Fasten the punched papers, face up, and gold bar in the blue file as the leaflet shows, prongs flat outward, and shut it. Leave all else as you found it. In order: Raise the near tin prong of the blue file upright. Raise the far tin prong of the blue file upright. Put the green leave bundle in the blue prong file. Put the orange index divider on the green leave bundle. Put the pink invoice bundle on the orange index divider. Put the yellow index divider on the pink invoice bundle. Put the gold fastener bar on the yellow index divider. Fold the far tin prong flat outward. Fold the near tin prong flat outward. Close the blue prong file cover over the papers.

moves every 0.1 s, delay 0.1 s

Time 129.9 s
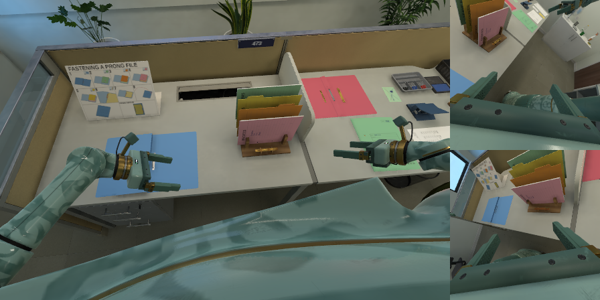C561 R597652331439565545578539549110e630560260 L462647310581557513537468413110e397599235 E484560

hold
B501501500
B504502500
B508504501
R499500501 B513506502
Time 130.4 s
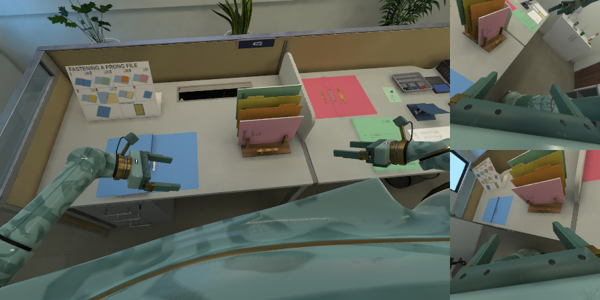C561 R597652331439565545578539549110e630560260 L462647310581557513537468413110e397599236 E484560

B517508502
B520510502
B523512502
B526514503
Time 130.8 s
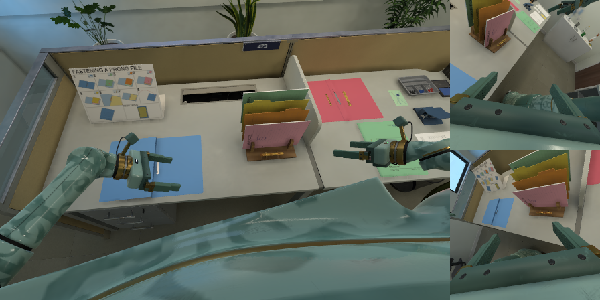C561 R597652331439565545578539549110e631560259 L462647310581557513537468413110e398599234 E484560

B529515503
B531516503
B532517504
B533517504
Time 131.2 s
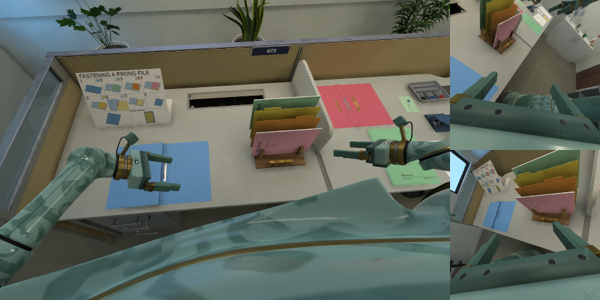C561 R597652331439565545578539549110e630560260 L462647310581557513537468413110e397599236 E484560

B534517503
B534517503
B532516504
B531516504
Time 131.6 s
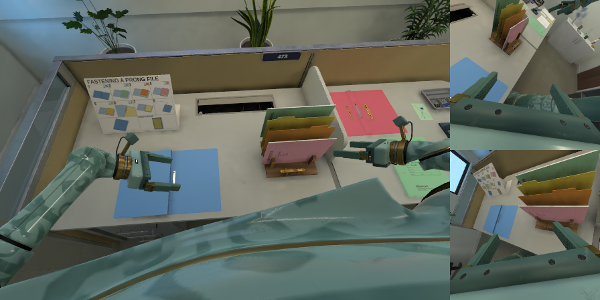C561 R597652331439565545578539549110e630560260 L462647310581557513537468413110e397599235 E484560

B529515503
B527514503
B524512503
B520510502
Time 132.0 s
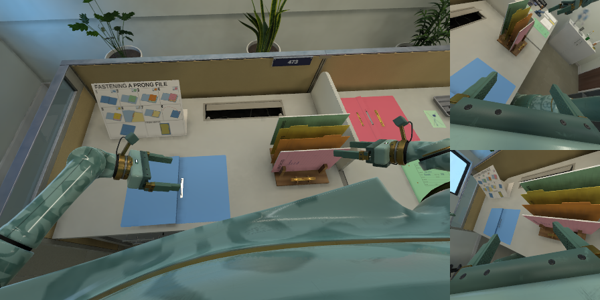C561 R597652331439565545578539549110e632560259 L462647310581557513537468413110e398599234 E484560

B516509501
B513507501
B509504501
B505502501
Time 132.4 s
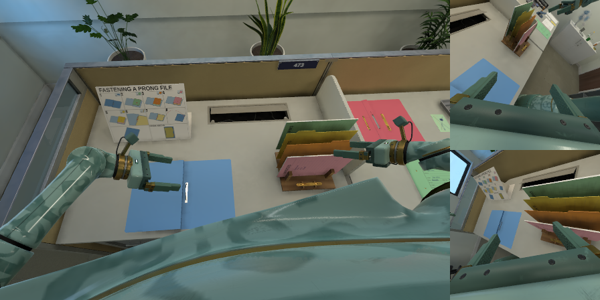C561 R597652331439565545578539549110e630560260 L462647310581557513537468413110e397599235 E484560

L501499499
hold
hold
hold
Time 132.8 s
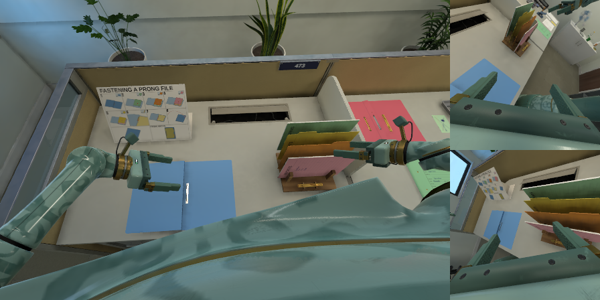C561 R597652331439565545578539549110e630560260 L462647310581557513537468413110e397599235 E484560

hold
hold
hold
hold
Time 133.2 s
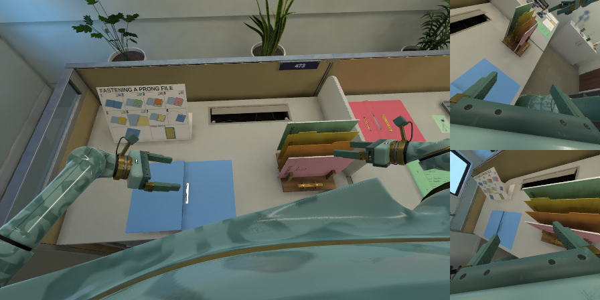C561 R597652331439565545578539549110e630560260 L462647310581557513537468413110e397599235 E484560

R498500499
R492502498500499501500
R482505495499496502500
R469508493499494504500e494517498
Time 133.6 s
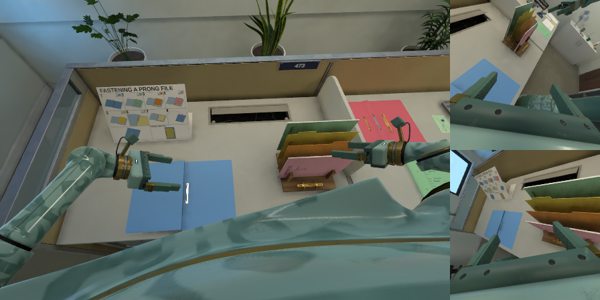C561 R595653330437564544577540550110e630561260 L462647310581557513537468413110e397598235 E484560

R455510492500491505500e491525497
R441511492500488505500e487530501
R427509492501485506500e482533506
R414504494503483506500e477535511
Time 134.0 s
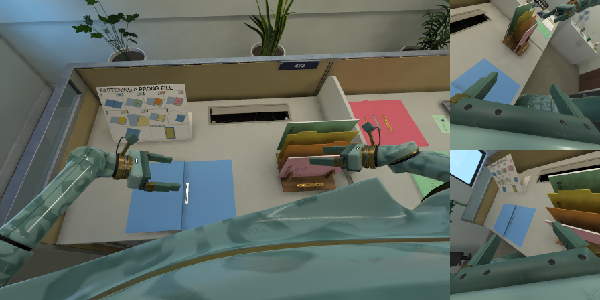C561 R577656327428560536567545559110e626570260 L462647310581557513537468413110e397598235 E484560

R405498496505480506500e472536517
R399491498507478505500e466535523
R397483500510477503500e462531529
R400475501514478501500e459525533
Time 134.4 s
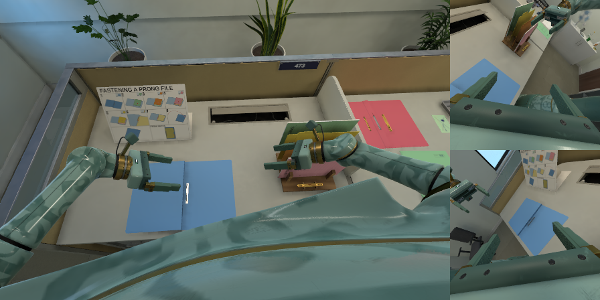C561 R532656326415550514539544581110e614586267 L462647310581557513537468413110e397599235 E484560

R405469501516479500500e458519535
R414465501517480500500e459512536
R425464500518483499500e461506535
R438465499517486499500
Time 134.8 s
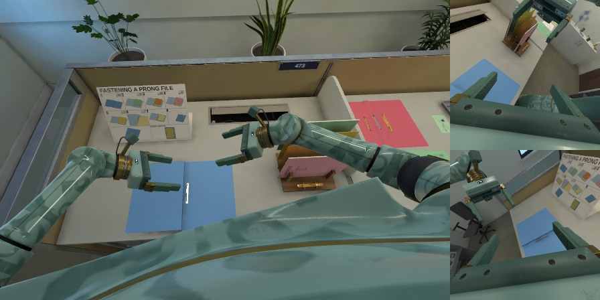C561 R492642327412548499511522597110e596595282 L462647310581557513537468413110e397598235 E484560

R451469498515489499500
R465476498512492500500
R479485498508495500500
R491492499
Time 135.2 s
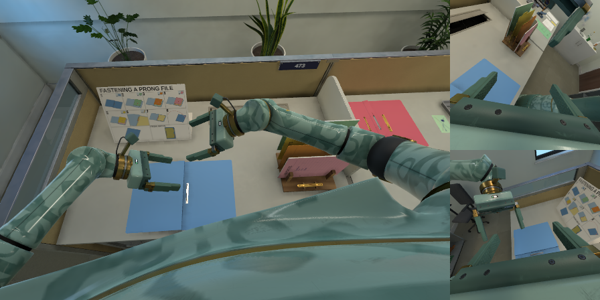C561 R473631326413550496496501600110e584594293 L462647310581557513537468413110e397598235 E484560

hold
R500499500
hold
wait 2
L500500501501499500500
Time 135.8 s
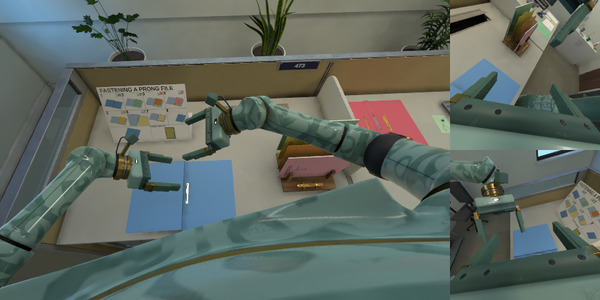C561 R472630326414550496496500600110e582594294 L462647310581557513537468413110e397599235 E484560

L501502504502498501500
L502503506502497502500
L502503509503495502500
L501504511505493502500e508507494
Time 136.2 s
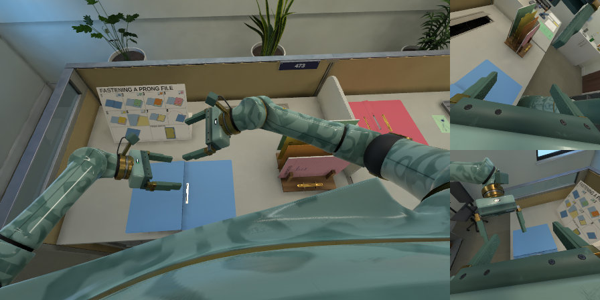C561 R472630326414550496496500600110e582594294 L462648311580558516539470413110e398599235 E484560

L500504514507492503500e510509491
L500504516508490504500e511509491
L499504518509488504500e512509491
L496503520510487504500e513509489
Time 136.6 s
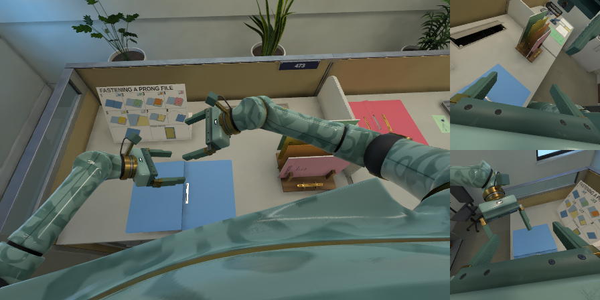C561 R472630326414550496496500600110e582594294 L462650317575559531551480416110e402602232 E484560

L493501522512486505500e515510488
L490499523513484505500e517511486
L487496522515483505500e518511484
L482493521516482506500
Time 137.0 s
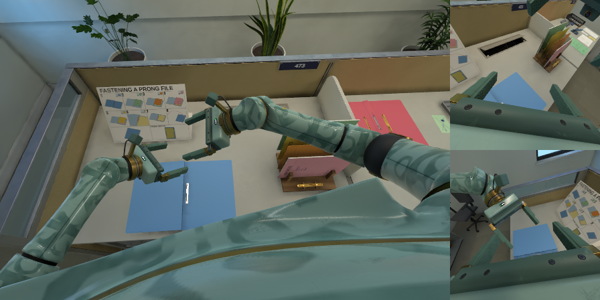C561 R472630326414550496496500600110e582594294 L460650327562556555568497426110e408606228 E484560

L478489519518481507500
L474486516519481508500e523510480
L470482511520482510500e523508479
L466478506522483513500e523507478
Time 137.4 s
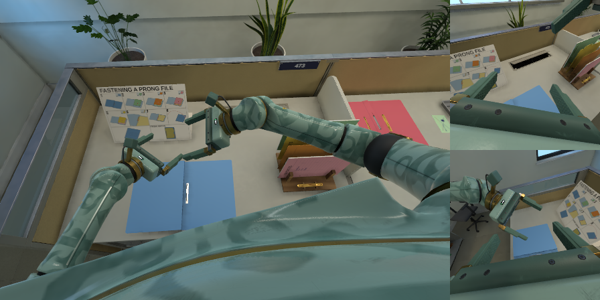C561 R472630326414550496496500600110e582594294 L452647334543546578582517445110e416611220 E484560

L464473501523484518500e522505478
L465469497523487523500
L467464493523491530500
L471459491523494538500
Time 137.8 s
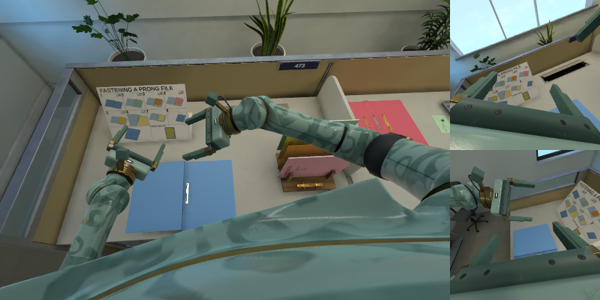C561 R472630326414550496496500600110e582594294 L435635336511520597582554480110e424613211 E484560

L477456489523497545500
L485454488522499551500e499499489
L493455487521500556500e498498491
L502458487520501560500e494497493
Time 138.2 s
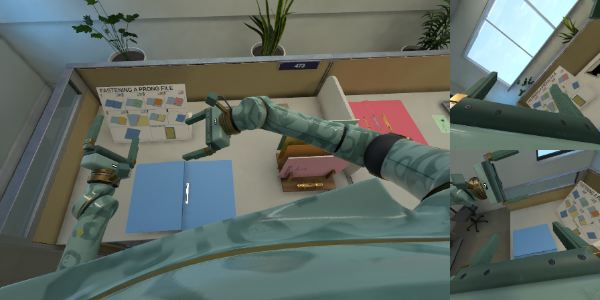C561 R472630326413550496496500600110e582594294 L426617331503490599532594509110e425612205 E484560

L509463486519502562500e490497494
L514471485519502562500e489497494
L517479484519503561500e489496495
L519488483518504559500e489496495
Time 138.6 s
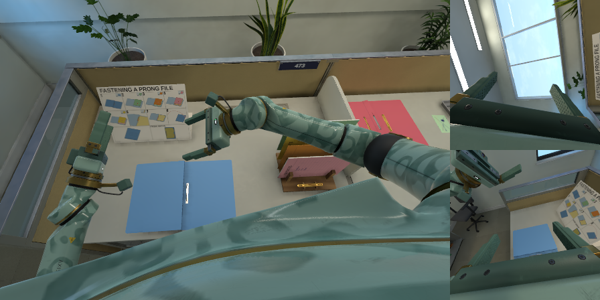C561 R472630326414550496496500600110e582594294 L429601325523473593448578535110e422611202 E484560

L519498483516505558500e489496495
L517506484515506556500e489496495
L513512484514507553500e489495496
L508517484513508551500e489495496
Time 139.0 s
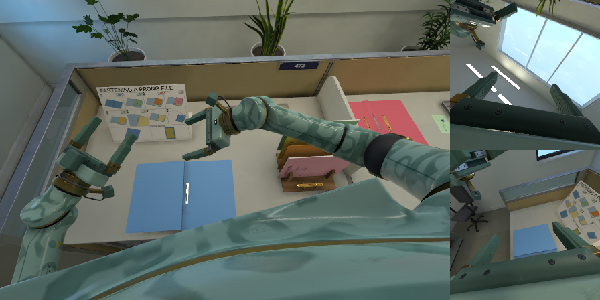C561 R472630326414550496496500600110e582594294 L436600318550483585414502551110e417609199 E484560

L503521485511509548500e489496496
L498523487509509545500e490496497
L494524488507508542500e491496497
L490523488506508539500e491496496
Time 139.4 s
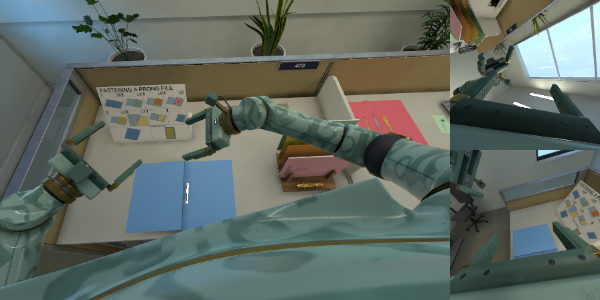C561 R472630326414550496496500600110e582594294 L438609312562510577443438554110e413607198 E484560

L487522488505508535500e492496497
L484520490503508532500e493496498
L483517491502507529500e494496499
L483515492501506526500e495497498
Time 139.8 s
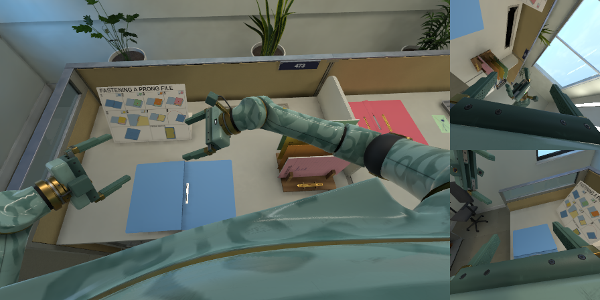C561 R472630326414550496496500600110e582594294 L433617308559534573485416552110e410606196 E484560

L483512493501505522500e495498498
L485509494500505518500e496498499
L488507494500504514500e497498499
L490506496500503511500e498498499
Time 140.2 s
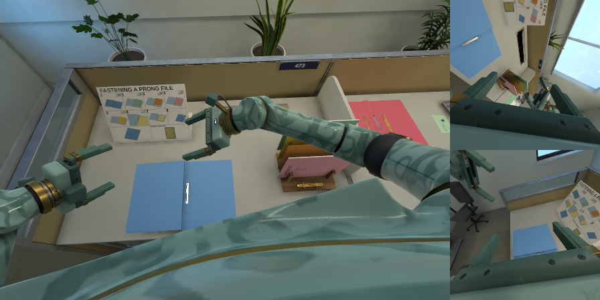C561 R472630326414550496496500600110e582594294 L425624304548555569524417550110e408605195 E484560

L493504497500502507500e498499499
L496502499500500504500e499500500
hold
hold
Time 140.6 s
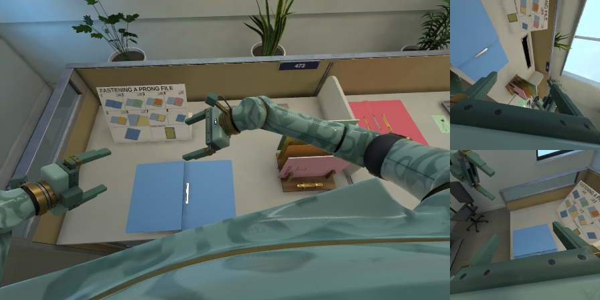C561 R472630326414550496496500600110e582594294 L422626303543560568535420548110e407604195 E484560

L500499499
R500501500 L500500499
R500503500e500503500 L500503500e497502500
R500507499e501506501 L500507500e495505500
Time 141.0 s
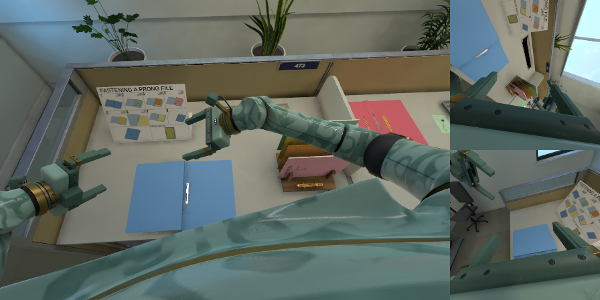C561 R472630326414550496496500600110e582594294 L422626303543560568535420549110e407604195 E484560

R500510500e501509501 L500510500e495508500
R500513500e501512501 L501513499e496512500
R500517500e501516501 L501517499e496515500
R501520499e501519501 L500520499e496518500
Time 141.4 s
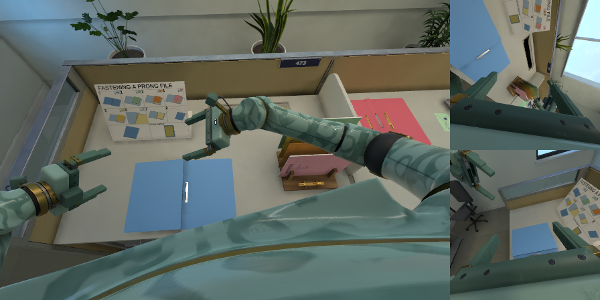C561 R472630326414550496496500600110e582592294 L422626303543560568535420549110e406602194 E484560

R501523499e501520501 L500522500e497519500
R500525500e500521500 L500525500e498520500
R500525500e499522500 L500525500e498520500
R500523500e500521500 L500523500e498520500
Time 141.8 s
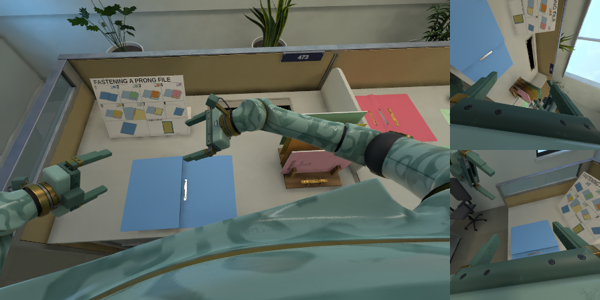C561 R472632326414550496496500600110e582592295 L422627303543560568535420549110e405601194 E484560

R500521500e500520501 L500521499e498520501
R500520500e501520501 L500520499e498520500
R500520500e501521501 L500520500e497520501
R500520500e501521501 L500521500e497520501
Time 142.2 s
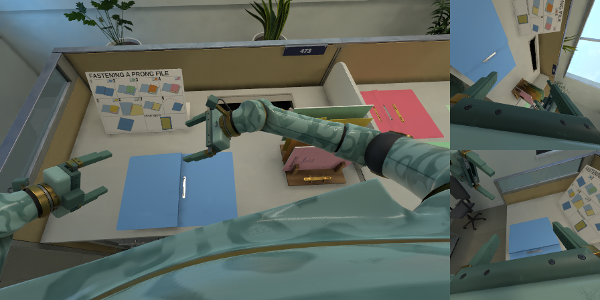C561 R472632326413550496496500600110e582592295 L422627302543560568535420549110e404601193 E484560

R500521500e501521501 L500522500e498520501
R500522500e501521501 L500522499499500500500e499520501
R501521500e501520501 L500520499e498520501
R501521499e501521501 L500520500e498520500
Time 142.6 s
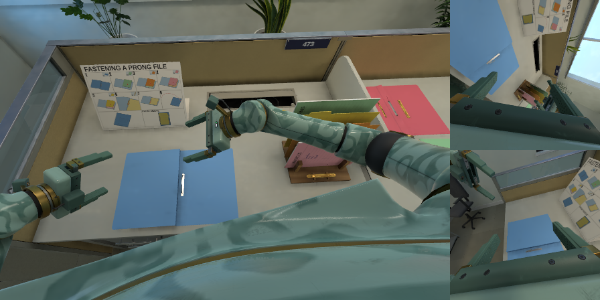C561 R472632325414550496496500600110e583592295 L422628302543560567535420549110e403600193 E484560

R500520499e501521501 L500521500e498520500
R500522500e500521501 L500522500e499520500
R500521500e500520501 L500521500e499519500
R500518500e501520501 L500518500e498519500
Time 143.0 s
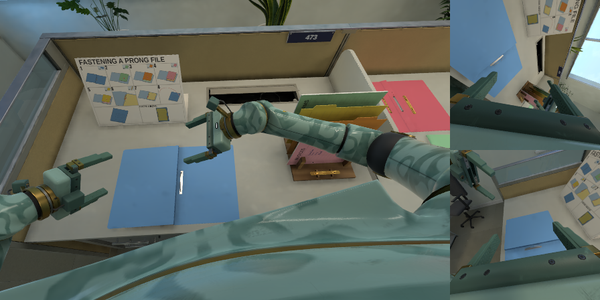C561 R472632325414550496496500600110e583592294 L422628301543560567535420549110e403600192 E484560

R500519500e501520502 L500519499e498519500
R500521500e501521502 L500521499e499520500
R500522500e500522501 L500522500e499520500
R500521500e501522501 L500521500e499520500
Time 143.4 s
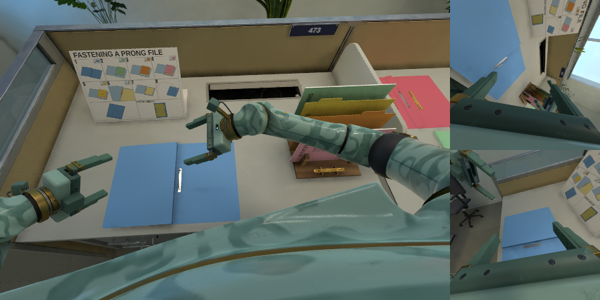C561 R472632323414550496496500600110e584592294 L422628300543560567535420549110e402599191 E484560

R500519499e501521502 L500519500e498520500
R500520499e501521502 L500520500e498520500
R500522500e500522502 L500522500e499520500
R500521500e501521502 L501521500e499520500
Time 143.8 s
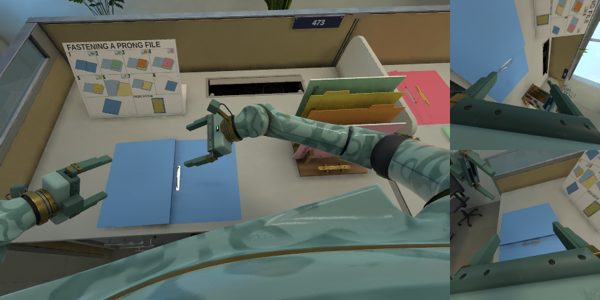C561 R473632322414550496496500600110e585592293 L423628299543560567535420549110e402598189 E484560

R500520500e501521502 L500520500e499519500
R500521500e501521502 L500520500e499519500
R500521500e501521502 L500520499e499519500
R500520500e501521502 L500520499e499519500
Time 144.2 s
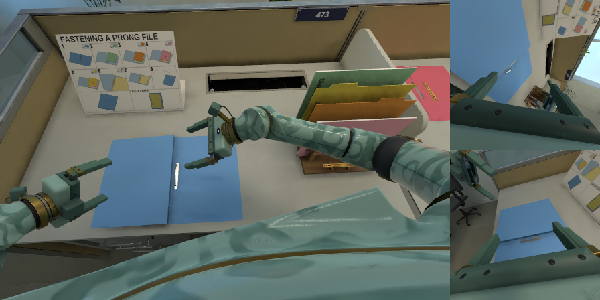C561 R473632320414550496496500600110e585592292 L423628297543560567535420549110e402598188 E484560

R501520500e501521502 L501521500e499519500
R501521500e501521502 L501521500e499519500
R500520500e501521502 L500520500e499519500
R500518499e501521503 L500519500e498518500
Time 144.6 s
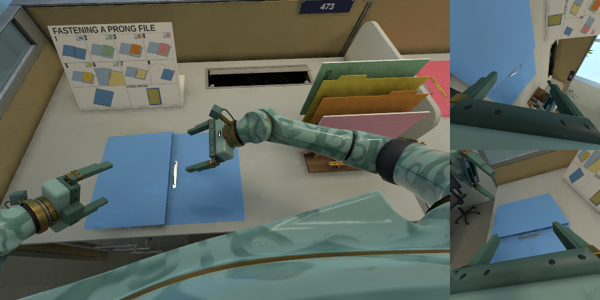C561 R474632318414550496496500600110e586592291 L424628295543560567535420549110e402597185 E484560

R500519500e501521503 L500520499e498519500
R500521500e501522503 L500520499e499519500
R500519500e501522503 L500519500e498519500
R500516500e502521504 L500516500e497518500
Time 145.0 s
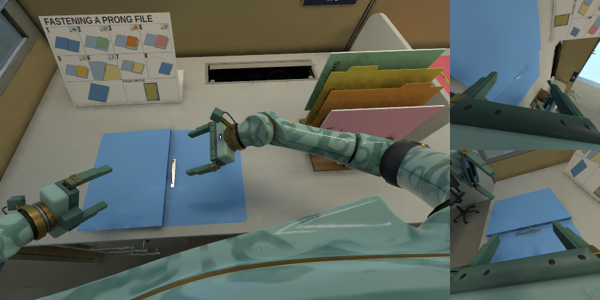C561 R475632315414550496496500600110e588592289 L425627292543560567535420549110e402596182 E484560

R500513500e502518504 L500513500e497516500
R500509499e501513502 L500509500e499511500
R500506499e500507501 L500506500e500506500
Le500502500
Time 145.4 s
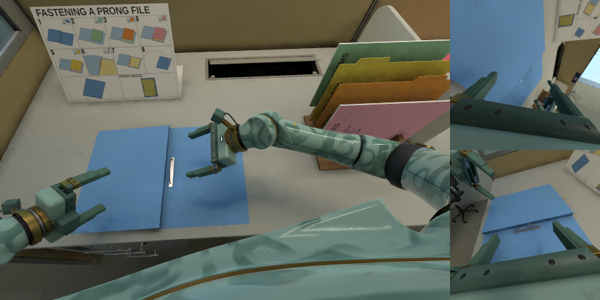C561 R475629313413550496496500600110e589593288 L425625289543560567535420549110e402596180 E484560

hold
hold
E497497
E489489
E482481
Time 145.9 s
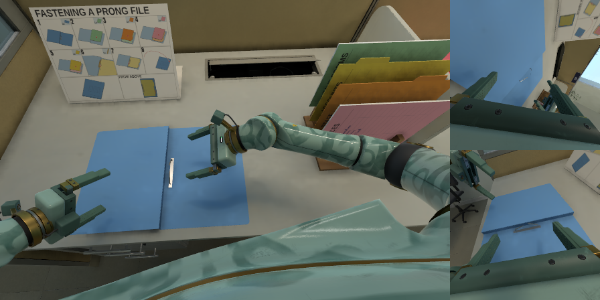C561 R475630313414550496496500600110e589593288 L425625289543560567535420549110e402596180 E484560

E483482
hold
hold
hold
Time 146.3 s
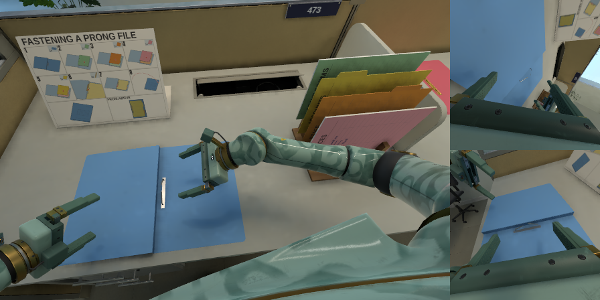C557 R470631310414550490489500599110e585594293 L422627283538560570532420551110e406597173 E480556

hold
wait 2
R496508499500500500474 L502506504
R492518498500500500460 L504512509
R487528498500499500460 L506517513500499500500
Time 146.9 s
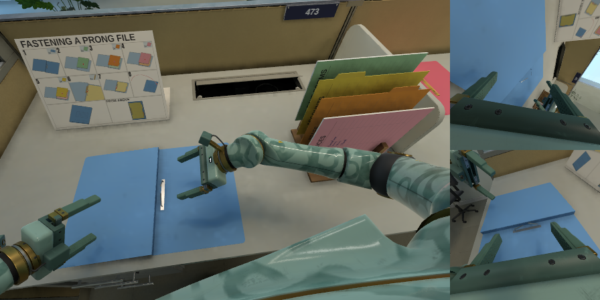C556 R468634309414550490488500599087e584595293 L422629284538560570531420552110e406598173 E480556

R484535497500499500460 L506519514
R482534496500500500460 L504516510
R483528497501500500468 L502512505
R486518498 L502510502500499500500
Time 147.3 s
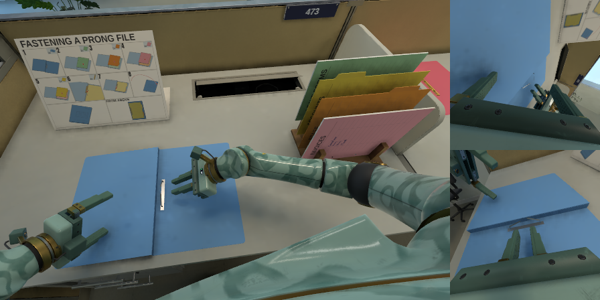C556 R461647308414550489487500599008e575600291 L424636289537560570531420552110e409602178 E480556

R490510498 L501508502
R495505499 L501506502
R497502500 L501507502
L501507502
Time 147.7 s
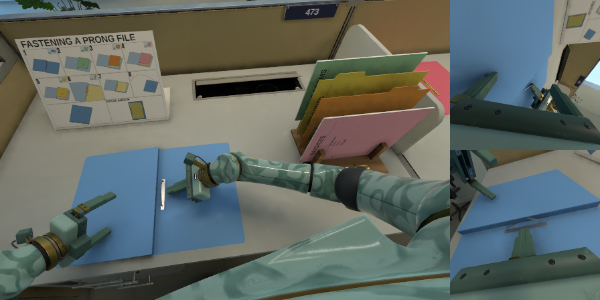C556 R457652308414550489487500599000e569603290 L424638290537561571531420552109e410603179 E480556

L501506502501500500500
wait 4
R499500501
hold
hold
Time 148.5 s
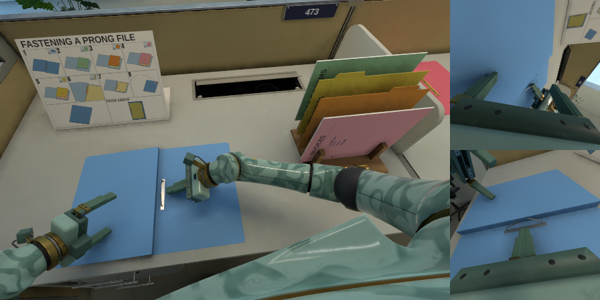C556 R457652308414550489487500599000e569603290 L424639290536561570531421553108e410603179 E480556

hold
R496501501 L501504502
R492501501 L501503502
R490501500
R491500499
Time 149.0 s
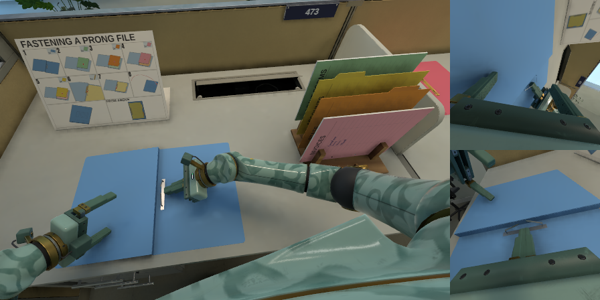C556 R455652308414550489487500599000e567603290 L424638290536561570531421553109e410603179 E480556

R493500499
R494500500500500500514
hold
hold
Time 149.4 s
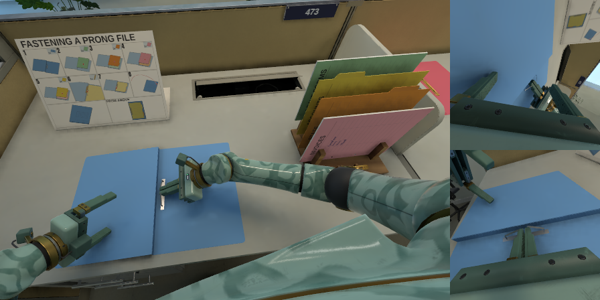C556 R452652308414550489487500599014e564603290 L424638290536561570531421553109e410603179 E480556

R500501500
R499500500499500500510
R498498500
R498495500500500500510
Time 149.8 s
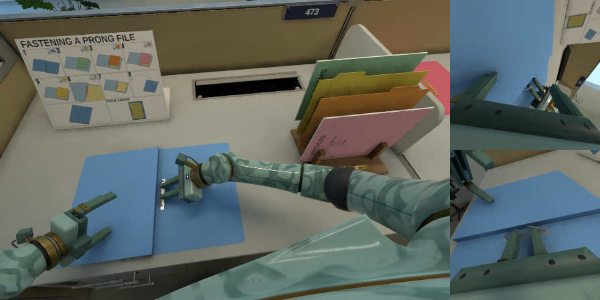C556 R452652308414550489487500599024e564603290 L424638290536561570531421553109e410603179 E480556

R498493500
R498492500500500500509
R498491501
R499491501500500500506
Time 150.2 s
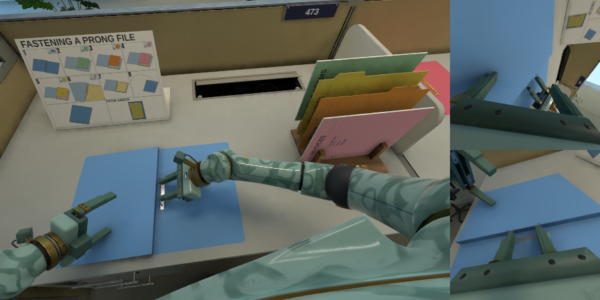C556 R451649308414550489487500599043e564603291 L424638290536561571531421552109e410603179 E480556

R499491501
R499492500500500500503
R499494500
R500495500
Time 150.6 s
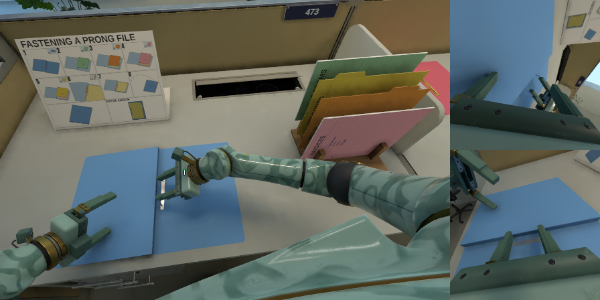C556 R451645308414550489487500599052e565602293 L424638290536561571531421552109e410603179 E480556

R500497500
R500499500500500500506
hold
hold
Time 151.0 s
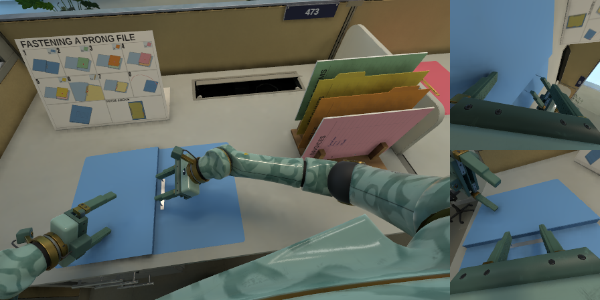C556 R451644308414550489487500599058e565601293 L424638290536561571531421552109e410603179 E480556

hold
R503497501500500500486
R508492502
R518484503500500499500
R528477505500500498497
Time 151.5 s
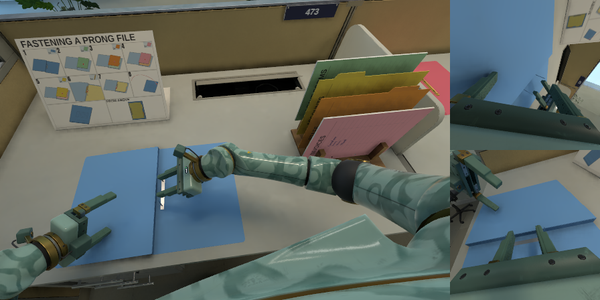C556 R453642308414550489487500599044e567601293 L424638290536561571531421552109e410603179 E480556

R534470509500500495500
R536466511501500492496
R537463512501499490500
R538463513500499489497
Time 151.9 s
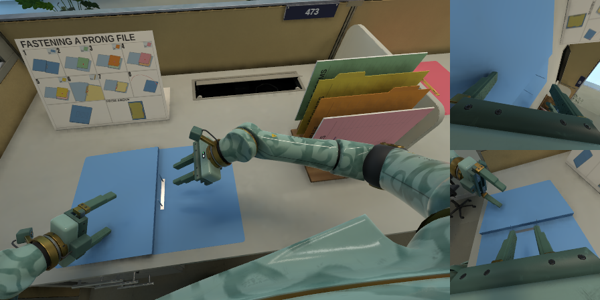C556 R468629312419558490488500599037e580593298 L424638290536561571531421552109e410603179 E480556

R538462514500499489500
R538462513501499489497
R538462513501499488500
R538463513501499488497
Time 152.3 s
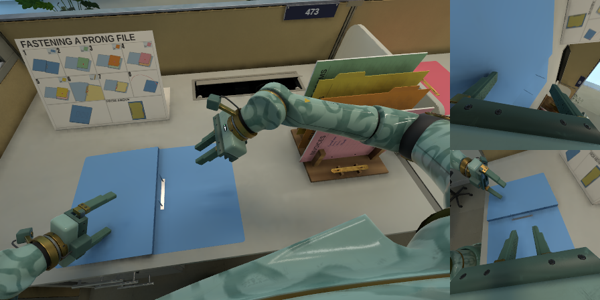C556 R485613317430570490487501599031e592579304 L424638290536561571531421552109e410603179 E480556

R538463513501500489500
R539462513500500489497
R540463514500499489500
R541465516501499488500
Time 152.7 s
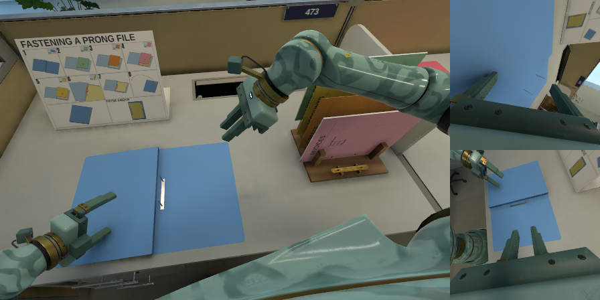C556 R502597323442581491488501599025e601564307 L424638290536561571531421552109e410603179 E480556

R543468518501499488500
R544470520500500488497
R545473521500500489500
R546476523501499489500
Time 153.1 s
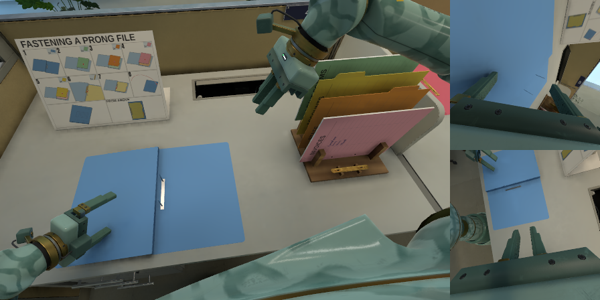C556 R520583330456590492487502599022e608551305 L424638290536561571531421552109e410603179 E480556

R547479524501499488500
R548481526500500488500
R548485527500500489500
R549488529501500489500
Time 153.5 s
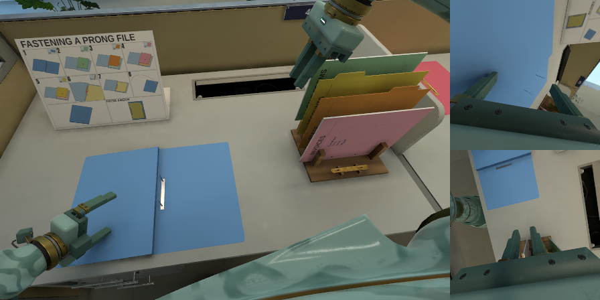C556 R541575340471595493487503599022e612542303 L424638290536561571531421552109e410603179 E480556

R549491530501500489500
R548492530501500490500
R548493530501499490500
R549493530501499489500
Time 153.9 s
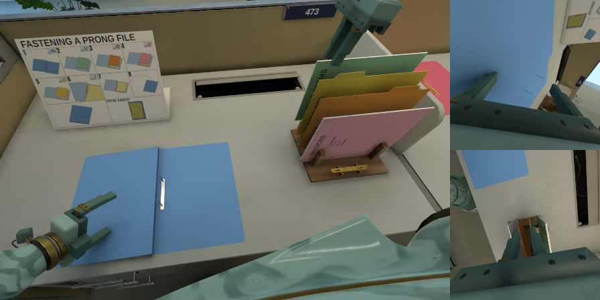C556 R562571353484599494487504599022e613537302 L424638290536561571531421552109e410603179 E480556

R548494529501500490500
R546497527501500491500
R543503523501500493500
R538507519501500495500
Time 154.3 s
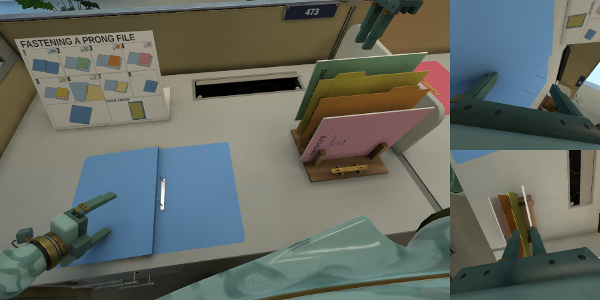C556 R582569364497600495488505599022e612533303 L424638290536561571531421552109e410603179 E480556

R529508513
R519507508
R510505504
R504502502
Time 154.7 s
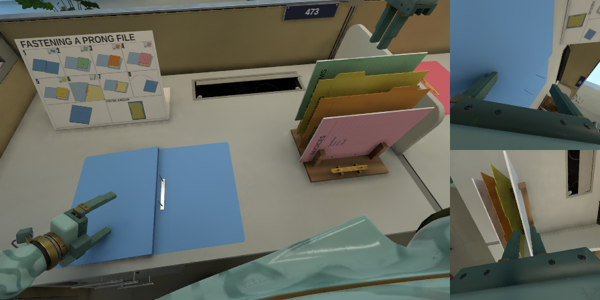C556 R593573369500600495488505599022e611533303 L424638290536561571531421552109e410603179 E480556

hold
hold
hold
R499508499
R499517497501500500500
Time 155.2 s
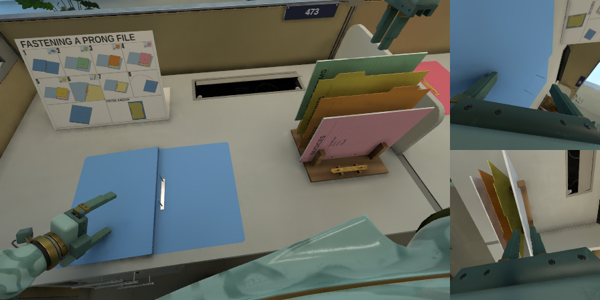C556 R594573369500600496488504599022e612533303 L424638290536561571531421552109e410603179 E480556

R500524498
R500526499501501500500
R499523499
R500517500
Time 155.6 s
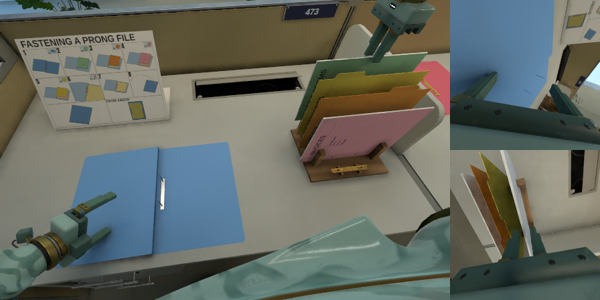C556 R594582368500600497488503599022e614537301 L424638290536561571531421552109e410603179 E480556

R500509500
hold
hold
R499499500500500500478
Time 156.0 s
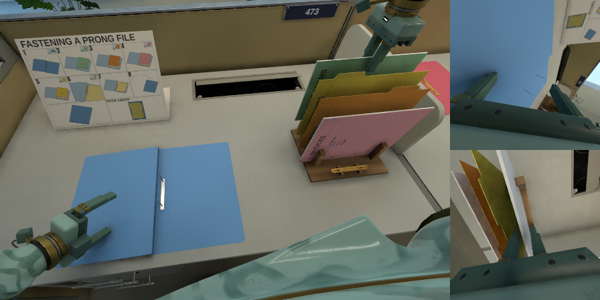C556 R594587368500600497489503599022e614538300 L424638290536561571531421552109e410603179 E480556

hold
R500500501
hold
hold
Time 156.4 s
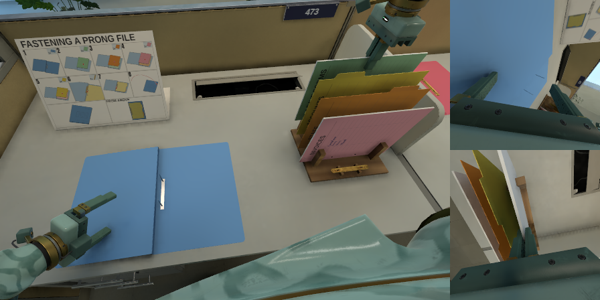C556 R594587367500600497488503599004e614538301 L424638290536561571531421552109e410603179 E480556

hold
R495491500
R488482499
R472481498
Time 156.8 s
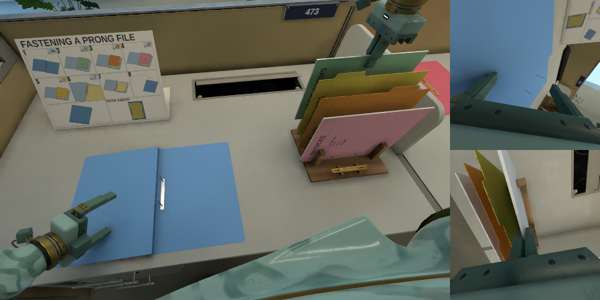C556 R592584367500600497488503599004e614538301 L424638290536561571531421552109e410603179 E480556

R457486496
R448492495
R444496494
R443497494
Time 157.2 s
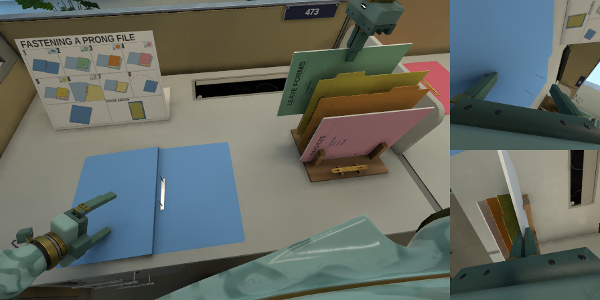C556 R574580365501600497489503599004e610536305 L424638290536561571531421552109e410603179 E480556

R443497493
R442498493
R443499493
R443498493
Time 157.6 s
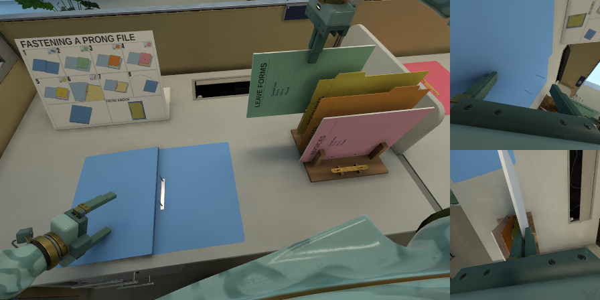C556 R550579362501600497489503599004e601537312 L424638290536561571531421552109e410603179 E480556

R444498493e464505519
R444499493500500501500
R445501490498501502500
R451504484495504504500
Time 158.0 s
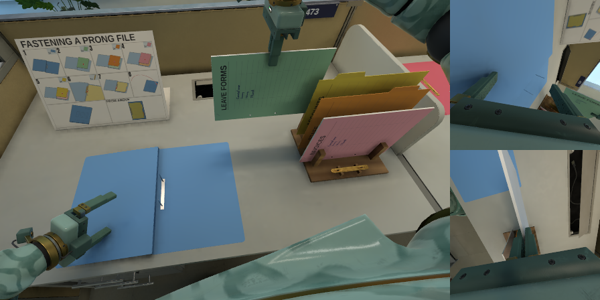C556 R526579359500600497489503599004e586539320 L424638290536561571531421552109e410603179 E480556

R460508478492508507500
R476511475490510509500
R488513474488511509500
R493513474487512509500
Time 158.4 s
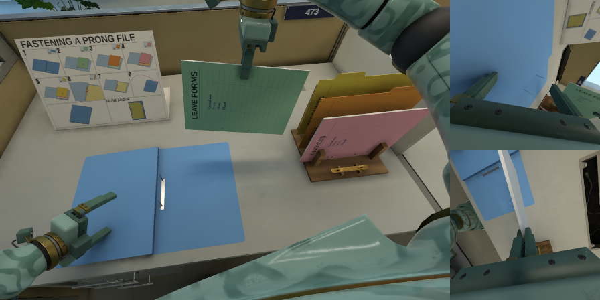C556 R511582350489598485500515599004e577545323 L424638290536561571531421552109e410603179 E480556

R494513475487512509500
R494512475488512509500
R494512475488512509500
R493512476487512509500e510534485
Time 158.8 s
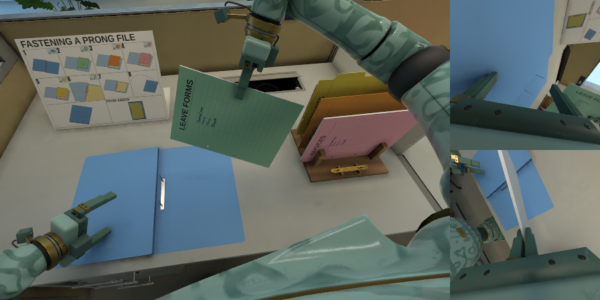C556 R508588339471592472515533593004e582557319 L424638290536561571531421552109e410603179 E480556

R493512476487512509500
R493512476488512509500
R493512476488512509500
R493512476487511509500
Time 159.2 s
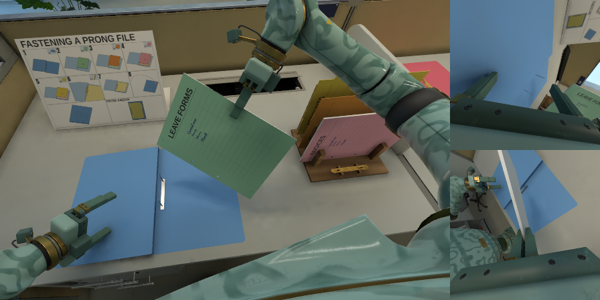C556 R505593328453580464525552582004e586571312 L424638290536561571531421552109e410603179 E480556

R493511476487511510500
R493511477488512509500
R493512477488512509500
R493513479488511509500
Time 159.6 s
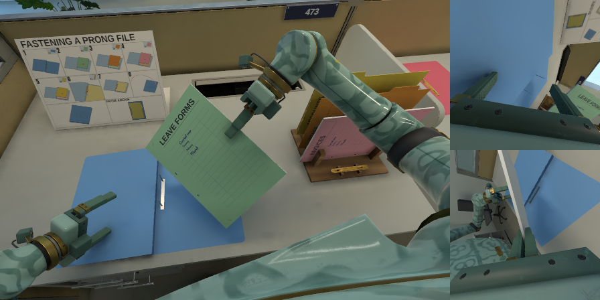C556 R501598318436566461531569565004e591584301 L424638290536561571531421552109e410603179 E480556

R493514482488511509500
R493516486488511509500
R494518489487511510500
R494521493487512510500e495524462
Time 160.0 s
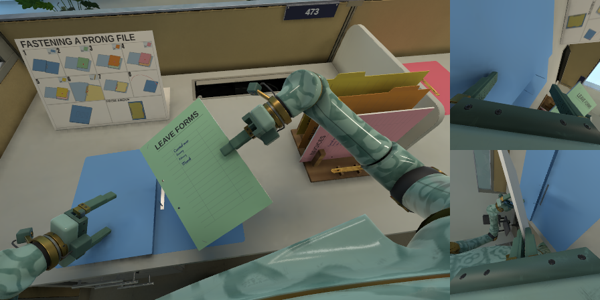C556 R498605311421548463529584546004e593596286 L424638290536561571531421552109e410603179 E480556

R494524497488512509500e492522463
R494527500488512509500e490519466
R495528504488512509500e487516470
R495529506488511509500
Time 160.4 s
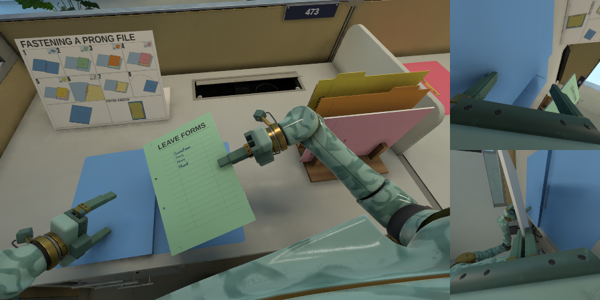C556 R496615310409530472523594525004e590605270 L424638290536561571531421552109e410603179 E480556

R495530506488511509500
R495532506489511509500
R496531506491510507500
R497524505494506504500
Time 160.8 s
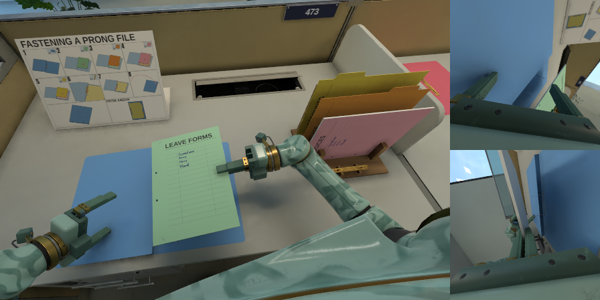C556 R494628312402513484513599506004e583610260 L424638290536561571531421552109e410603179 E480556

R499517503
R500510501
R500505500
hold
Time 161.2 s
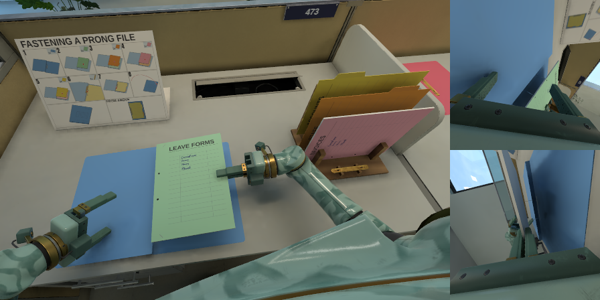C556 R494635313401511487511599502004e580612258 L424638290536561571531421552109e410603179 E480556

R499500501
R499499501499501501500
hold
R500499500500500501500
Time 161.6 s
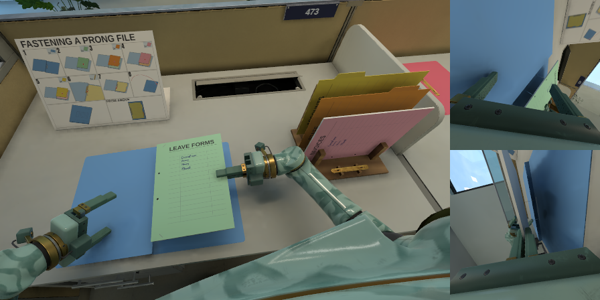C556 R494636314401511488511599501004e579612258 L424638290536561571531421552109e410603179 E480556

hold
hold
R499500501
hold
R498502501
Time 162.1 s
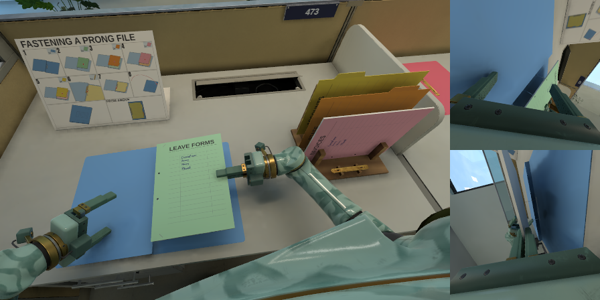C556 R494636314401511488511599501004e579612258 L424638290536561571531421552109e410603179 E480556

R499504501
R500507500
R500509500500500500500
R499509500500500498500
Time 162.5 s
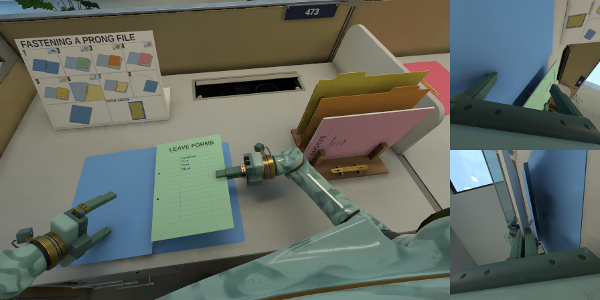C556 R493638314401511487511599501004e578612259 L424638290536561571531421552109e410603179 E480556

R499509500500500496500
R499507499501500495500
R498505499501500495500e499501499
R498503500500500496500e498501499
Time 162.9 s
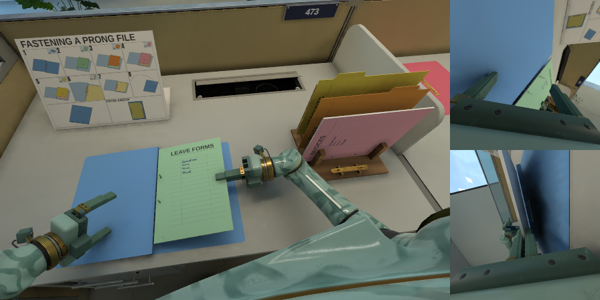C556 R493641314402517488517599502004e579612259 L424638290536561571531421552109e410603179 E480556

R498502500500500498500
hold
hold
hold
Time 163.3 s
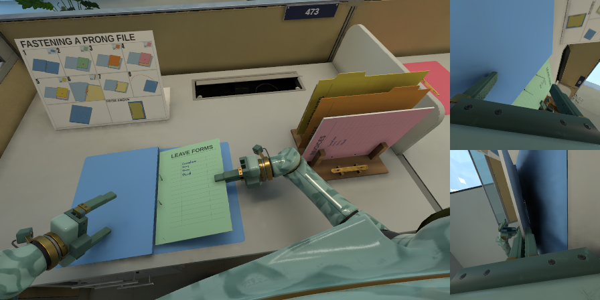C556 R492643314403521488521598503004e578612259 L424638290536561571531421552109e410603179 E480556

R500500500500500499516
hold
hold
hold
R500501501500500499500
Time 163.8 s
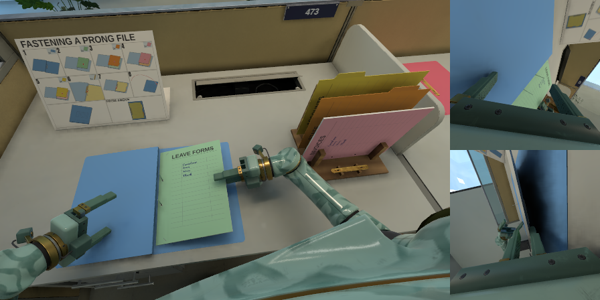C556 R492643313403522488522598503020e578612259 L424638290536561571531421552109e410603179 E480556

R502504501501500497500
R504508501501500493500
R506512501501500489500
R509513502502500487500
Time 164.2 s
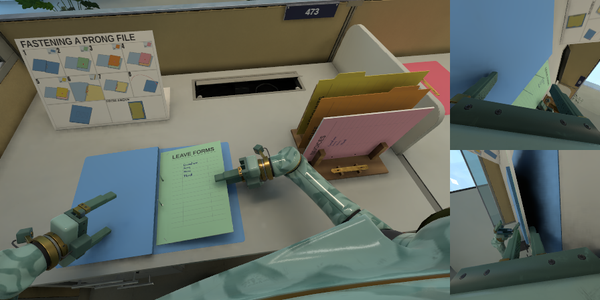C556 R494645314405529488529596504020e579612259 L424638290536561571531421552109e410603179 E480556

R512511503502500485500
R513507502502500485500
R513504502502500487500
R511502502501500489500
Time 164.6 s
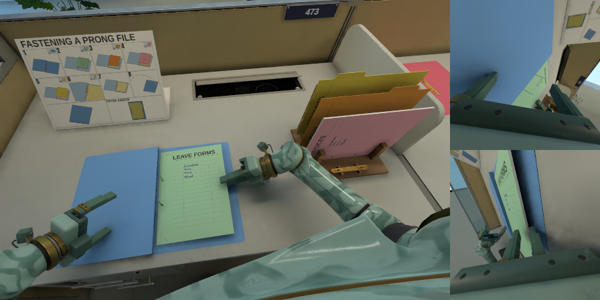C556 R499649314414549489549587507020e585610261 L424638290536561571531421552109e410603179 E480556

R508500502501500492500
R504500501501500496500
hold
R500500500
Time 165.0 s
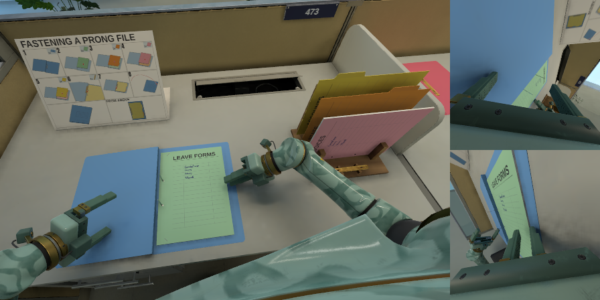C556 R502650315419557490557582508020e588608263 L424638290536561571531421552109e410603179 E480556

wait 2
R501490500
R503478501
R506466502502496498500e512492509
R509458503504492496500e515487518
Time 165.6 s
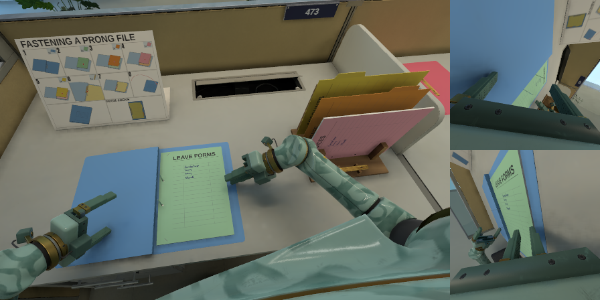C556 R502645315419557490557582508020e590607263 L424638290536561571531421552109e410603179 E480556

R511457503506488495500
R512462504508485494500
R512463504509484493500
R512464504508484493500
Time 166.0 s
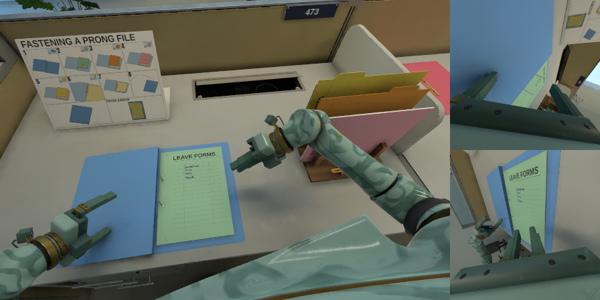C556 R507628316425564483560576524020e597600273 L424638290536561571531421552109e410604179 E480556

R513464505508484493500
R513463505508484494500
R513463505508484493500
R513465505509484493500e502473528
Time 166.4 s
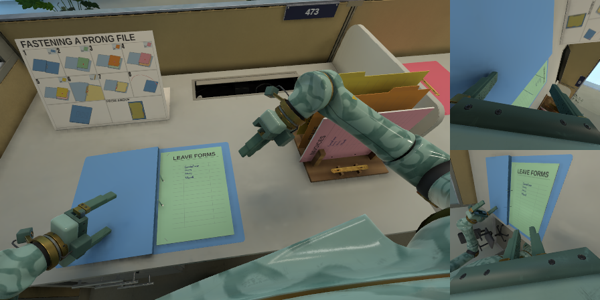C556 R513613318438574476559565547020e602588287 L424638290536561571531421552109e410603179 E480556

R515465506509483493500e501472525
R517466507508484493500
R520468508508484493500
R524471510508484493500
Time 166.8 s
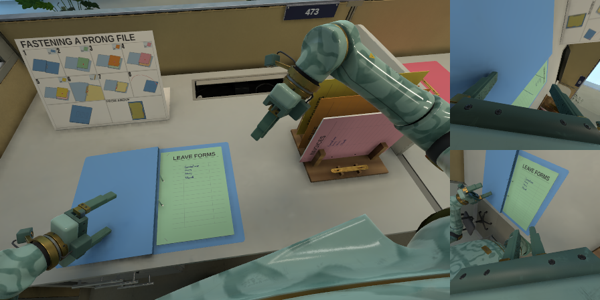C556 R519598320452584473552551569020e603575298 L424639290536561571531421552109e410603179 E480556

R529474512509484493500
R533477514509484493500
R537480516508484493500
R541482517508485493500
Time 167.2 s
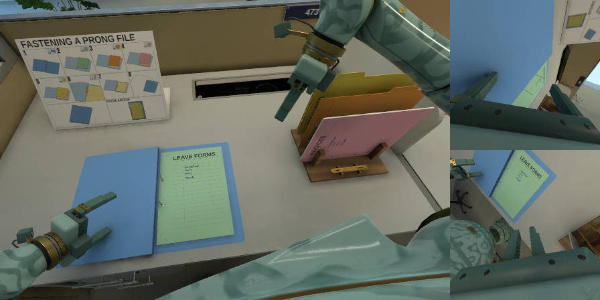C556 R530587324466590475539538584020e607560303 L424639290536561571531421552109e410603179 E480556

R547485519509485493500
R551488521509485492500
R552491522508485492500
R553493522508485493500
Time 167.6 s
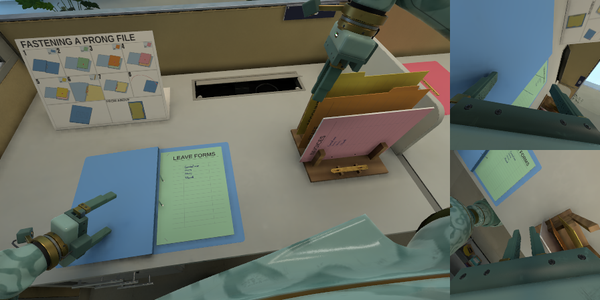C556 R552579333482597481520522596020e615547299 L424638290536561571531421552109e410603179 E480556

R554494522508486493500
R553494522508486493500
R550499521507487494500
R546505520506490494500
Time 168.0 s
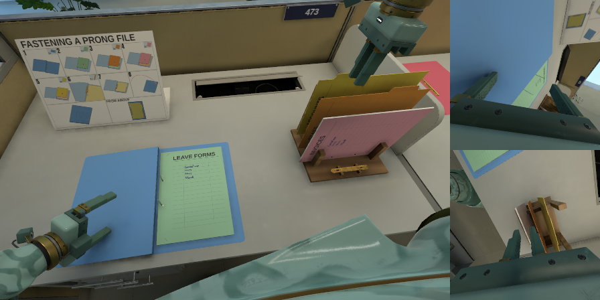C556 R575576342494599490500510599020e621540292 L424638290536561571531421552109e410603179 E480556

R539514516504494496500
R532521511503496497500
R522520508
R513515505
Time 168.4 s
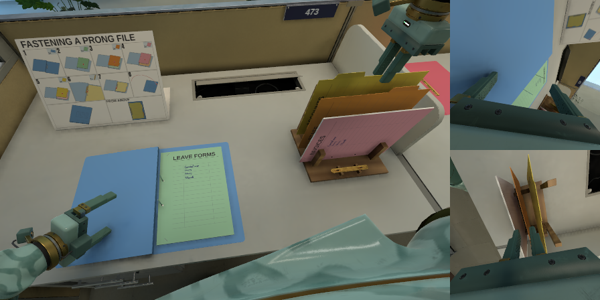C556 R591580348499600495490505599020e624539287 L424638290536561571531421552109e410603179 E480556

R506509503
hold
R501501501
hold
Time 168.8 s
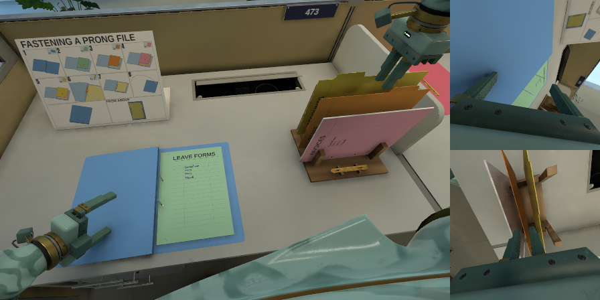C556 R596586350501600496489504599020e625539286 L424638290536561571531421552109e410603179 E480556

hold
hold
R499508498
R499517496500499500500
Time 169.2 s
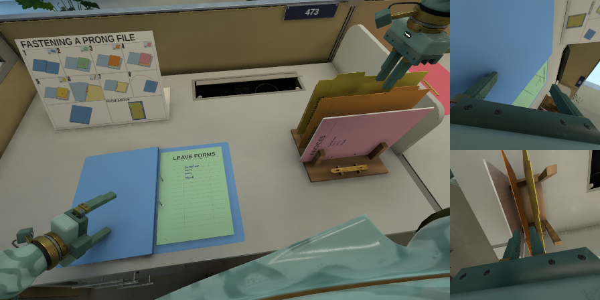C556 R597586350501600497489503599020e625539286 L424639290536561571531421552109e410603179 E480556

R499523497
R499525499
R499522500
R500517500
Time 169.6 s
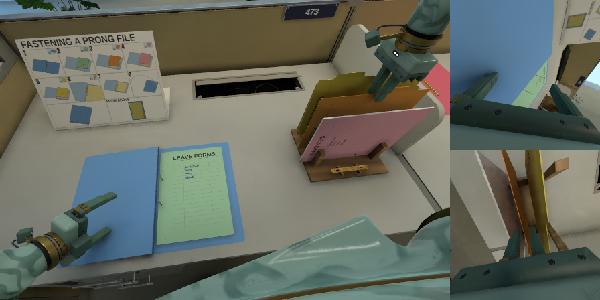C556 R596596348501600496488504599020e625540285 L424638290536561571531421552109e410604179 E480556

R500509500
hold
R499500500
R499500500501500500480
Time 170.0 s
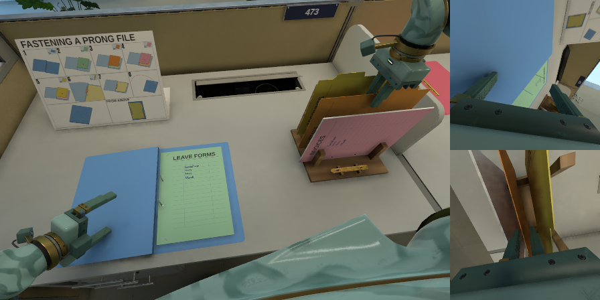C556 R597600348501600496488504599020e625540284 L424638290536561571531421552109e410603179 E480556

hold
hold
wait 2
R500499501500500500500
hold
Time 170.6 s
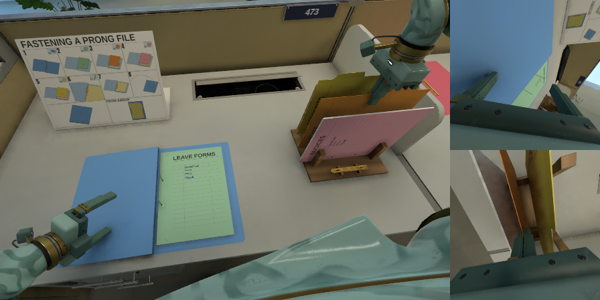C556 R596600348501600497488503599000e626540284 L424638290536561571531421552109e410604179 E480556

hold
R495491500
R488482499
R474479498
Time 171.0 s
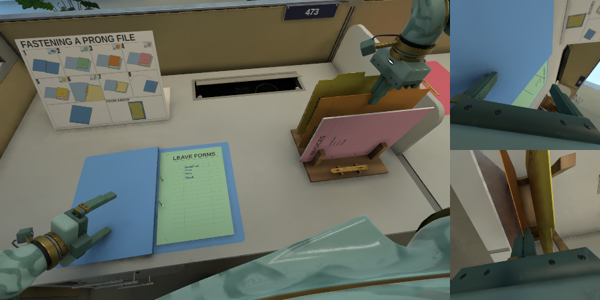C556 R596598348501600497488503599000e625540284 L424638290536561571531421552109e410604179 E480556

R460481496
R451485494
R446489494
R444491494500500501500
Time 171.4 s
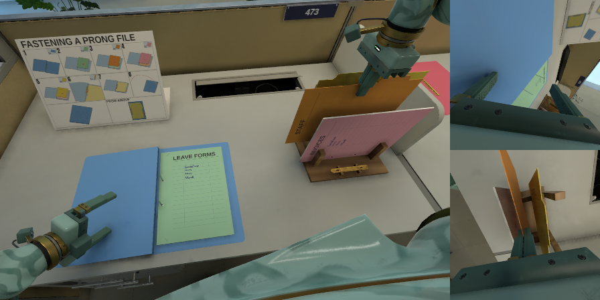C556 R581590346501600497488503599000e622542290 L424639290536561571531421552109e410604179 E480556

R445491493
R446491493
R445491493
R444491493
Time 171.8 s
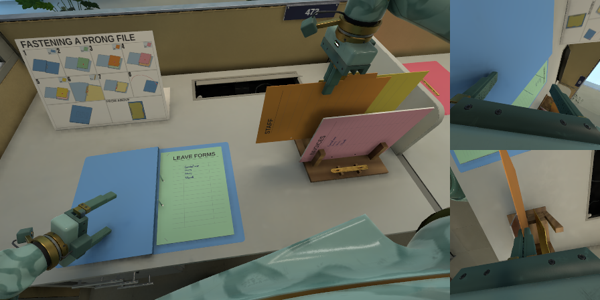C556 R560587344501600497488503599000e612546302 L424639290536561571531421552109e410604179 E480556

R445491493
R445491492499501501500e461497527
R446493491498502502500e464494523
R455499487494505505500e472503515
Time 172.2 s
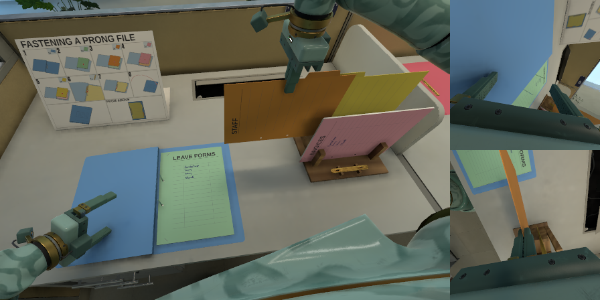C556 R533583340501600497489504599000e597546314 L424638290536561571531421552109e410603179 E480556

R465505484490509508500
R477509483489512510500
R486511483488512510500
R489512484488512510500
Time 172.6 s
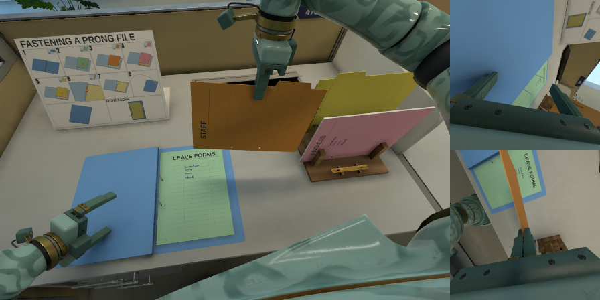C556 R518583334490598486500514599000e588551318 L424638290536561571531421552109e410603179 E480556

R489512485488512510500
R489512485488512509500
R490512484488512509500
R489511485488512509500
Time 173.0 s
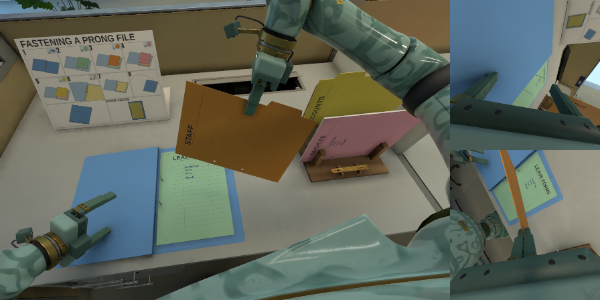C556 R513589327473592472514533593000e589562314 L424638290536561571531421552109e410603179 E480556

R489511485488512510500
R489510485488511510500
R489510485488511509500
R489510486488512509500
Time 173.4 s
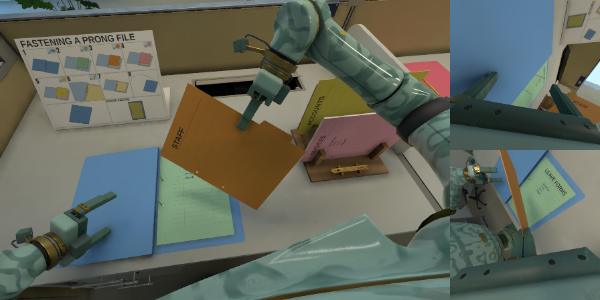C556 R508593320454581463524551582000e592574307 L424638290536561571531421552109e410603179 E480556

R489511487488512509500e501530475
R489511486488512509500
R489511487488512509500
R489511488488512509500
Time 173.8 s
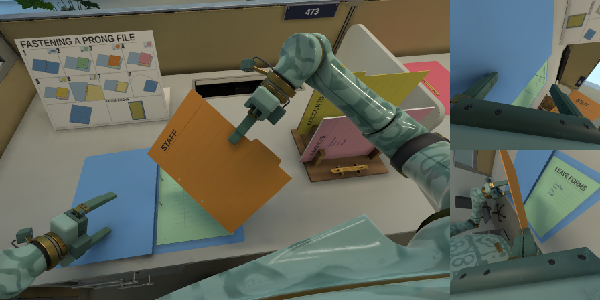C556 R503598314437567460530568567000e592587297 L424638290536561571531421552109e410603179 E480556

R490513490488511509500
R491516492488511509500
R492518495488512509500
R492521498489512509500
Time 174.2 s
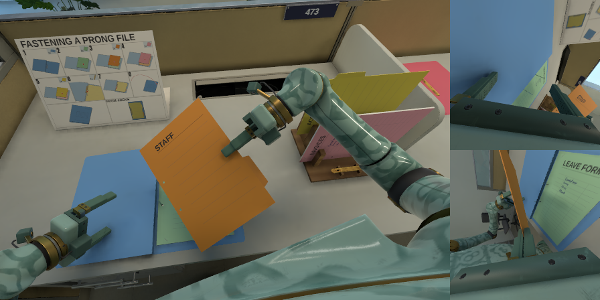C556 R499603310422550462529583548000e592598284 L424638290536561571531421552109e410603179 E480556

R493524500489512509500
R494526503488512509500e487519466
R494528505488512509500
R494529506488512509500
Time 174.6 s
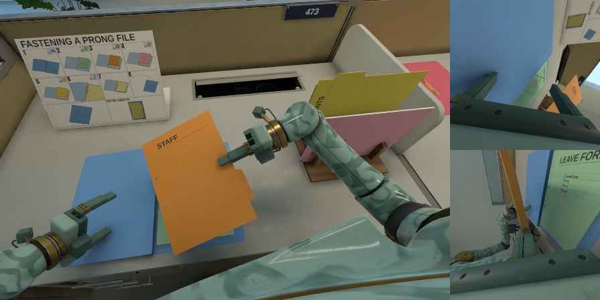C556 R496612309411534469525592530000e588606269 L424638290536561571531421552109e410603179 E480556

R495530507488512509500
R496531507489511508500
R496531506491510507500
R497525505495506504500
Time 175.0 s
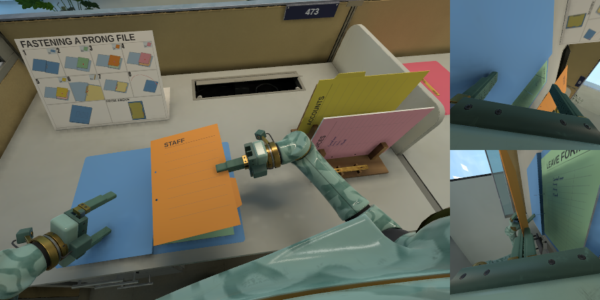C556 R494625312403517481515598509000e581611259 L424638290536561571531421552109e410603179 E480556

R499517502498502501500
R500510501
R499505501500500500500
R499502501
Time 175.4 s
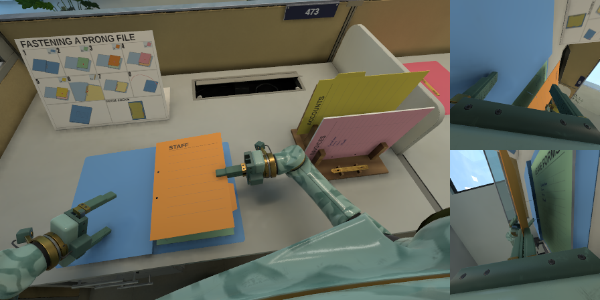C556 R493634313401511487511599501000e578612257 L424638290536561571531421552109e410603179 E480556

hold
hold
R500503501
R500506501
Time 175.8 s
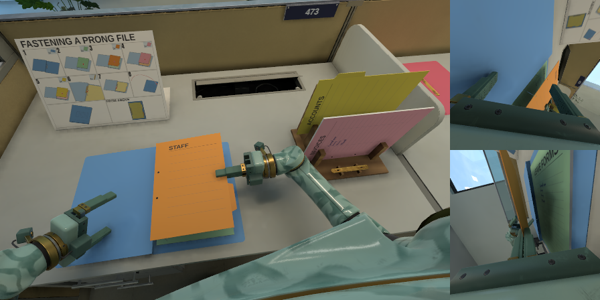C556 R493635314401511487510599501000e577613258 L424638290536561571531421552109e410603179 E480556

R499506500
R499506500
R500507500
R500508500500500499500
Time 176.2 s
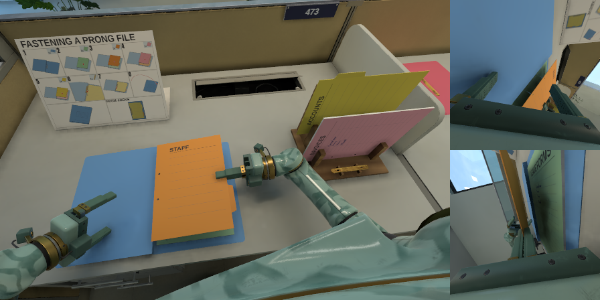C556 R493638314401511487511599502000e577613258 L424638290536561571531421552109e410603179 E480556

R499508500500500497500
R499506500500500496500
R499505500501500495500
R498505499501500494500
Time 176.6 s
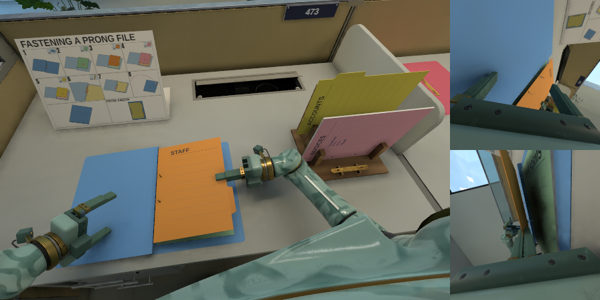C556 R493641314402515487515599502000e577613259 L424638290536561571531421552109e410603179 E480556

R498504499501500495500e498501498
R499503500500500497500
hold
hold
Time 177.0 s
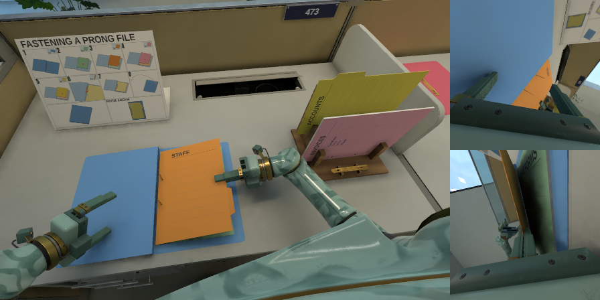C556 R492643313403521487521598503000e577613258 L424638290536561571531421552109e410603179 E480556

hold
R500500500500500500520
hold
hold
hold
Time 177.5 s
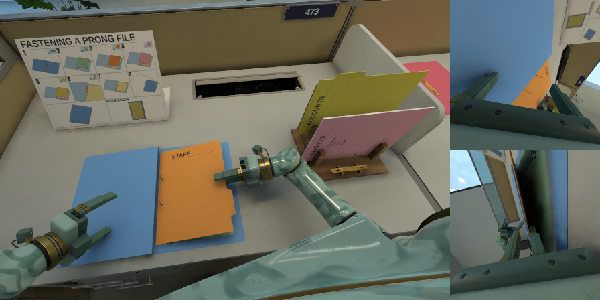C556 R492643313403521487521598503020e577613258 L424638290536561571531421552109e410603179 E480556

R500501501500500498500
R502503501501500496500
R504506501501500493500
R507510501501501489500
R509511502502501487500
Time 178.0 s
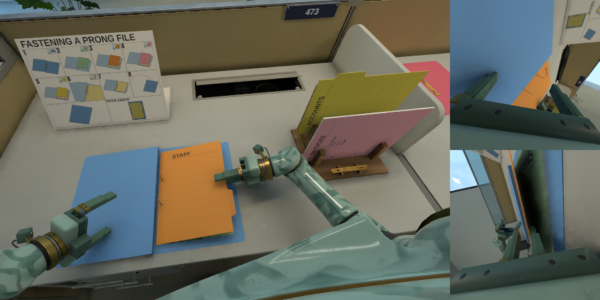C556 R493644313405527487527596503020e578612259 L424638290536561571531421552109e410603179 E480556

R512510503502500485500
R513507503502500485500
R513503503502500487500
R511501501501500489500
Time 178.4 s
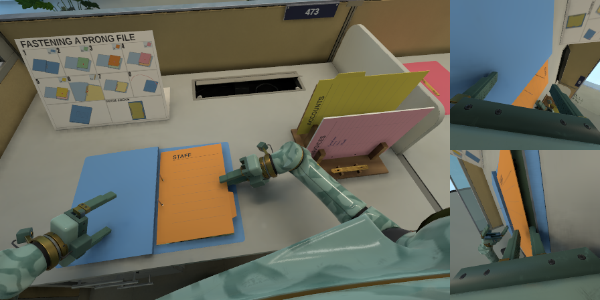C556 R498648314412547489546588506020e583610260 L424638290536561571531421552109e410603179 E480556

R508500501501500492500
R504500501501500496500
hold
hold
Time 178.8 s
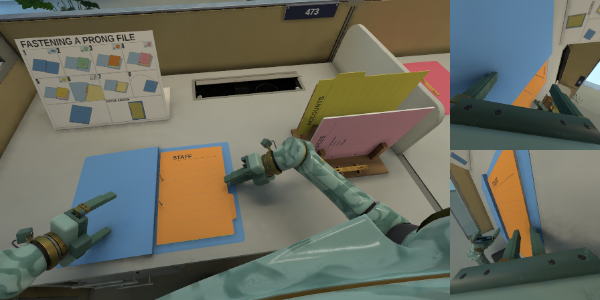C556 R502649315418557490557582507020e587609261 L424638290536561571531421552109e410603179 E480556

R501490500
R503479501500499499500
R506467501502496498500
R509459502504493497500e515489516
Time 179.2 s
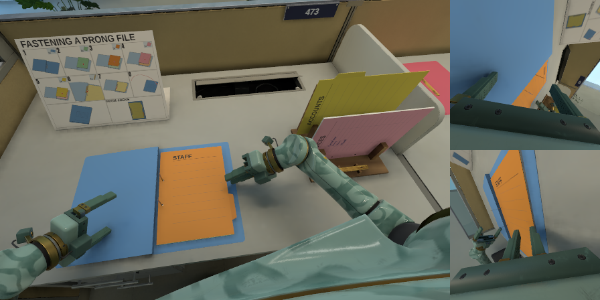C556 R502646315419557490557582507020e589608262 L424638290536561571531421552109e410603179 E480556

R511459501506489495500
R511463502507486494500
R512466502508485494500
R513466502508484494500
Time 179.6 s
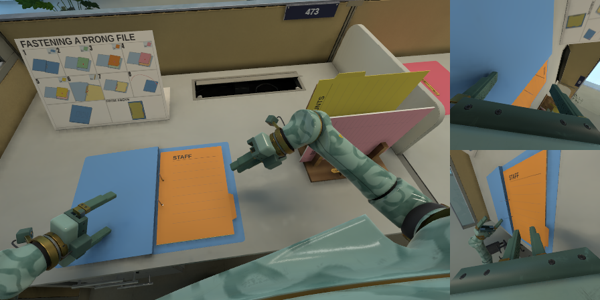C556 R507627315425564483560576523020e596601272 L424638290536561571531421552109e410603179 E480556

R513466502508484493500
R512466502508484493500
R512466503508484493500
R513466503509484494500e504474527
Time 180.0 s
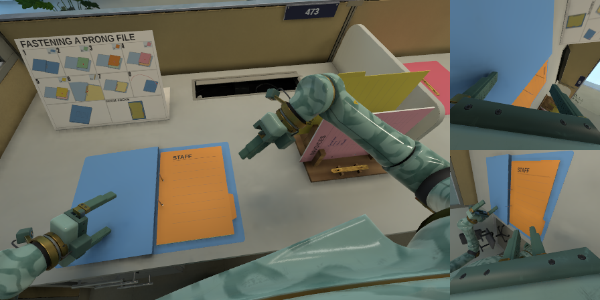C556 R513613316437574476560566546020e601590285 L424638290536561571531421552109e410603179 E480556

R514466503509485494500e503473524
R515467503508485493500e503471523
R518469505508485493500
R522472506508484493500
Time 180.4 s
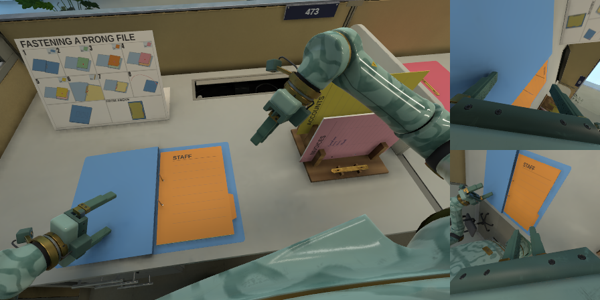C556 R519599317451583474552552567020e603578296 L424638290536561571531421552109e410603179 E480556

R526474507508484493500
R530476508508485493500
R535479509509485493500
R539482511509485493500
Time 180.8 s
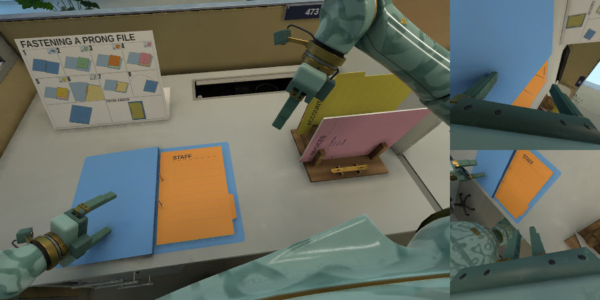C556 R530587320466590475539538584020e608563301 L424638290536561571531421552109e410603179 E480556

R543485512508485493500
R547487513508485493500
R551489514509485493500
R553491515509485493500
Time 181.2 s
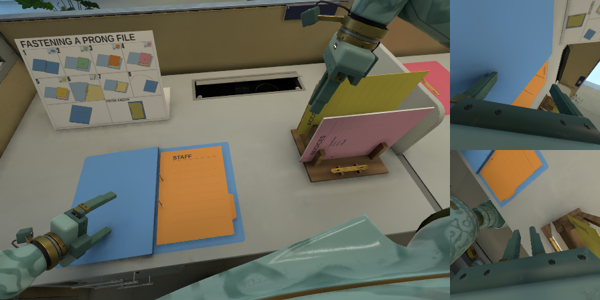C556 R549580325480596481522523595020e617550296 L424638290536561571531421552109e410603179 E480556

R554493515508485492500
R554494515508486492500
R552496515508487493500
R550500514507488494500
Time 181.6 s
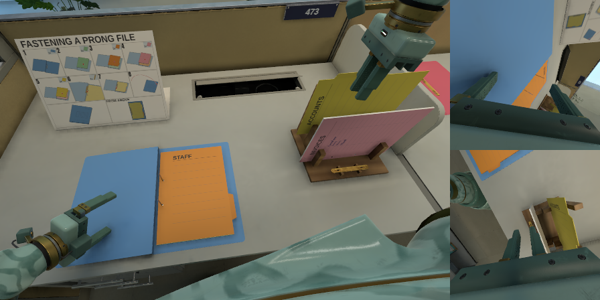C556 R572577331492599490502510599020e625539286 L424638290536561571531421552109e410603179 E480556

R544510513505491495500
R535521510503494496500
R526528507502497498500
R519530505
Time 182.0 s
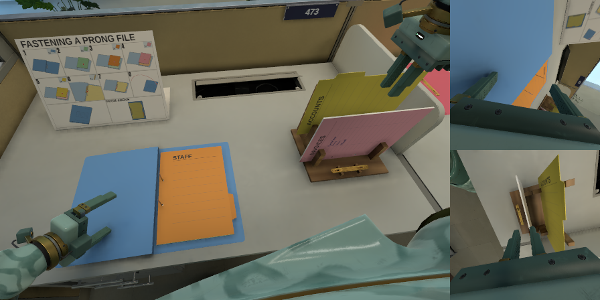C556 R591581336500600497489503599020e629534277 L424638290536561571531421552109e410603179 E480556

R513525504
R509517503
R504509501
R501503501
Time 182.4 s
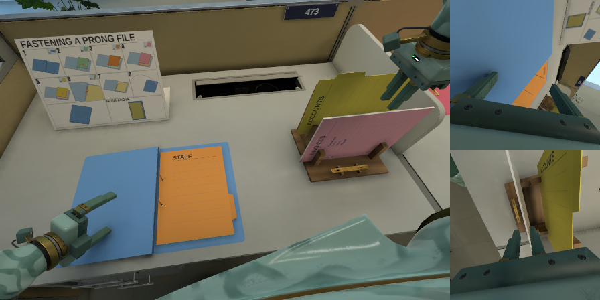C556 R597591337500600498488502599020e630532274 L424638290536561571531421552109e410603179 E480556

hold
hold
R499509501
R499518502501499500500
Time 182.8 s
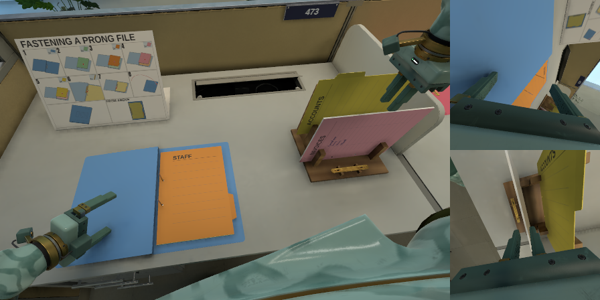C556 R598592338500600498488502599020e630532274 L424638290536561571531421552109e410604179 E480556

R499524501
R499526500
R500522500
R500516501
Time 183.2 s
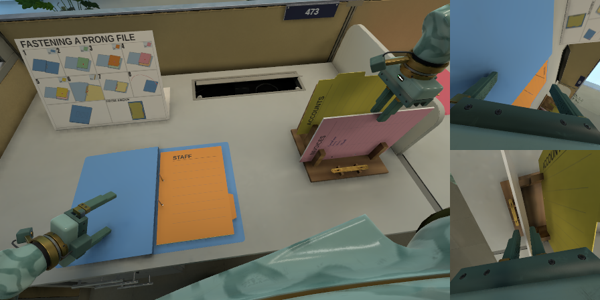C556 R598603338500600499487501599020e630534275 L424638290536561571531421552109e410603179 E480556

R500509501
R499503500
R499500500
R500499500500500500480
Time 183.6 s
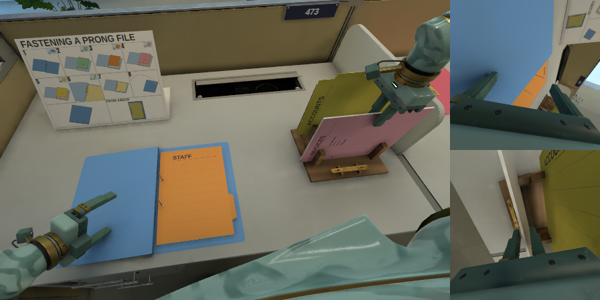C556 R598606338500600499487501599020e629534276 L424638290536561571531421552109e410603179 E480556

hold
hold
R499500501
hold
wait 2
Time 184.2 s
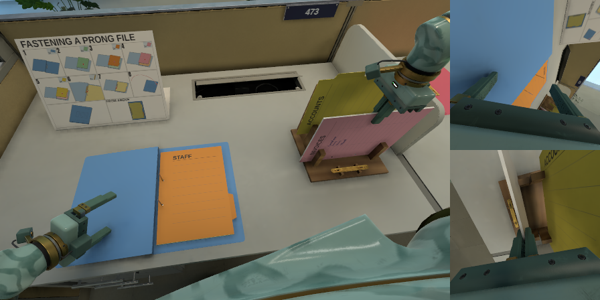C556 R598606338500600499488501599004e629534276 L424638290536561571531421552109e410603179 E480556

R495490499
R488481498
R475477497
R460478495
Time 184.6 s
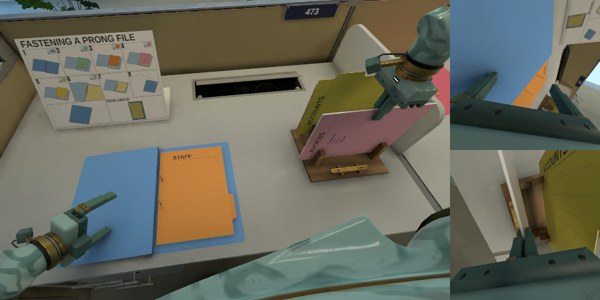C556 R595601337500600499488501599004e629534275 L424638290536561571531421552109e410603179 E480556

R451481494
R447484494
R445485493500500501500
R445485493
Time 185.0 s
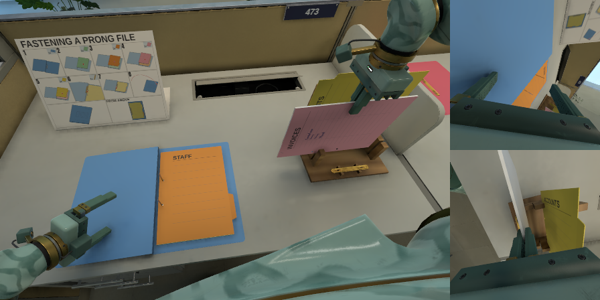C556 R574594335501600499488501599004e626540283 L424638290536561571531421552109e410603179 E480556

R445486493
R444486493
R445486493
R445486493500500501500e462501536
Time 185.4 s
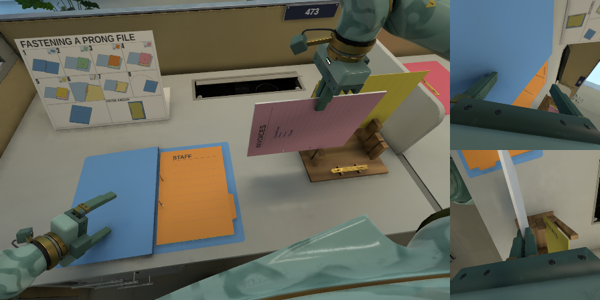C556 R550587332501600499488501599004e614549299 L424638290536561571531421552109e410603179 E480556

R445486493499501501500e460494534
R447488492498502502500e460493529
R453494490495505505500e467502520
R462502487491508508500
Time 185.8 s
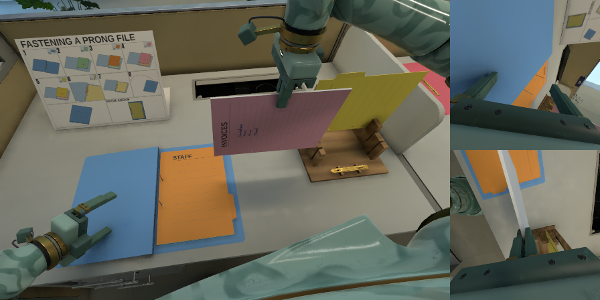C556 R530583329500600498490502599004e597548314 L424638290536561571531421552109e410603179 E480556

R475508488488511510500
R484511489488512510500
R489512489488512509500
R489512489488512509500
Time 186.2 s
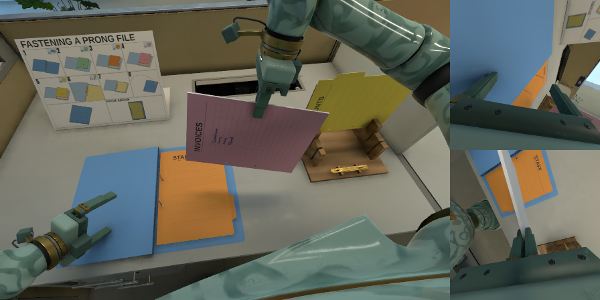C556 R517586323484597482505519598004e591556316 L424638290536561571531421552109e410603179 E480556

R489512490488512509500
R489512490488512509500
R488511490487512509500
R488511489487511510500
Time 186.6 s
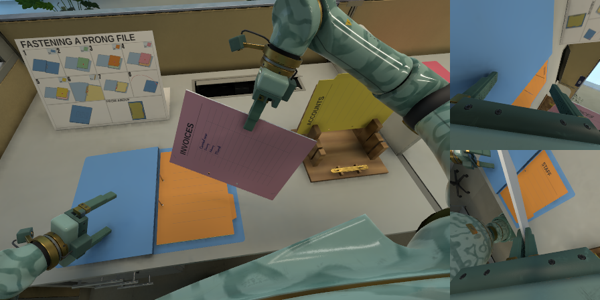C556 R512591318466589470519538591004e592568311 L424638290536561571531421552109e410603179 E480556

R489511490488511509500
R489510490488512509500
R488510491488512509500
R488510491488512509500e499529477
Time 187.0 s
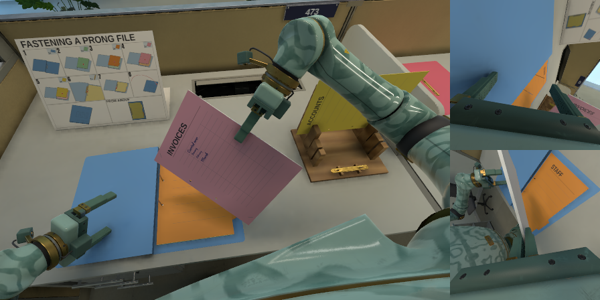C556 R507596314448577462527557578004e593579303 L424638290536561571531421552109e410603179 E480556

R488510491488511509500
R489510491488511509500
R489511492488511509500
R489513493488512509500
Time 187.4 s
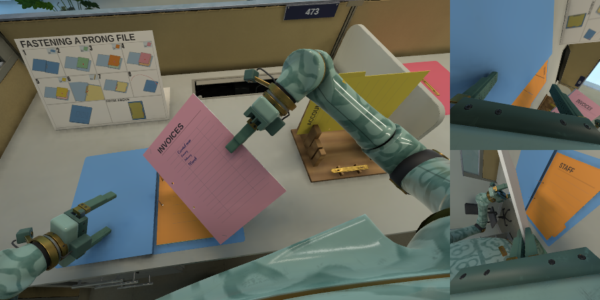C556 R502600310431561461531573561004e593591293 L424638290536561571531421552109e410603179 E480556

R490516496488512510500
R491518498488511510500
R492521500488511509500
R493523502488512509500
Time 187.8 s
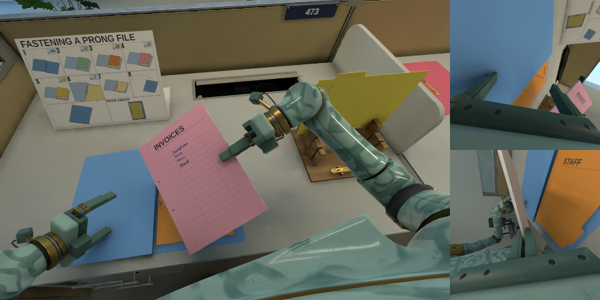C556 R497607309417544465528587541004e591601279 L424638290536561571531421552109e410603179 E480556

R494526503488512509500e487518467
R494528505488512509500e484517469
R495529506488512509500e483514472
R495529506488511509500
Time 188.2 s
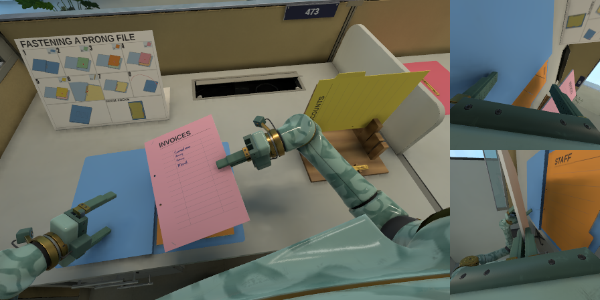C556 R495618311407526475521596520004e586608265 L424638290536561571531421552109e410603179 E480556

R495531506489510509500
R496531506490509508500
R498525505494506504500
R499517503498503501500
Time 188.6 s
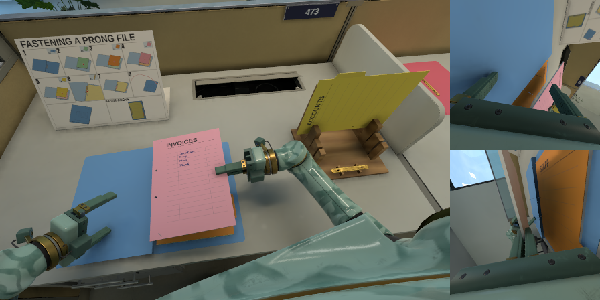C556 R493632313402511486511599502004e578612257 L424638290536561571531421552109e410603179 E480556

R499509501
R500505500
hold
R500500501
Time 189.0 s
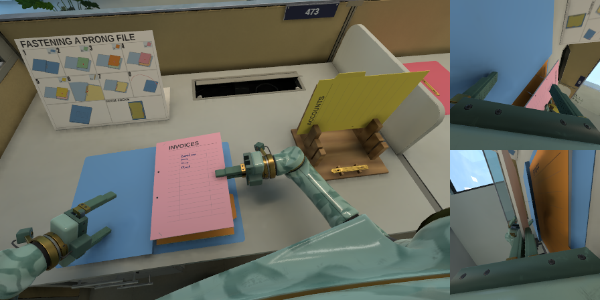C556 R493635314401511488511599502004e576613257 L424638290536561571531421552109e410603179 E480556

hold
R499499500499500501500
hold
R500500500500500501500
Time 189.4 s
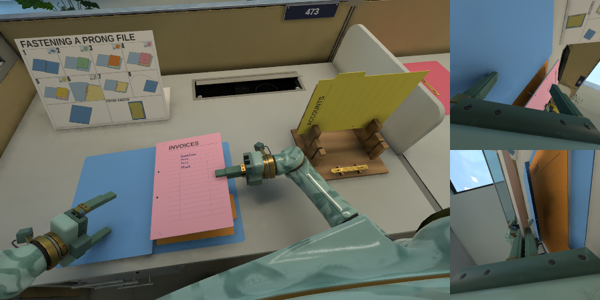C556 R493635314401511488511599501004e576613257 L424638290536561571531421552109e410603179 E480556

hold
hold
R500499499
R500500499500499501500
R500502499
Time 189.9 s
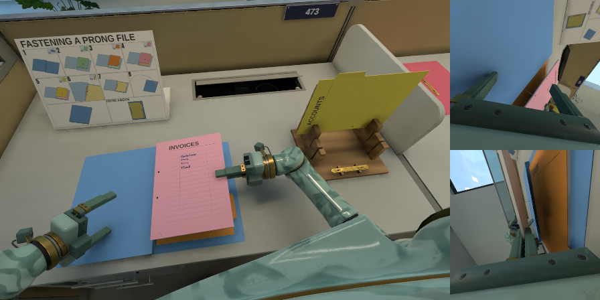C556 R493636313401511488511599501004e576613257 L424638290536561571531421552109e410603179 E480556

R500504500
R499507500
R499508500500500499500
R499506500500500498500
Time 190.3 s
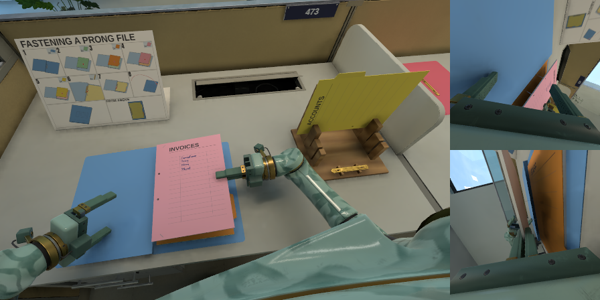C556 R493638313401510487510599501004e576613257 L424638290536561571531421552109e410603179 E480556

R499505500500501496500
R499505500501501495500
R499504499501500495500
R498503499500499496500
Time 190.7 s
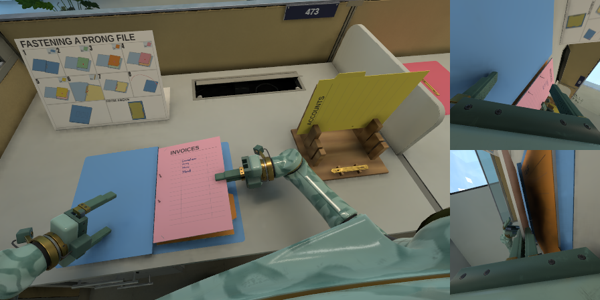C556 R493640313402517488517599502004e577613257 L424638290536561571531421552109e410603179 E480556

R498501500500500498500
R499500500
hold
hold
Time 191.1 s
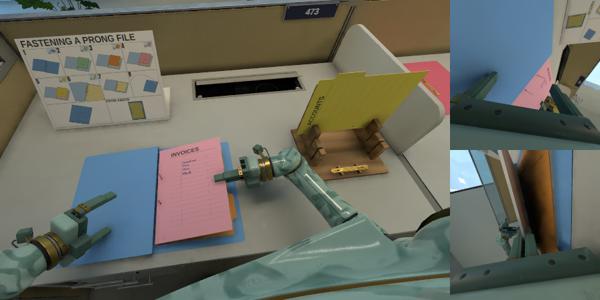C556 R492641313403521488521598503004e577613257 L424638290536561571531421552109e410603179 E480556

hold
R500500500500500500516
hold
hold
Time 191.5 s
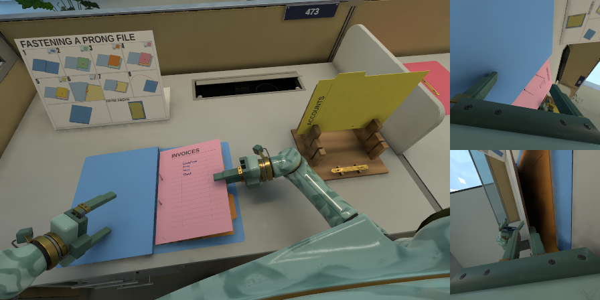C556 R492641313403522488521598503020e577613257 L424638290536561571531421552109e410603179 E480556

hold
R500501501500500498500e498501500
R502504501501500496500
R504508501501500493500
R507512501501500489500
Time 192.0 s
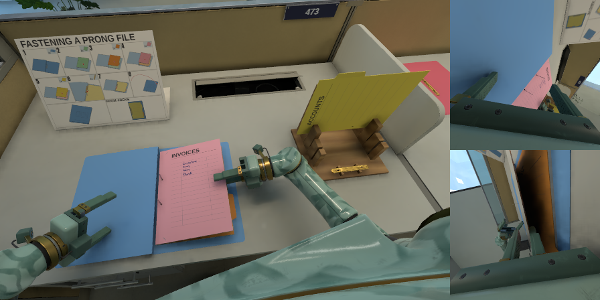C556 R493642313404524488524597503020e577613257 L424638290536561571531421552109e410603179 E480556

R509512502502500486500
R512510502502500485500
R513507503502500486500
R514503502502500487500
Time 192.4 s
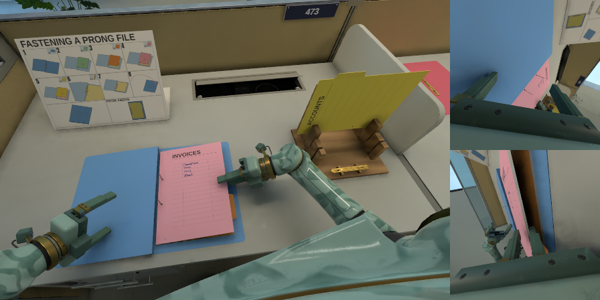C556 R496647313410542488542591505020e581611258 L424638290536561571531421552109e410603179 E480556

R511501502501500489500
R507500501501500492500
R504500501
R502500501500500498500
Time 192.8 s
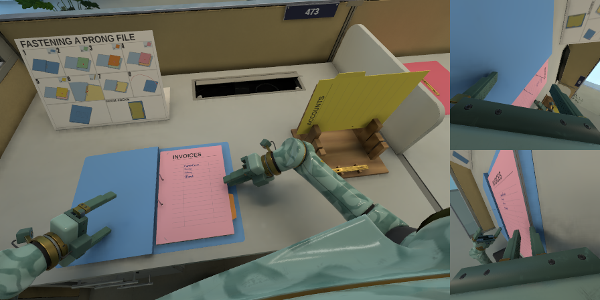C556 R501648314418556490556583507020e586609260 L424638290536561571531421552109e410603179 E480556

hold
R500500500
hold
R500495500
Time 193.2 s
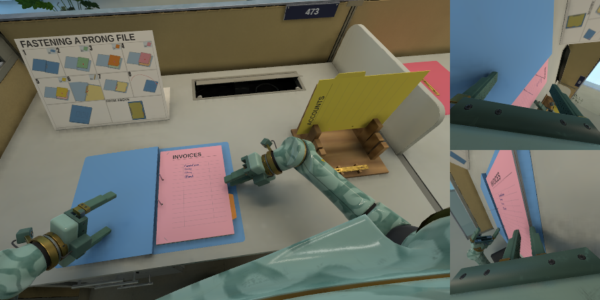C556 R502648314419558489557582507020e587609261 L424638290536561571531421552109e410603179 E480556

R501485501e502499499
R504473502501498499500
R507462502503495498500
R510457504505491496500
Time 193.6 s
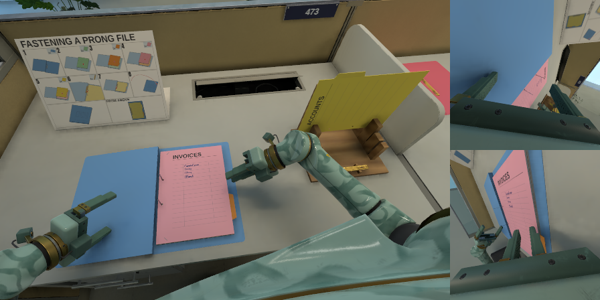C556 R503640314420559489558581509020e588608261 L424638290536561571531420552109e410603179 E480556

R511461505507487495500
R511464506508484494500
R511465506508484493500
R512466506508484493500e508477534
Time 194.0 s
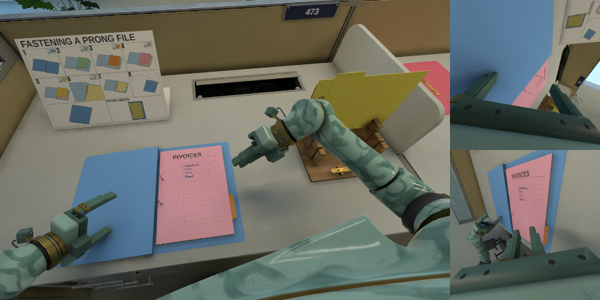C556 R508623317428567481560574530020e596600274 L424638290536561571531420552109e410603179 E480556

R512466506508484494500
R512466506508484494500
R512466507508484493500
R513466508508484493500
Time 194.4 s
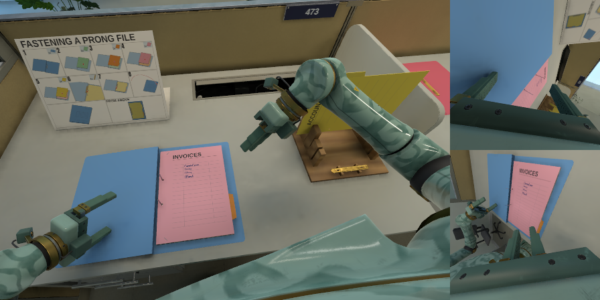C556 R514608319441576474558563553020e600589288 L424638290536561571531420552109e410603179 E480556

R514467508508485493500
R517468509508485493500
R520470511508484494500
R524473514509484494500
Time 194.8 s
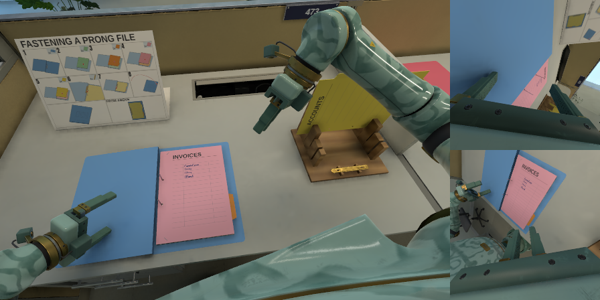C556 R521594323455585473549549572020e601575300 L424638290536561571531420552109e410603179 E480556

R528475516509484493500
R533478517508485493500
R537480519508485493500
R541483522509485493500
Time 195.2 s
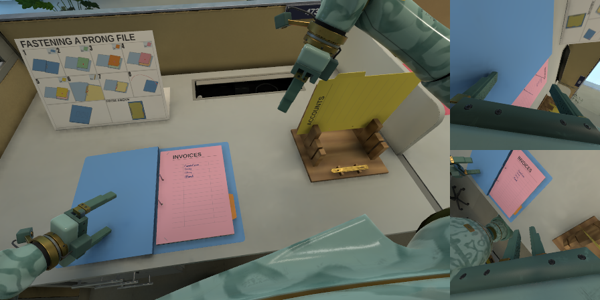C556 R532585329468591475536537586020e605560305 L424638290536561571531421552109e410603179 E480556

R545486524509485493500
R548489525508485493500
R550491526508485493500
R550492526508486493500
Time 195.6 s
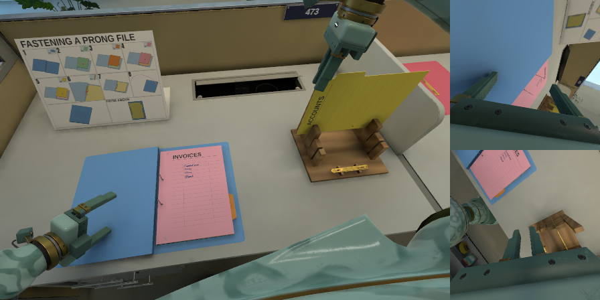C556 R554578340484597482516521596020e612547302 L424638290536561571531421552109e410603179 E480556

R550493527508486493500
R550494527508487493500
R549496525507488493500
R545500522506490495500
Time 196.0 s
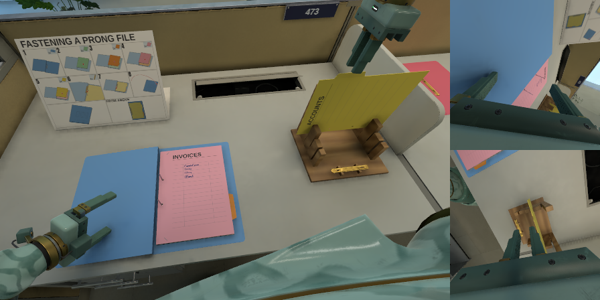C556 R576575351495599491498509600020e616540298 L424638290536561571531421552109e410603179 E480556

R542506518504493496500
R534509513503496497500
R523509508
R512506505
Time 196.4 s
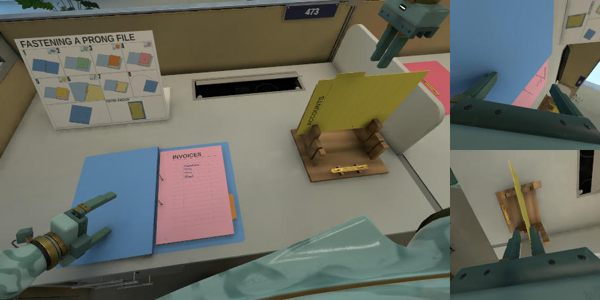C556 R592578357500600495489505599020e619539295 L424638290536561571531421552109e410603179 E480556

R505503503
R502501501
hold
hold
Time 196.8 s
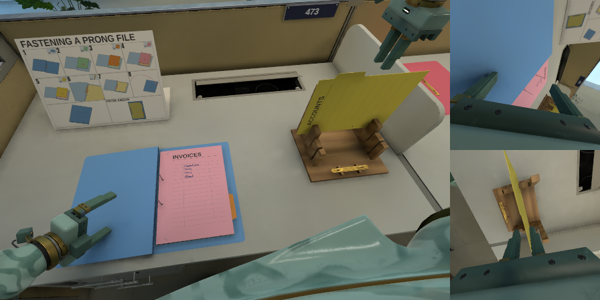C556 R595579358500600496489504599020e619539294 L424638290536561571531421552109e410603179 E480556

hold
R499509499501499500500
R499518498501498500500
R500524498
R499526499
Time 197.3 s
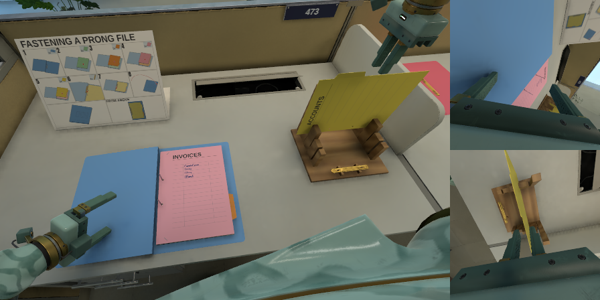C556 R595583358501600497488503599020e620540293 L424638290536561571531421552109e410603179 E480556

R499523500
R499517500
R500509500
hold
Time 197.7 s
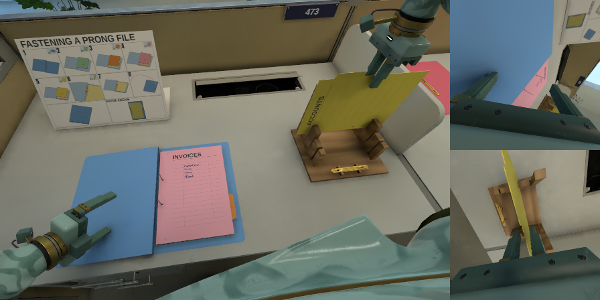C556 R595592357500600497487503599020e621542292 L424638290536561571531421552109e410603179 E480556

hold
R499500500500500500480
hold
hold
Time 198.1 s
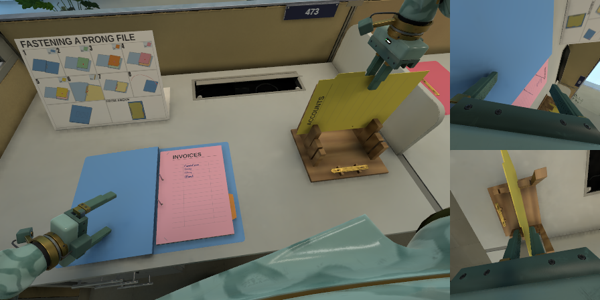C556 R595593357500600497487503599005e621542292 L424638290536561571531421552109e410603179 E480556

hold
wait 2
R496490500
R489482499
R473481497
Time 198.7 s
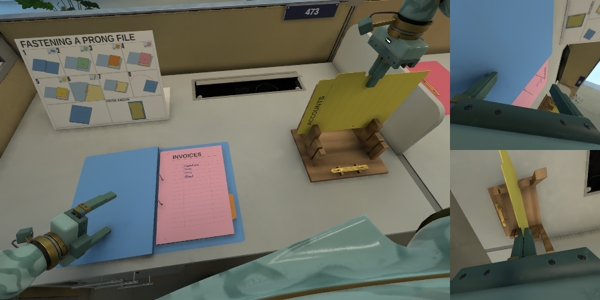C556 R595593357500600497488503599000e621542292 L424638290536561571531421552109e410603179 E480556

R459485495
R450489493
R446493493
R445495493
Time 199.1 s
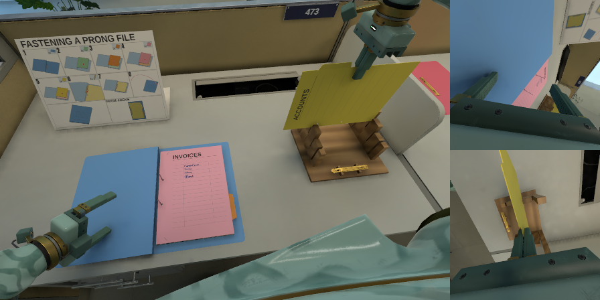C556 R579585355501600497487503599000e617542297 L424638290536561571531421552109e410603179 E480556

R444495492e476510523
R444496492e473509524
R444496492e471503524
R445495492e468498524
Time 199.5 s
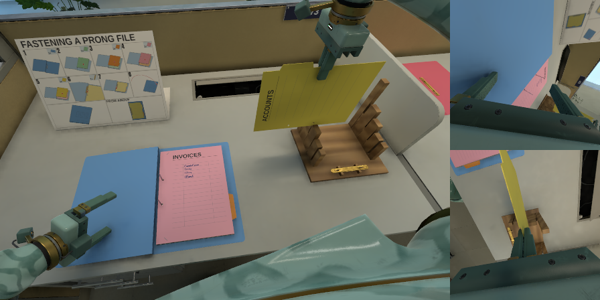C556 R555583352501600497487503599000e607545307 L424638290536561571531421552109e410604179 E480556

R445495492e467498522
R444497491499501502500e464497521
R447499489497502503500e466500517
R457503484494506506500
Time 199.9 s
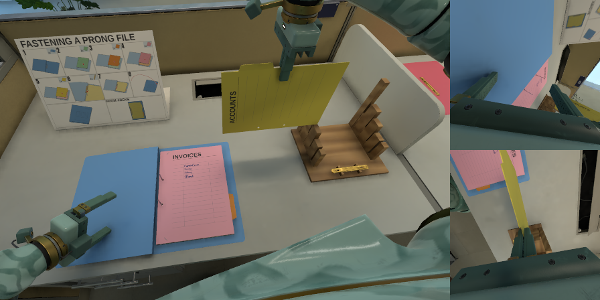C556 R531581348501600496488504599000e592544317 L424638290536561571531421552109e410603179 E480556

R469508480490510508500
R480511479488512509500
R487512480488512510500
R489512480488512510500
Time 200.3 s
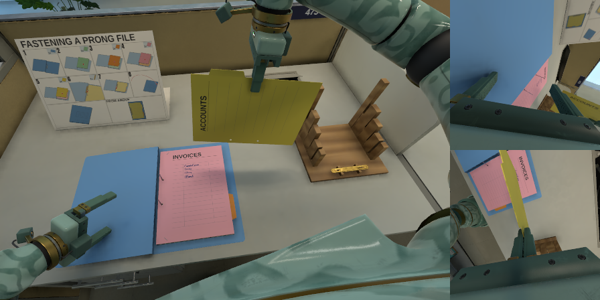C556 R517584341490598484500516599000e585550320 L424638290536561571531421552109e410603179 E480556

R490511480488512509500
R490511480488512509500
R490512481488512509500
R490512481488512509500
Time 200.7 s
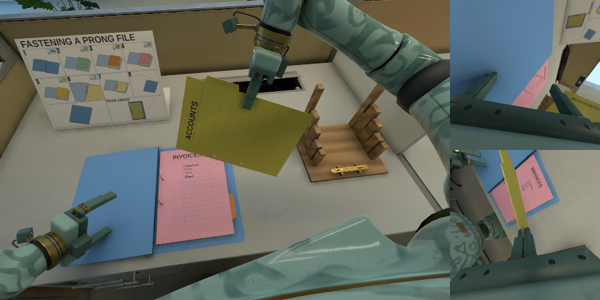C556 R512589333474593473513531594000e587562316 L424638290536561571531421552109e410604179 E480556

R489511481488511510500
R489510481488511510500
R489510481488512509500e503532479
R489510481488512509500e502533476
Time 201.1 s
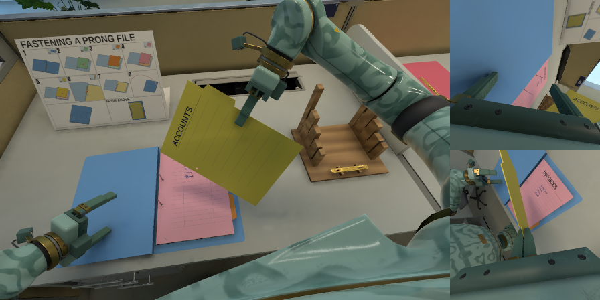C556 R507594323454580463524552582000e590575308 L424638290536561571531421552109e410604179 E480556

R490511482488512509500
R490510482488512509500
R490510483488511509500
R490512485488511509500
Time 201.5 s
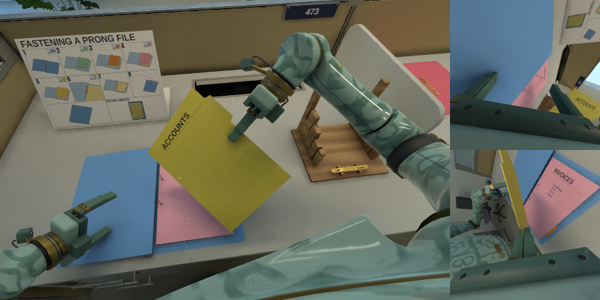C556 R503598315437566460529569566000e591588297 L424638290536561571531421552109e410603179 E480556

R490514487488512509500
R491516489488512509500
R492518492489512509500
R492521496488512509500
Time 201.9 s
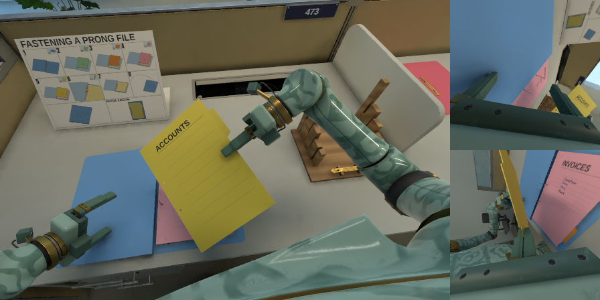C556 R499604310422549462529583548000e591599283 L424638290536561571531421552109e410603179 E480556

R493524500488512509500
R494526503488512509500e487518466
R495528504488512509500e484516468
R495529505489512509500
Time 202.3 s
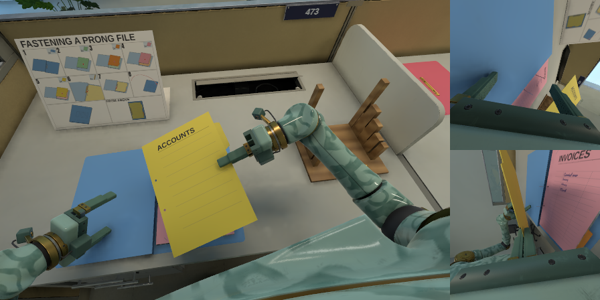C556 R496614309410531470524593527000e587607268 L424638290536561571531421552109e410603179 E480556

R495530507489512508500
R495531507489511508500
R496531506491509507500
R498525504495506504500
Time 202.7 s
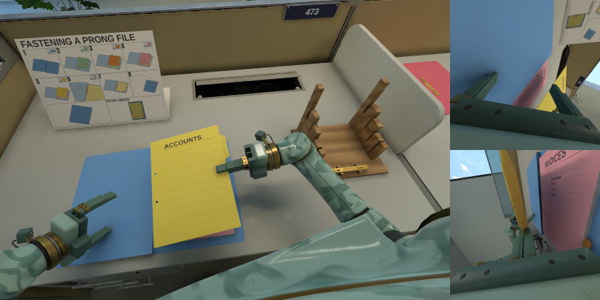C556 R494627312403515483514599507000e580612258 L424638290536561571531421552109e410603179 E480556

R499517503
R499510502499501500500
R499505501
hold
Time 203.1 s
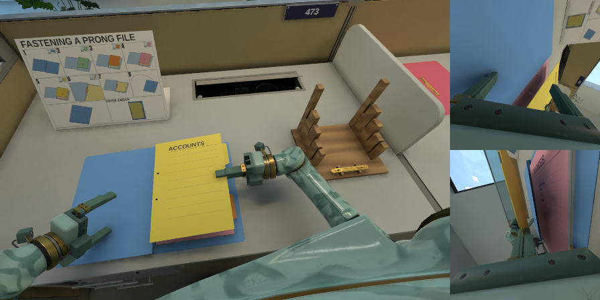C556 R493635313401510488510599501000e576613256 L424638290536561571531421552109e410603179 E480556

R500501500
hold
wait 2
R500502503
R500504505500499500500
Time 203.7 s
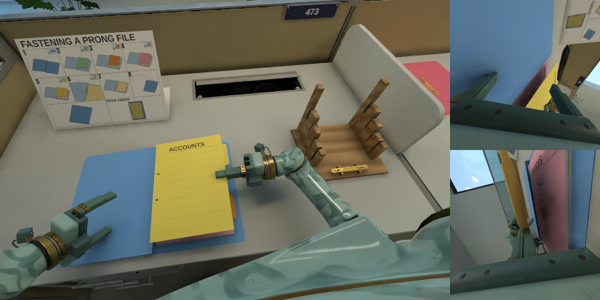C556 R493635313401511488510599501000e576613256 L424638290536561571531420552109e410603179 E480556

R500504504
R500505501
R499507499
R499508499500500499500
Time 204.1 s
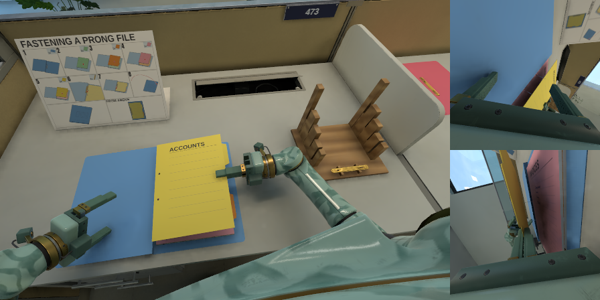C556 R493637314401511487511599501000e576613258 L424638290536561571531421552109e410603179 E480556

R499505500500500497500
R499502500501500496500
R499503500501500495500e499501497
R499504500500501494500
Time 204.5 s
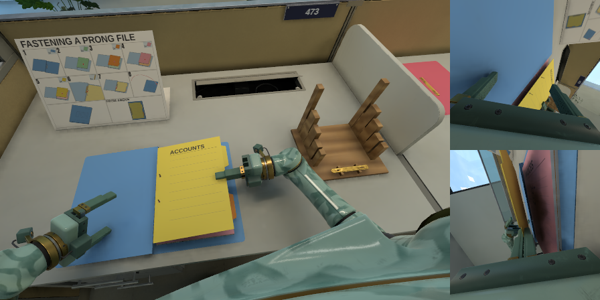C556 R493640314402514487514599502000e576613258 L424638290536561571531421552109e410603179 E480556

R498503500500500495500
R498502500501500497500
hold
hold
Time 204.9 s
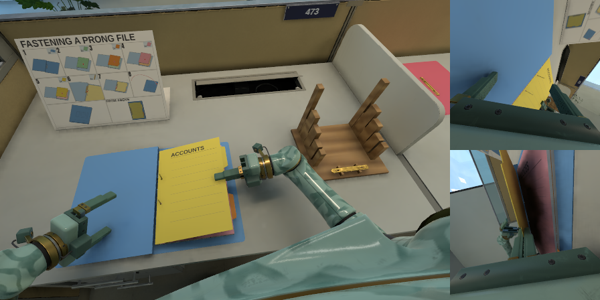C556 R492641314403521487521598503000e576613258 L424638290536561571531420552109e410603179 E480556

R500500500
hold
hold
hold
R500500500500500500520
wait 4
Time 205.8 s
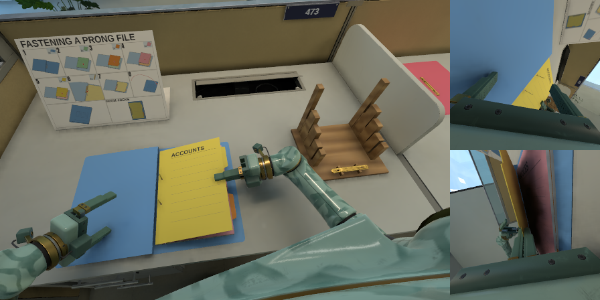C556 R492641314403522488521598503000e576613257 L424638290536561571531420552109e410603179 E480556

hold
hold
hold
R500501501500500498500
R502504501500500496500
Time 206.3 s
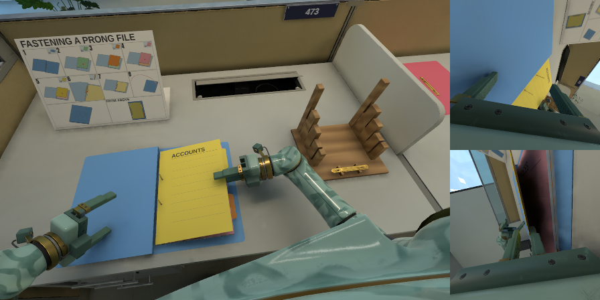C556 R492641314403522488522598503020e576613257 L424638290536561571531420552109e410603179 E480556

R504507501501500493500
R507510501501500489500
R509511502501500487500
R511510502502500485500
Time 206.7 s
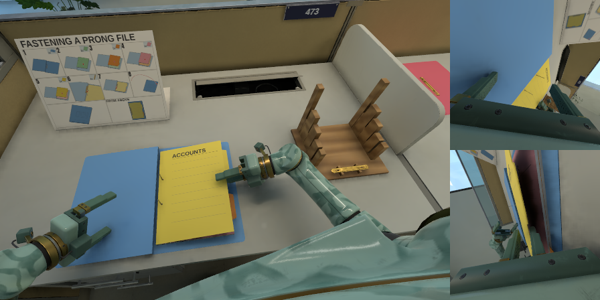C556 R495645314407534488534594504020e578612258 L424638290536561571531420552109e410603179 E480556

R513506502502500485500
R513503502502500486500
R511501502502500489500
R508500502501500493500
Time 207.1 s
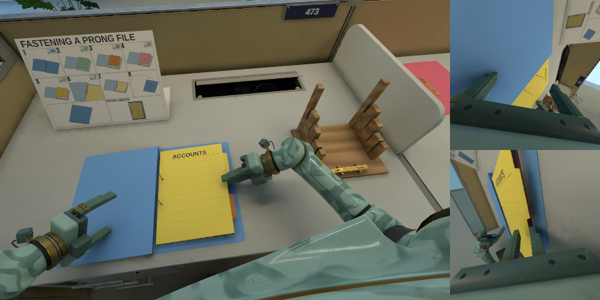C556 R500647315416553489553585507020e584610260 L424638290536561571531420552109e410603179 E480556

R504501501500500496500
R501500500
hold
hold
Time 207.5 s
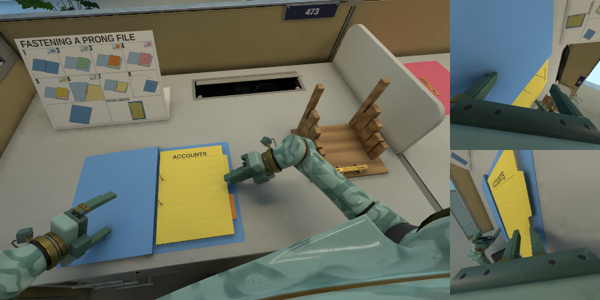C556 R502647315419557490557582507020e586609261 L424638290536561571531420552109e410603179 E480556

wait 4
R500500499
hold
hold
hold
R501490501
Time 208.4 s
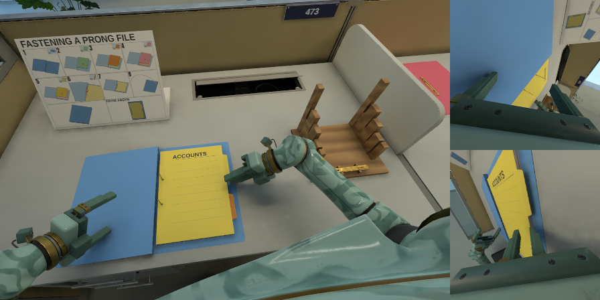C556 R502647315419557489557582507020e586609261 L424638290536561571531420552109e410603179 E480556

R505479501501499499500
R513471501502496498500e515491507
R520469500503492496504e521486513
R524477499505488494500e524482518
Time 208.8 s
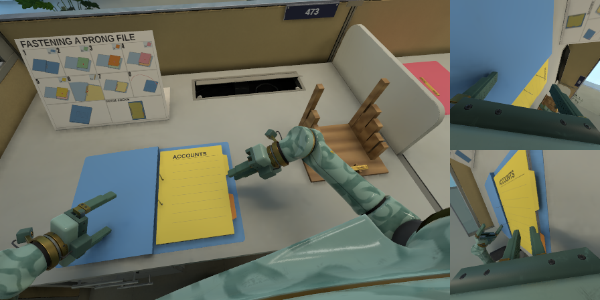C556 R506638315421559488558580511020e590607263 L424638290536560571531420552109e410604179 E480556

R527489499506485492506e524480520
R528495499506484491500
R528495499507484491503
R528495499507484491500
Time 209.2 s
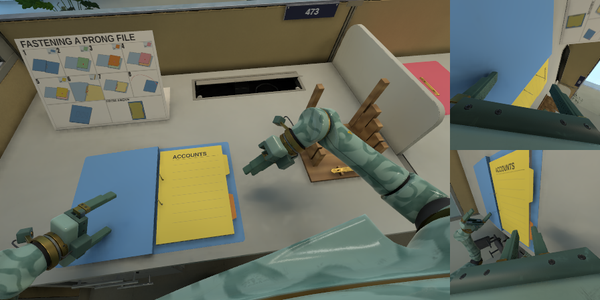C556 R517633314432570478563571531029e600599271 L424638290536561571531420552109e410603179 E480556

R529496499506485491500
R529496500506485491500
R529495500507484491505
R529495500507484491500
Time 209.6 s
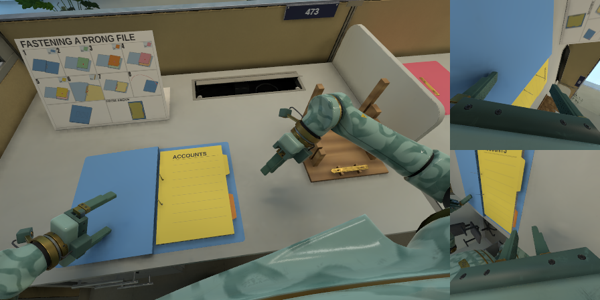C556 R529631314446579472563560550029e609588278 L424638290536561571531420552109e410603179 E480556

R529495500506484491500
R529496500506484491500
R529495501507484491504e511479506
R529495501507485491500
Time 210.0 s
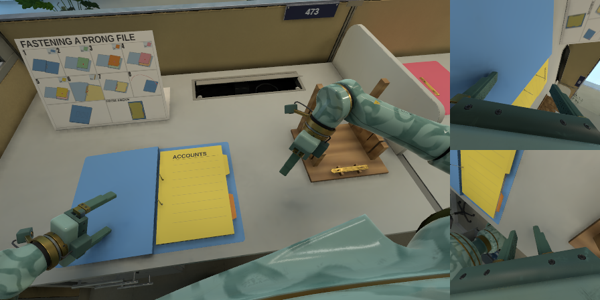C556 R543629314466589470554544572038e615577282 L424638290536561571531420552109e410603179 E480556

R529496502506485491500
R530497504506485491500
R530498505507484491500
R531499505507484491500
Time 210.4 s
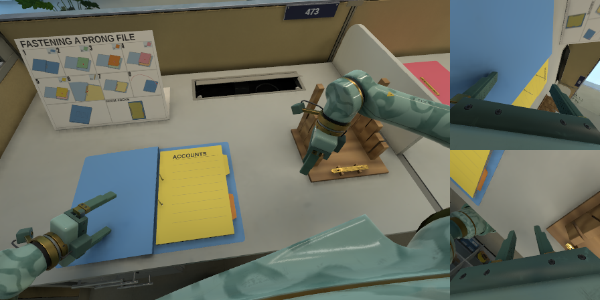C556 R554628314482595473542532585038e619568284 L424638290536561571531420552109e410603179 E480556

R531500506507485491500
R531500508507485490500
R531500508507485490500
R531500508506484491500
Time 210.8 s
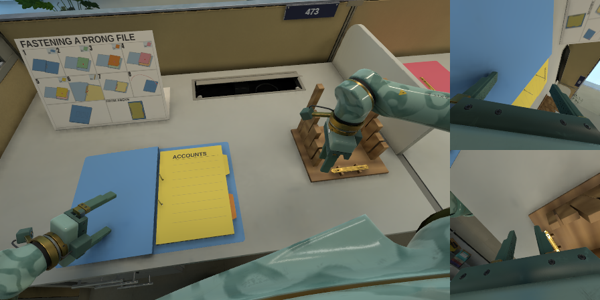C556 R570628317503598483522516596038e623559283 L424638290536561571531420552109e410603179 E480556

R531500508506484491500
R531500508507485491500
R531501509507486491500
R531508510506487492500
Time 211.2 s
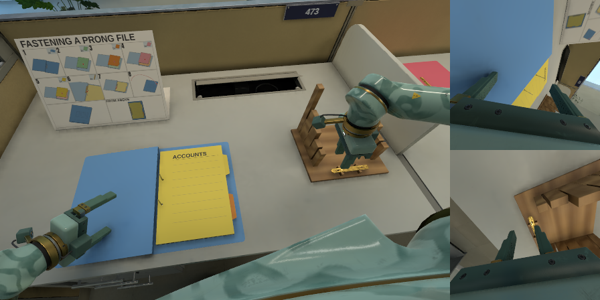C556 R583628321518598495500505600038e626550282 L424638290536561571531420552109e410603179 E480556

R529515511505490494500
R522515510503495497500
R512512507501498499500
R506507504
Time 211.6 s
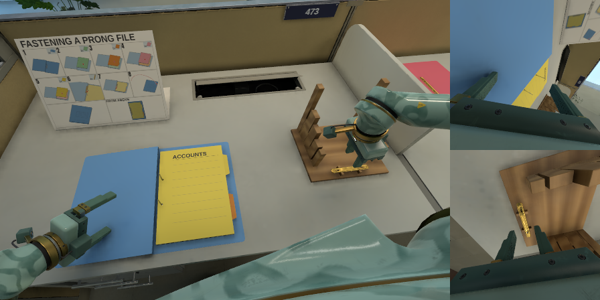C556 R594633325525597503488500599038e627545280 L424638290536561571531420552109e410603179 E480556

R502504501
hold
R500501500
R500500501
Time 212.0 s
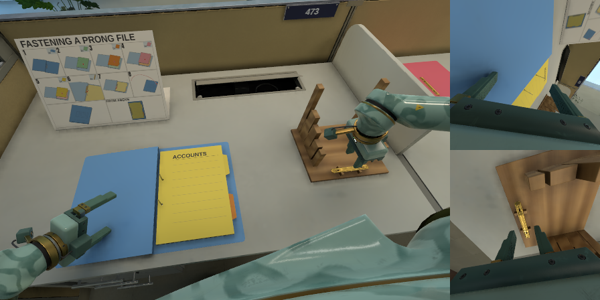C556 R595635325525597503488500599038e627546280 L424638290536561571531420552109e410603179 E480556

hold
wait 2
R505508500500500500497
R511518499500500500494
R512526499
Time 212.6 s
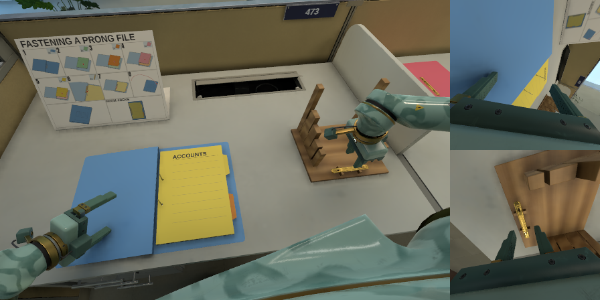C556 R596636326525597503488500599038e627547280 L424638290536561571531420552109e410603179 E480556

R510528500
R507525500
R503519500
R500510500
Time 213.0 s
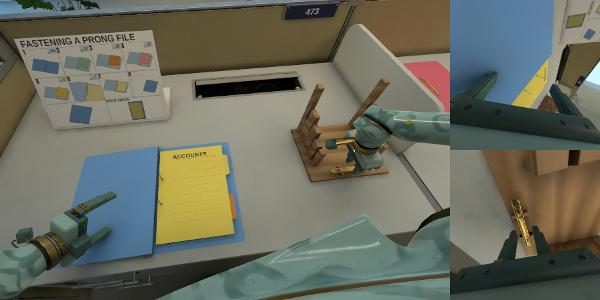C556 R600646325525597503488500599032e626553280 L424638290536561571531421552109e410603179 E480556

hold
R500500500
R500500500500500500478
hold
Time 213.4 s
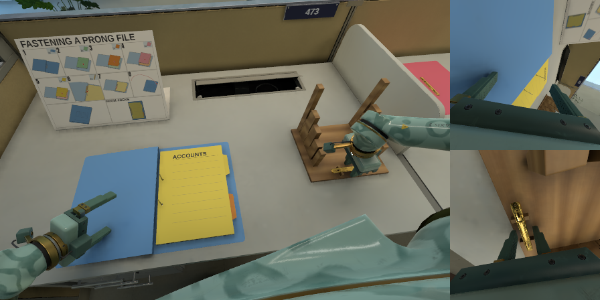C556 R601650325525597503488500599032e626555279 L424638290536561571531420552109e410603179 E480556

hold
hold
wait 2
R498489500
R495478500
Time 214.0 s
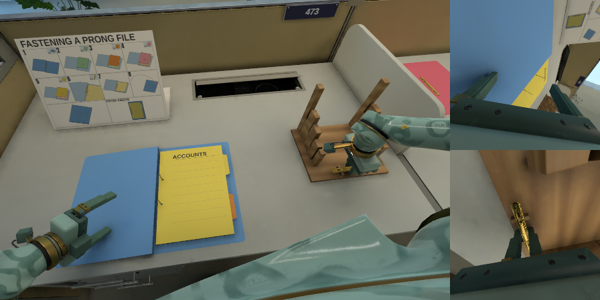C556 R601650325525597503488500599015e626555279 L424638290536561571531420552109e410603179 E480556

R490467499
R484463497499498500500
R471468495499494500500
R458478493500491500500
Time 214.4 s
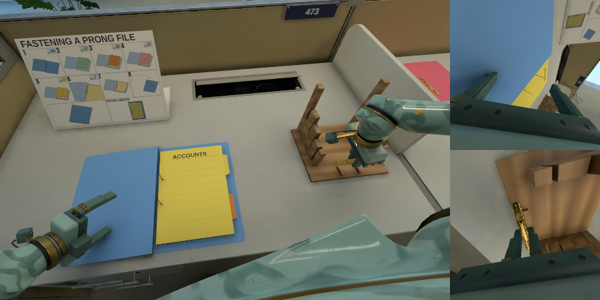C556 R596636324525597504486500599015e627546280 L424638290536560571531420552109e410604179 E480556

R450487492500489499500
R447493491500488499500
R450497492500489500500e482530518
R456498493500490501500e480511526
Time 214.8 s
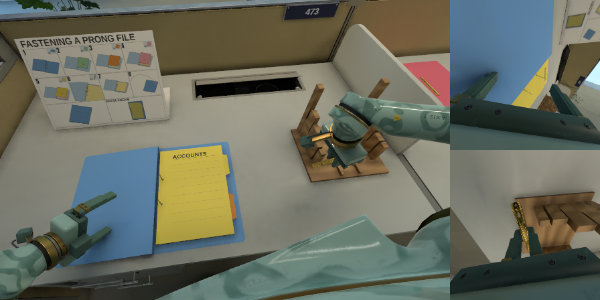C556 R577631321525596508471500596015e623557283 L424638290536561571531420552109e410603179 E480556

R457498494499489501500e478500532
R452498494499486500500e471498539
R448498494500483500500e464498541
R449499495500481500500e461499538
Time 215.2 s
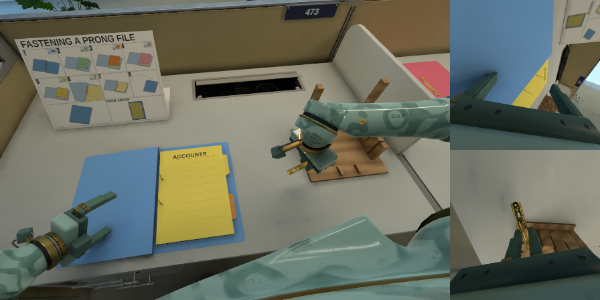C556 R555630318523597512452500588015e613560297 L424638290536560571531420552109e410603179 E480556

R452501496500481500500e460500533
R453502496500481500500e459502528
R453502496500480500500e458502524
R453502496500480501500e457496523
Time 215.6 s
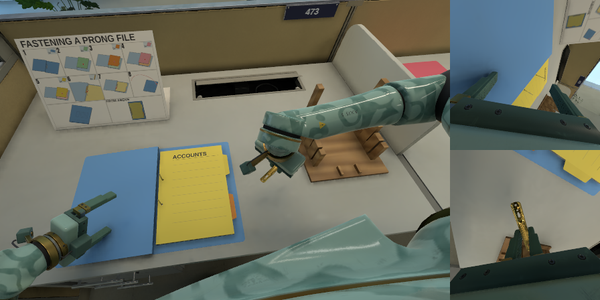C556 R534631316519596519429500571015e596560312 L424638290536561571531421552109e410604179 E480556

R453502496499481501500e453489523
R453501496499481500500e450484521
R454501495500481500500e450483516
R454501495500481500500e454490510
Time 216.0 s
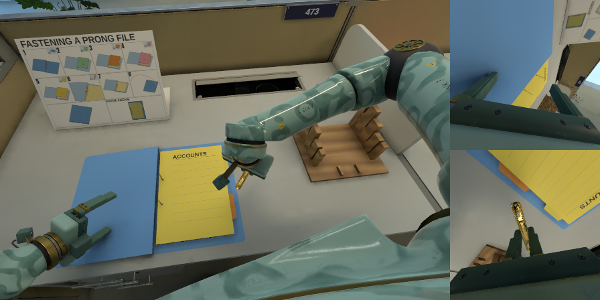C556 R514632315513596523412500547015e576556322 L424638290536561571531421552109e410604179 E480556

R454501495500481501500e456492506
R454502496500481501500e458491504
R454502496500481500500e460496500
R454501495499481500500
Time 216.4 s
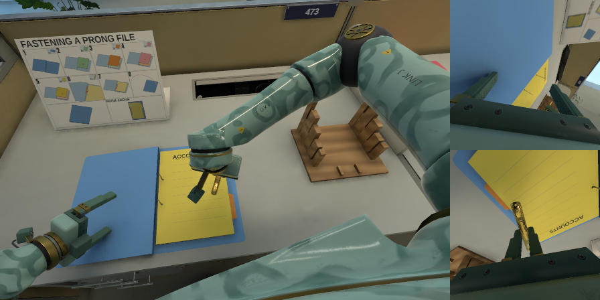C556 R495633313506596526402500520015e555552325 L424638290536561571531420552109e410603179 E480556

R453502495499481500500
R452505495500483501500
R451508494500486501500
R453511494500491501500
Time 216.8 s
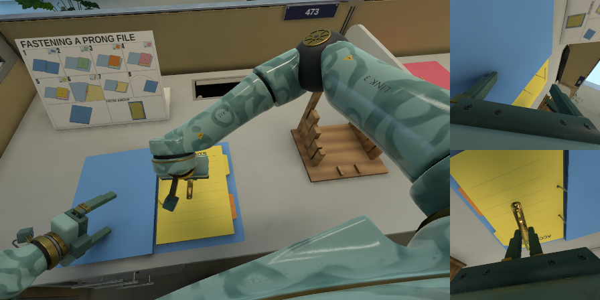C556 R474635311499597526400501494015e538552323 L424638290536561571531420552109e410604179 E480556

R459512495500495501500
R471510496
R482507497
R491504499
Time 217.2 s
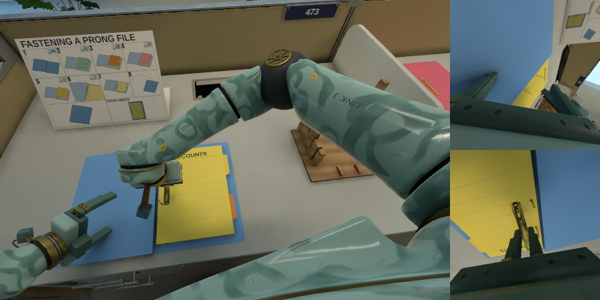C556 R459639309497597526401500487015e524556317 L424638290536560571531420552109e410604179 E480556

R496502500
hold
R499500500
hold
hold
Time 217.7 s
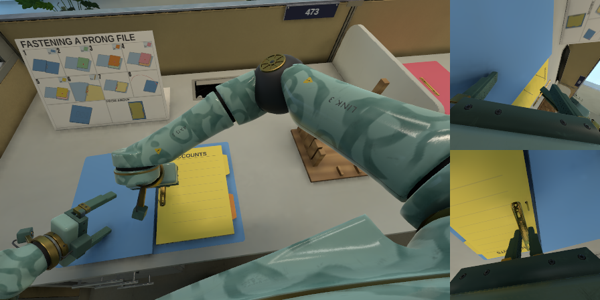C556 R457640309496597526401500487015e522558315 L424638290536561571531420552109e410604179 E480556

R500500501
R496503503
R491505505
R490506503
R491505501
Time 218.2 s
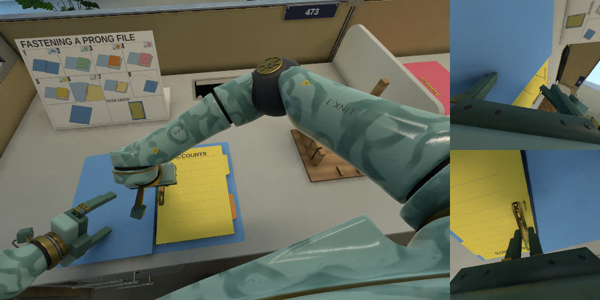C556 R456641310497597526401500487015e520559314 L424638290536561571531420552109e410604179 E480556

R495505500
R498504500
R499505500
R499506500
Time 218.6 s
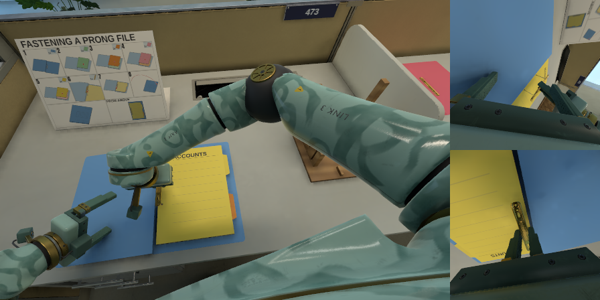C556 R453643311497597526401500487015e518560313 L424638290536560571531420552109e410604179 E480556

R500509500
R500511500
R500512500e500511496
R500512500e500511496
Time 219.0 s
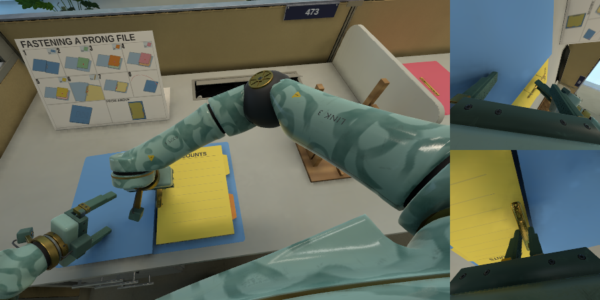C556 R453647310496597526401500487015e518563312 L424638290536560571531420552109e410604179 E480556

R500511500e500509496
R500508500
R500504500
R500502501
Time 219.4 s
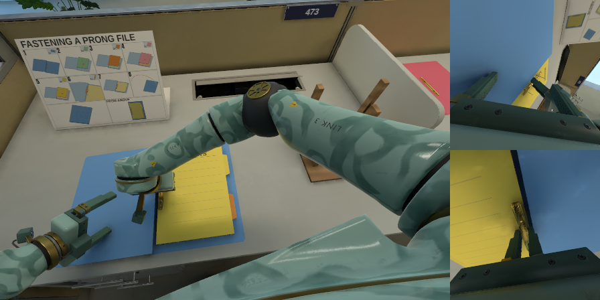C556 R453652310497597526401500487015e518566310 L424638290536560571531420552109e410604179 E480556

hold
hold
R501502501500500500510
R501502501500500500504
hold
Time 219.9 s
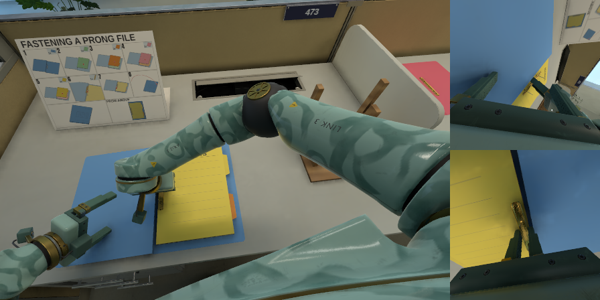C556 R453652311497597526401500488022e518566310 L424638290536560571531420552109e410604179 E480556

hold
hold
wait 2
R500492500
R500482500
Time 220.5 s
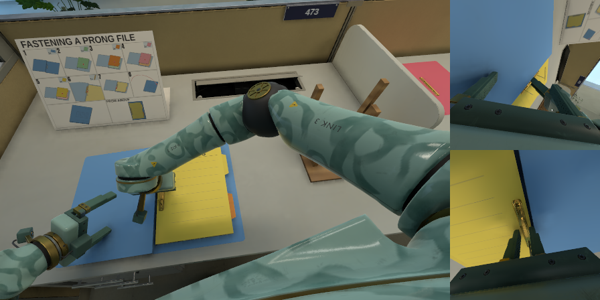C556 R453652311497597526401500487019e518566310 L424638290536560571531420552109e410604179 E480556

R500474500498503502500
R500473499495506503503 L501502500500500499460
R500483499493509505500 L502496498500499499460
R500495498490512507505 L504490496501498499460
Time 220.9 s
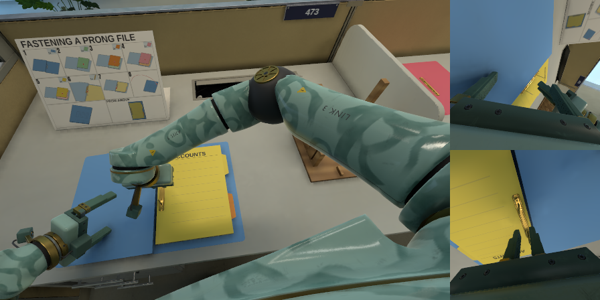C556 R453642310495597523400497492019e520561314 L424638290536561571531420552107e410604179 E480556

R500499498489513508500 L509489488502495499460
R500500497489513508507 L513496480502493499460
R500500497490513508500 L515501476502491499478
R500500498490513508500 L516504476502490499500
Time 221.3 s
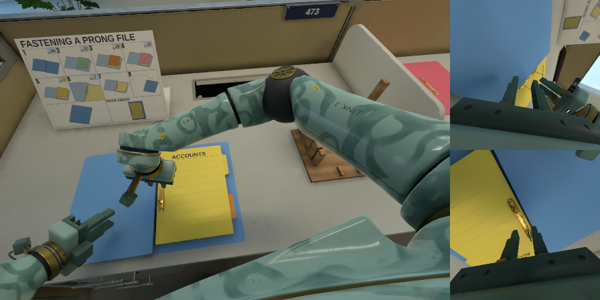C556 R453641309488599510402486512026e528564316 L427635285532559574526419553027e416603172 E480556

R500500498490513508500 L516505477502490499500
R499499498490513509504 L516505476502491498500
R499499498489513509500 L516505475502491498500
R500499498489513508500 L516505476502491499500
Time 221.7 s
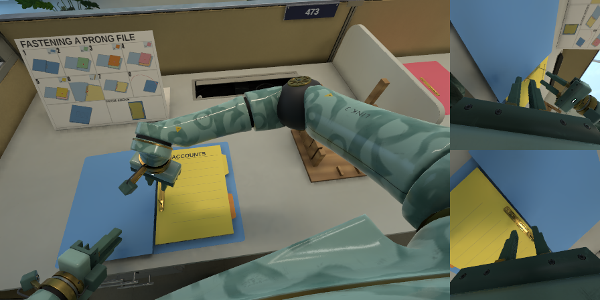C556 R452640308476597499408478533030e535570316 L434637275522556580517417554016e433599160 E480556

R500500499490513508500e519519495 L515506478502491499500
R499499499490513508504 L513508480502492499500
R499499499489513508500 L509513484501495499500
R499499499490513508500 L505515489500497499500
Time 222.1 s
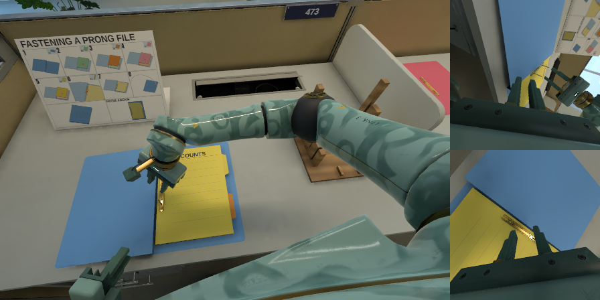C556 R452640307464593490420475555034e543577314 L440640265513553584509415553016e448592151 E480556

R499499499490513508500 L502515494
R499498499490513509504 L501511497
R499499499490513509500 L500507498
R499499499489513508500 L500504499
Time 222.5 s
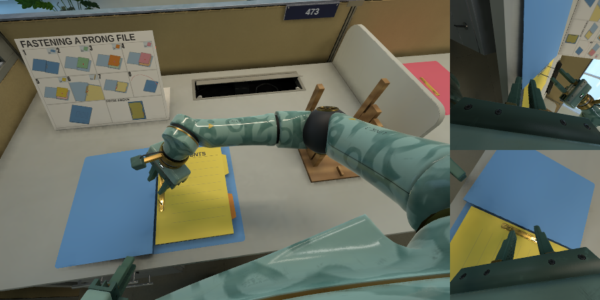C556 R452639307450585484436476573038e551583311 L441646262511553584506415553016e449590149 E480556

R499498499489513508500
R499498500490513508504
R499498501490513509500 L501500499
R499498500490513509500
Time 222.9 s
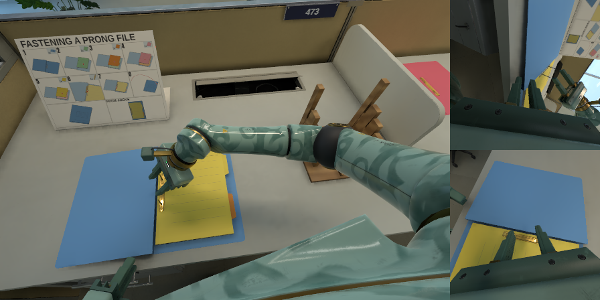C556 R451639307437576483454482587042e557590306 L441647262511553584507415553016e448591150 E480556

R500498500490513508500 L500500500
R500498500490513508504
R499498500490513508500
R500499501491511507504
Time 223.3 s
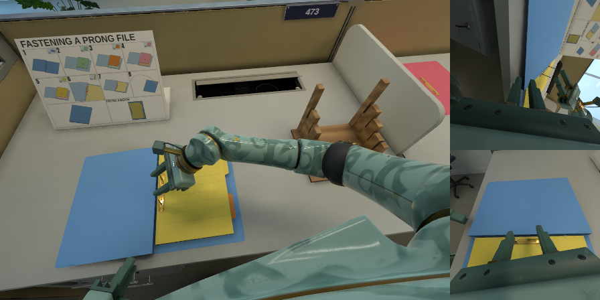C556 R451638307425565486474492596046e562596299 L441647262511553584507415553016e448590150 E480556

R500502501494508505500
R500506500497504503500
R500505500499502501500
R500502500
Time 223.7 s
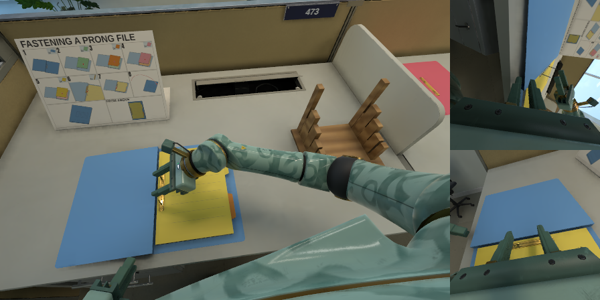C556 R451639307419558489487500599050e564600294 L441647262511553584507415553016e448590150 E480556

hold
hold
R499505500 L501501501
R499509501500500501504 L501501502
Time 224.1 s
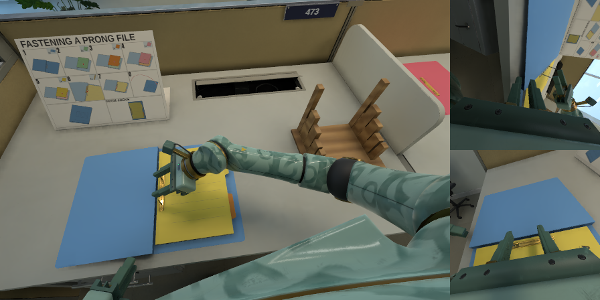C556 R451639307419558490487500599050e564601294 L441647262511553584507415553016e448590150 E480556

R500510500 L500501502
R500509500500500500514
R500506500 L501501501
R500503500500500500516 L501501503
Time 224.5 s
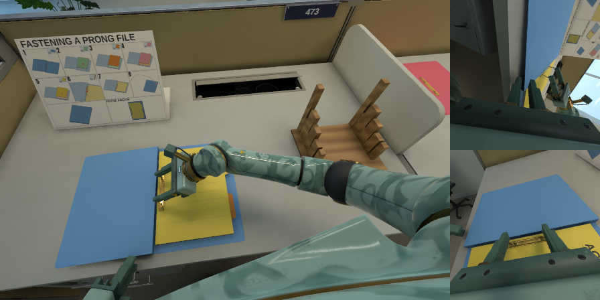C556 R450644308419557490487500599068e563602293 L441648262511553584507415553016e448591150 E480556

R501502500 L501501504
R501502500500500500516 L501502503
R501505500 L500503503
R500508500500500500510 L500503503e495503502
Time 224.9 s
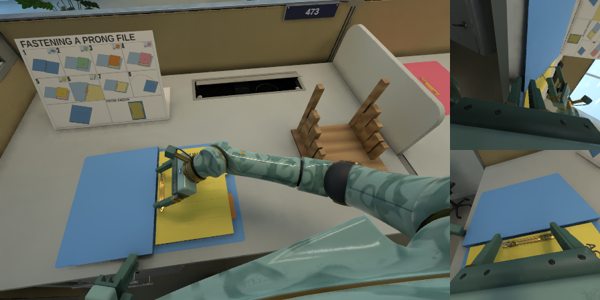C556 R450645308419557490487500599100e563602292 L442649264511553584507415553016e449592152 E480556

R500510499 L500503503e495503502
R501509499 L500502502e498502502
R501508500 L499502504e500504504
R501507501 L499502507e501505505
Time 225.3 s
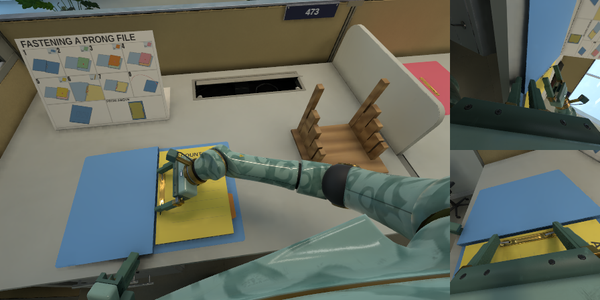C556 R450648308418557490487500599110e562603292 L442649265511553584507415553015e448593153 E480556

R500505501 L498502509e501507507
R500503501 L498502510e501507508
L498501510e502507508
L499501511e502507508
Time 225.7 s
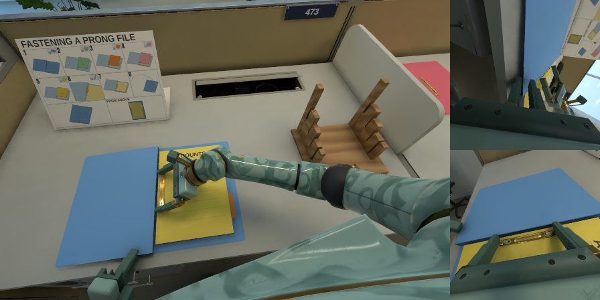C556 R450649308418557490487500599110e562603291 L441649268511553584507415553015e448595154 E480556

L499500509e501506506
Le499504504
hold
hold
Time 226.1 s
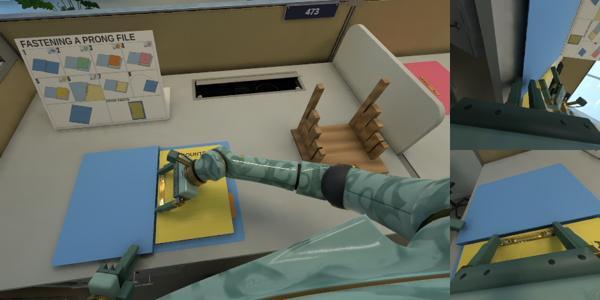C556 R450649308418557490488500599110e562603291 L441649269511554584506416553016e449597156 E480556

L501500502501503503500
L502500501502505507500
L502500501502507511500
L503500500502509514500
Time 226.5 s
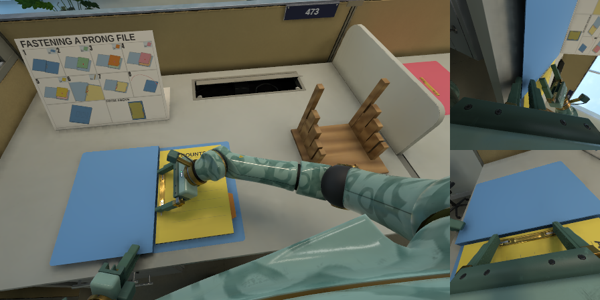C556 R450649308418557490488500599110e562603291 L441649269511553584515415551015e448596156 E480556

L503498499502510516500
L503496499502511517500e501498498
L503493500502511516500e508498499
R501501500 L504492501502511516500e510499500
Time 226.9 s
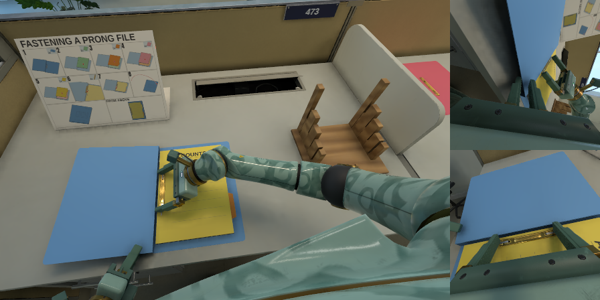C556 R450649308418557489487500599110e562603291 L442648269511553584538420546016e446596155 E480556

R503492500 L504492501503510516500e507499499
R507481500 L504492502503510517500e506499499
R520472502 L505492502502511517500e508499500
R534471503 L506492501502511516500e511498501
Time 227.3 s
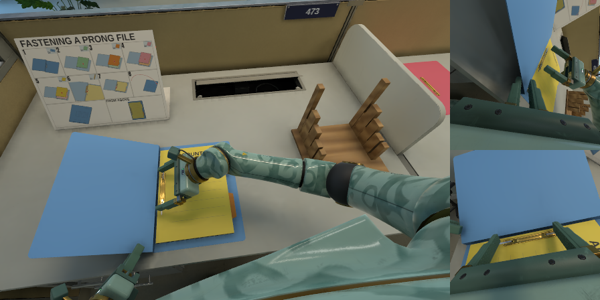C556 R453644307419557490488500599110e565602292 L444645269511553584566433534016e450595154 E480556

R546476504 L507493501503510516500e512498501
R552482505500499500500 L508494501503510516500e513498500
R554485504 L508495501502511516500e513499502
R554484504 L508495502502511516500e513499502
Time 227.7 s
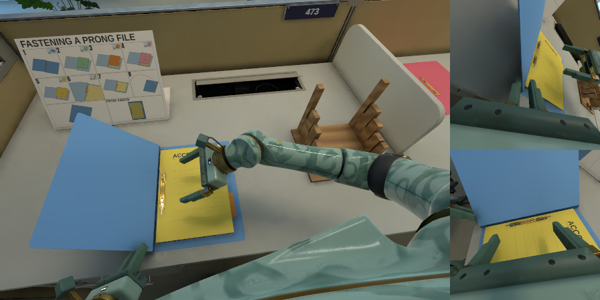C556 R473635309419558490487500599110e583596293 L447642270511553584585451520016e455594155 E480556

R555484504 L509496502502510516500e513498502
R555485504 L509497501502510516500e514498502
R555485505 L509497501502511516500e514498502
R554485505 L510498501503511516500e513498503
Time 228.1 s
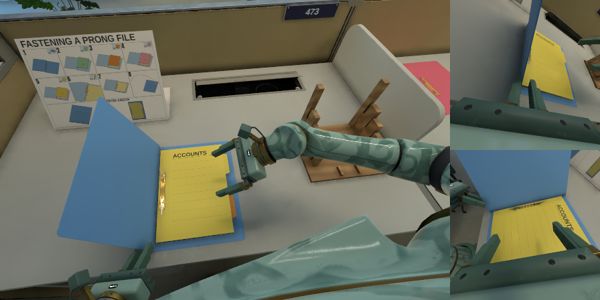C556 R497628311419558490487500599110e604584289 L451641270511553584596473505016e461594156 E480556

R551485504 L510499501503510516500e513497503
R546486503 L509500501502510516500e512497503
R535489503 L508500501502510517500e512497503
R523493503 L508501501502511517500e510498503
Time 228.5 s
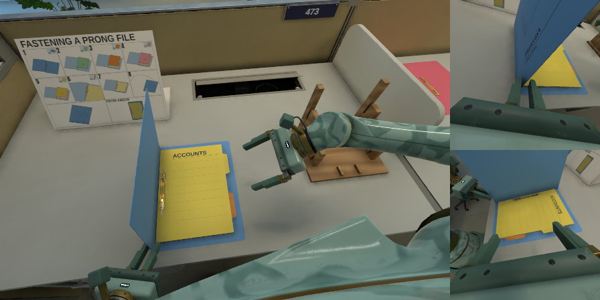C556 R517622313419558490487500599110e619568284 L455640271511553584599497489016e466593157 E480556

R512497502 L508502501502511516500e505499502
L507503501502510516500e504499501
L507503501502510516500e502500501
L507503501502510516500e503500501
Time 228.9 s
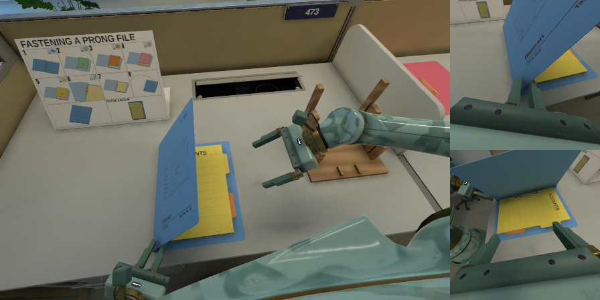C556 R522621313419557489487500599110e622562282 L458642271511553584594522474016e469592158 E480556

L506503501503511516500e506499502
L506503500503511516500e504499501
L505504500502510516500e501500501
L505505500502510516500e499501500
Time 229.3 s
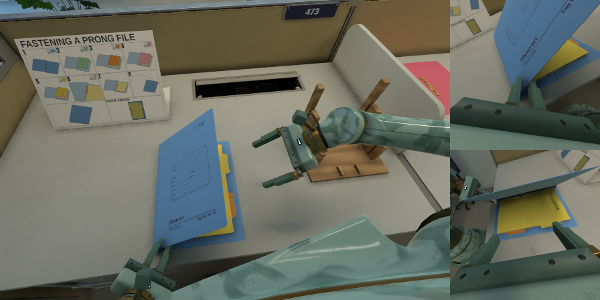C556 R522621313419557489487500599110e622562282 L461643271511553584580545461016e471592158 E480556

L504504501502510516500e500501501
L504504500502510516500e502500502
L504504500502510515500e503500502
R500500499 L503504500502509514500e502501503
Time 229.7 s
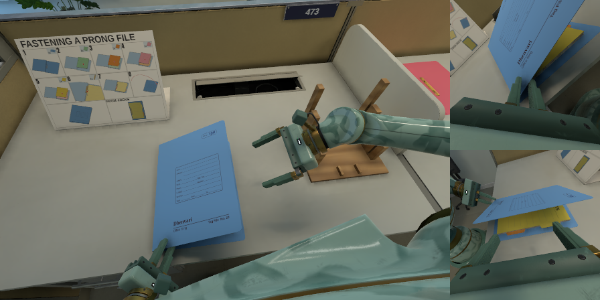C556 R522621313419557489487500599110e622563282 L463645272511553584560564452016e471592159 E480556

L502502501502508513500e501501501
L502501500502508512500
L502502500501507511500e498501500
L502502500501506509500e503499502
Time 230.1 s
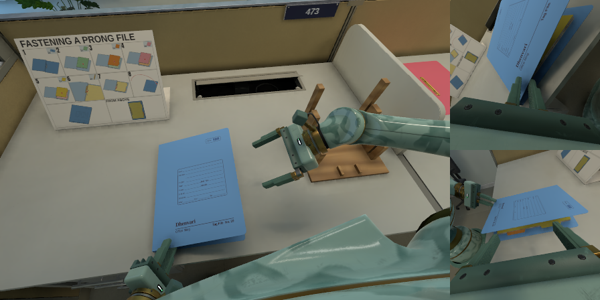C556 R522621313419557489487500599110e622562282 L464646272511553584540575447016e471592159 E480556

L501501500502505508500
L501501500502505508500e499501500
L501501500501505507500
L501501500500504506500e503500501
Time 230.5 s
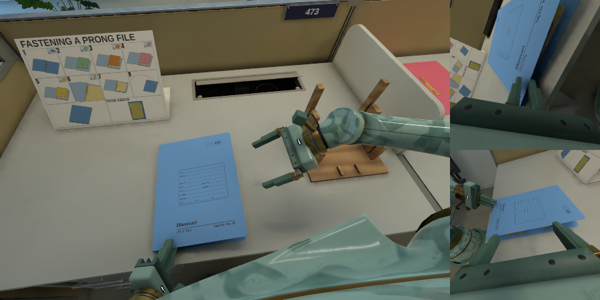C556 R522621313419557489487500599110e622562282 L464647272511553584526580446016e471592159 E480556

hold
hold
hold
L501500494
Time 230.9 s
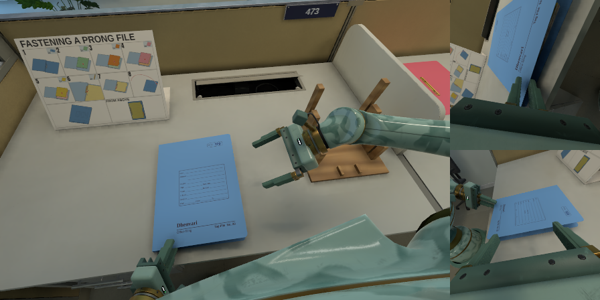C556 R522621313419557489487500599110e622562282 L464647272511553584521581446016e472592159 E480556

L501499487
L499496482
L494491481500500500508
L482484483
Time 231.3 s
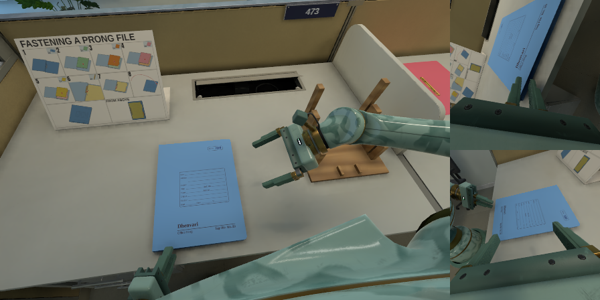C556 R522621313419557489487500599110e622562282 L464646266511553584521581446016e470589155 E480556

L470479487500500500530
L461480490
L456485492501500500540e467499489
L456488494501500500533
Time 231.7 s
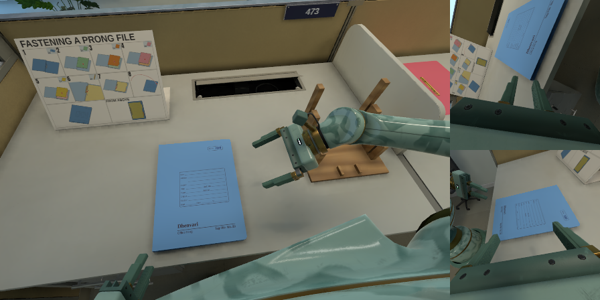C556 R522621313419557489487500599110e622562282 L451638261511553584521581445045e462586148 E480556

L461489496500500500514
L471492497
L481495497
L491497498
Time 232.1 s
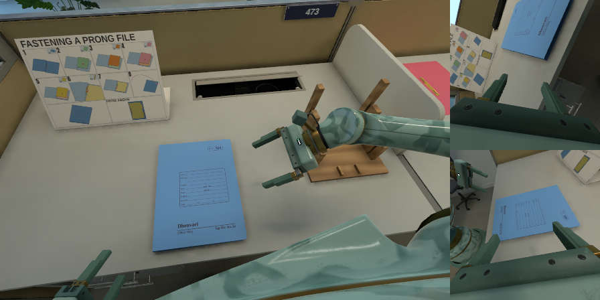C556 R522621313419557489487500599110e622563282 L437634259512553584521581445070e448586146 E480556

hold
L500500500
hold
hold
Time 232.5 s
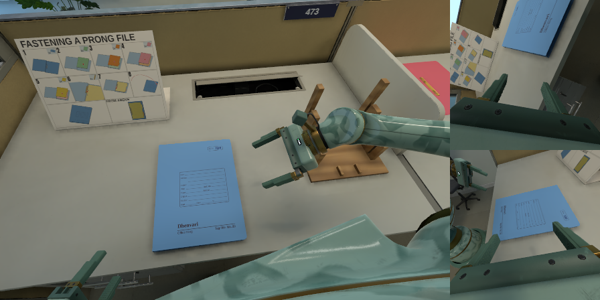C556 R522621313419557489487500599110e622563282 L435634259512553584521581446070e446585145 E480556

hold
hold
hold
hold
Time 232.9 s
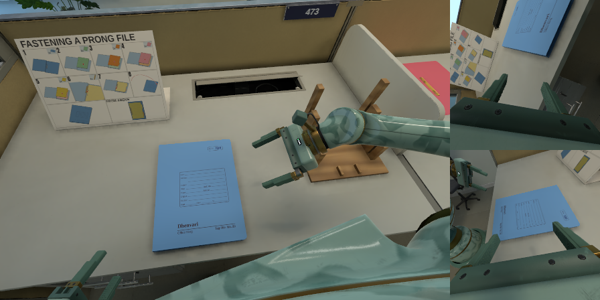C556 R522621313419557489487500599110e622563282 L435634259512553584521581446070e446585145 E480556

hold
hold
hold
hold
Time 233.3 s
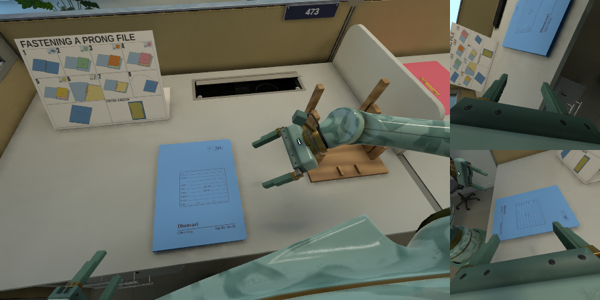C556 R522621313419557489487500599110e622563282 L435634259512553584521581446070e446585145 E480556

done
